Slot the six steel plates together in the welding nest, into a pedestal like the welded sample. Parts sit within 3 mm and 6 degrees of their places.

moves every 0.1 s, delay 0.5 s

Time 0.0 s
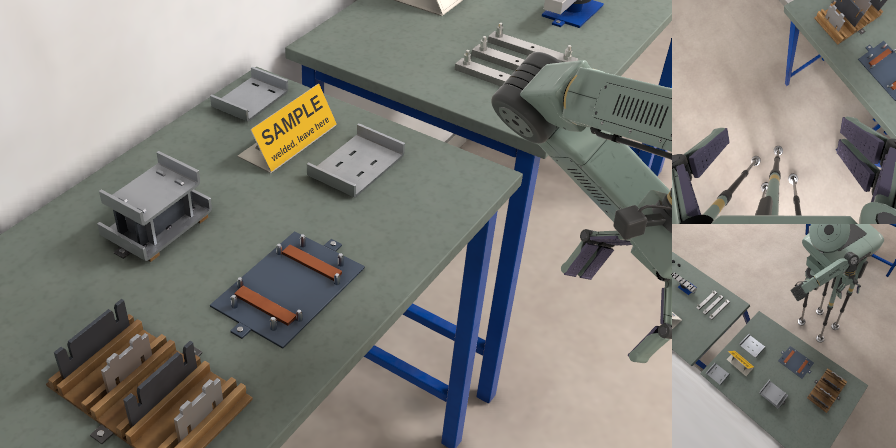C541 R573682421455589489471497596120e566663503

hold
B503499502
B511498506
B523496511
B534494516
B544492521
B551491524
B559490528
B563490530
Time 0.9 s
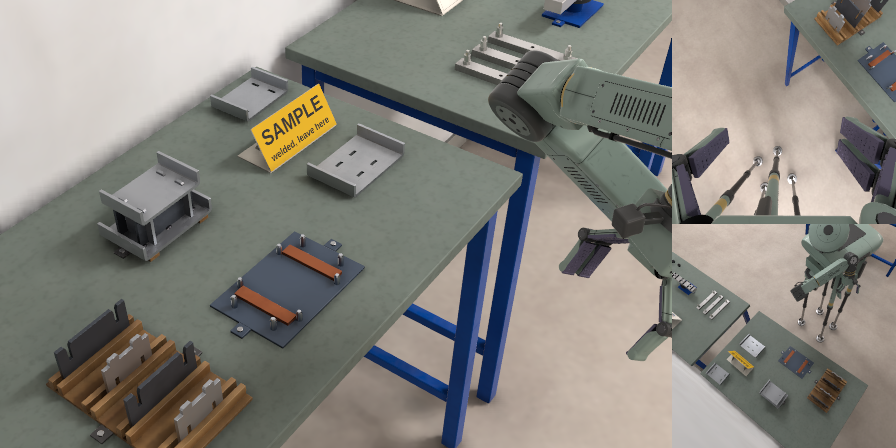C541 R571681423455589489469497595120e562663506

B565490532
B564490531
B561490530
B557490528
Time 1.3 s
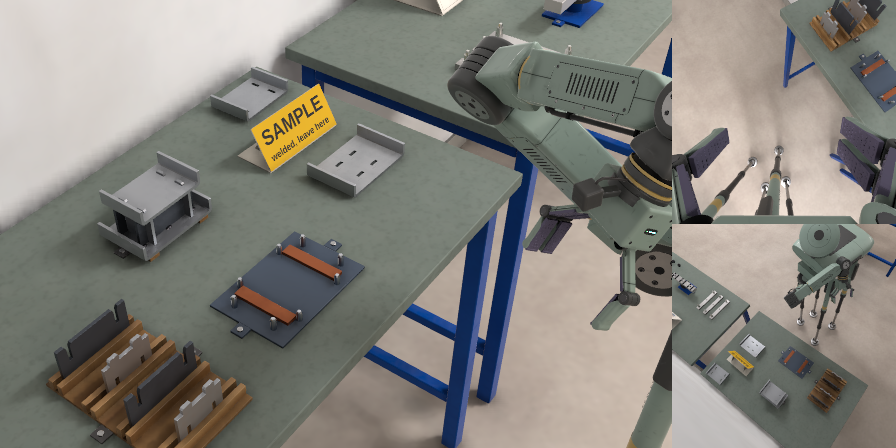C541 R561681436456589485462497593120e546663517

B553491526
B545492522
B535494517
B525495512
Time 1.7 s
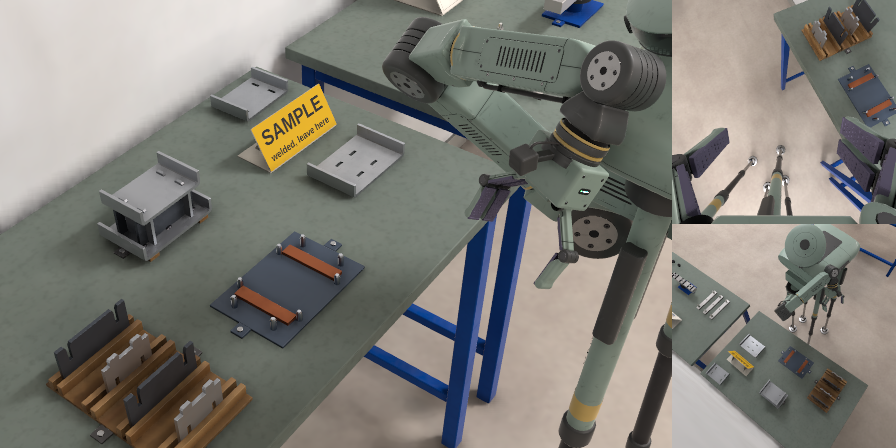C541 R546682451458589481454497589120e525663530

B514497507
hold
hold
hold
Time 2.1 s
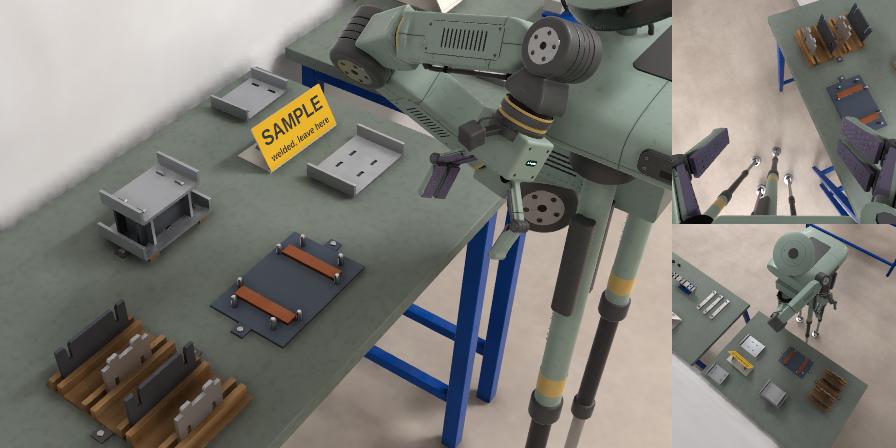C541 R535682461460589478448497585120e508663538

hold
hold
hold
R490500503
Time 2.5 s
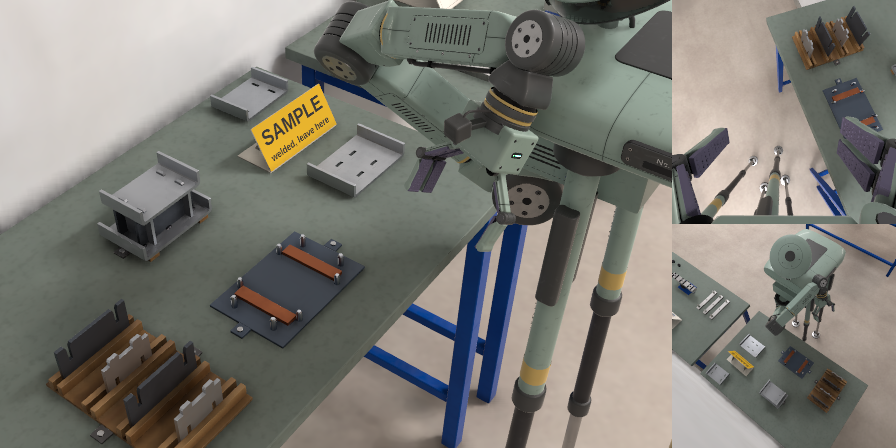C541 R534682462460589478447497585120e505663540

R478501507
R467502512e494514524
R460502517e497516534
R458504525e502517544
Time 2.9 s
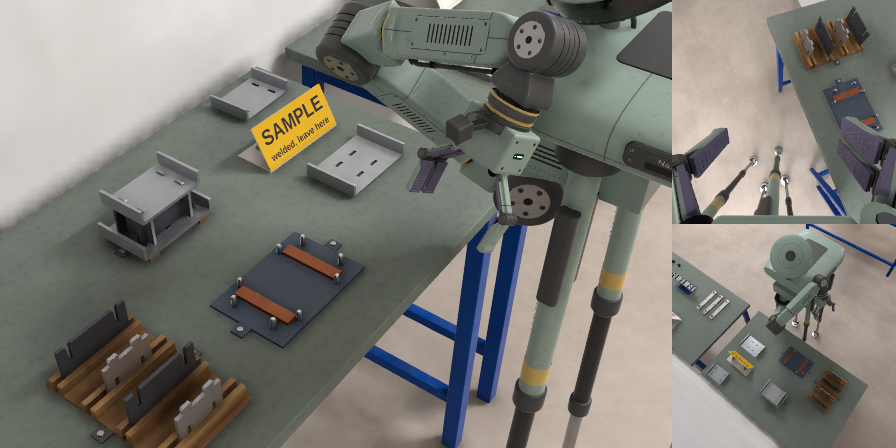C541 R534682462460589478447497585120e505663540

R460506531500499500500e507517548
R464507536500498500500e515514554
R468509541501498499500e522513557
R475511545502497498500e526514554
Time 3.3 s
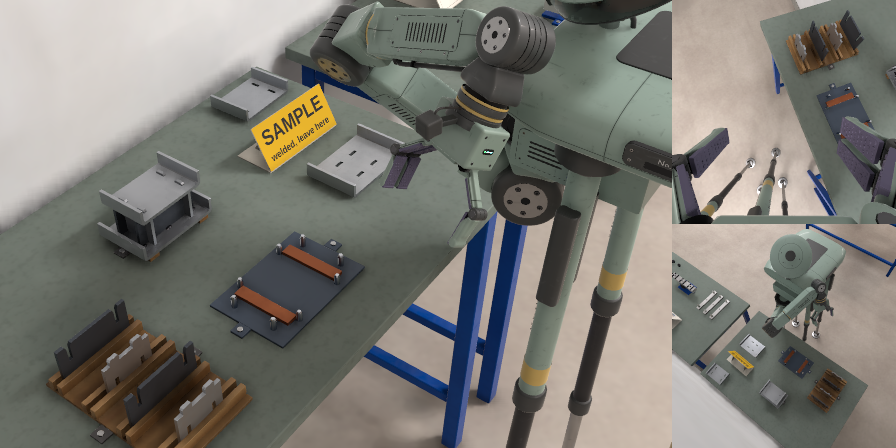C541 R520682467460589478447497585120e503669550

R480512547502497497500e526518549
R484513548503496496500e532516546
R488514549504495495500e538512543
R492515549504495495500e539511538
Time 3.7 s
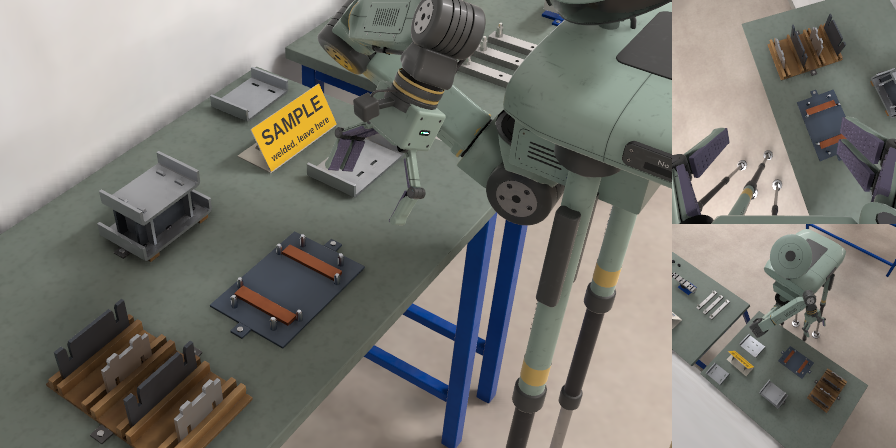C541 R504685483461589477445497583120e509676572

R495516550505495494500e543507534
R497517550505495494500e543506529
R499517549505495494500e544503524
R502519550506494493500e546500520
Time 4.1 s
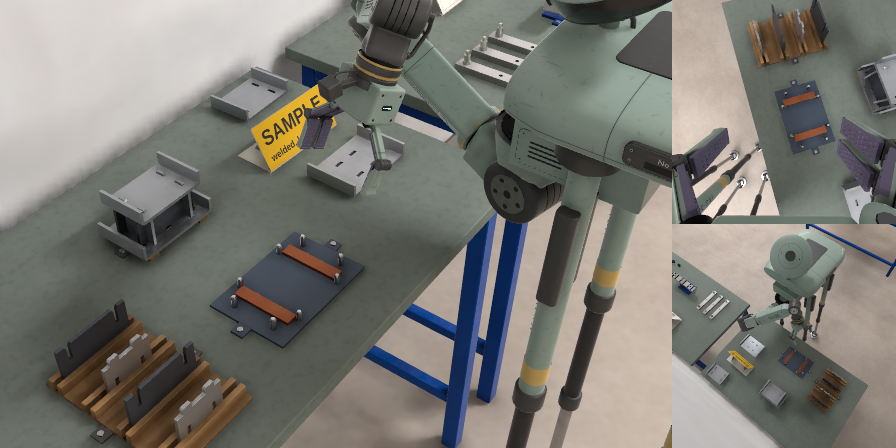C541 R497692506470593479438498579120e523683593

R504519548506494494500e544499515
R505519548506495494500e540501512
R506520548506495494500e539499509
R507522547506495494500e540497506
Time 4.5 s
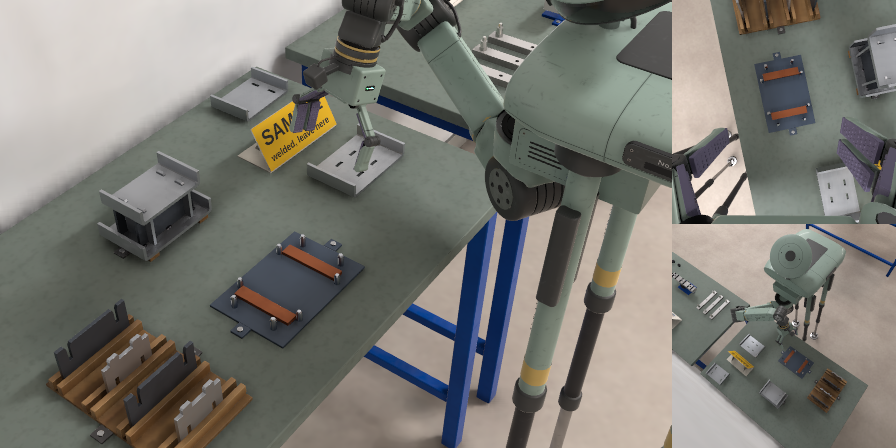C541 R496699526479596482432499574120e542687607

R508523546506496495500e536500505
R509524545506496496500e535501503
R509526545506497496500e534502502
R510529543505498497500e534502500
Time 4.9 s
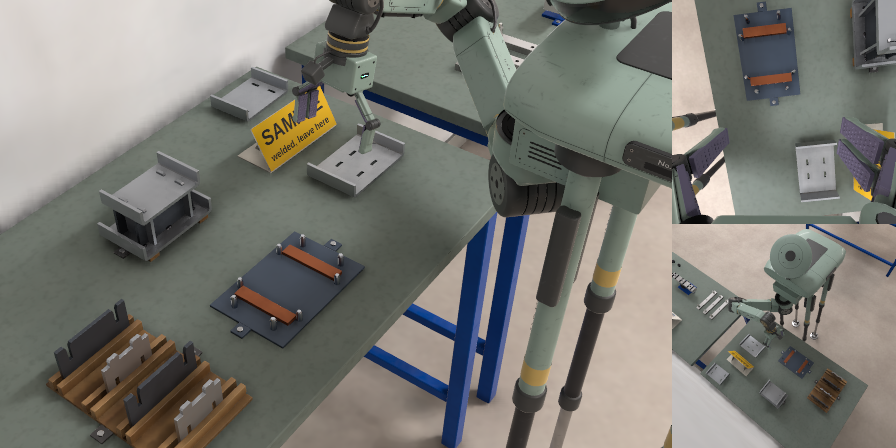C541 R498709550490599489425500567120e560687613

R511531542504498497500e533503500
R510532538e528512502
R509535533502499499500e526511501
R507535524e523504498
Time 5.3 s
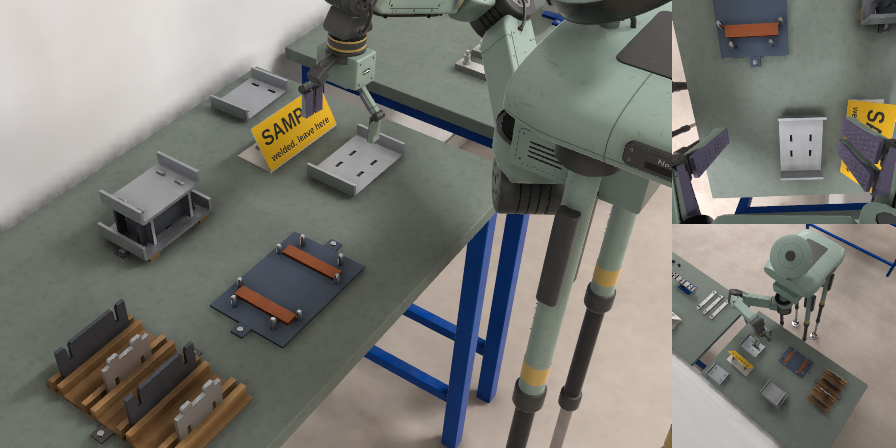C541 R502718567497600496422500563120e576688614

R506532517e517506499
R504526510
R501520505
R500511501
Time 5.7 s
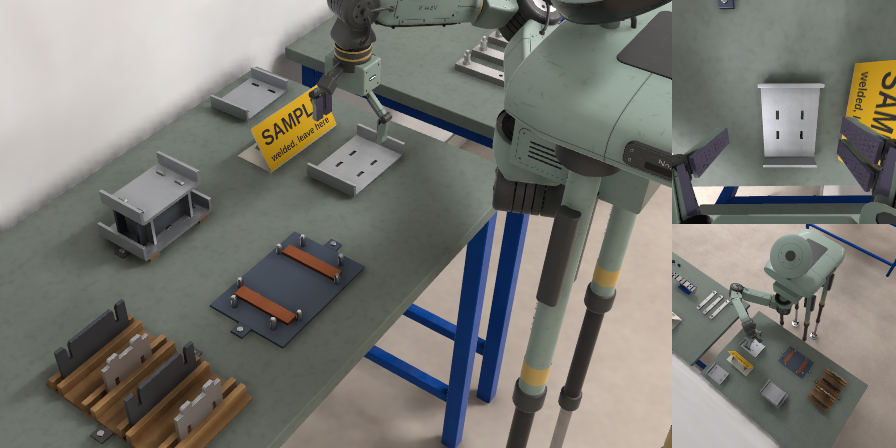C541 R506733584500600499421501561120e589692615

hold
hold
hold
R500508500
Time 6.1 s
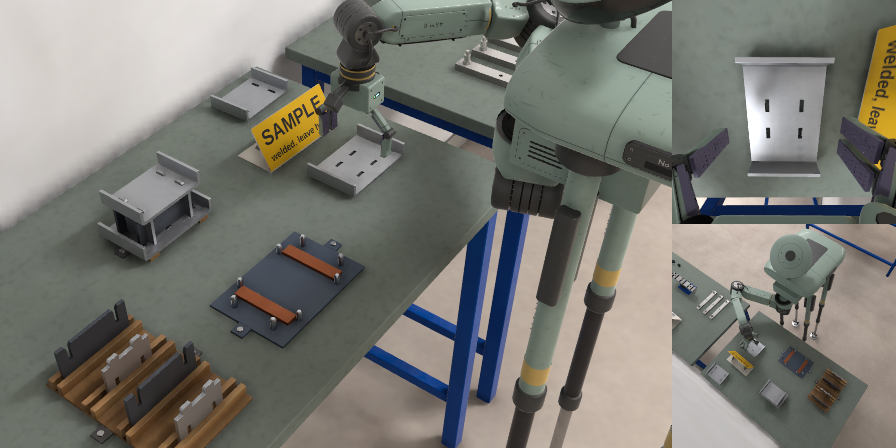C541 R508746589500600500421500561120e594696615

R500516500
R500519500
R500517500
R500512500
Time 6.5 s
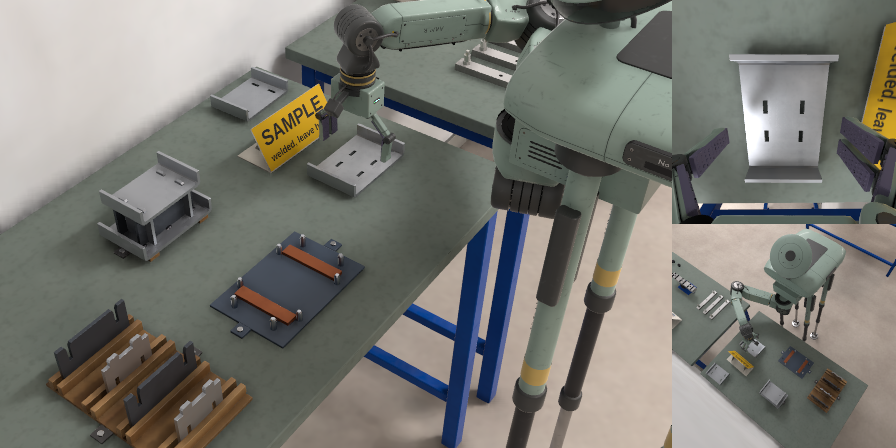C541 R508746589500600500421500561120e594696615

R500506500500500501460
R500503500500500501460
R500502500500500500460
R500501500500500500460
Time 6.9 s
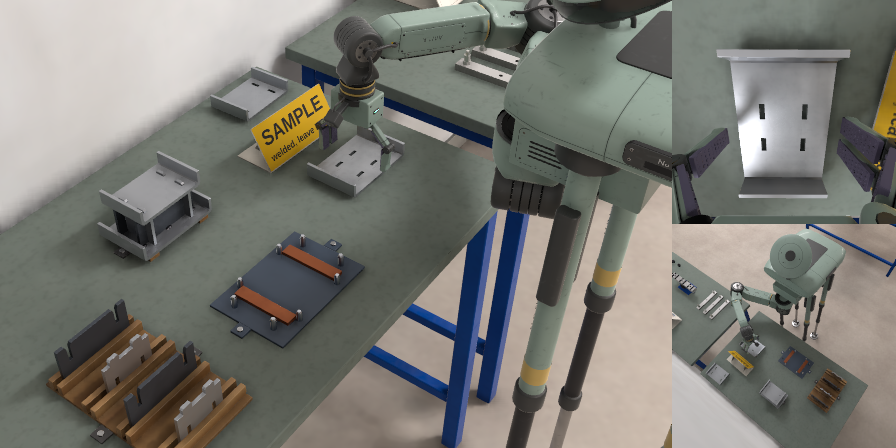C541 R508754589500600500421500561120e594699616

R500500500500500500460
R500500500500500500490
R500500500500500500490
R500500500500500500490
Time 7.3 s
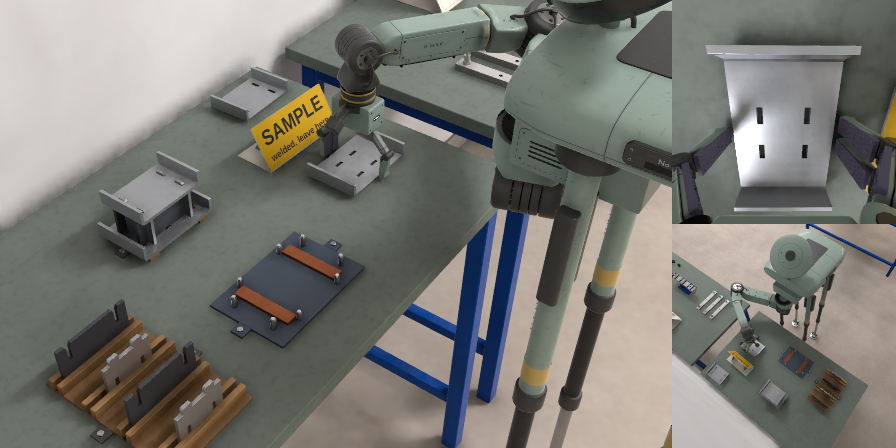C541 R508755589500600500421500561110e594701616

hold
hold
R498488495
R495477487
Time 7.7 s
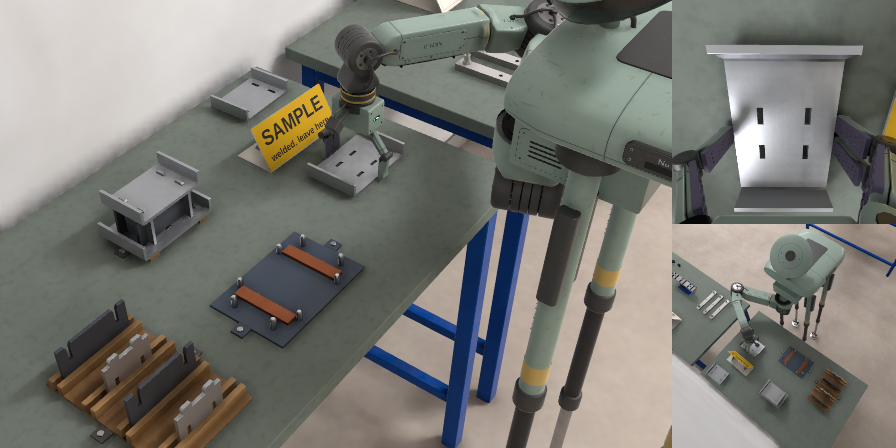C541 R508755589500600500421500561110e594701616

R489474472
R485477457
R482484449
R482490449
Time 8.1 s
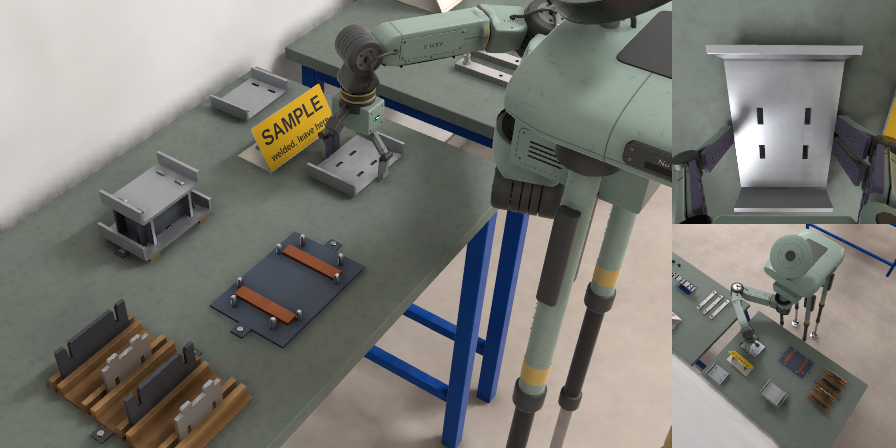C541 R508754588500600500421500561110e594700616

R482493449
R482494449500499500500e448493493
R482494448e443502492
R481494448
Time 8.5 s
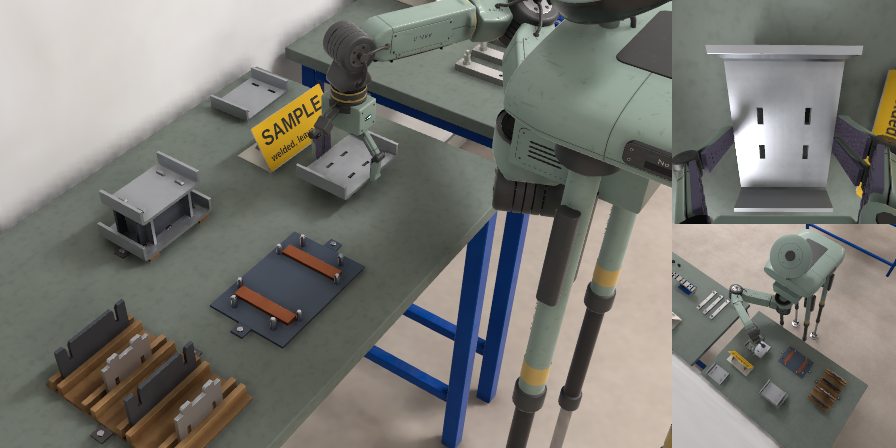C541 R501745569500600500421500561110e580691615

R481494449e445498482
R482494448e443505479
R482494448
R482494449
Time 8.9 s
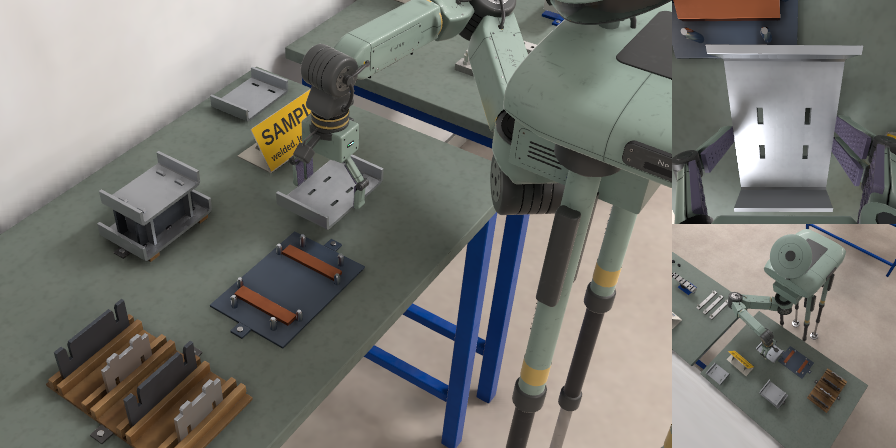C541 R493744546500600501420500560110e557688612

R483495452e455501469
R485499458e458513472
R489505471
R495509486
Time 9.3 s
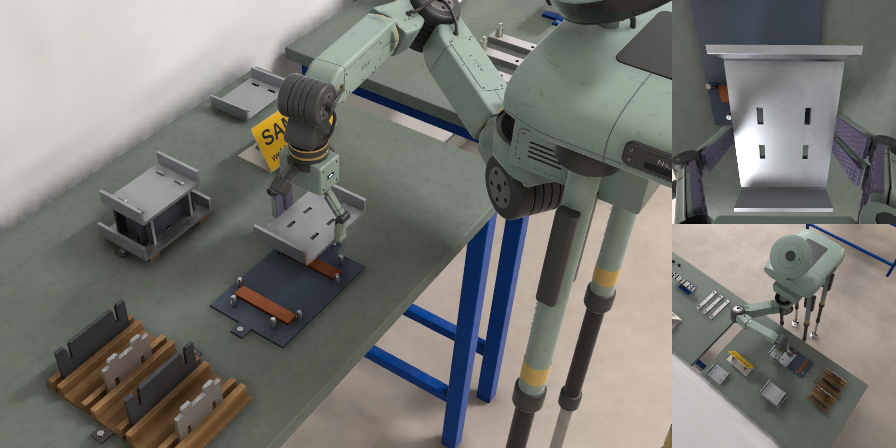C541 R485743526501600501420500560110e533687602

R498505495
R500499499500499500500
hold
hold
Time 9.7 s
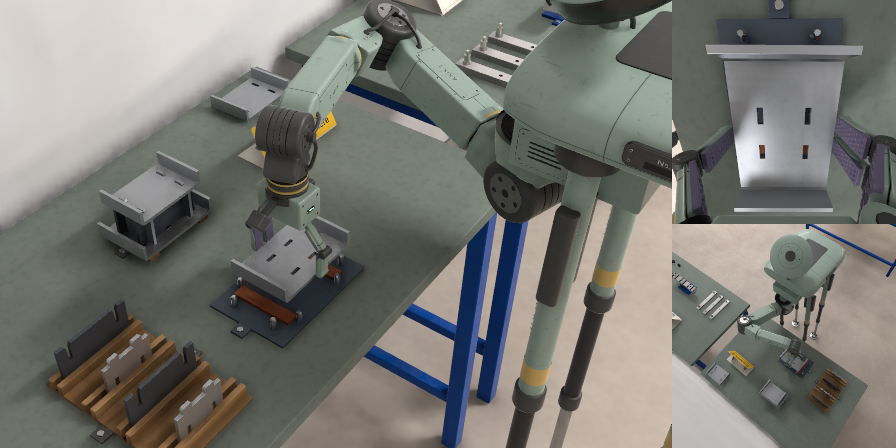C541 R479744509501600501420500560110e516689590

R500497501
hold
R501498501
R501500501499500500500
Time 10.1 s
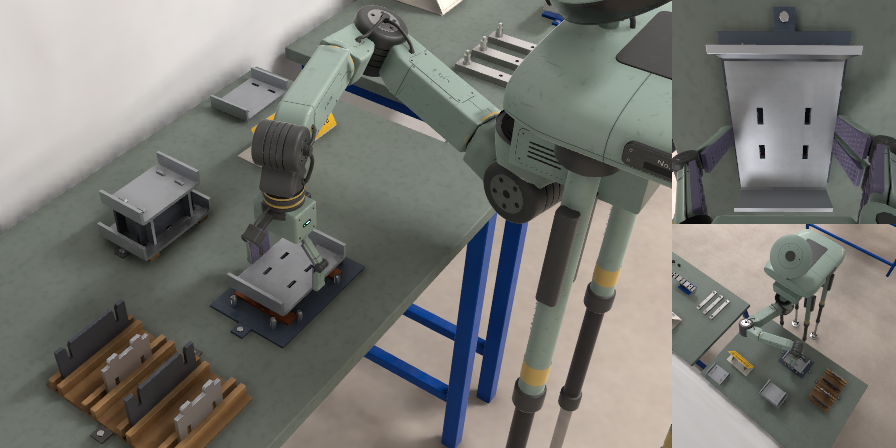C541 R479746507500600501420500560110e515690589

R501502501
R500502500
R500502499500500501500
R500502499
R501503500
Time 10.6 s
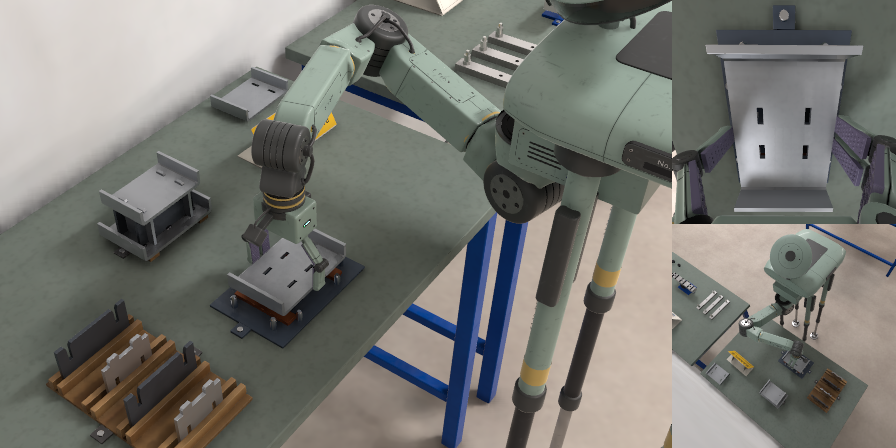C541 R479747508500600500420500560110e515691590

R501502501
R500502501
R500502500
R501502500
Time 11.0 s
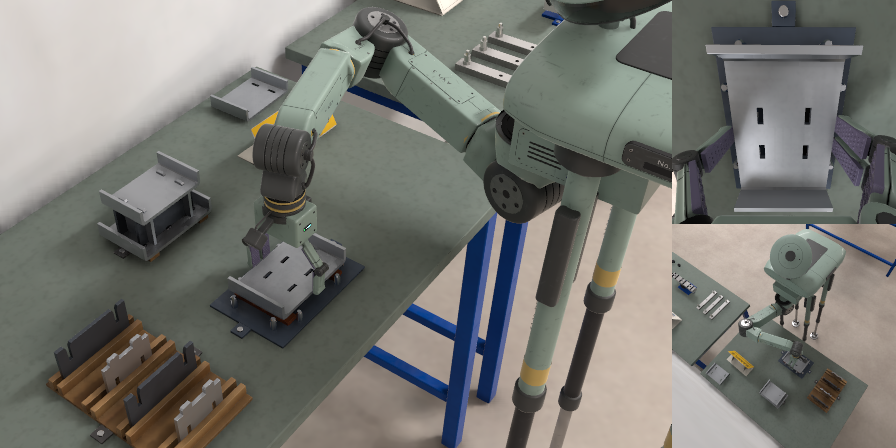C541 R479750507500600500420500560110e515692590

hold
hold
R500502500499500500510
R500502500499500500509
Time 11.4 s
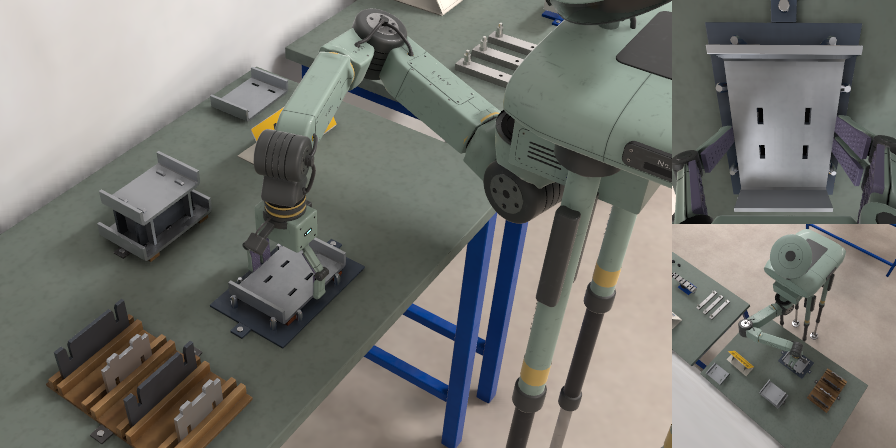C541 R479752508500600500420500560110e515693591

hold
hold
hold
hold
hold
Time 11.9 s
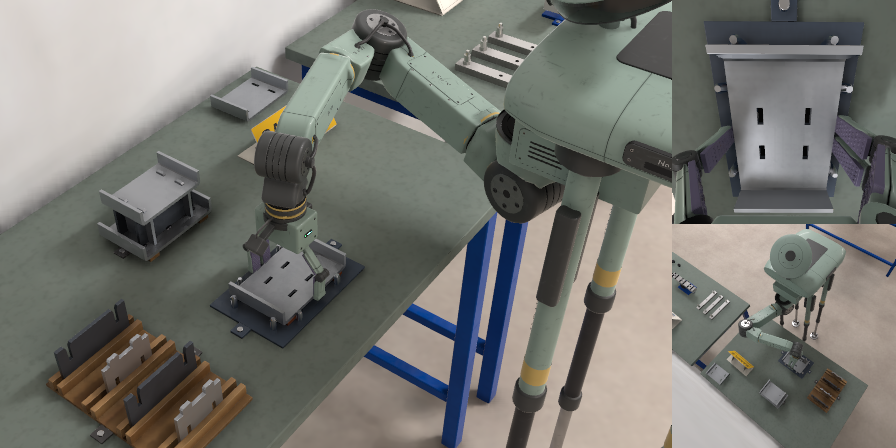C541 R479753508500600499420500559118e515693591

R498486497
R494473491499500501460
R485470479496500503460
R477474467493501505460
R471478460492500506460
R469481457492500507460
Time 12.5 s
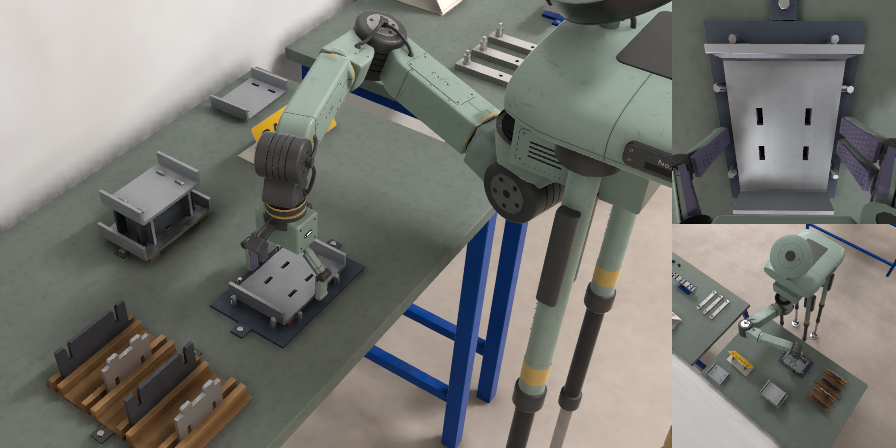C541 R479752507500600499420500560119e515692591

R469484456492500507460
R469486456491500507460
R468486456491500507460
R468485456491500507460
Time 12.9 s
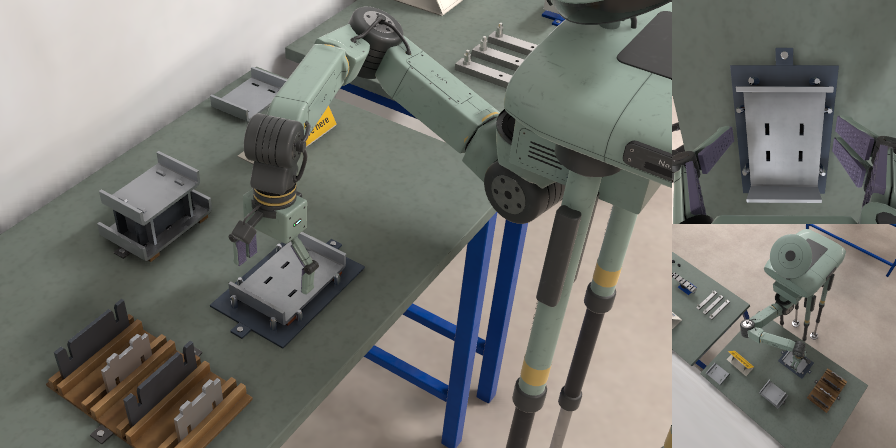C541 R471740497494600492420500560105e509689582

R469486456491500507460
R469486456491500507500
R471490459492501506500
R473494463493501506500
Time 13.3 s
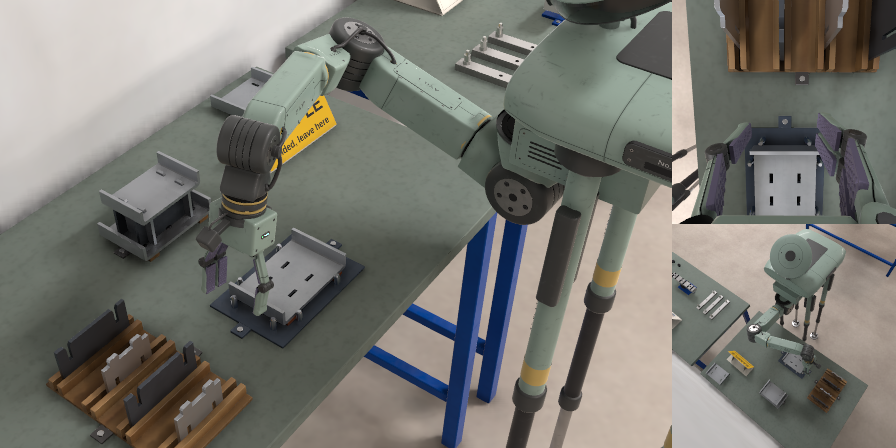C541 R456732475484596478420500560064e501688570

R482503475495500504500
R490510487
R496509496
hold
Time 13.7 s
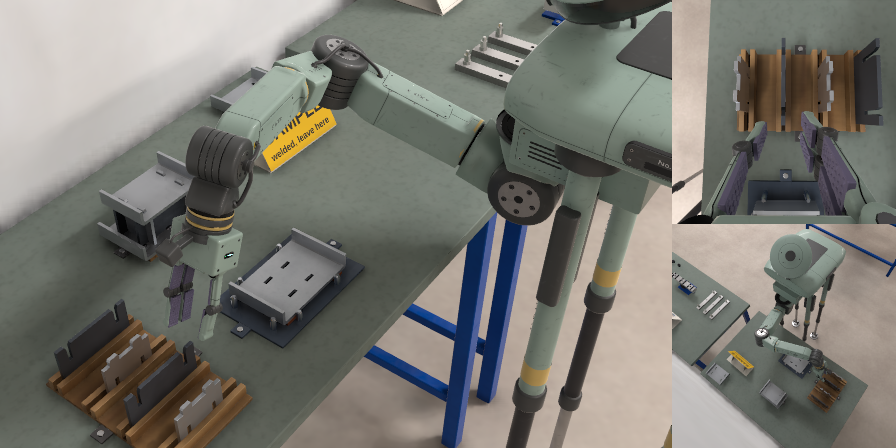C541 R444726459477592468420500560032e495689557

R500500500500500501500
hold
R500502500
R500511500e498509503
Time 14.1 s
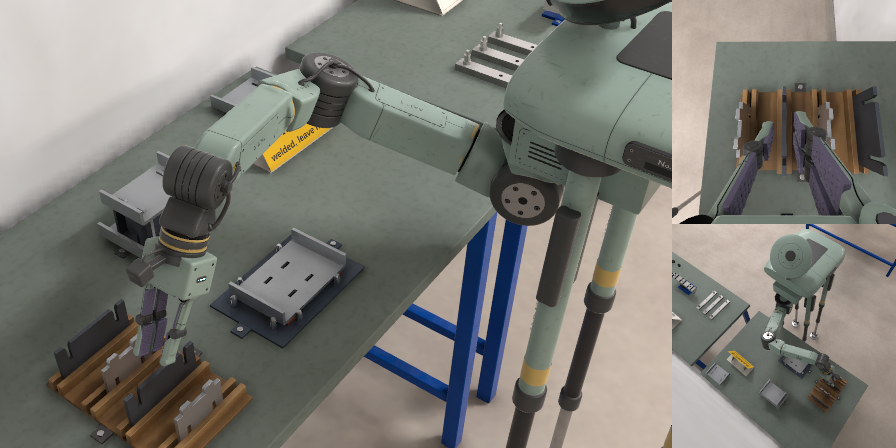C541 R437728449474589463420501560024e492691551

R500520500500500501500
R500524500
R500522500499500500476
R500514500
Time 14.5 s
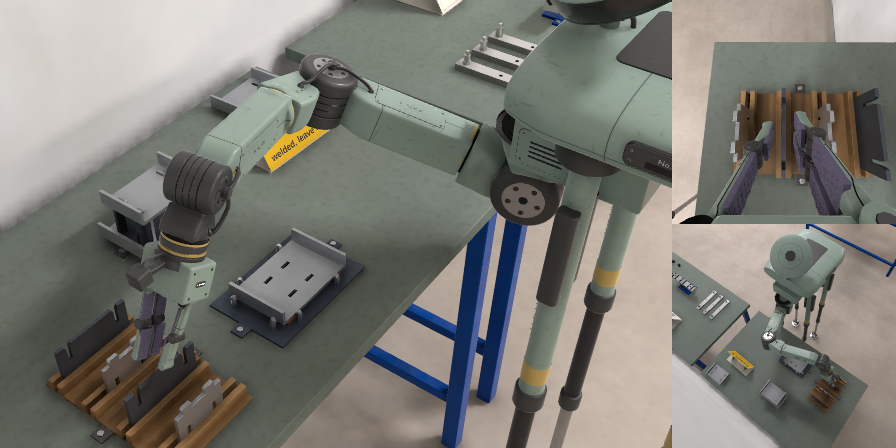C541 R437728449473589463420500560024e492691552

R500505500500500500500
hold
hold
hold
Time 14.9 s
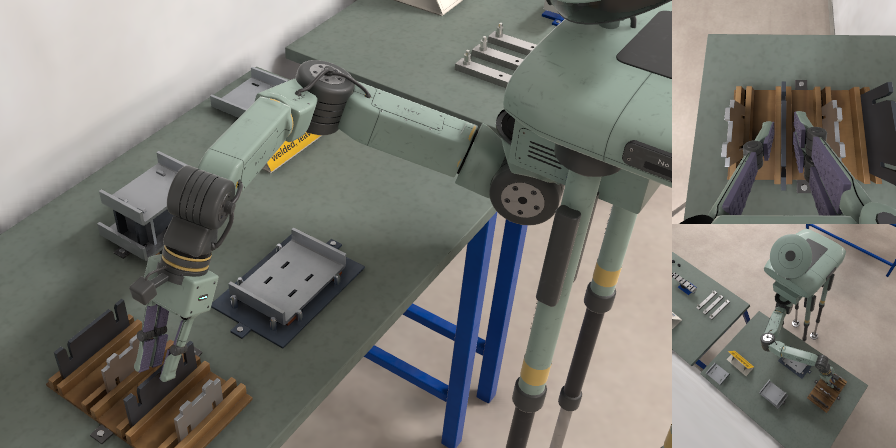C541 R437738449472589463420500560024e491697553

hold
hold
R501488502
R504476506
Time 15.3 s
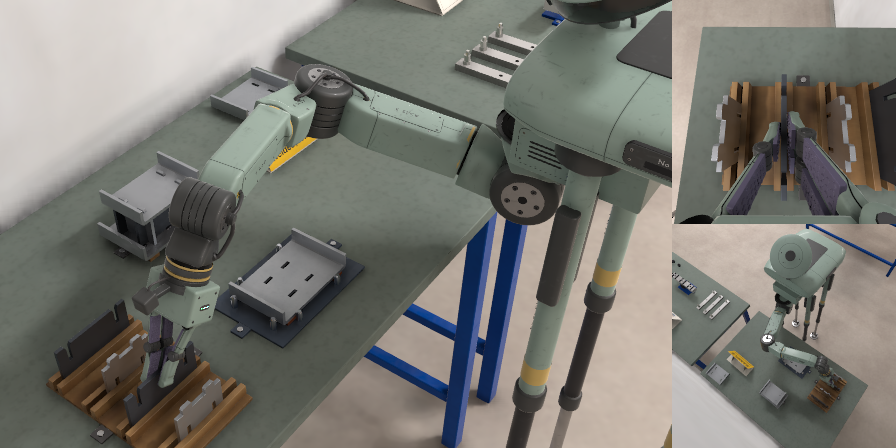C541 R437739449472589463420500560006e491697553

R514471517
R524473528
R530481535
R533487538
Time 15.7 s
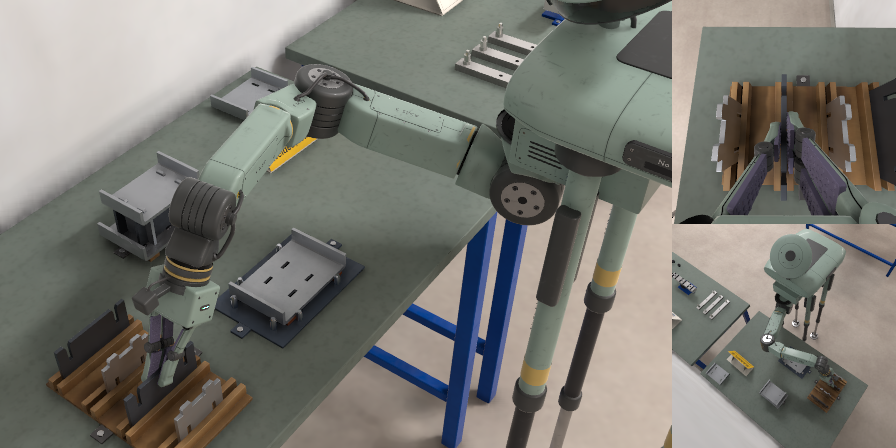C541 R437739449472589463420500560006e491696554

R533492539
R533495539
R533496539
R533496539
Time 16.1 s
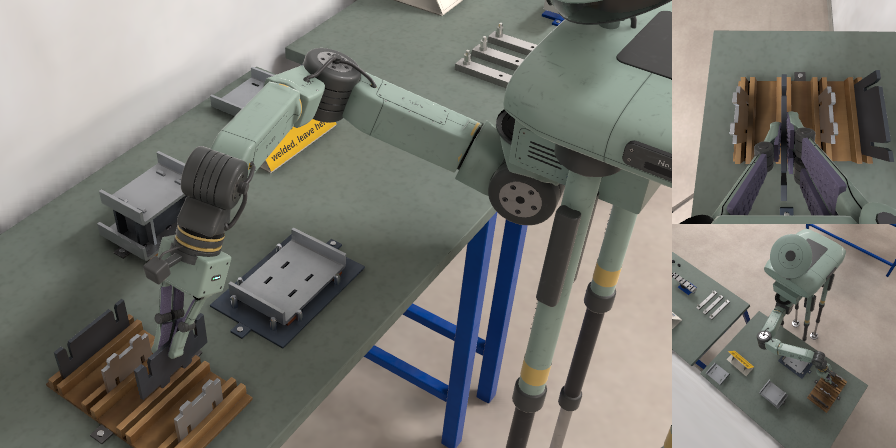C541 R446727460471588463420499560006e497691565

R533496538e529510537
R534498539
R533501539
R532504538
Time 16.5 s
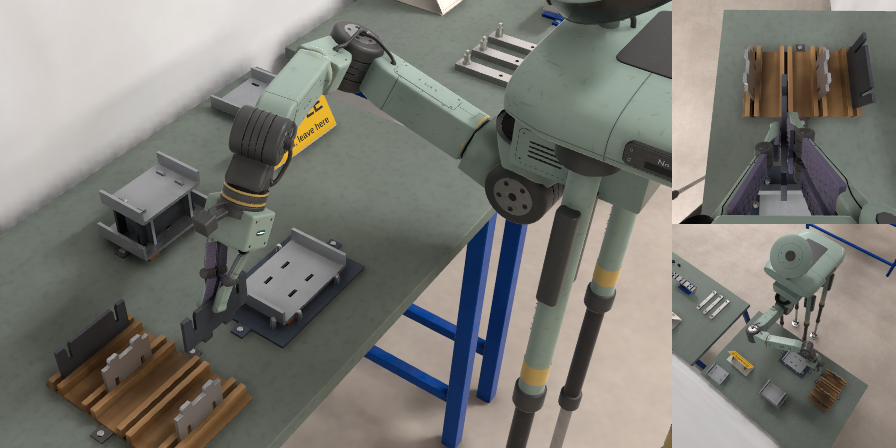C541 R459725475471588463420499560006e509690583

R528512532
R522519525
R512521515
R504517505
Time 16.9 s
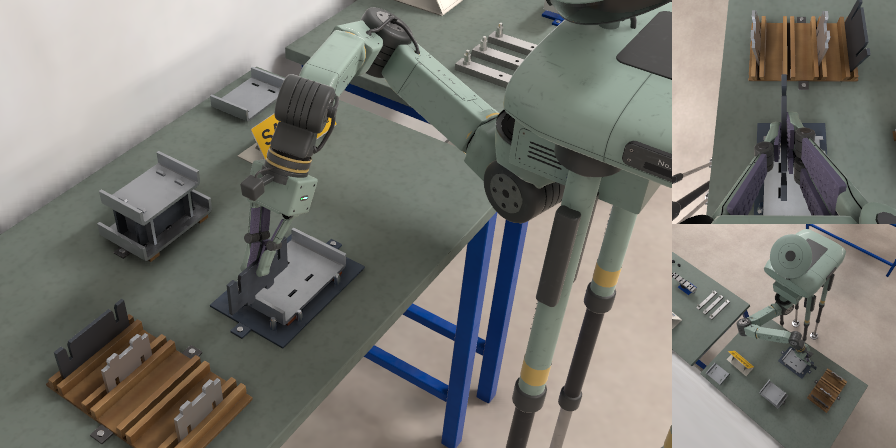C541 R473724492471588463420499560006e523695598

R501509500
hold
hold
hold
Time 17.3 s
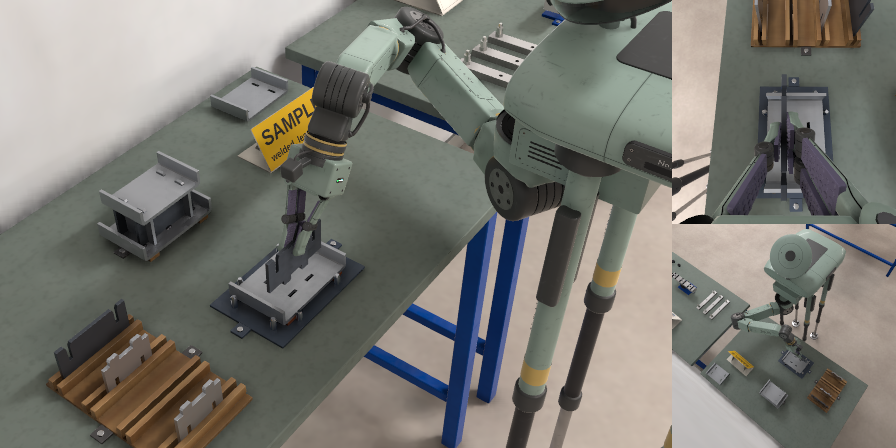C541 R484730504472588463420499560006e534702608

R500500501
R500502500
R500503500499500499500
R500504500
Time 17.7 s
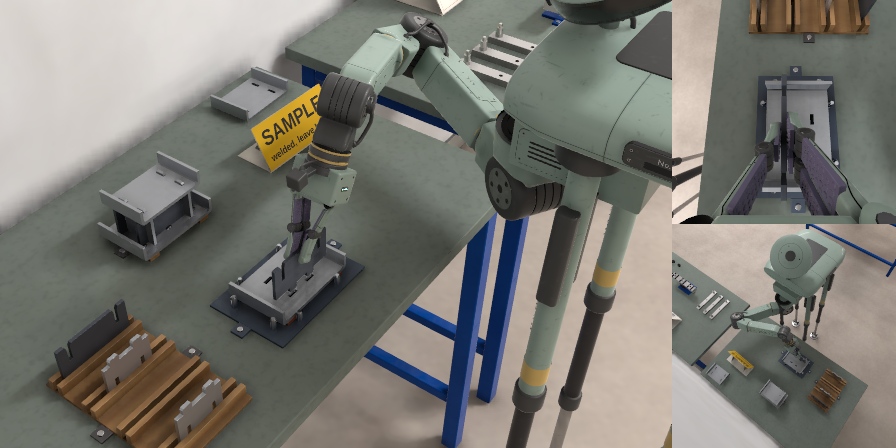C541 R484734505472589463420500560006e534703608

R500505500
R501505500
R500504500
R500504500
R500505500
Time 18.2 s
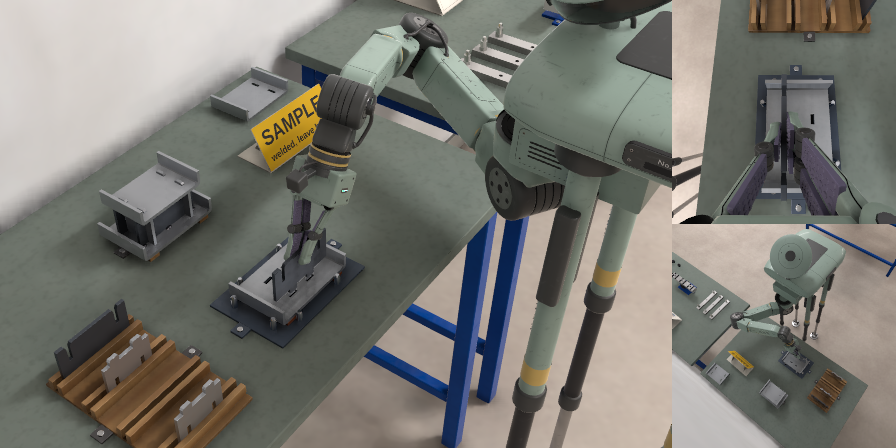C541 R484735505473589463420501560006e535704608

R501504500
hold
hold
hold
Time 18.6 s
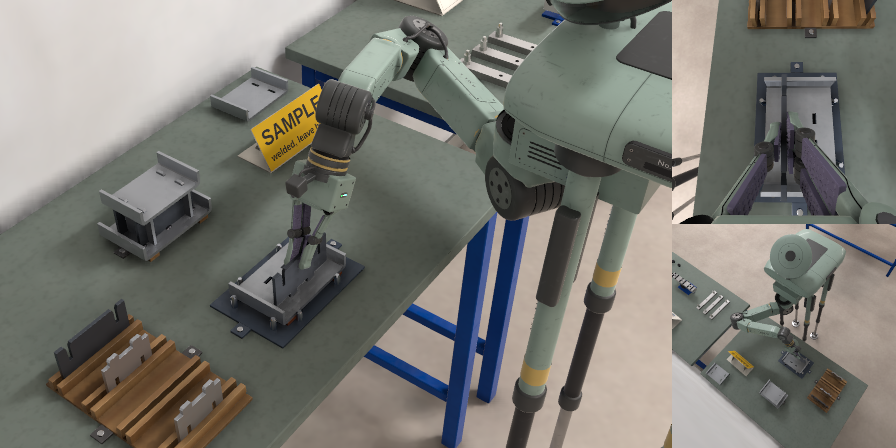C541 R484738505473589462420501560006e535706609

R500501500500500500518
R500500500
hold
hold
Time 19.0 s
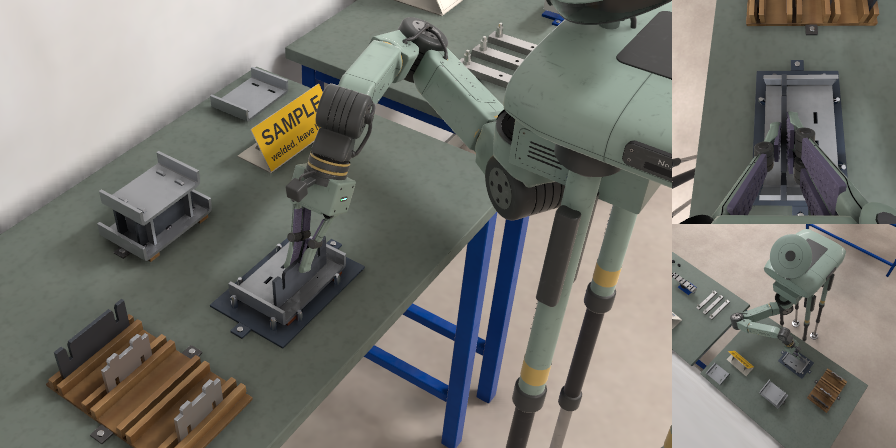C541 R484739505473589463420501560006e535706609

hold
hold
hold
hold
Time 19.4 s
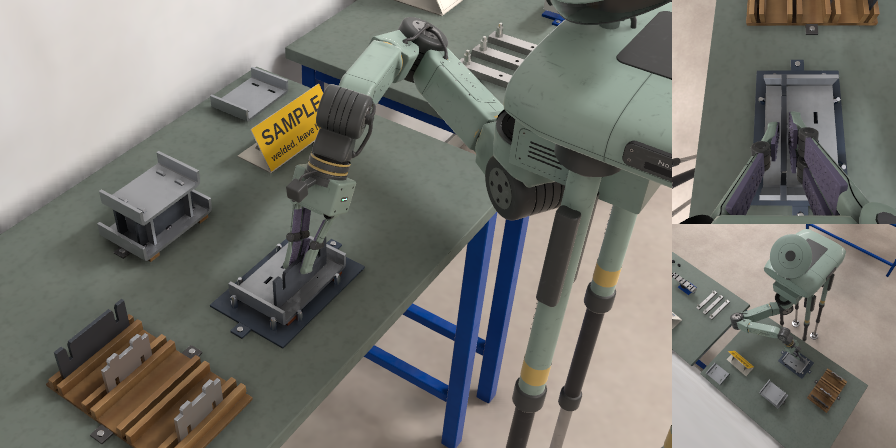C541 R484739505473589463420500560023e535706609

R498486500
R494472498
R481468491
R466472483
R456480479499499500500e465490474
R452489478
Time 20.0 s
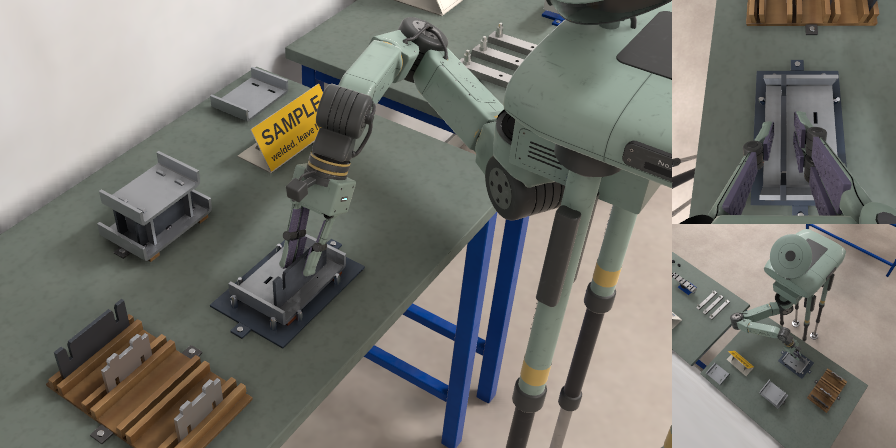C541 R484738505473589463420501560024e535705609

R450496477
R450499477
R449500476
R449500477
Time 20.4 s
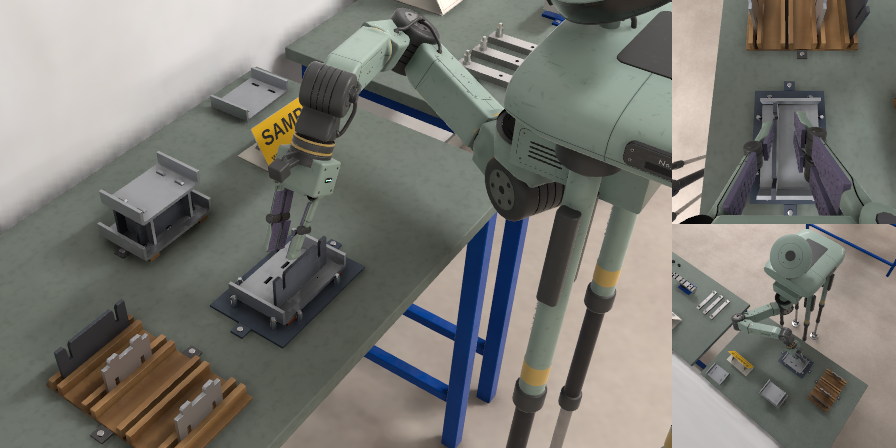C541 R471725499473589462419501559024e524698600

R450501477499501502500
R450501477
R449500477
R449501477500500502500
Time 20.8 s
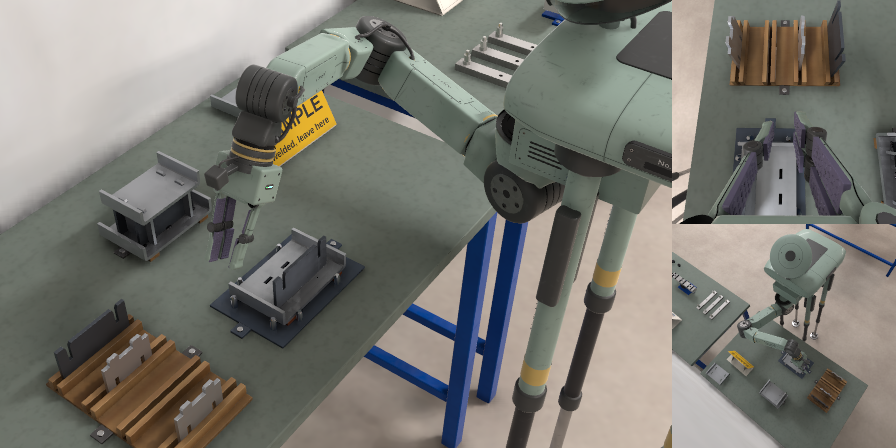C541 R452723490474589462419502559024e509696586

R453504478
R458507481
R471511488
R485514494
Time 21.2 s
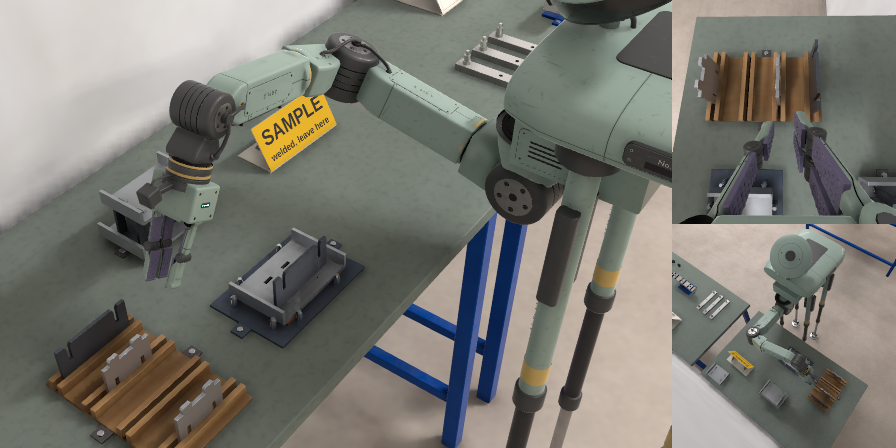C541 R430723480473588461419502559024e498696570

R494510499
hold
hold
hold
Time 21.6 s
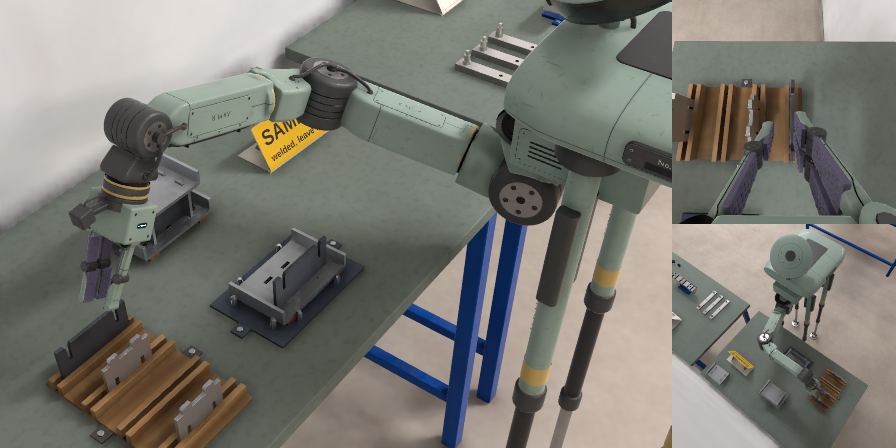C541 R411725471473588461419501559024e491697553

R501511499
R501522499500501501500
R500526500
R500521500499500501476
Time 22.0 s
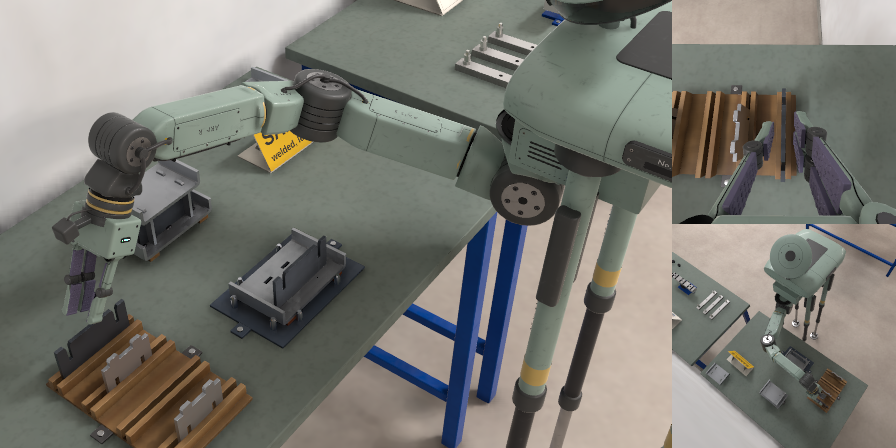C541 R409728470472588461419501559024e491699553

R501513500
R500506500500500500500
hold
R500500500
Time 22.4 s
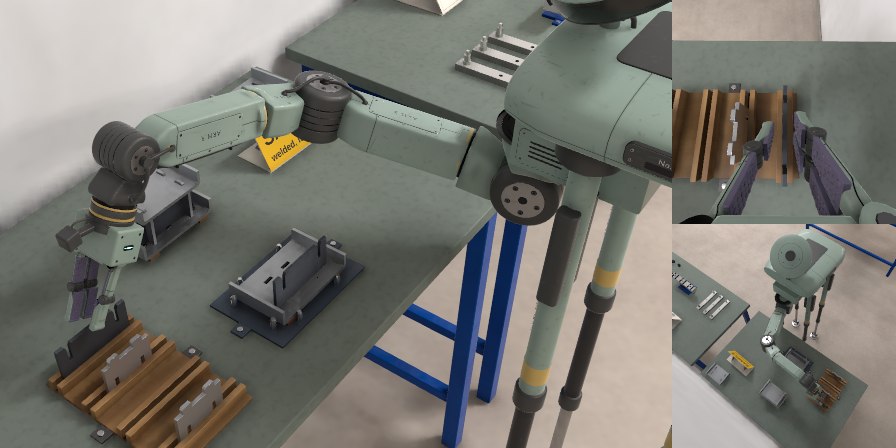C541 R409736470471587461420500560024e491702555

hold
hold
hold
hold
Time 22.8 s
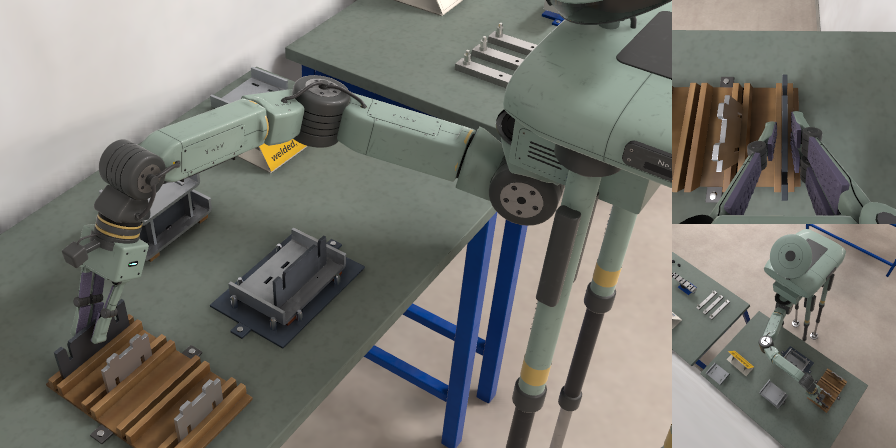C541 R409739470470587461420500560006e491704556

R502486501
R506473504
R518466512
R532469521
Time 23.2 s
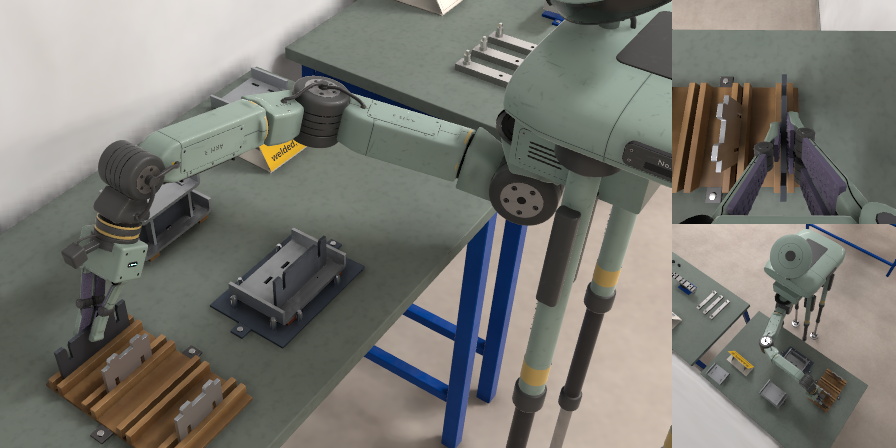C541 R409739470471587461420500560006e491704556

R540479527e519492540
R544487529e521498542
R545493529e524500542
R546496530e527499541
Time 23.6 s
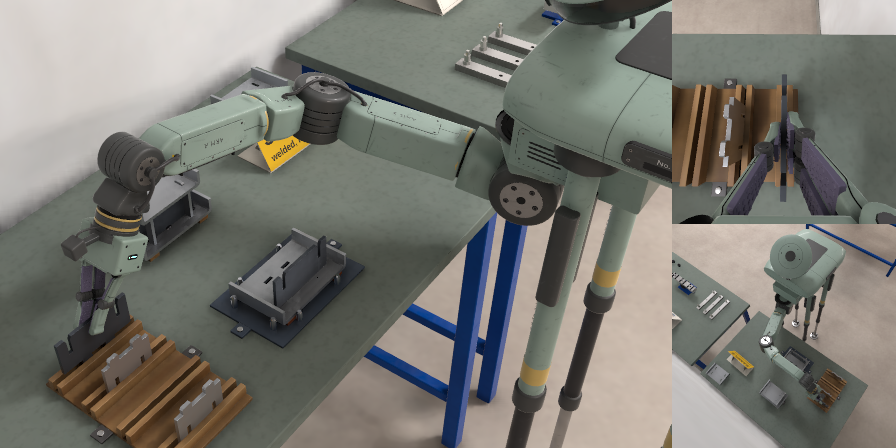C541 R411732471471587461420500560006e492699559

R545497529
R546498530
R546497531
R545498530500500498500
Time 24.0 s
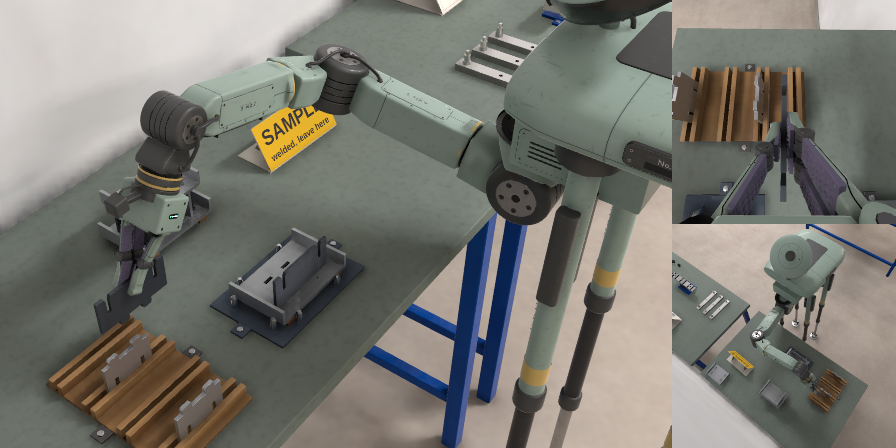C541 R431724484470587461420499560006e502697577

R546501530
R544505529
R539512525
R532519521
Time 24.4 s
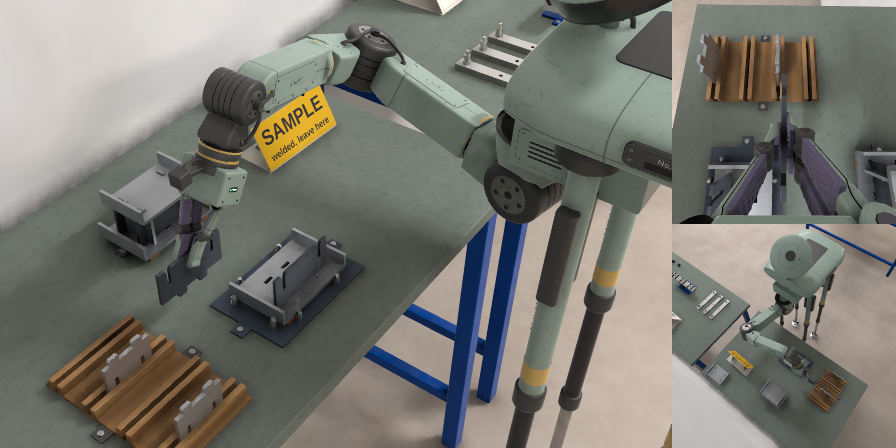C541 R448724495470587461420499560006e516697594

R519522512e517521513
R507519504e505516505
R501511500e500507501
Re501501501
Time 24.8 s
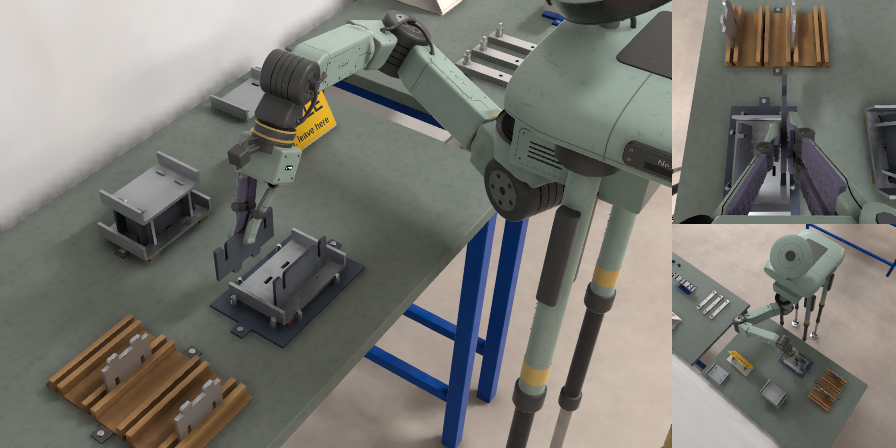C541 R468725508471587461420500560006e532701606

hold
hold
hold
R500501500500499500500
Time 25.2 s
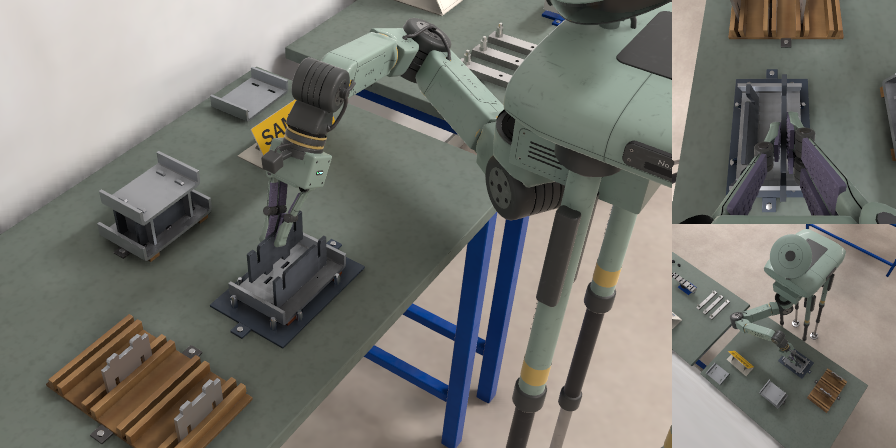C541 R474734512471588461420500560006e536708610

R499504500499499500500
R499505500499499500500
R500505501
R500504500
R500504500
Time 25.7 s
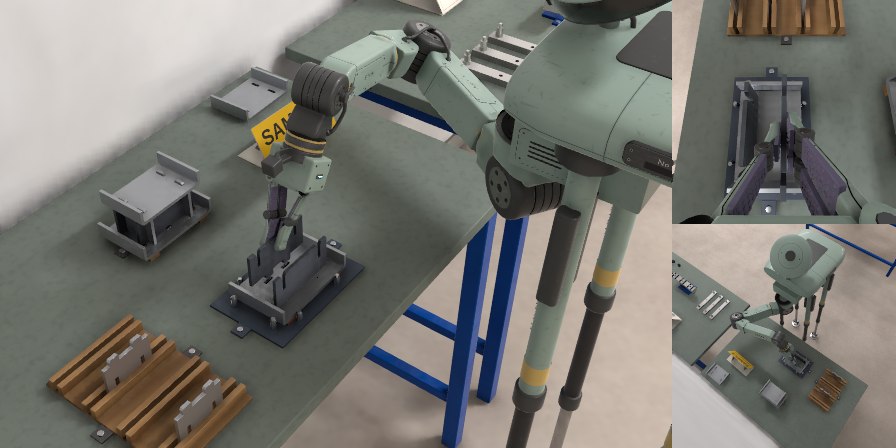C541 R474734512471588461420500560006e536708610

R500504500
R500505501
R500504500
hold
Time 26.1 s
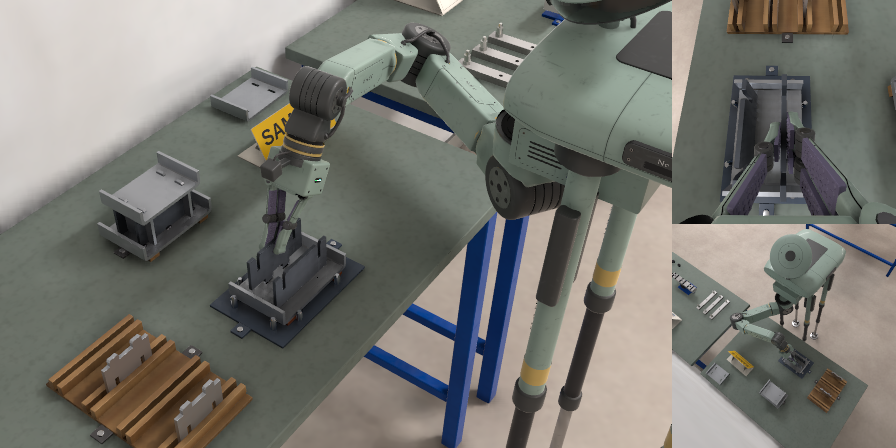C541 R474737512472587460419501559006e537710610

hold
R500500500500500500518
hold
hold
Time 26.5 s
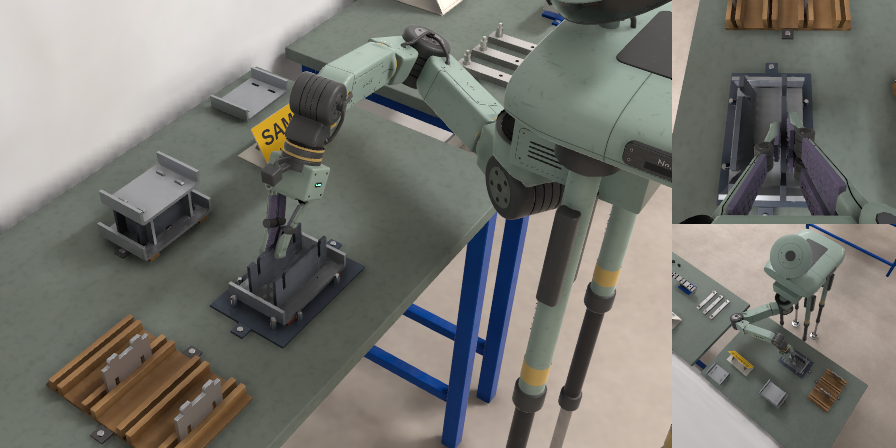C541 R474739512472587460419501559006e537711611

hold
hold
hold
hold
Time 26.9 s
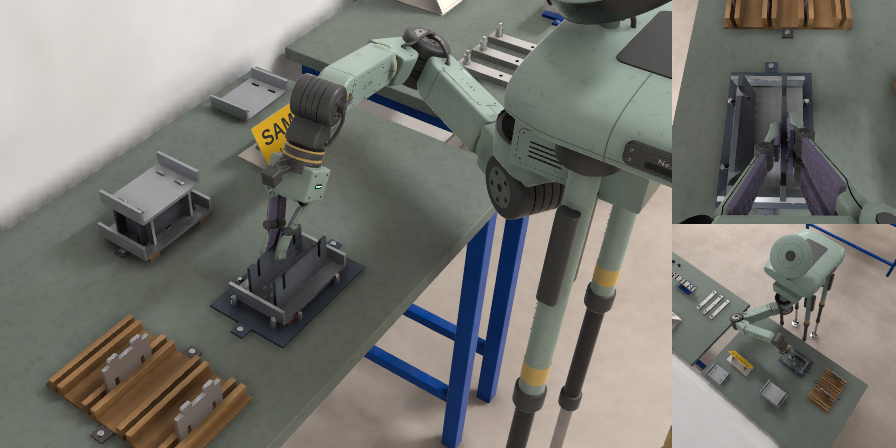C541 R474739512472587460419501559012e537711611

hold
R500486500
R499471497
R496464485
R491465471501500499500
R487475460
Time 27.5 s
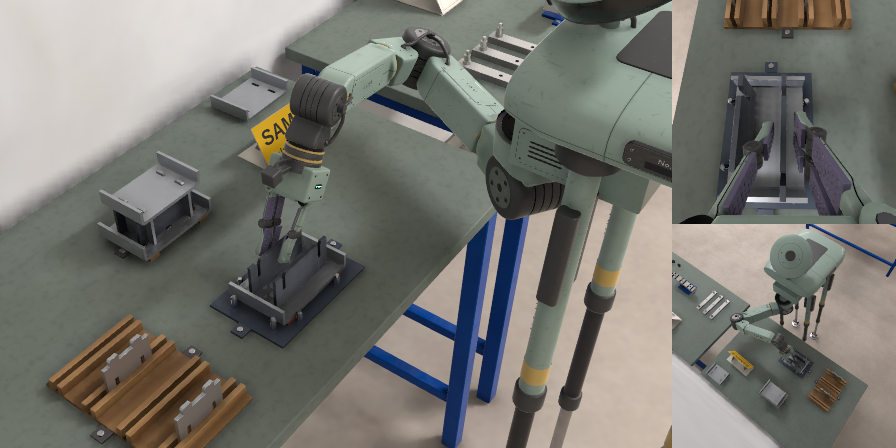C541 R474739512472587460419501559024e537711611

R485485452
R484494449
R484499449501501500500
R484502448
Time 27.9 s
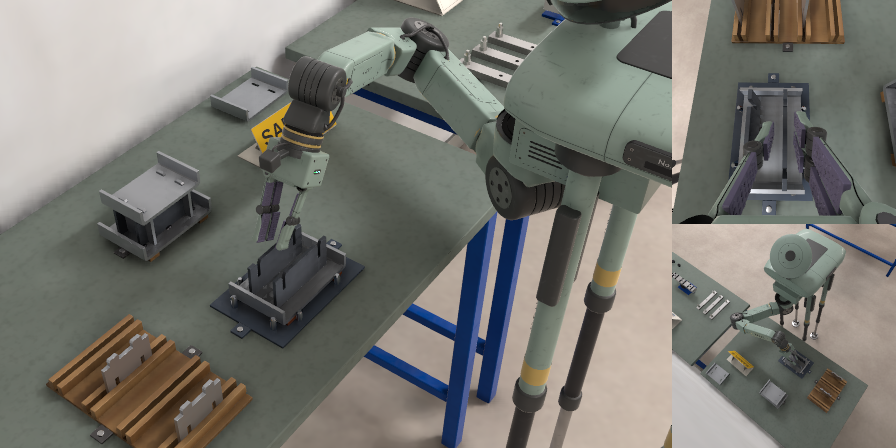C541 R472725506472588460419501559024e530701605

R484502449
R484503448e471493455
R483503448500500500500e473496453
R483503449e476498452
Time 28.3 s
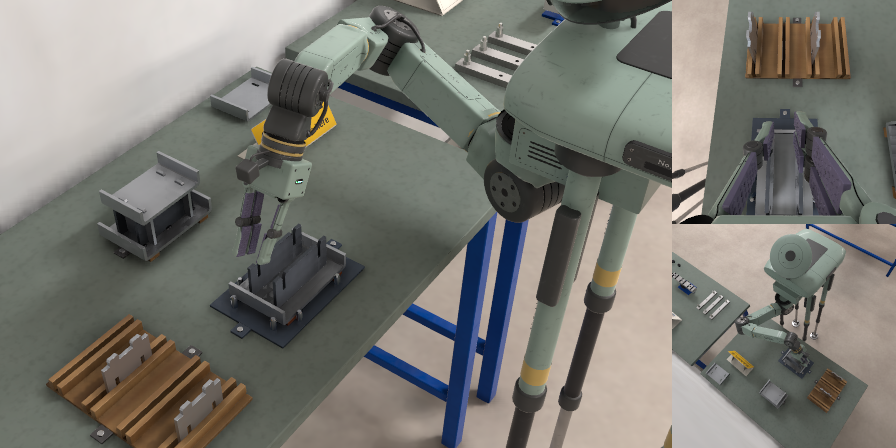C541 R465721484473588462419501559024e514690589

R484503450501500501500e474510450
R485506453e478513453
R486510458e485508458
R491513473e492506475
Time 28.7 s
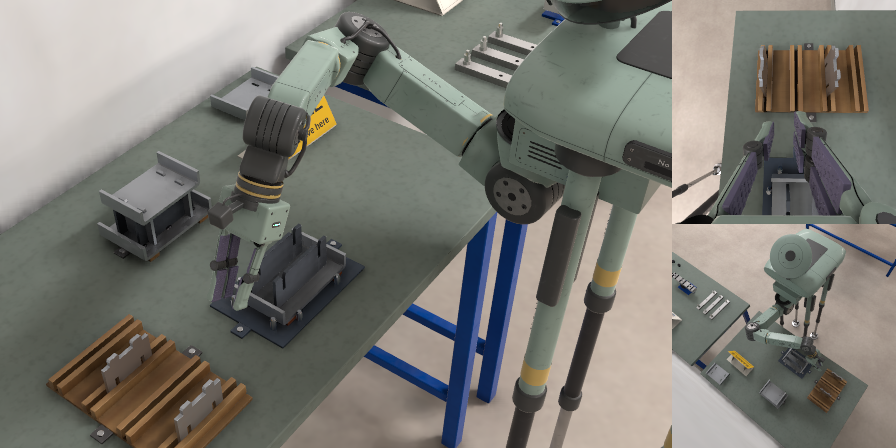C541 R459722465474589462419501559024e501686569

R495514488
R497511496
hold
hold
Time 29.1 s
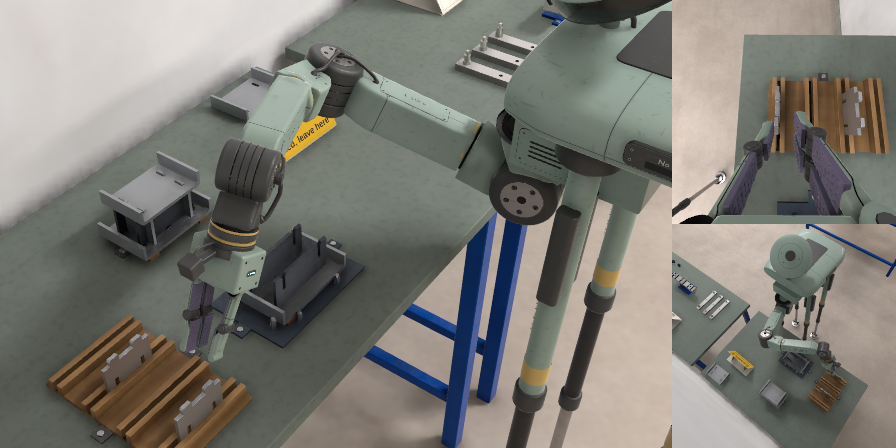C541 R452724443474589464419500559024e492689548

hold
R500509501500501500500
R500518501
R500521500
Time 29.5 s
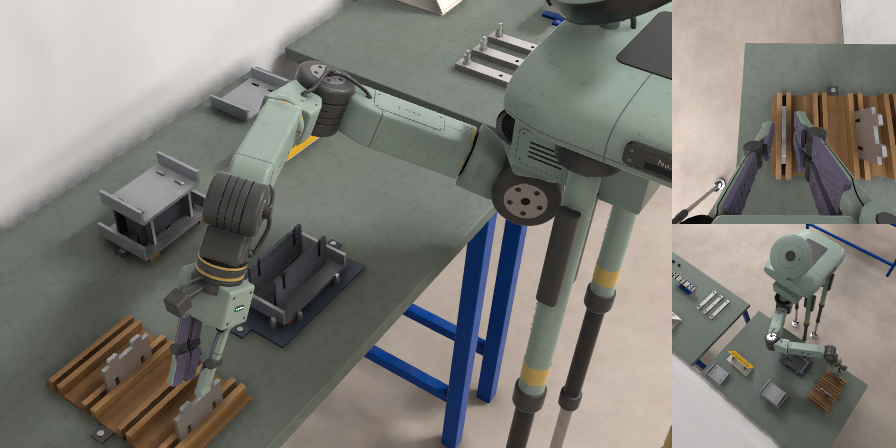C541 R451728438473589463419500559024e491691546

R500519500500500499476
R500512500
R500504500500500500500
hold
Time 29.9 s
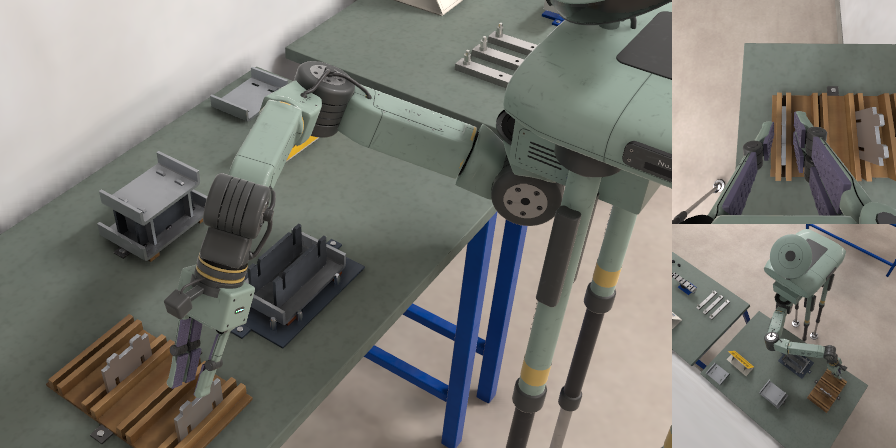C541 R451731438473589464420500560024e491692546

hold
R500500500
hold
hold
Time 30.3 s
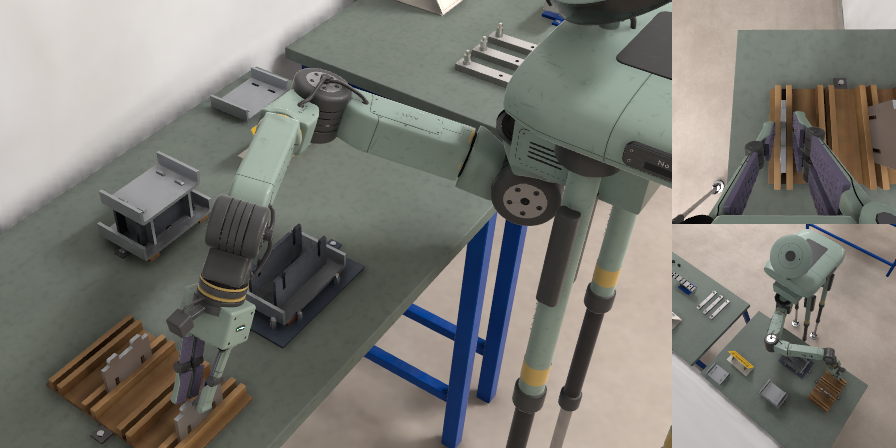C541 R450737438473589464420500560011e490695547

hold
R501487502500501500500
R503474506500504500500
R506469514500510500500
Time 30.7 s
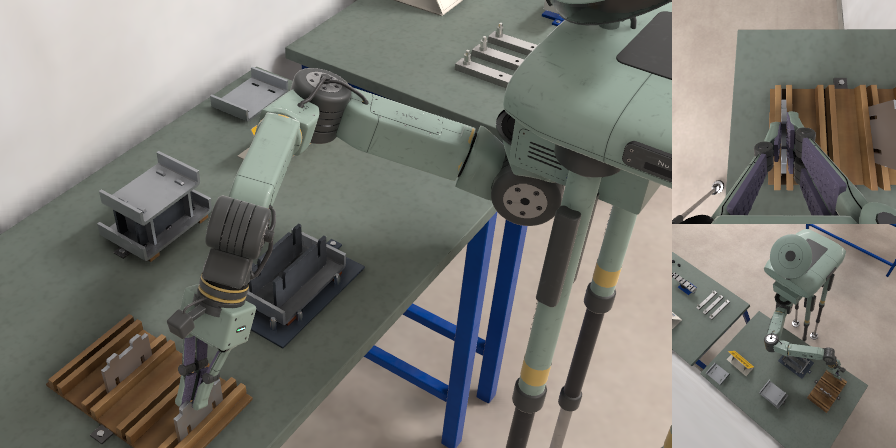C541 R450737438473589464420500560006e490695547

R510473523500516500500
R512480529500518500500e508491518
R513485531500518500500e506498518
R513489532500519500500e506498518
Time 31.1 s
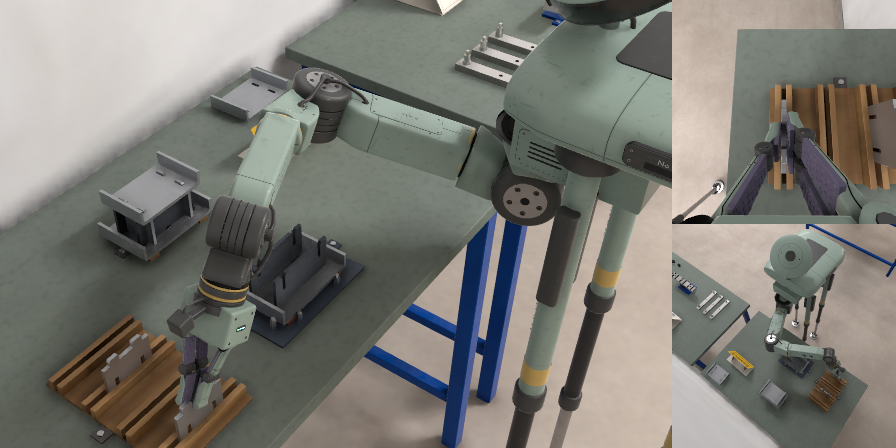C541 R451734439473589464421501561006e491692547

R514491531501519500500e505501516
R514492532501519500500e506499515
R514493533500519499500
R514492534500519499500
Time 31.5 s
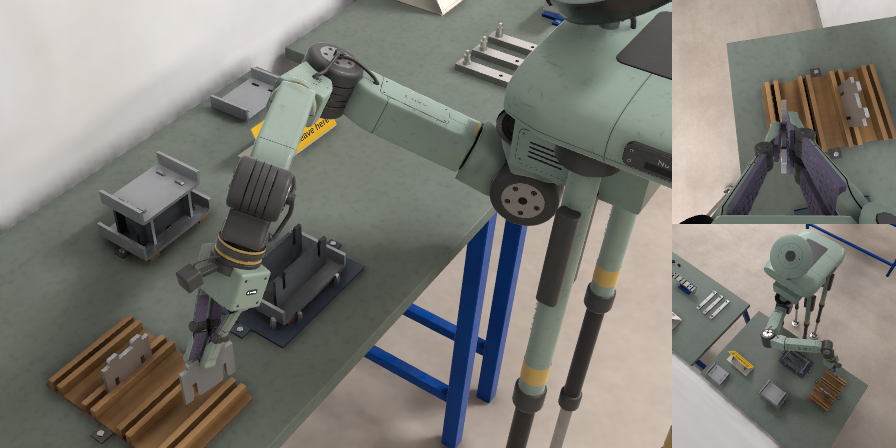C541 R455724449465589471437501577006e495687555

R514493533501519500500
R514494533501519500500
R515494534500519500500
R515493533500519499500
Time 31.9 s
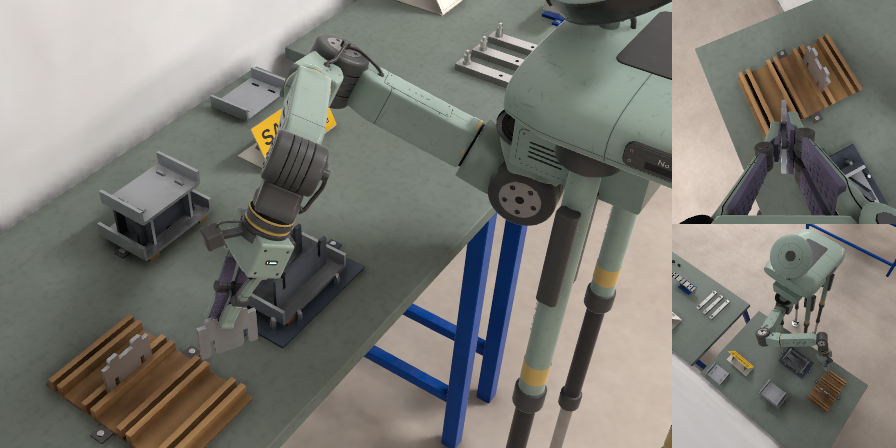C541 R461720463458589482461500592006e499685562

R514493532500519499500e514491513
R514493533501519500500e515491514
R515493534501519500500e516490514
R515493534500519500500
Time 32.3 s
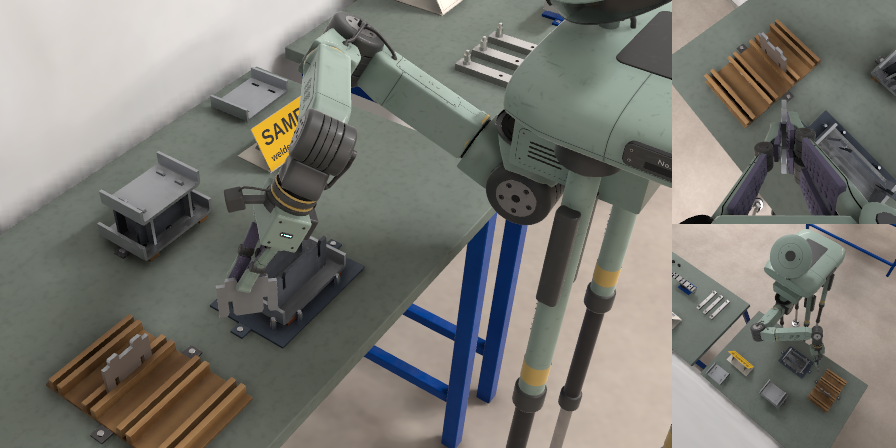C541 R468717477455589495489500599006e505679570

R515494534500520499500
R515495533501519499500
R515496533501519500500
R514501532500517500500
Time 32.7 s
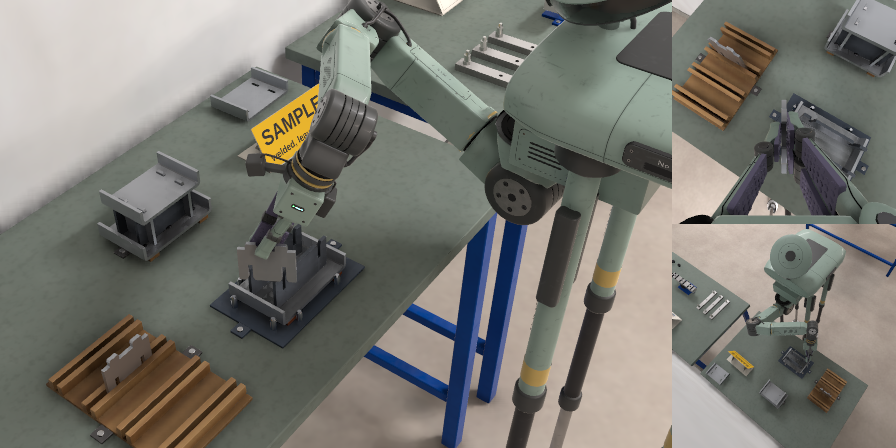C541 R474714491455589507516500599006e512675576

R513506530500515499500e515502516
R509511519500509499500e507506511
R504515509
R501510502501501500500
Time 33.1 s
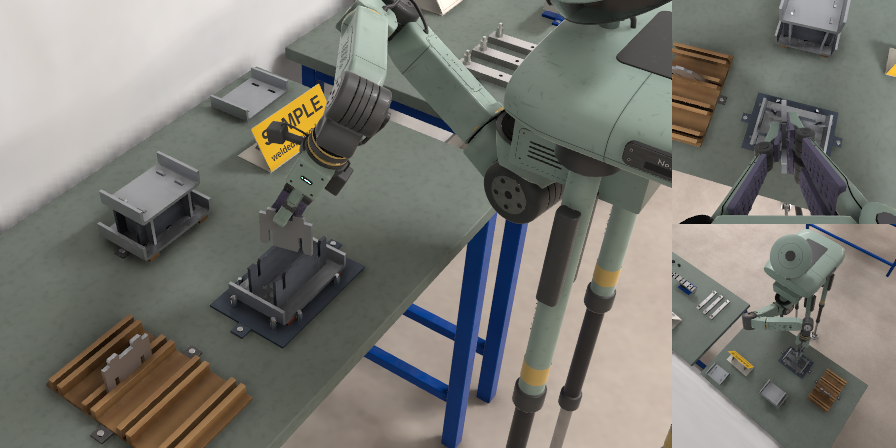C541 R481712506459589520543500590006e521671583

hold
hold
hold
R500503500500501499500
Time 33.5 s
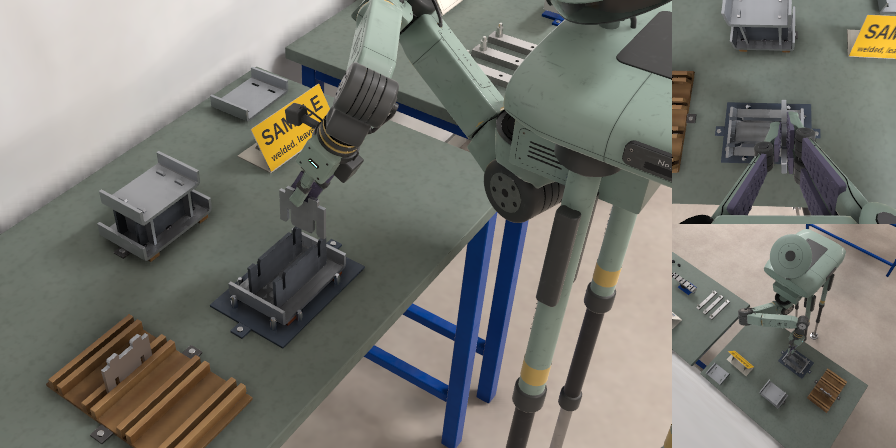C541 R485716516463589526559500581006e525673588

R500506500
R500508500
R500509500
R500511500
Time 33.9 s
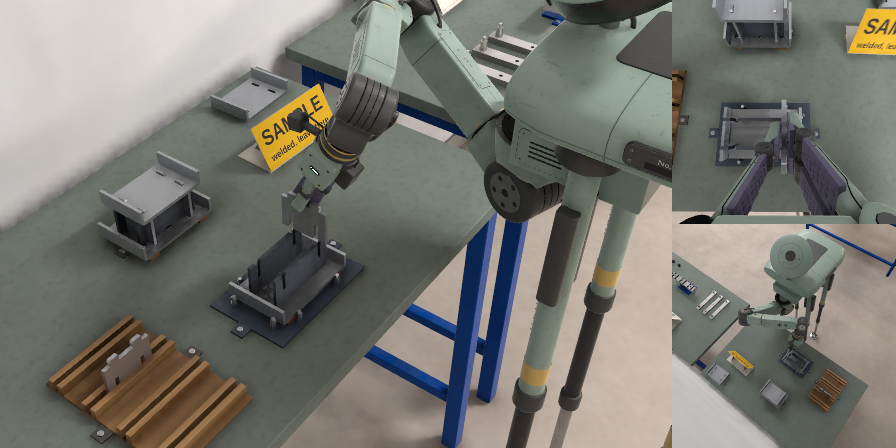C541 R485718516463589527559500581006e525673588

R500513500
R500514500
R500515500
R500515500499500500500
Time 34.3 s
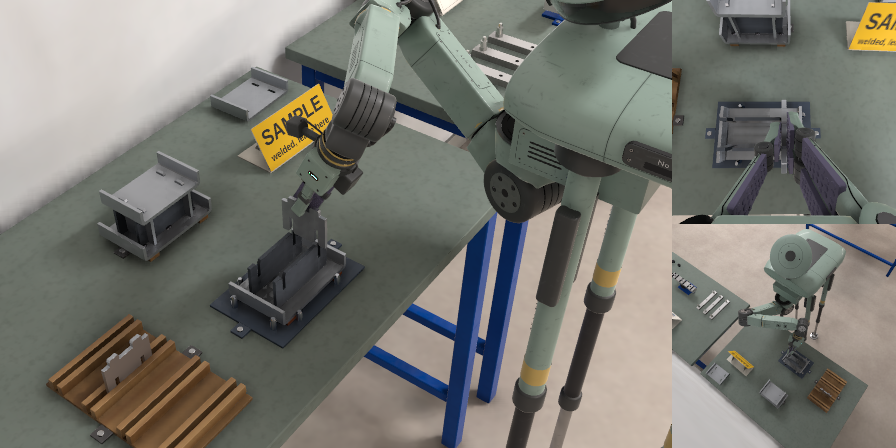C541 R485721517464589528560499580006e524674588

R501514500
R501513500
R500510500e495506500
R500507500
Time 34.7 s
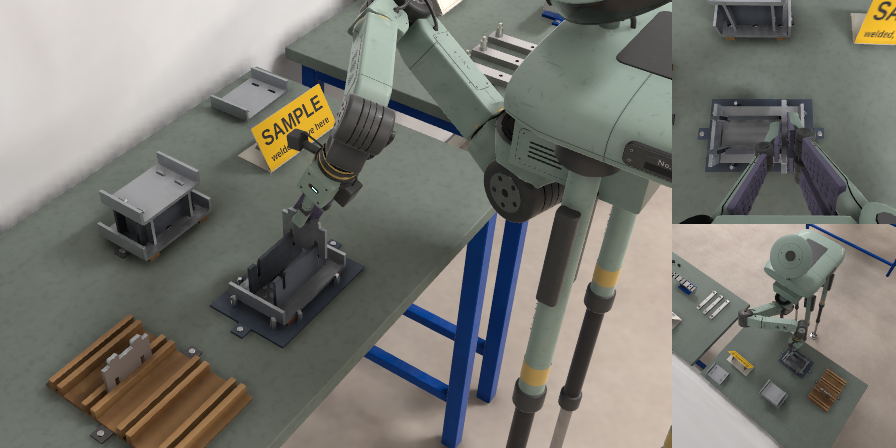C541 R485728517464589528560499580006e523675589

R500505500
hold
hold
hold
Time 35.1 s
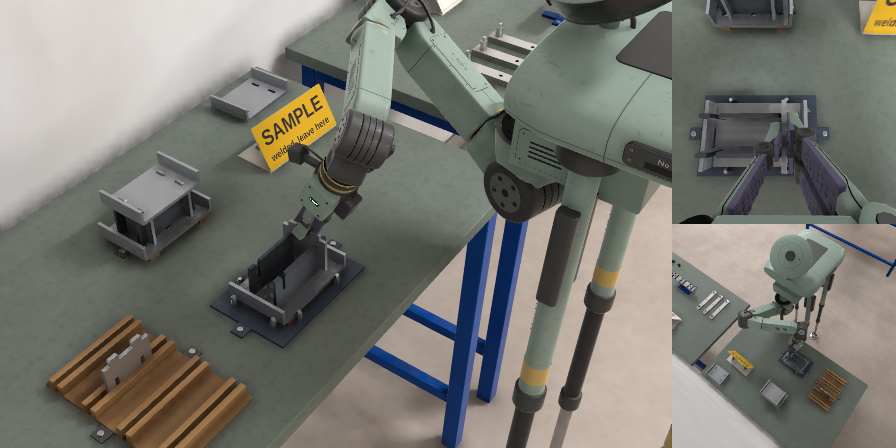C541 R485734517464590527560500580006e522678589

R500500500500500499518
hold
R500499500
hold
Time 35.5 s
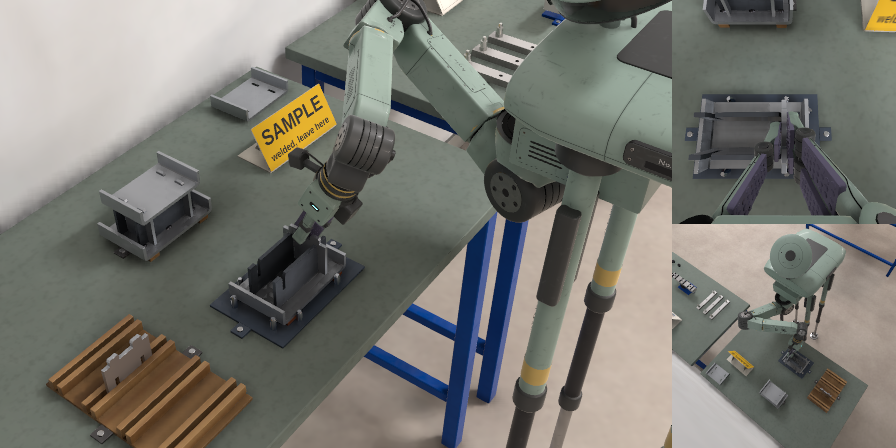C541 R485735517464589527560500580006e521678589

hold
hold
hold
hold
R498487499500499500500
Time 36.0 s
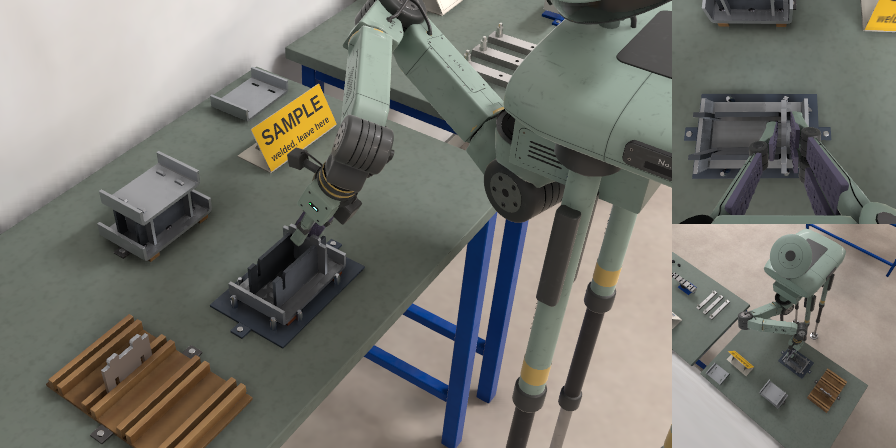C541 R485734517465590527560499580024e521678589

R495474496500496500500
R488472489500490501500
R481480482500485501500
R476487478500482500500
R474492476500481500500
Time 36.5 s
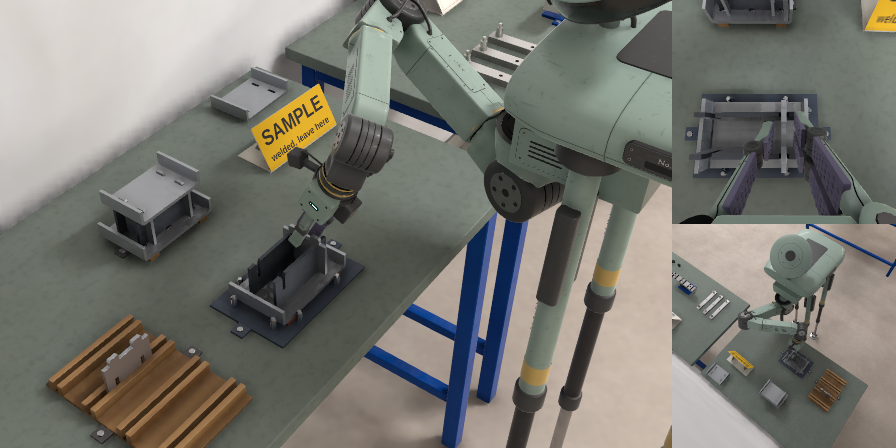C541 R485730516464589527559499581024e522678589

R474496476500481501500e484512491
R474499476500481501500
R474500477500481501500
R474500476499481502500
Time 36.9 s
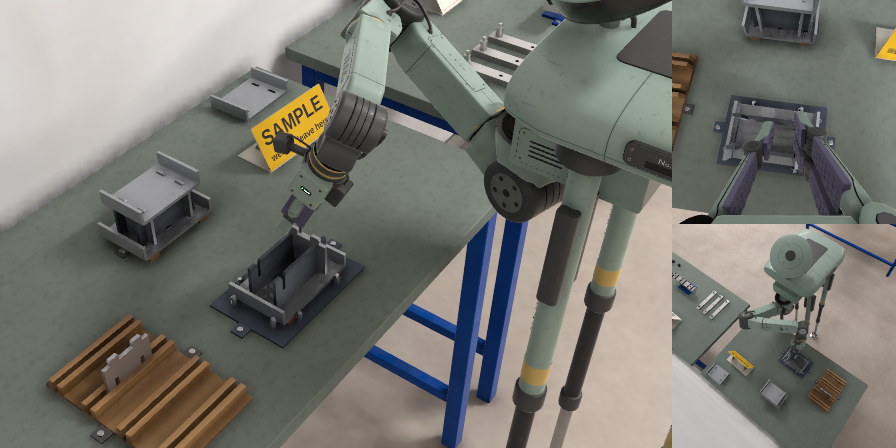C541 R476722508459590518539499592024e519677586

R474501476499481502500
R474502476500481501500
R474502476500481501500
R474501476499481501500
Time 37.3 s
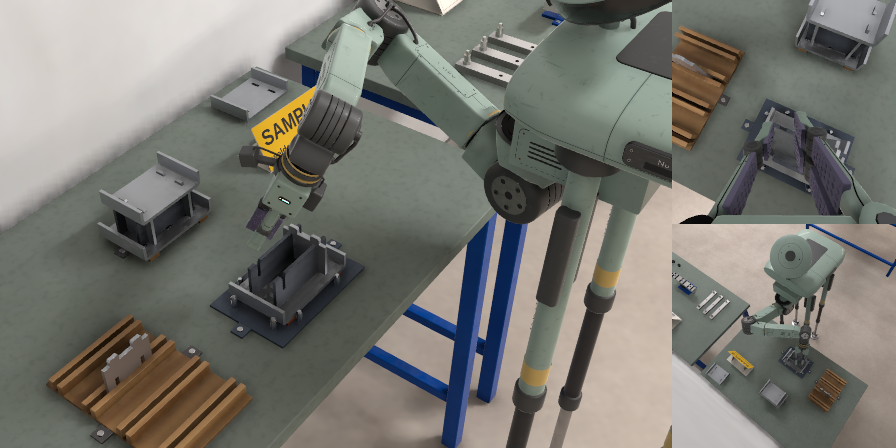C541 R465722498455589506511499599024e512682582

R474501476499481501500
R475502476499481501500
R475502476499481501500e485517486
R474501476499481501500
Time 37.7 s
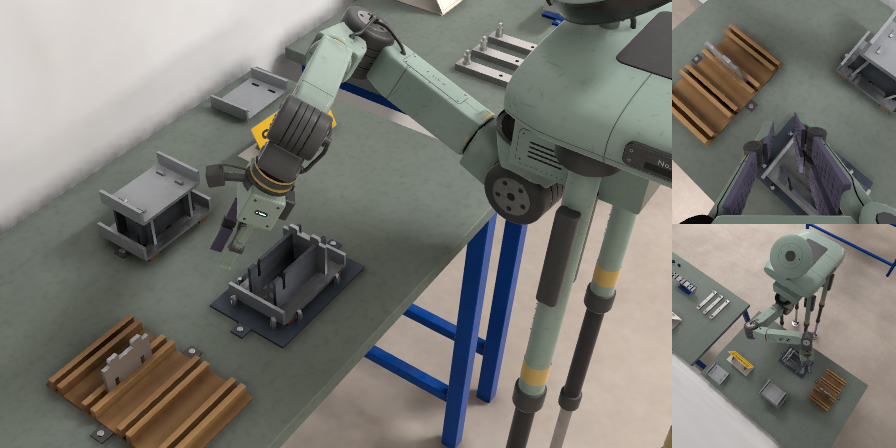C541 R455722489454589495487499599024e506686577

R474501476499481501500
R475502476499482501500
R475502476499482501500
R475502476499481501500
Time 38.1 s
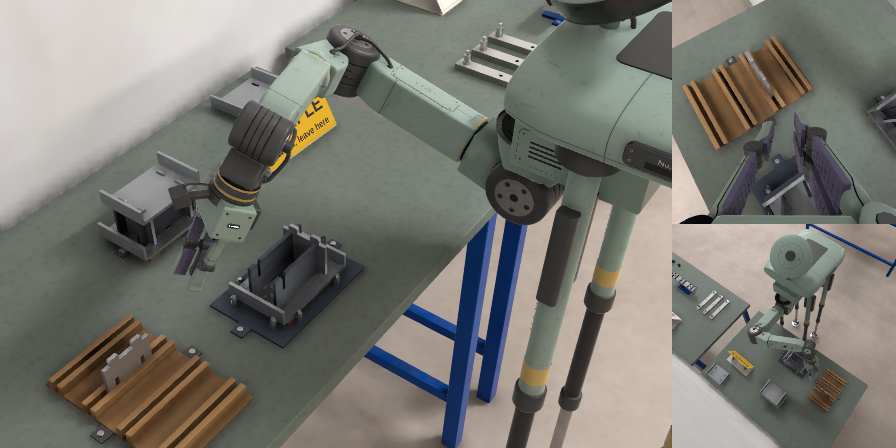C541 R442723477458588480456500590024e500692572

R475504477499482501500
R478507479500485501500
R484512485500491501500
R491514492499496501500
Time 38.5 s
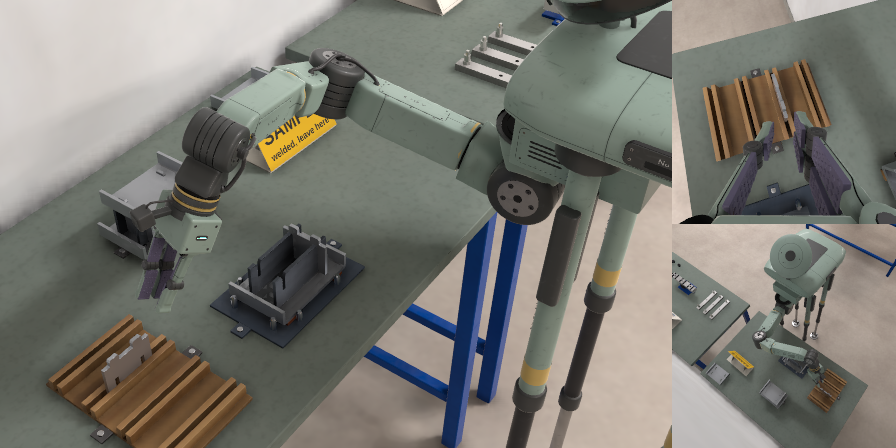C541 R431723467465588468433500574024e494697563

R497509497
R500503500500500500500
hold
hold
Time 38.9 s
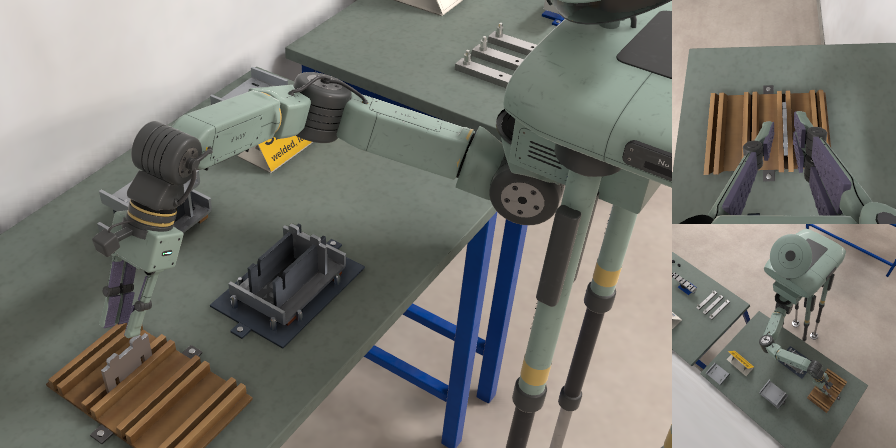C541 R423726459471588462420500560024e490702553

R500508500
R500517500
R500521500
R500518499500500500476
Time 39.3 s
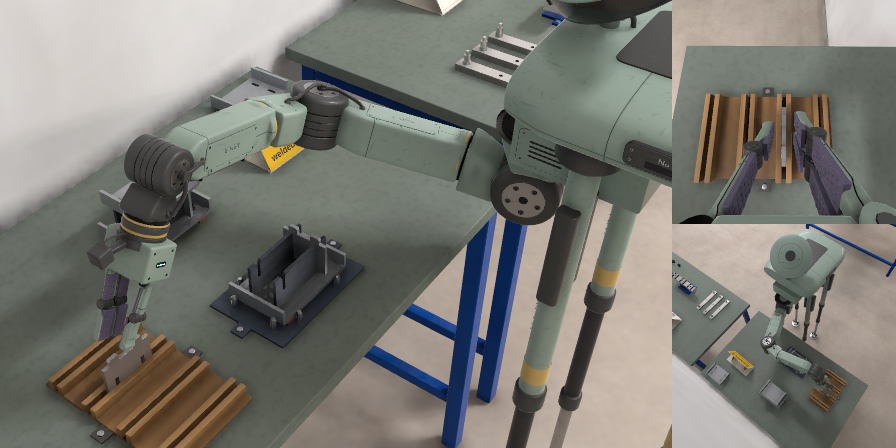C541 R422729459472588461420500559024e490703552

R500511500
R500505500
hold
hold
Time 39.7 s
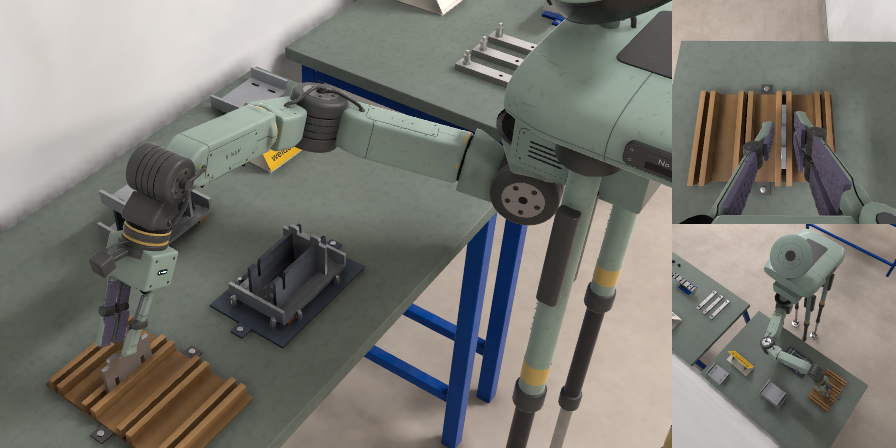C541 R422736459472588461420500560024e489706554

hold
hold
hold
R502487501500502500500
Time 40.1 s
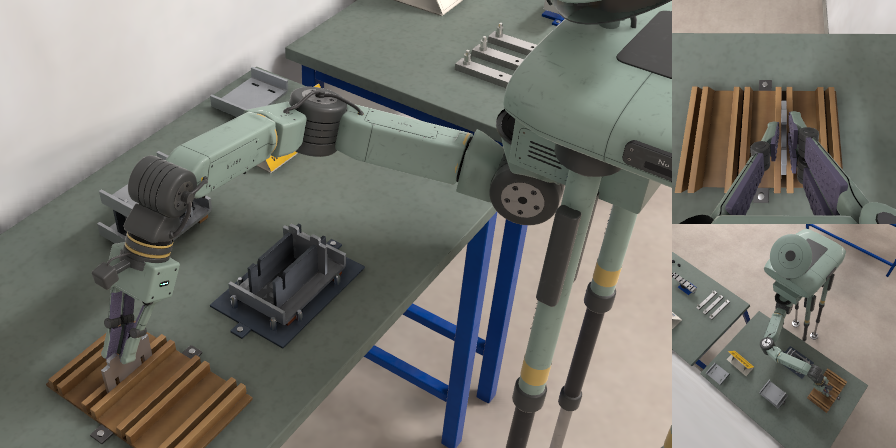C541 R422738459472588461420500560006e489707554

R504474504500505500500
R509471508500511501500
R515477511500516500500e506485510
R517483514500518500500
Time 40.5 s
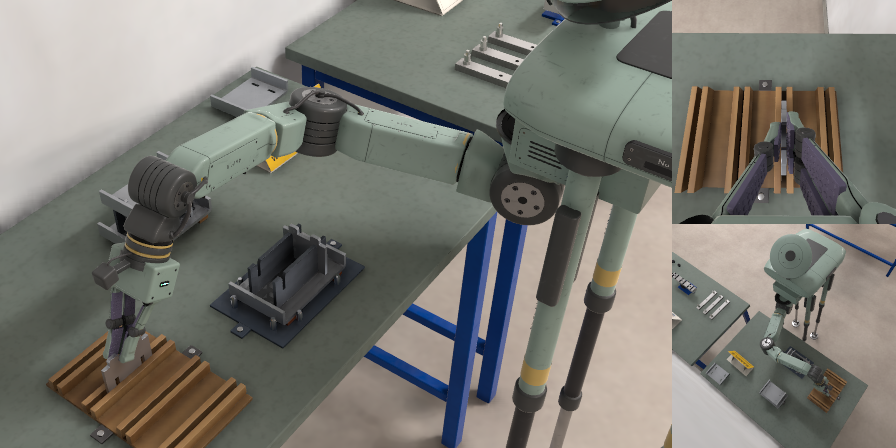C541 R422737459472588462420500560006e489707554

R517487515500518500500
R518489515500518499500
R519491516500519499500
R519492516500519500500
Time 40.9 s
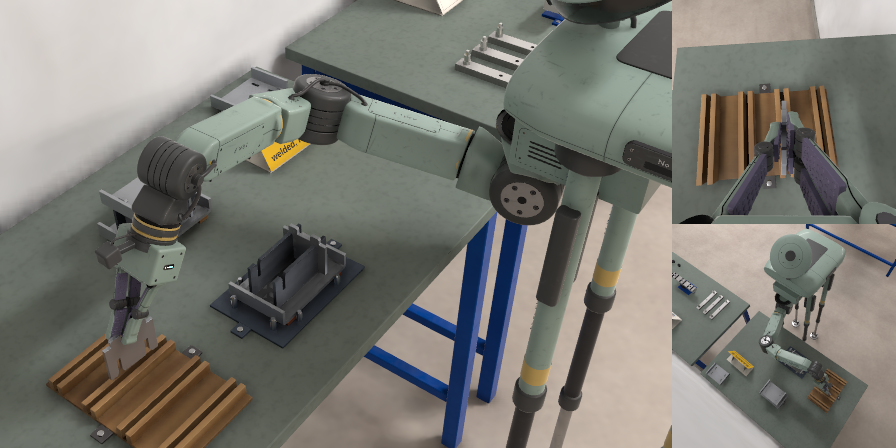C541 R426728462465588466430500571006e491701557

R520492517500519500500
R520493516500518499500
R520494516500518499500
R520494516501518500500
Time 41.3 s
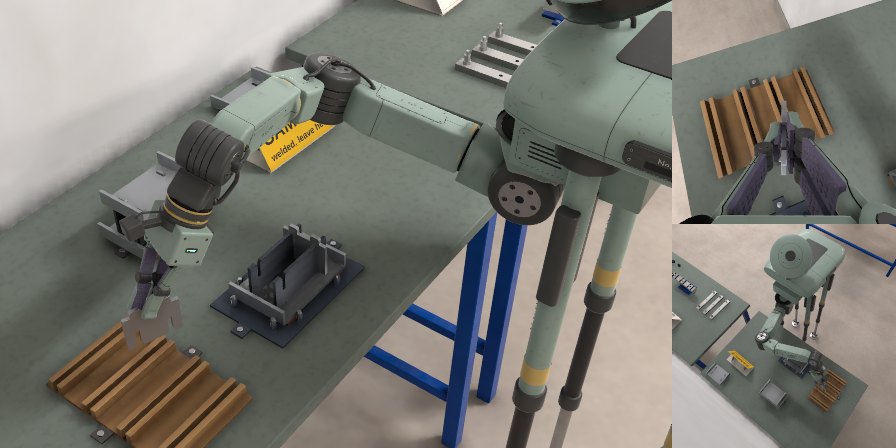C541 R434723468458588477452500588006e495694562

R520494516501519500500
R521494516500519499500
R520494516500518499500
R520495516500518500500
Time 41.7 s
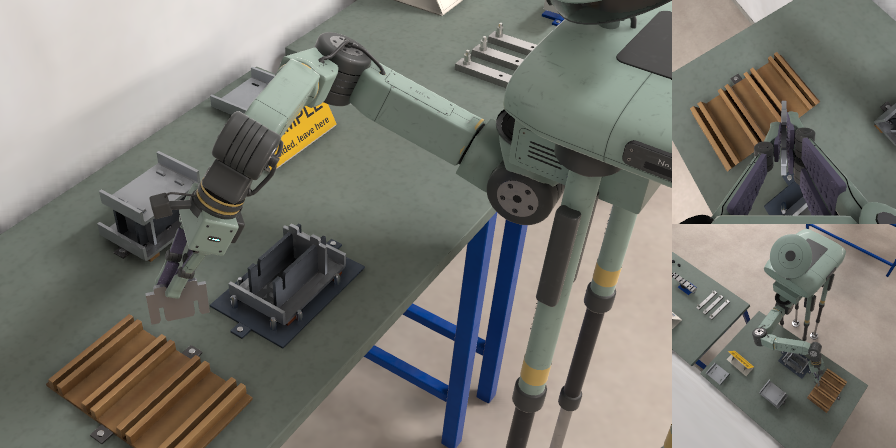C541 R444720476453588491481500598006e499688566

R520495516500519500500
R520494516500519499500
R520494517500519499500e506490500
R521494517501518500500e506491500
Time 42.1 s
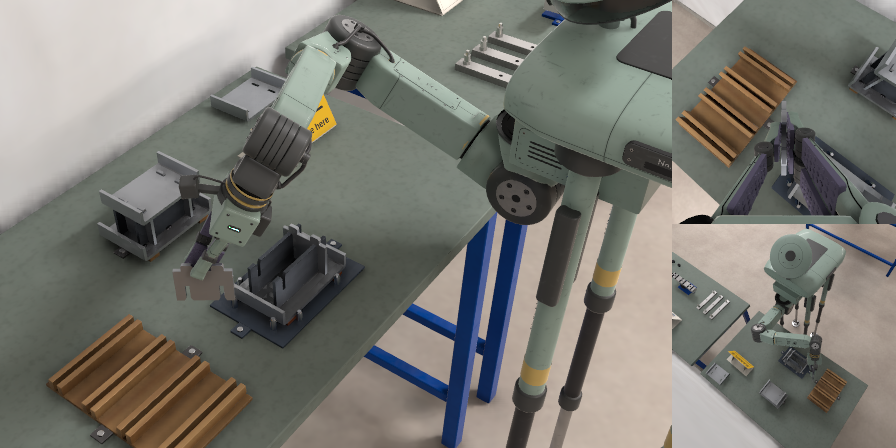C541 R452718482452588503506500600006e503681567

R521495516501518500500
R521497516500518499500
R519499515500515499500
R515505512500510500500
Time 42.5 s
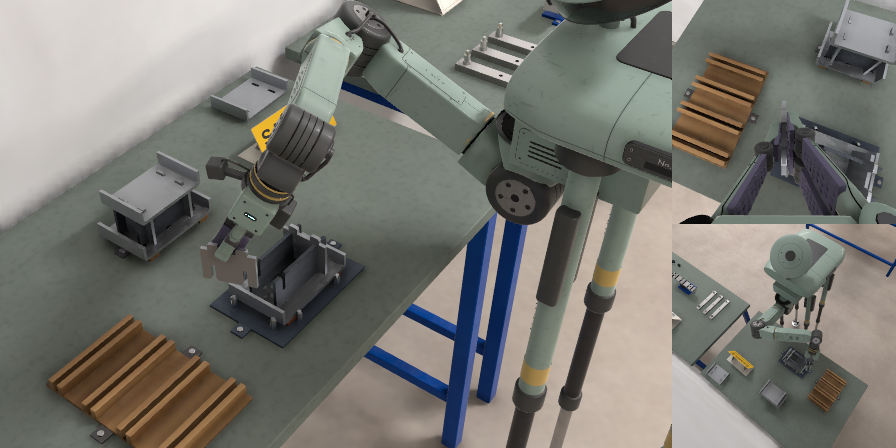C541 R460716490455588516534500594006e506676568

R510509507500505500500
R505507503
R501502501
hold
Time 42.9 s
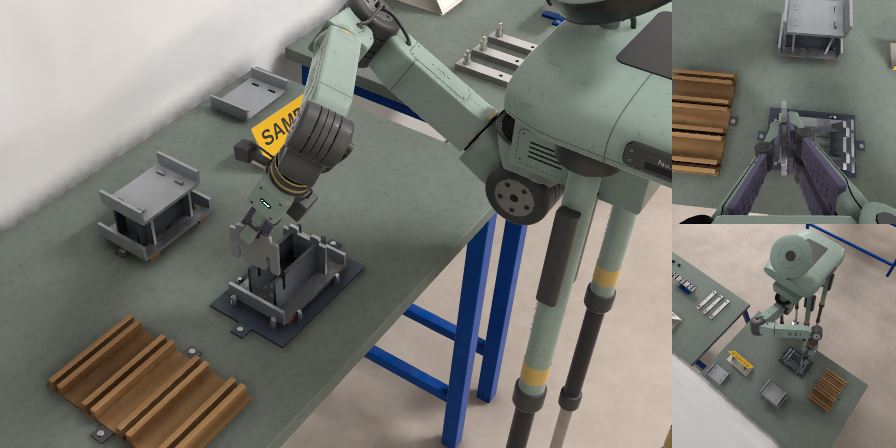C541 R470715497461588528558500582006e509672568

hold
R500503500
R500507500501499499500
R500509500
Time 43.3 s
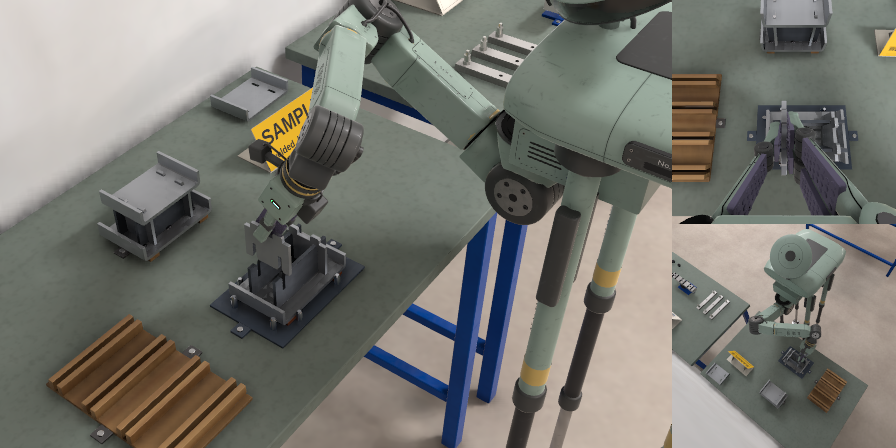C541 R472717499461588529560500580006e510672570

R500509499500500500500
R500511499
R500513500
R500515500
R500515500
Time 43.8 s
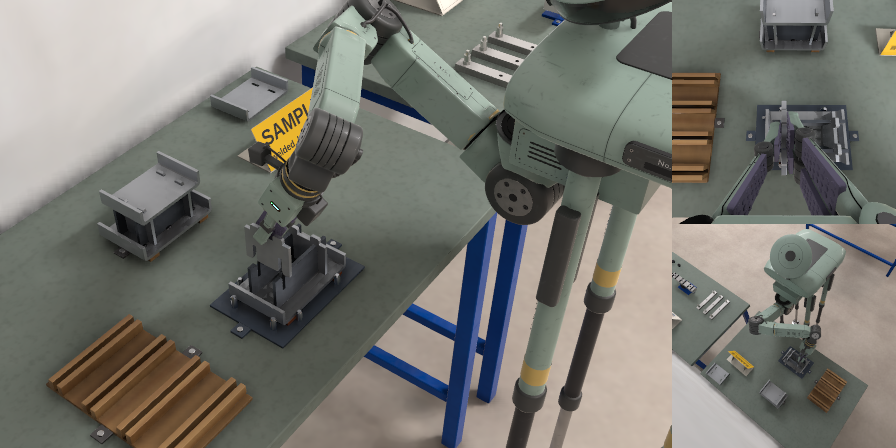C541 R472720499462588529559499581006e509673570

R501514500
R501514500
R500513500
R500511500e495508500
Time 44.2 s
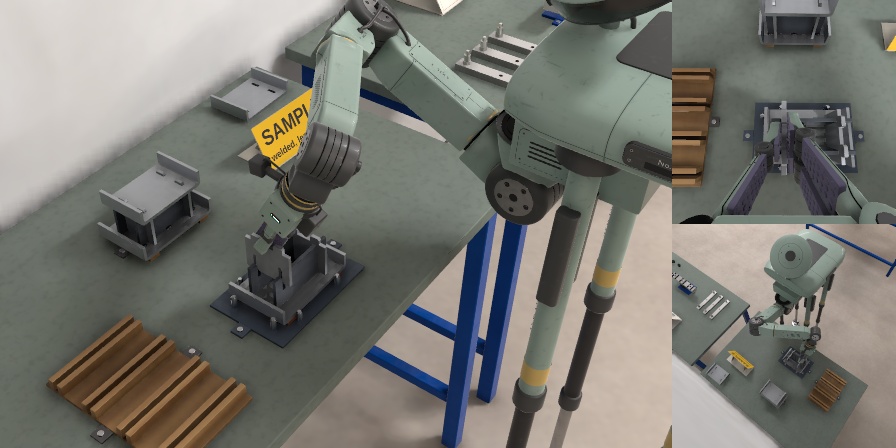C541 R472725499462588529559499580006e508675570

R500508500
R500505500
hold
hold
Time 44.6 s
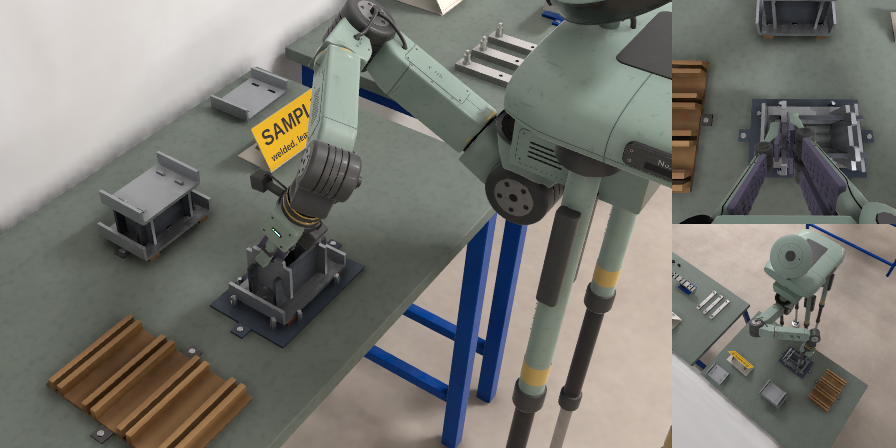C541 R472732499462588529559499580006e507677570

R500500500500500500518
hold
hold
hold
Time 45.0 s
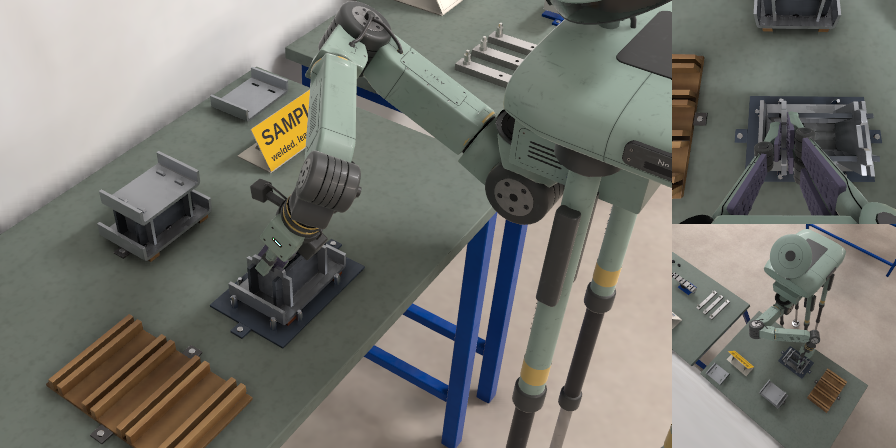C541 R472735499462588529559500580006e506679571

hold
hold
hold
hold
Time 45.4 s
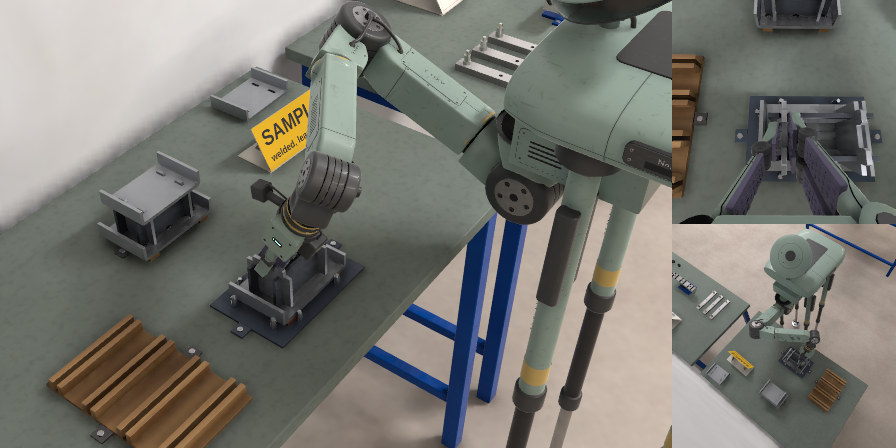C541 R472735499462588529559500580018e506679571

R500486502500499500500
R499473506500498499540
R497471521499493498540
R495476537498488497540
R494484548497485496540
R493492551498484495540e531529550
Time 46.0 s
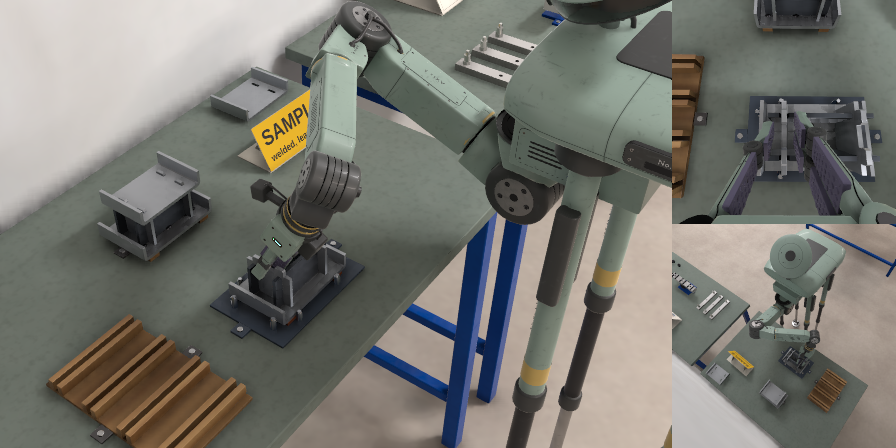C541 R472733499462588529559499581024e507678571

R493498551499485495540e530533544
R493501552499485496540e538522539
R493502553499485496540e543514534
R494501551499485495534e536517527
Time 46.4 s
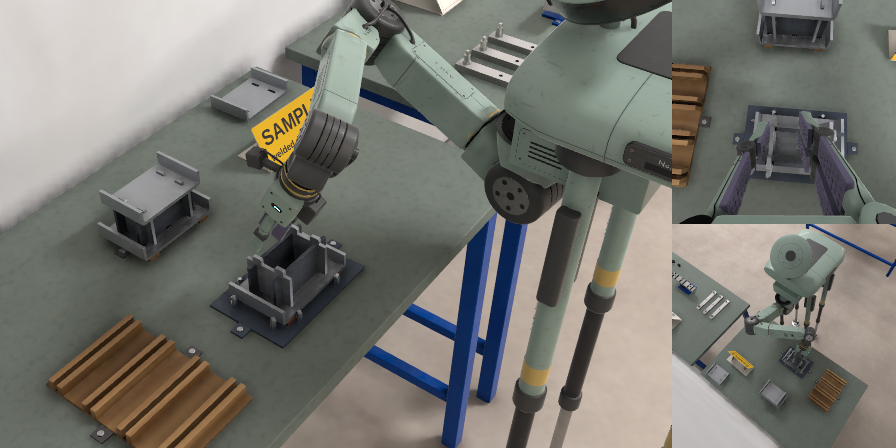C541 R470723510461590522548499588043e517681587

R493502551499484495500e535514522
R493502553500484495500e533508517
R494501553501484495500e526510513
R494501551501485496500
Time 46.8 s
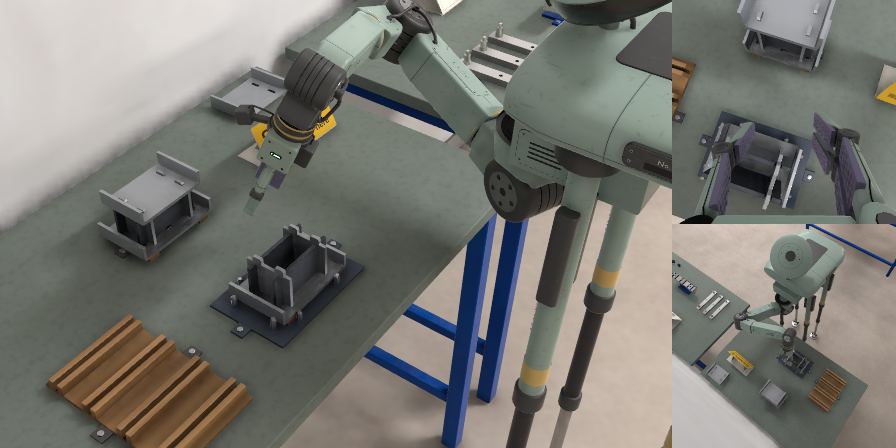C541 R467722533464593510526500596079e533691604

R493502552501485495500e517506507
R493502552501485495500e515497504
R494501551501485496500e508498502
R494502551502484496500e505494500
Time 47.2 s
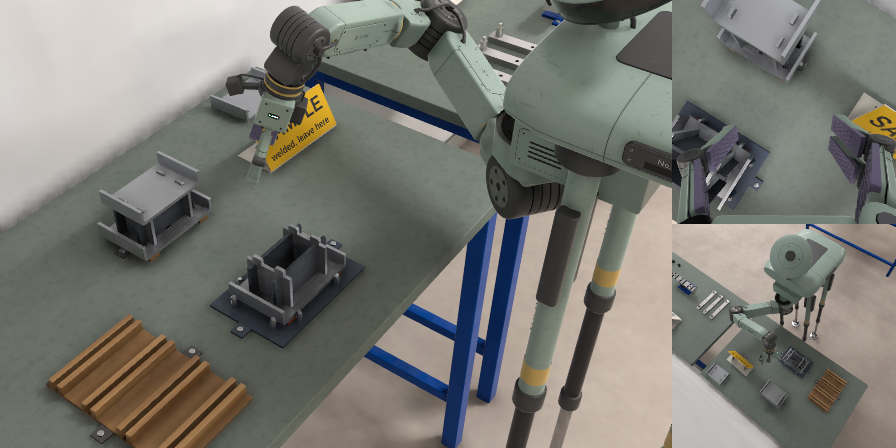C541 R464722558471596500500500600108e547697612

R493503553503484495500e503489498
R493501552503485496500
R493500551503485496500
R493502551503485496500e489488493
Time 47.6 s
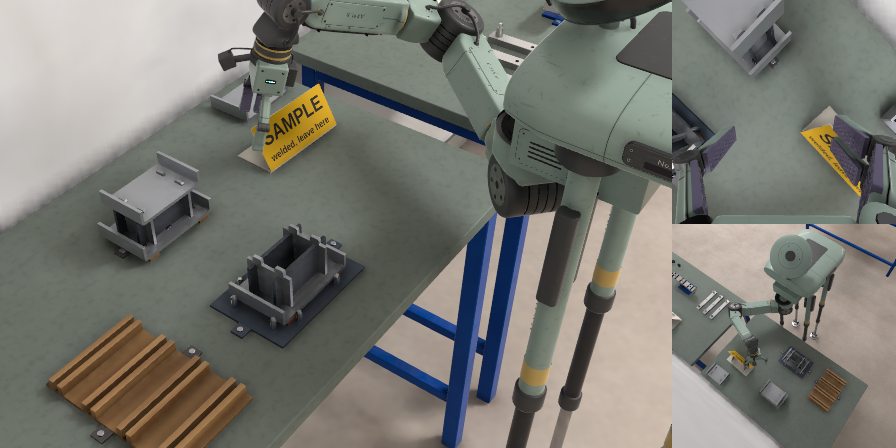C541 R462723578477597495480500598108e552699614

R493502551503485496500e487485491
R494501552504485496500e481493491
R493504551505484497500
R493510551505484497500
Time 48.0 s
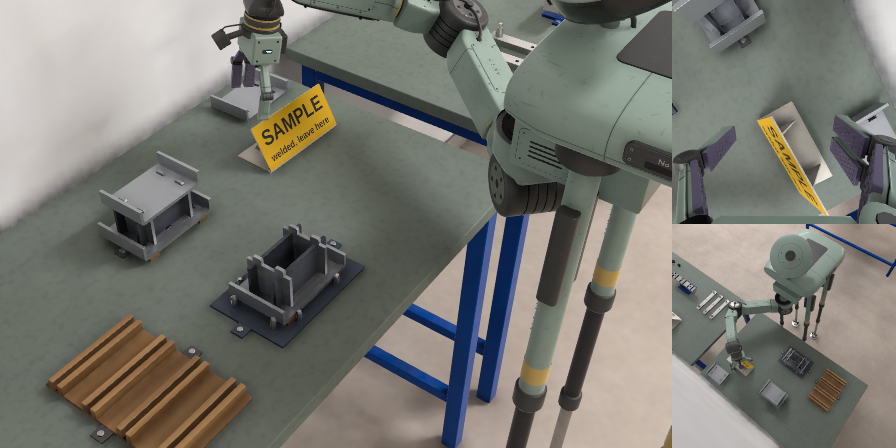C541 R459724601485599493457500590108e551696613

R493517547505485497500
R493525542505486497500
R495533529505488498500
R497538516504491498500
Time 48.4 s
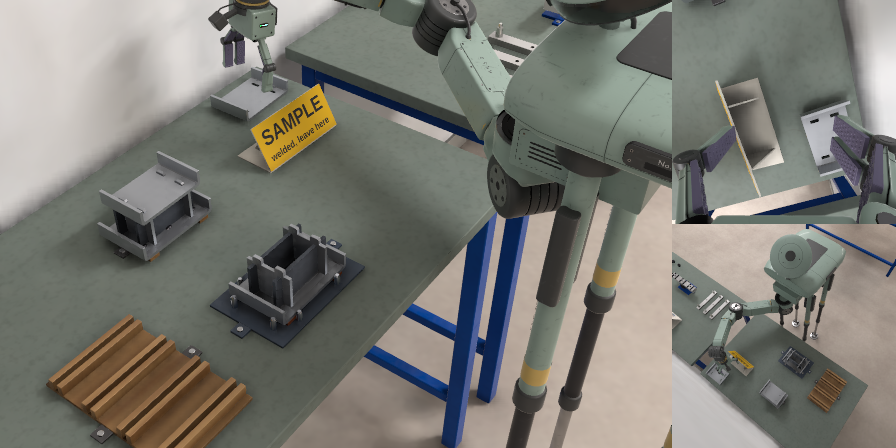C541 R457725624493600493437501578108e543693609

R498531506
R498522501
R499510500
hold
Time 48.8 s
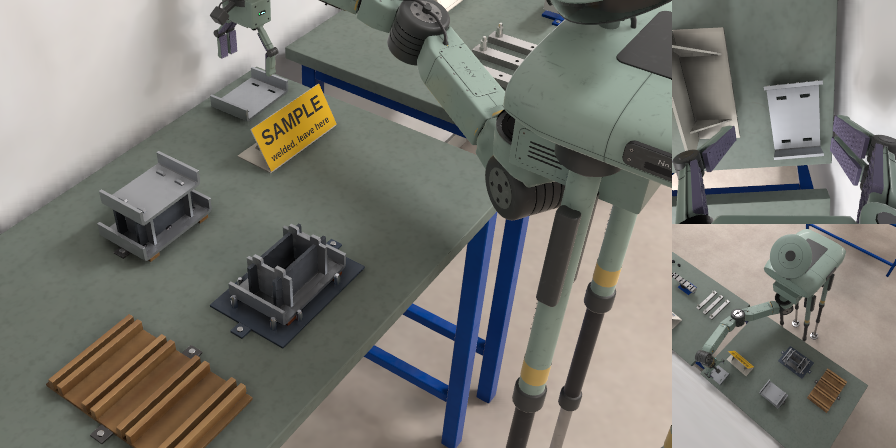C541 R454733643499600497421501562108e533697606

R500500500
hold
R500501500
R499508500
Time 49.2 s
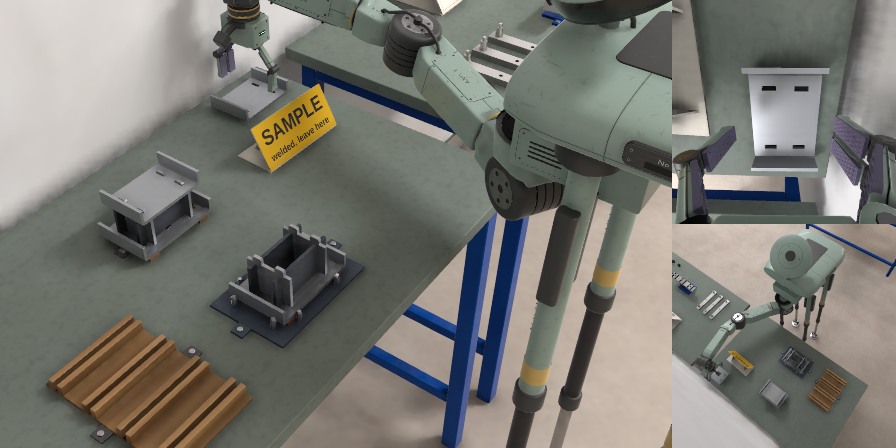C541 R454745646500600500418500557108e533702607

R499516500
R500519500
R500516500500499501460
R500510500500499501460
R500504500500500500460
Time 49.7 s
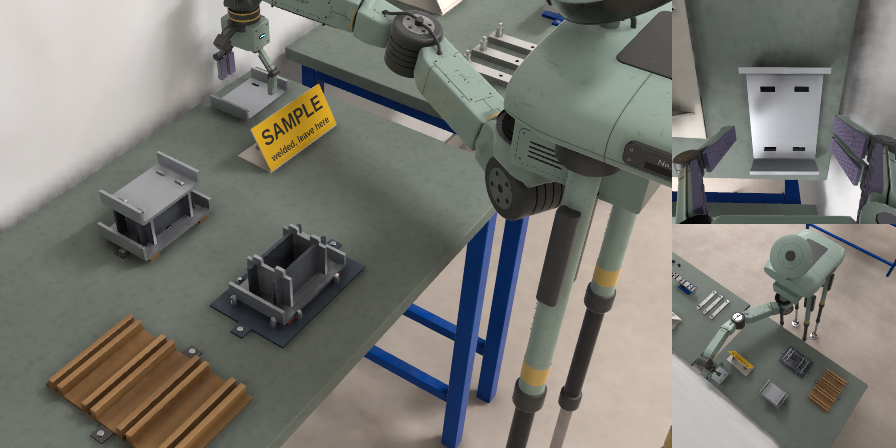C541 R454746646500600500418500558108e533703608

R500501500500501500460
R500500500500500500460
R500500500500500500490
R500500500500500500490
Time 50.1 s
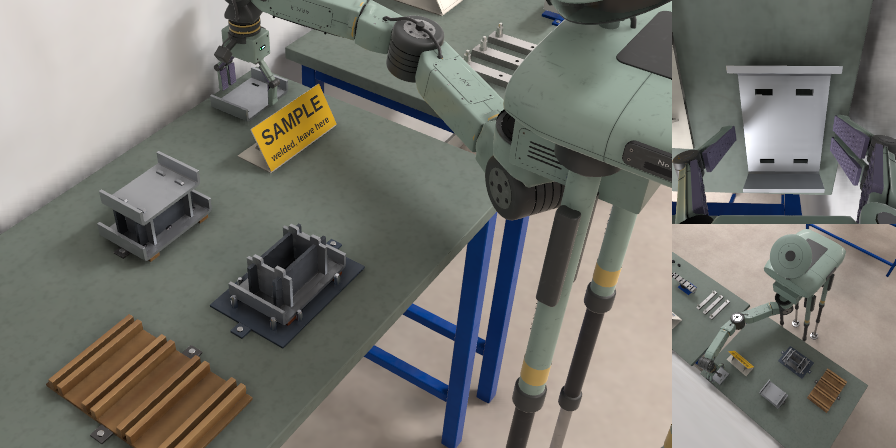C541 R453753646500600500418499557106e535706609

R500500500500500500490
hold
hold
hold
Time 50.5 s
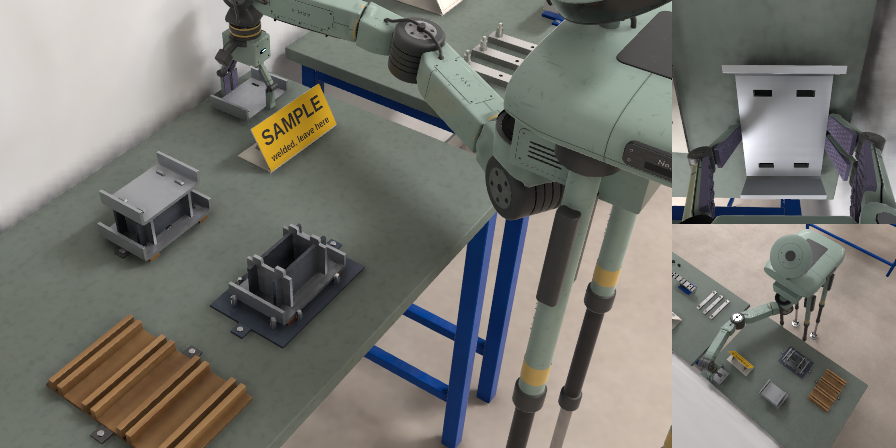C541 R453754646499600500418499557096e535706609

R500486500
R500470499
R500452495
R502444490
R504447479500500500500
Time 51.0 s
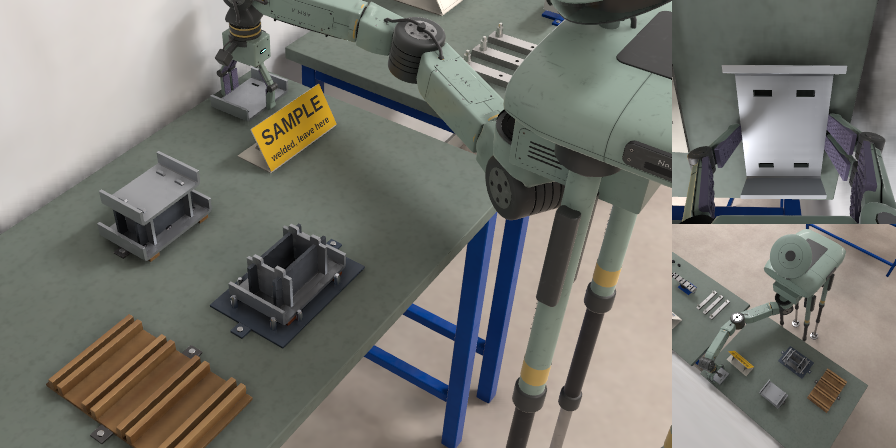C541 R453754646500600500418500557096e535706609

R506456468
R508469458
R509478450
R511489448
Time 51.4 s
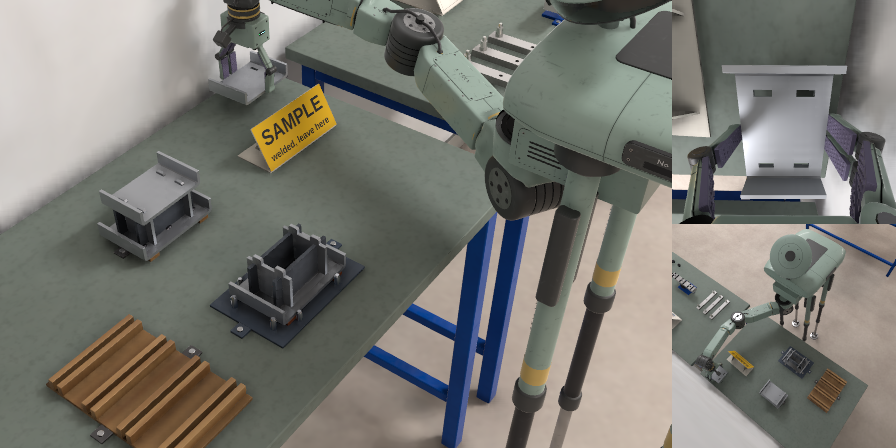C541 R454735643499600500418499557096e533698606

R511494446499501500500
R510498445
R510499446
R510499445
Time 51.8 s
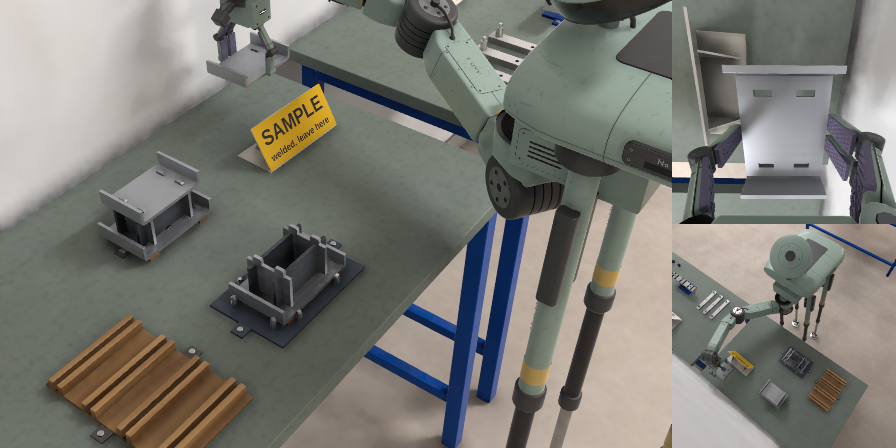C541 R457723624499600501418499557096e541691608

R510499446499500499500
R510498446
R510499446
R510499444499500500500
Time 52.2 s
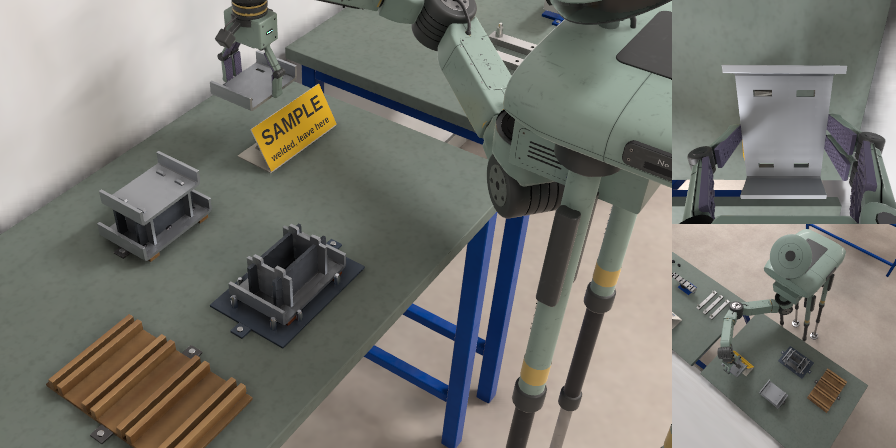C541 R461723604499600501419499558096e548689610

R510498444
R510498446e487497494
R510499446e484497492
R510499447499501500500e483493489
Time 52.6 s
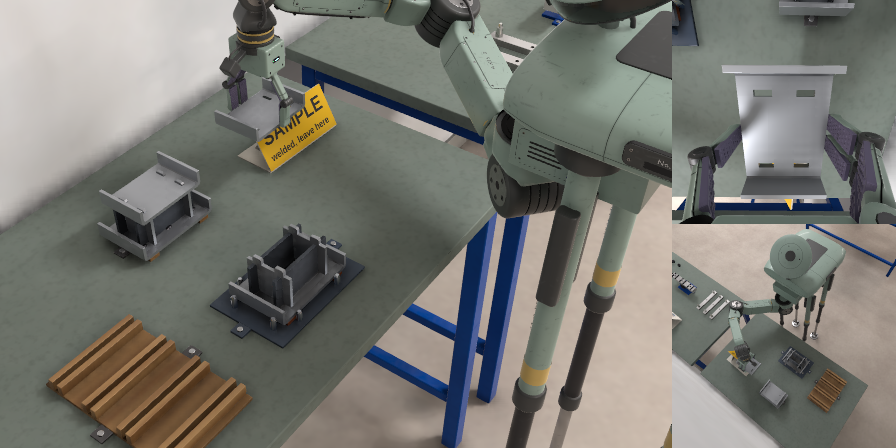C541 R466724577500600501419499558096e548687609

R510499446e482489486
R510498445
R510499445
R509499446e472497481
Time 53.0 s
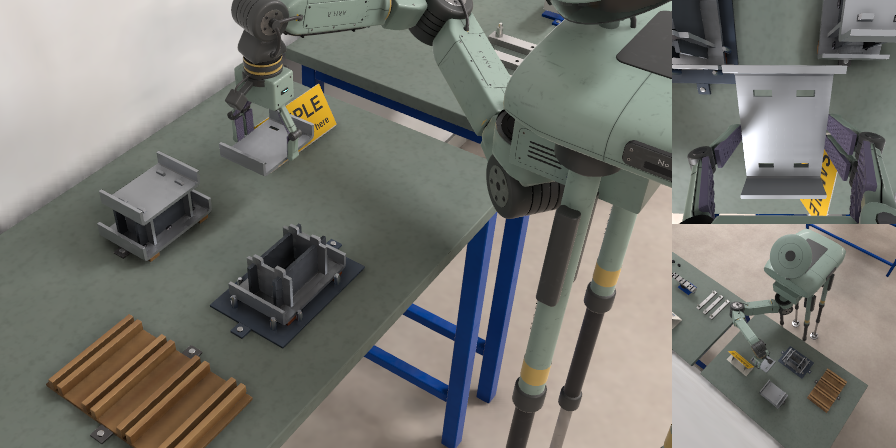C541 R470724554500600501419499559096e542685606

R510499447e467505480
R509500450499500500500
R508503456
R506508470
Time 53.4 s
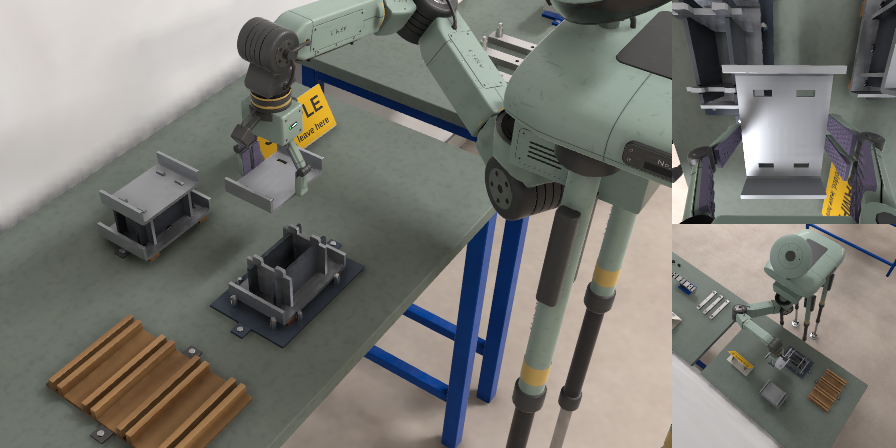C541 R474725533500600501420499559096e534680599

R503510485e487510494
R500506495e491513500
Re496506500
hold
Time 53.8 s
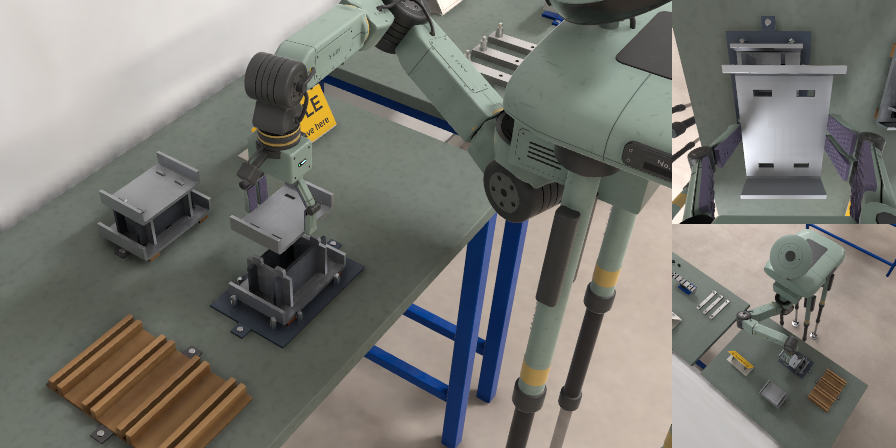C541 R478726512500600500420500560096e521680590

hold
R500498500
R501500499
R501502499
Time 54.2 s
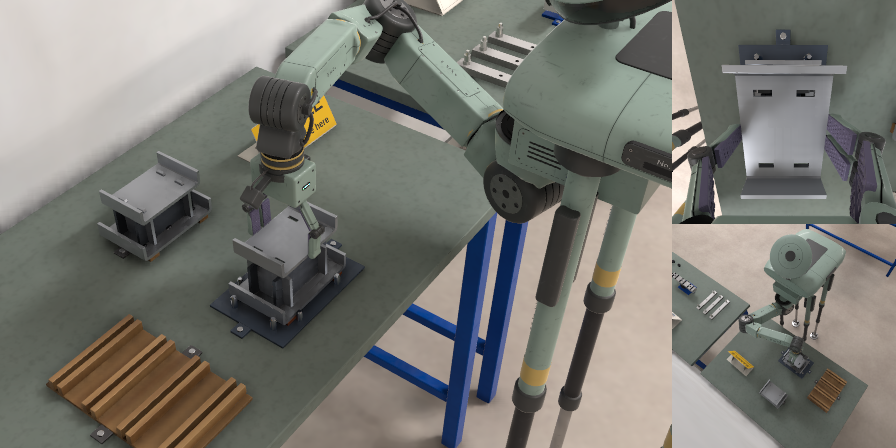C541 R478729508500600500420500559096e517683588

R501503499501500500500
R500503499
R500503499
R500503500
R501503501
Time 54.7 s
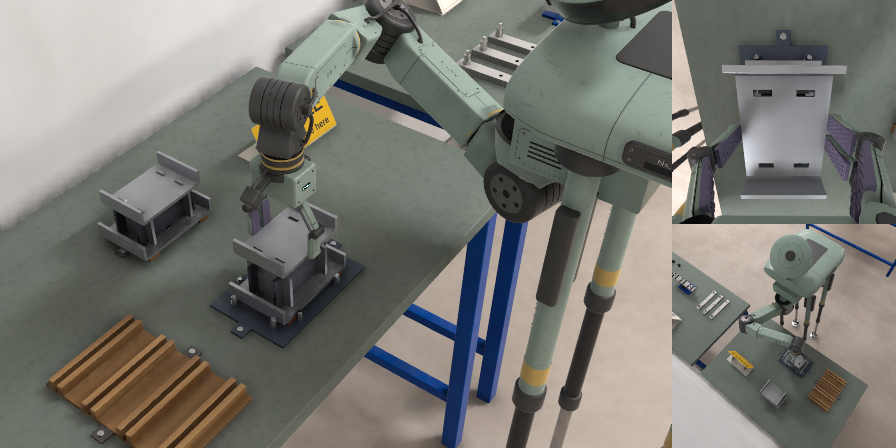C541 R479730508500600500420500560096e517683588

R501503500
R500502500
R500500500
hold
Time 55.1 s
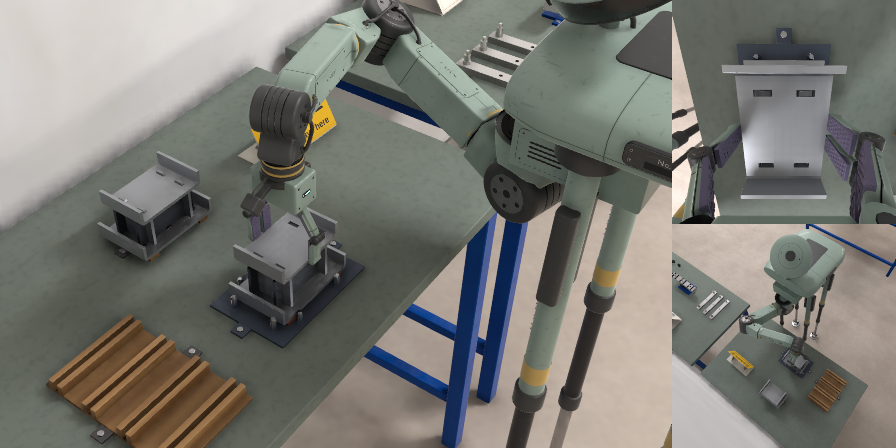C541 R479733507500600500420500559096e517684588

hold
R500501500500500500512
hold
hold
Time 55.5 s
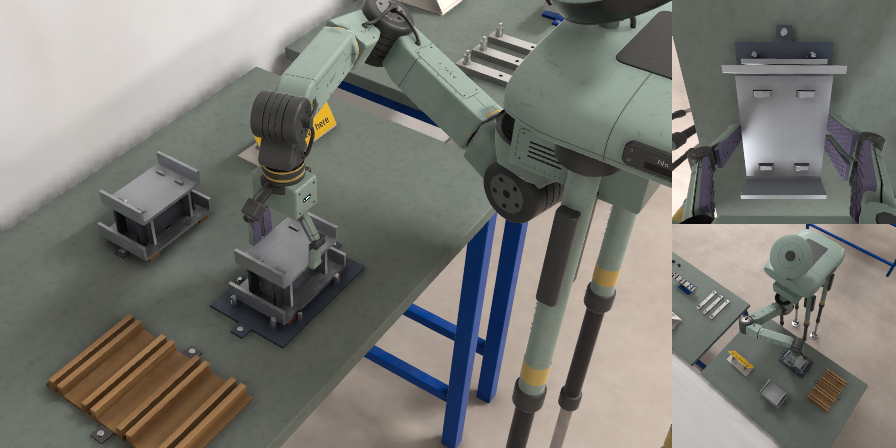C541 R479734507500600501420499560096e517684588

hold
hold
hold
hold
hold
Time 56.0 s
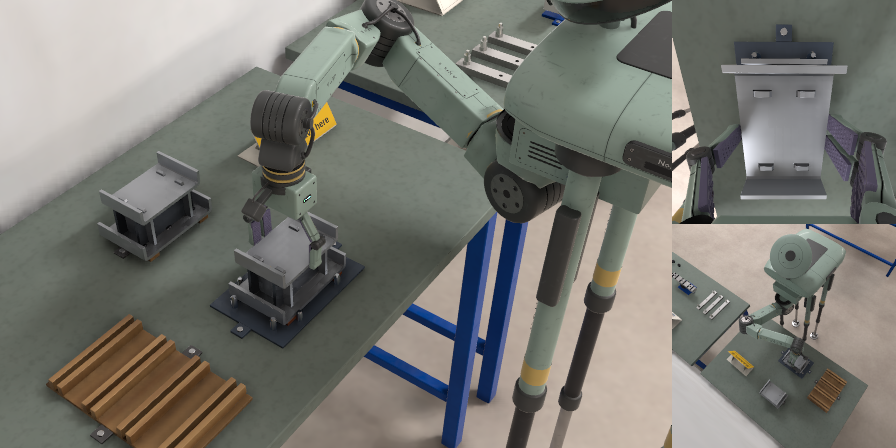C541 R479735507500600501420499560103e516685588

R500488500
R501476500499500502500
R503469501498500507500
R505466501497500511500
R510468502497500514500e514500512
R514471503497500515500e513507515
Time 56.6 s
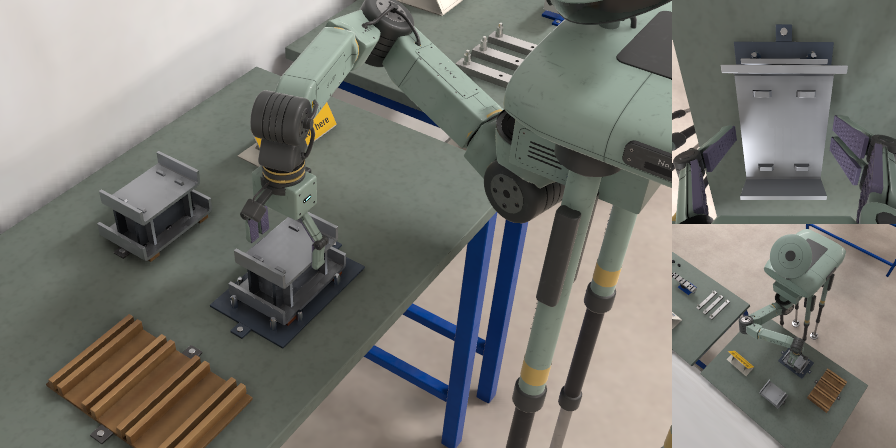C541 R479733507500600500420499560108e517684588

R516477504497500514500e516503515
R518480505497500512500
R516485504498500507500
R512489503499500503500
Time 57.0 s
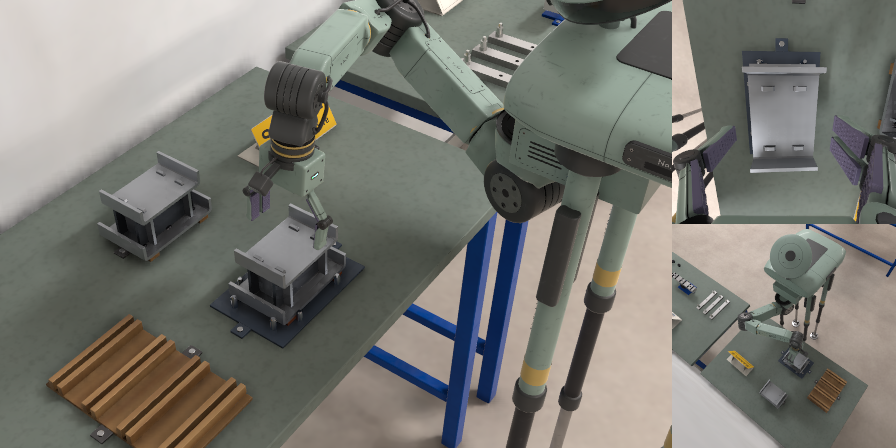C541 R480720508487599497420491560108e523680592

R506494501
hold
hold
hold
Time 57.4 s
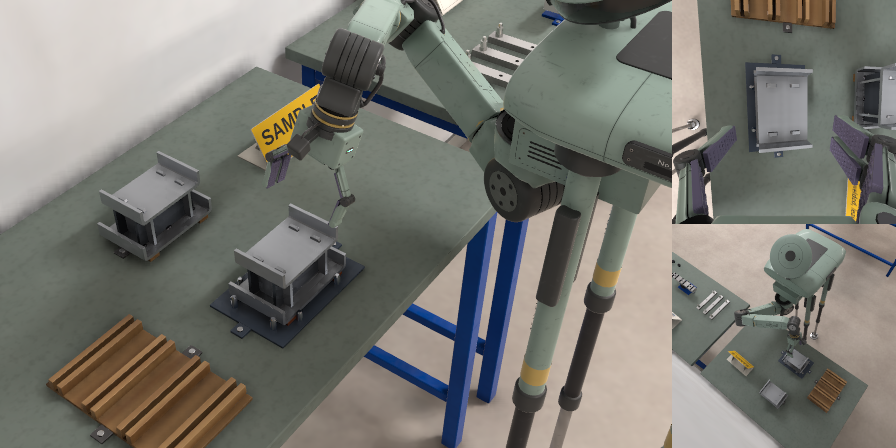C541 R489710510467594493423478560108e530681597

hold
hold
hold
hold
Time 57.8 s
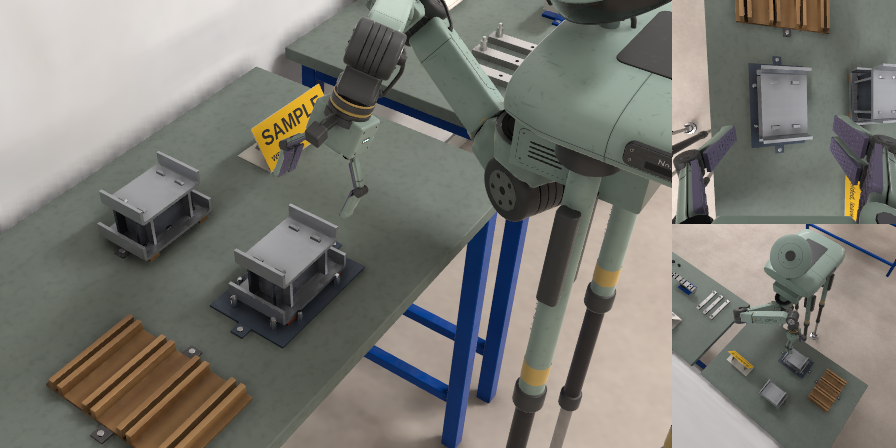C541 R490708510466594493424477560108e531680598

hold
hold
hold
hold
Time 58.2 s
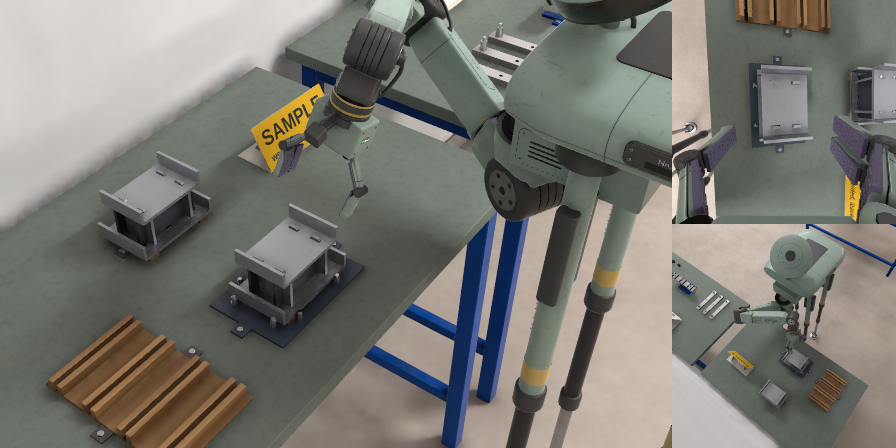C541 R490708510466594493424477560108e531680598

hold
hold
hold
hold
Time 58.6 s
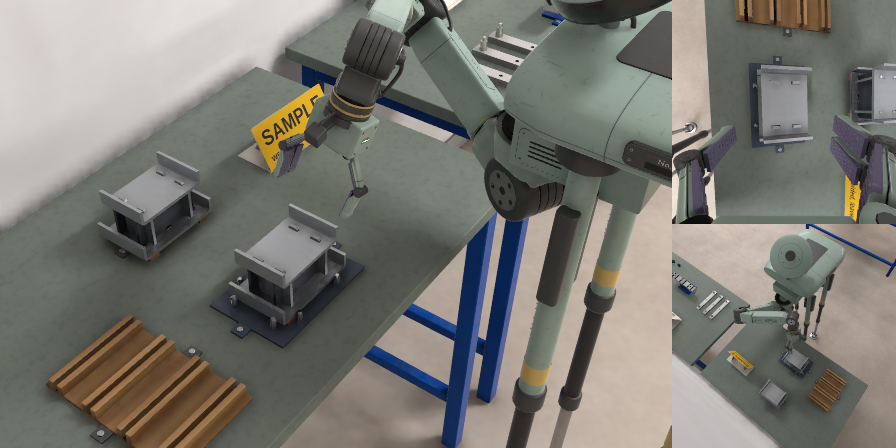C541 R490708510466594493424477560108e531680598

done
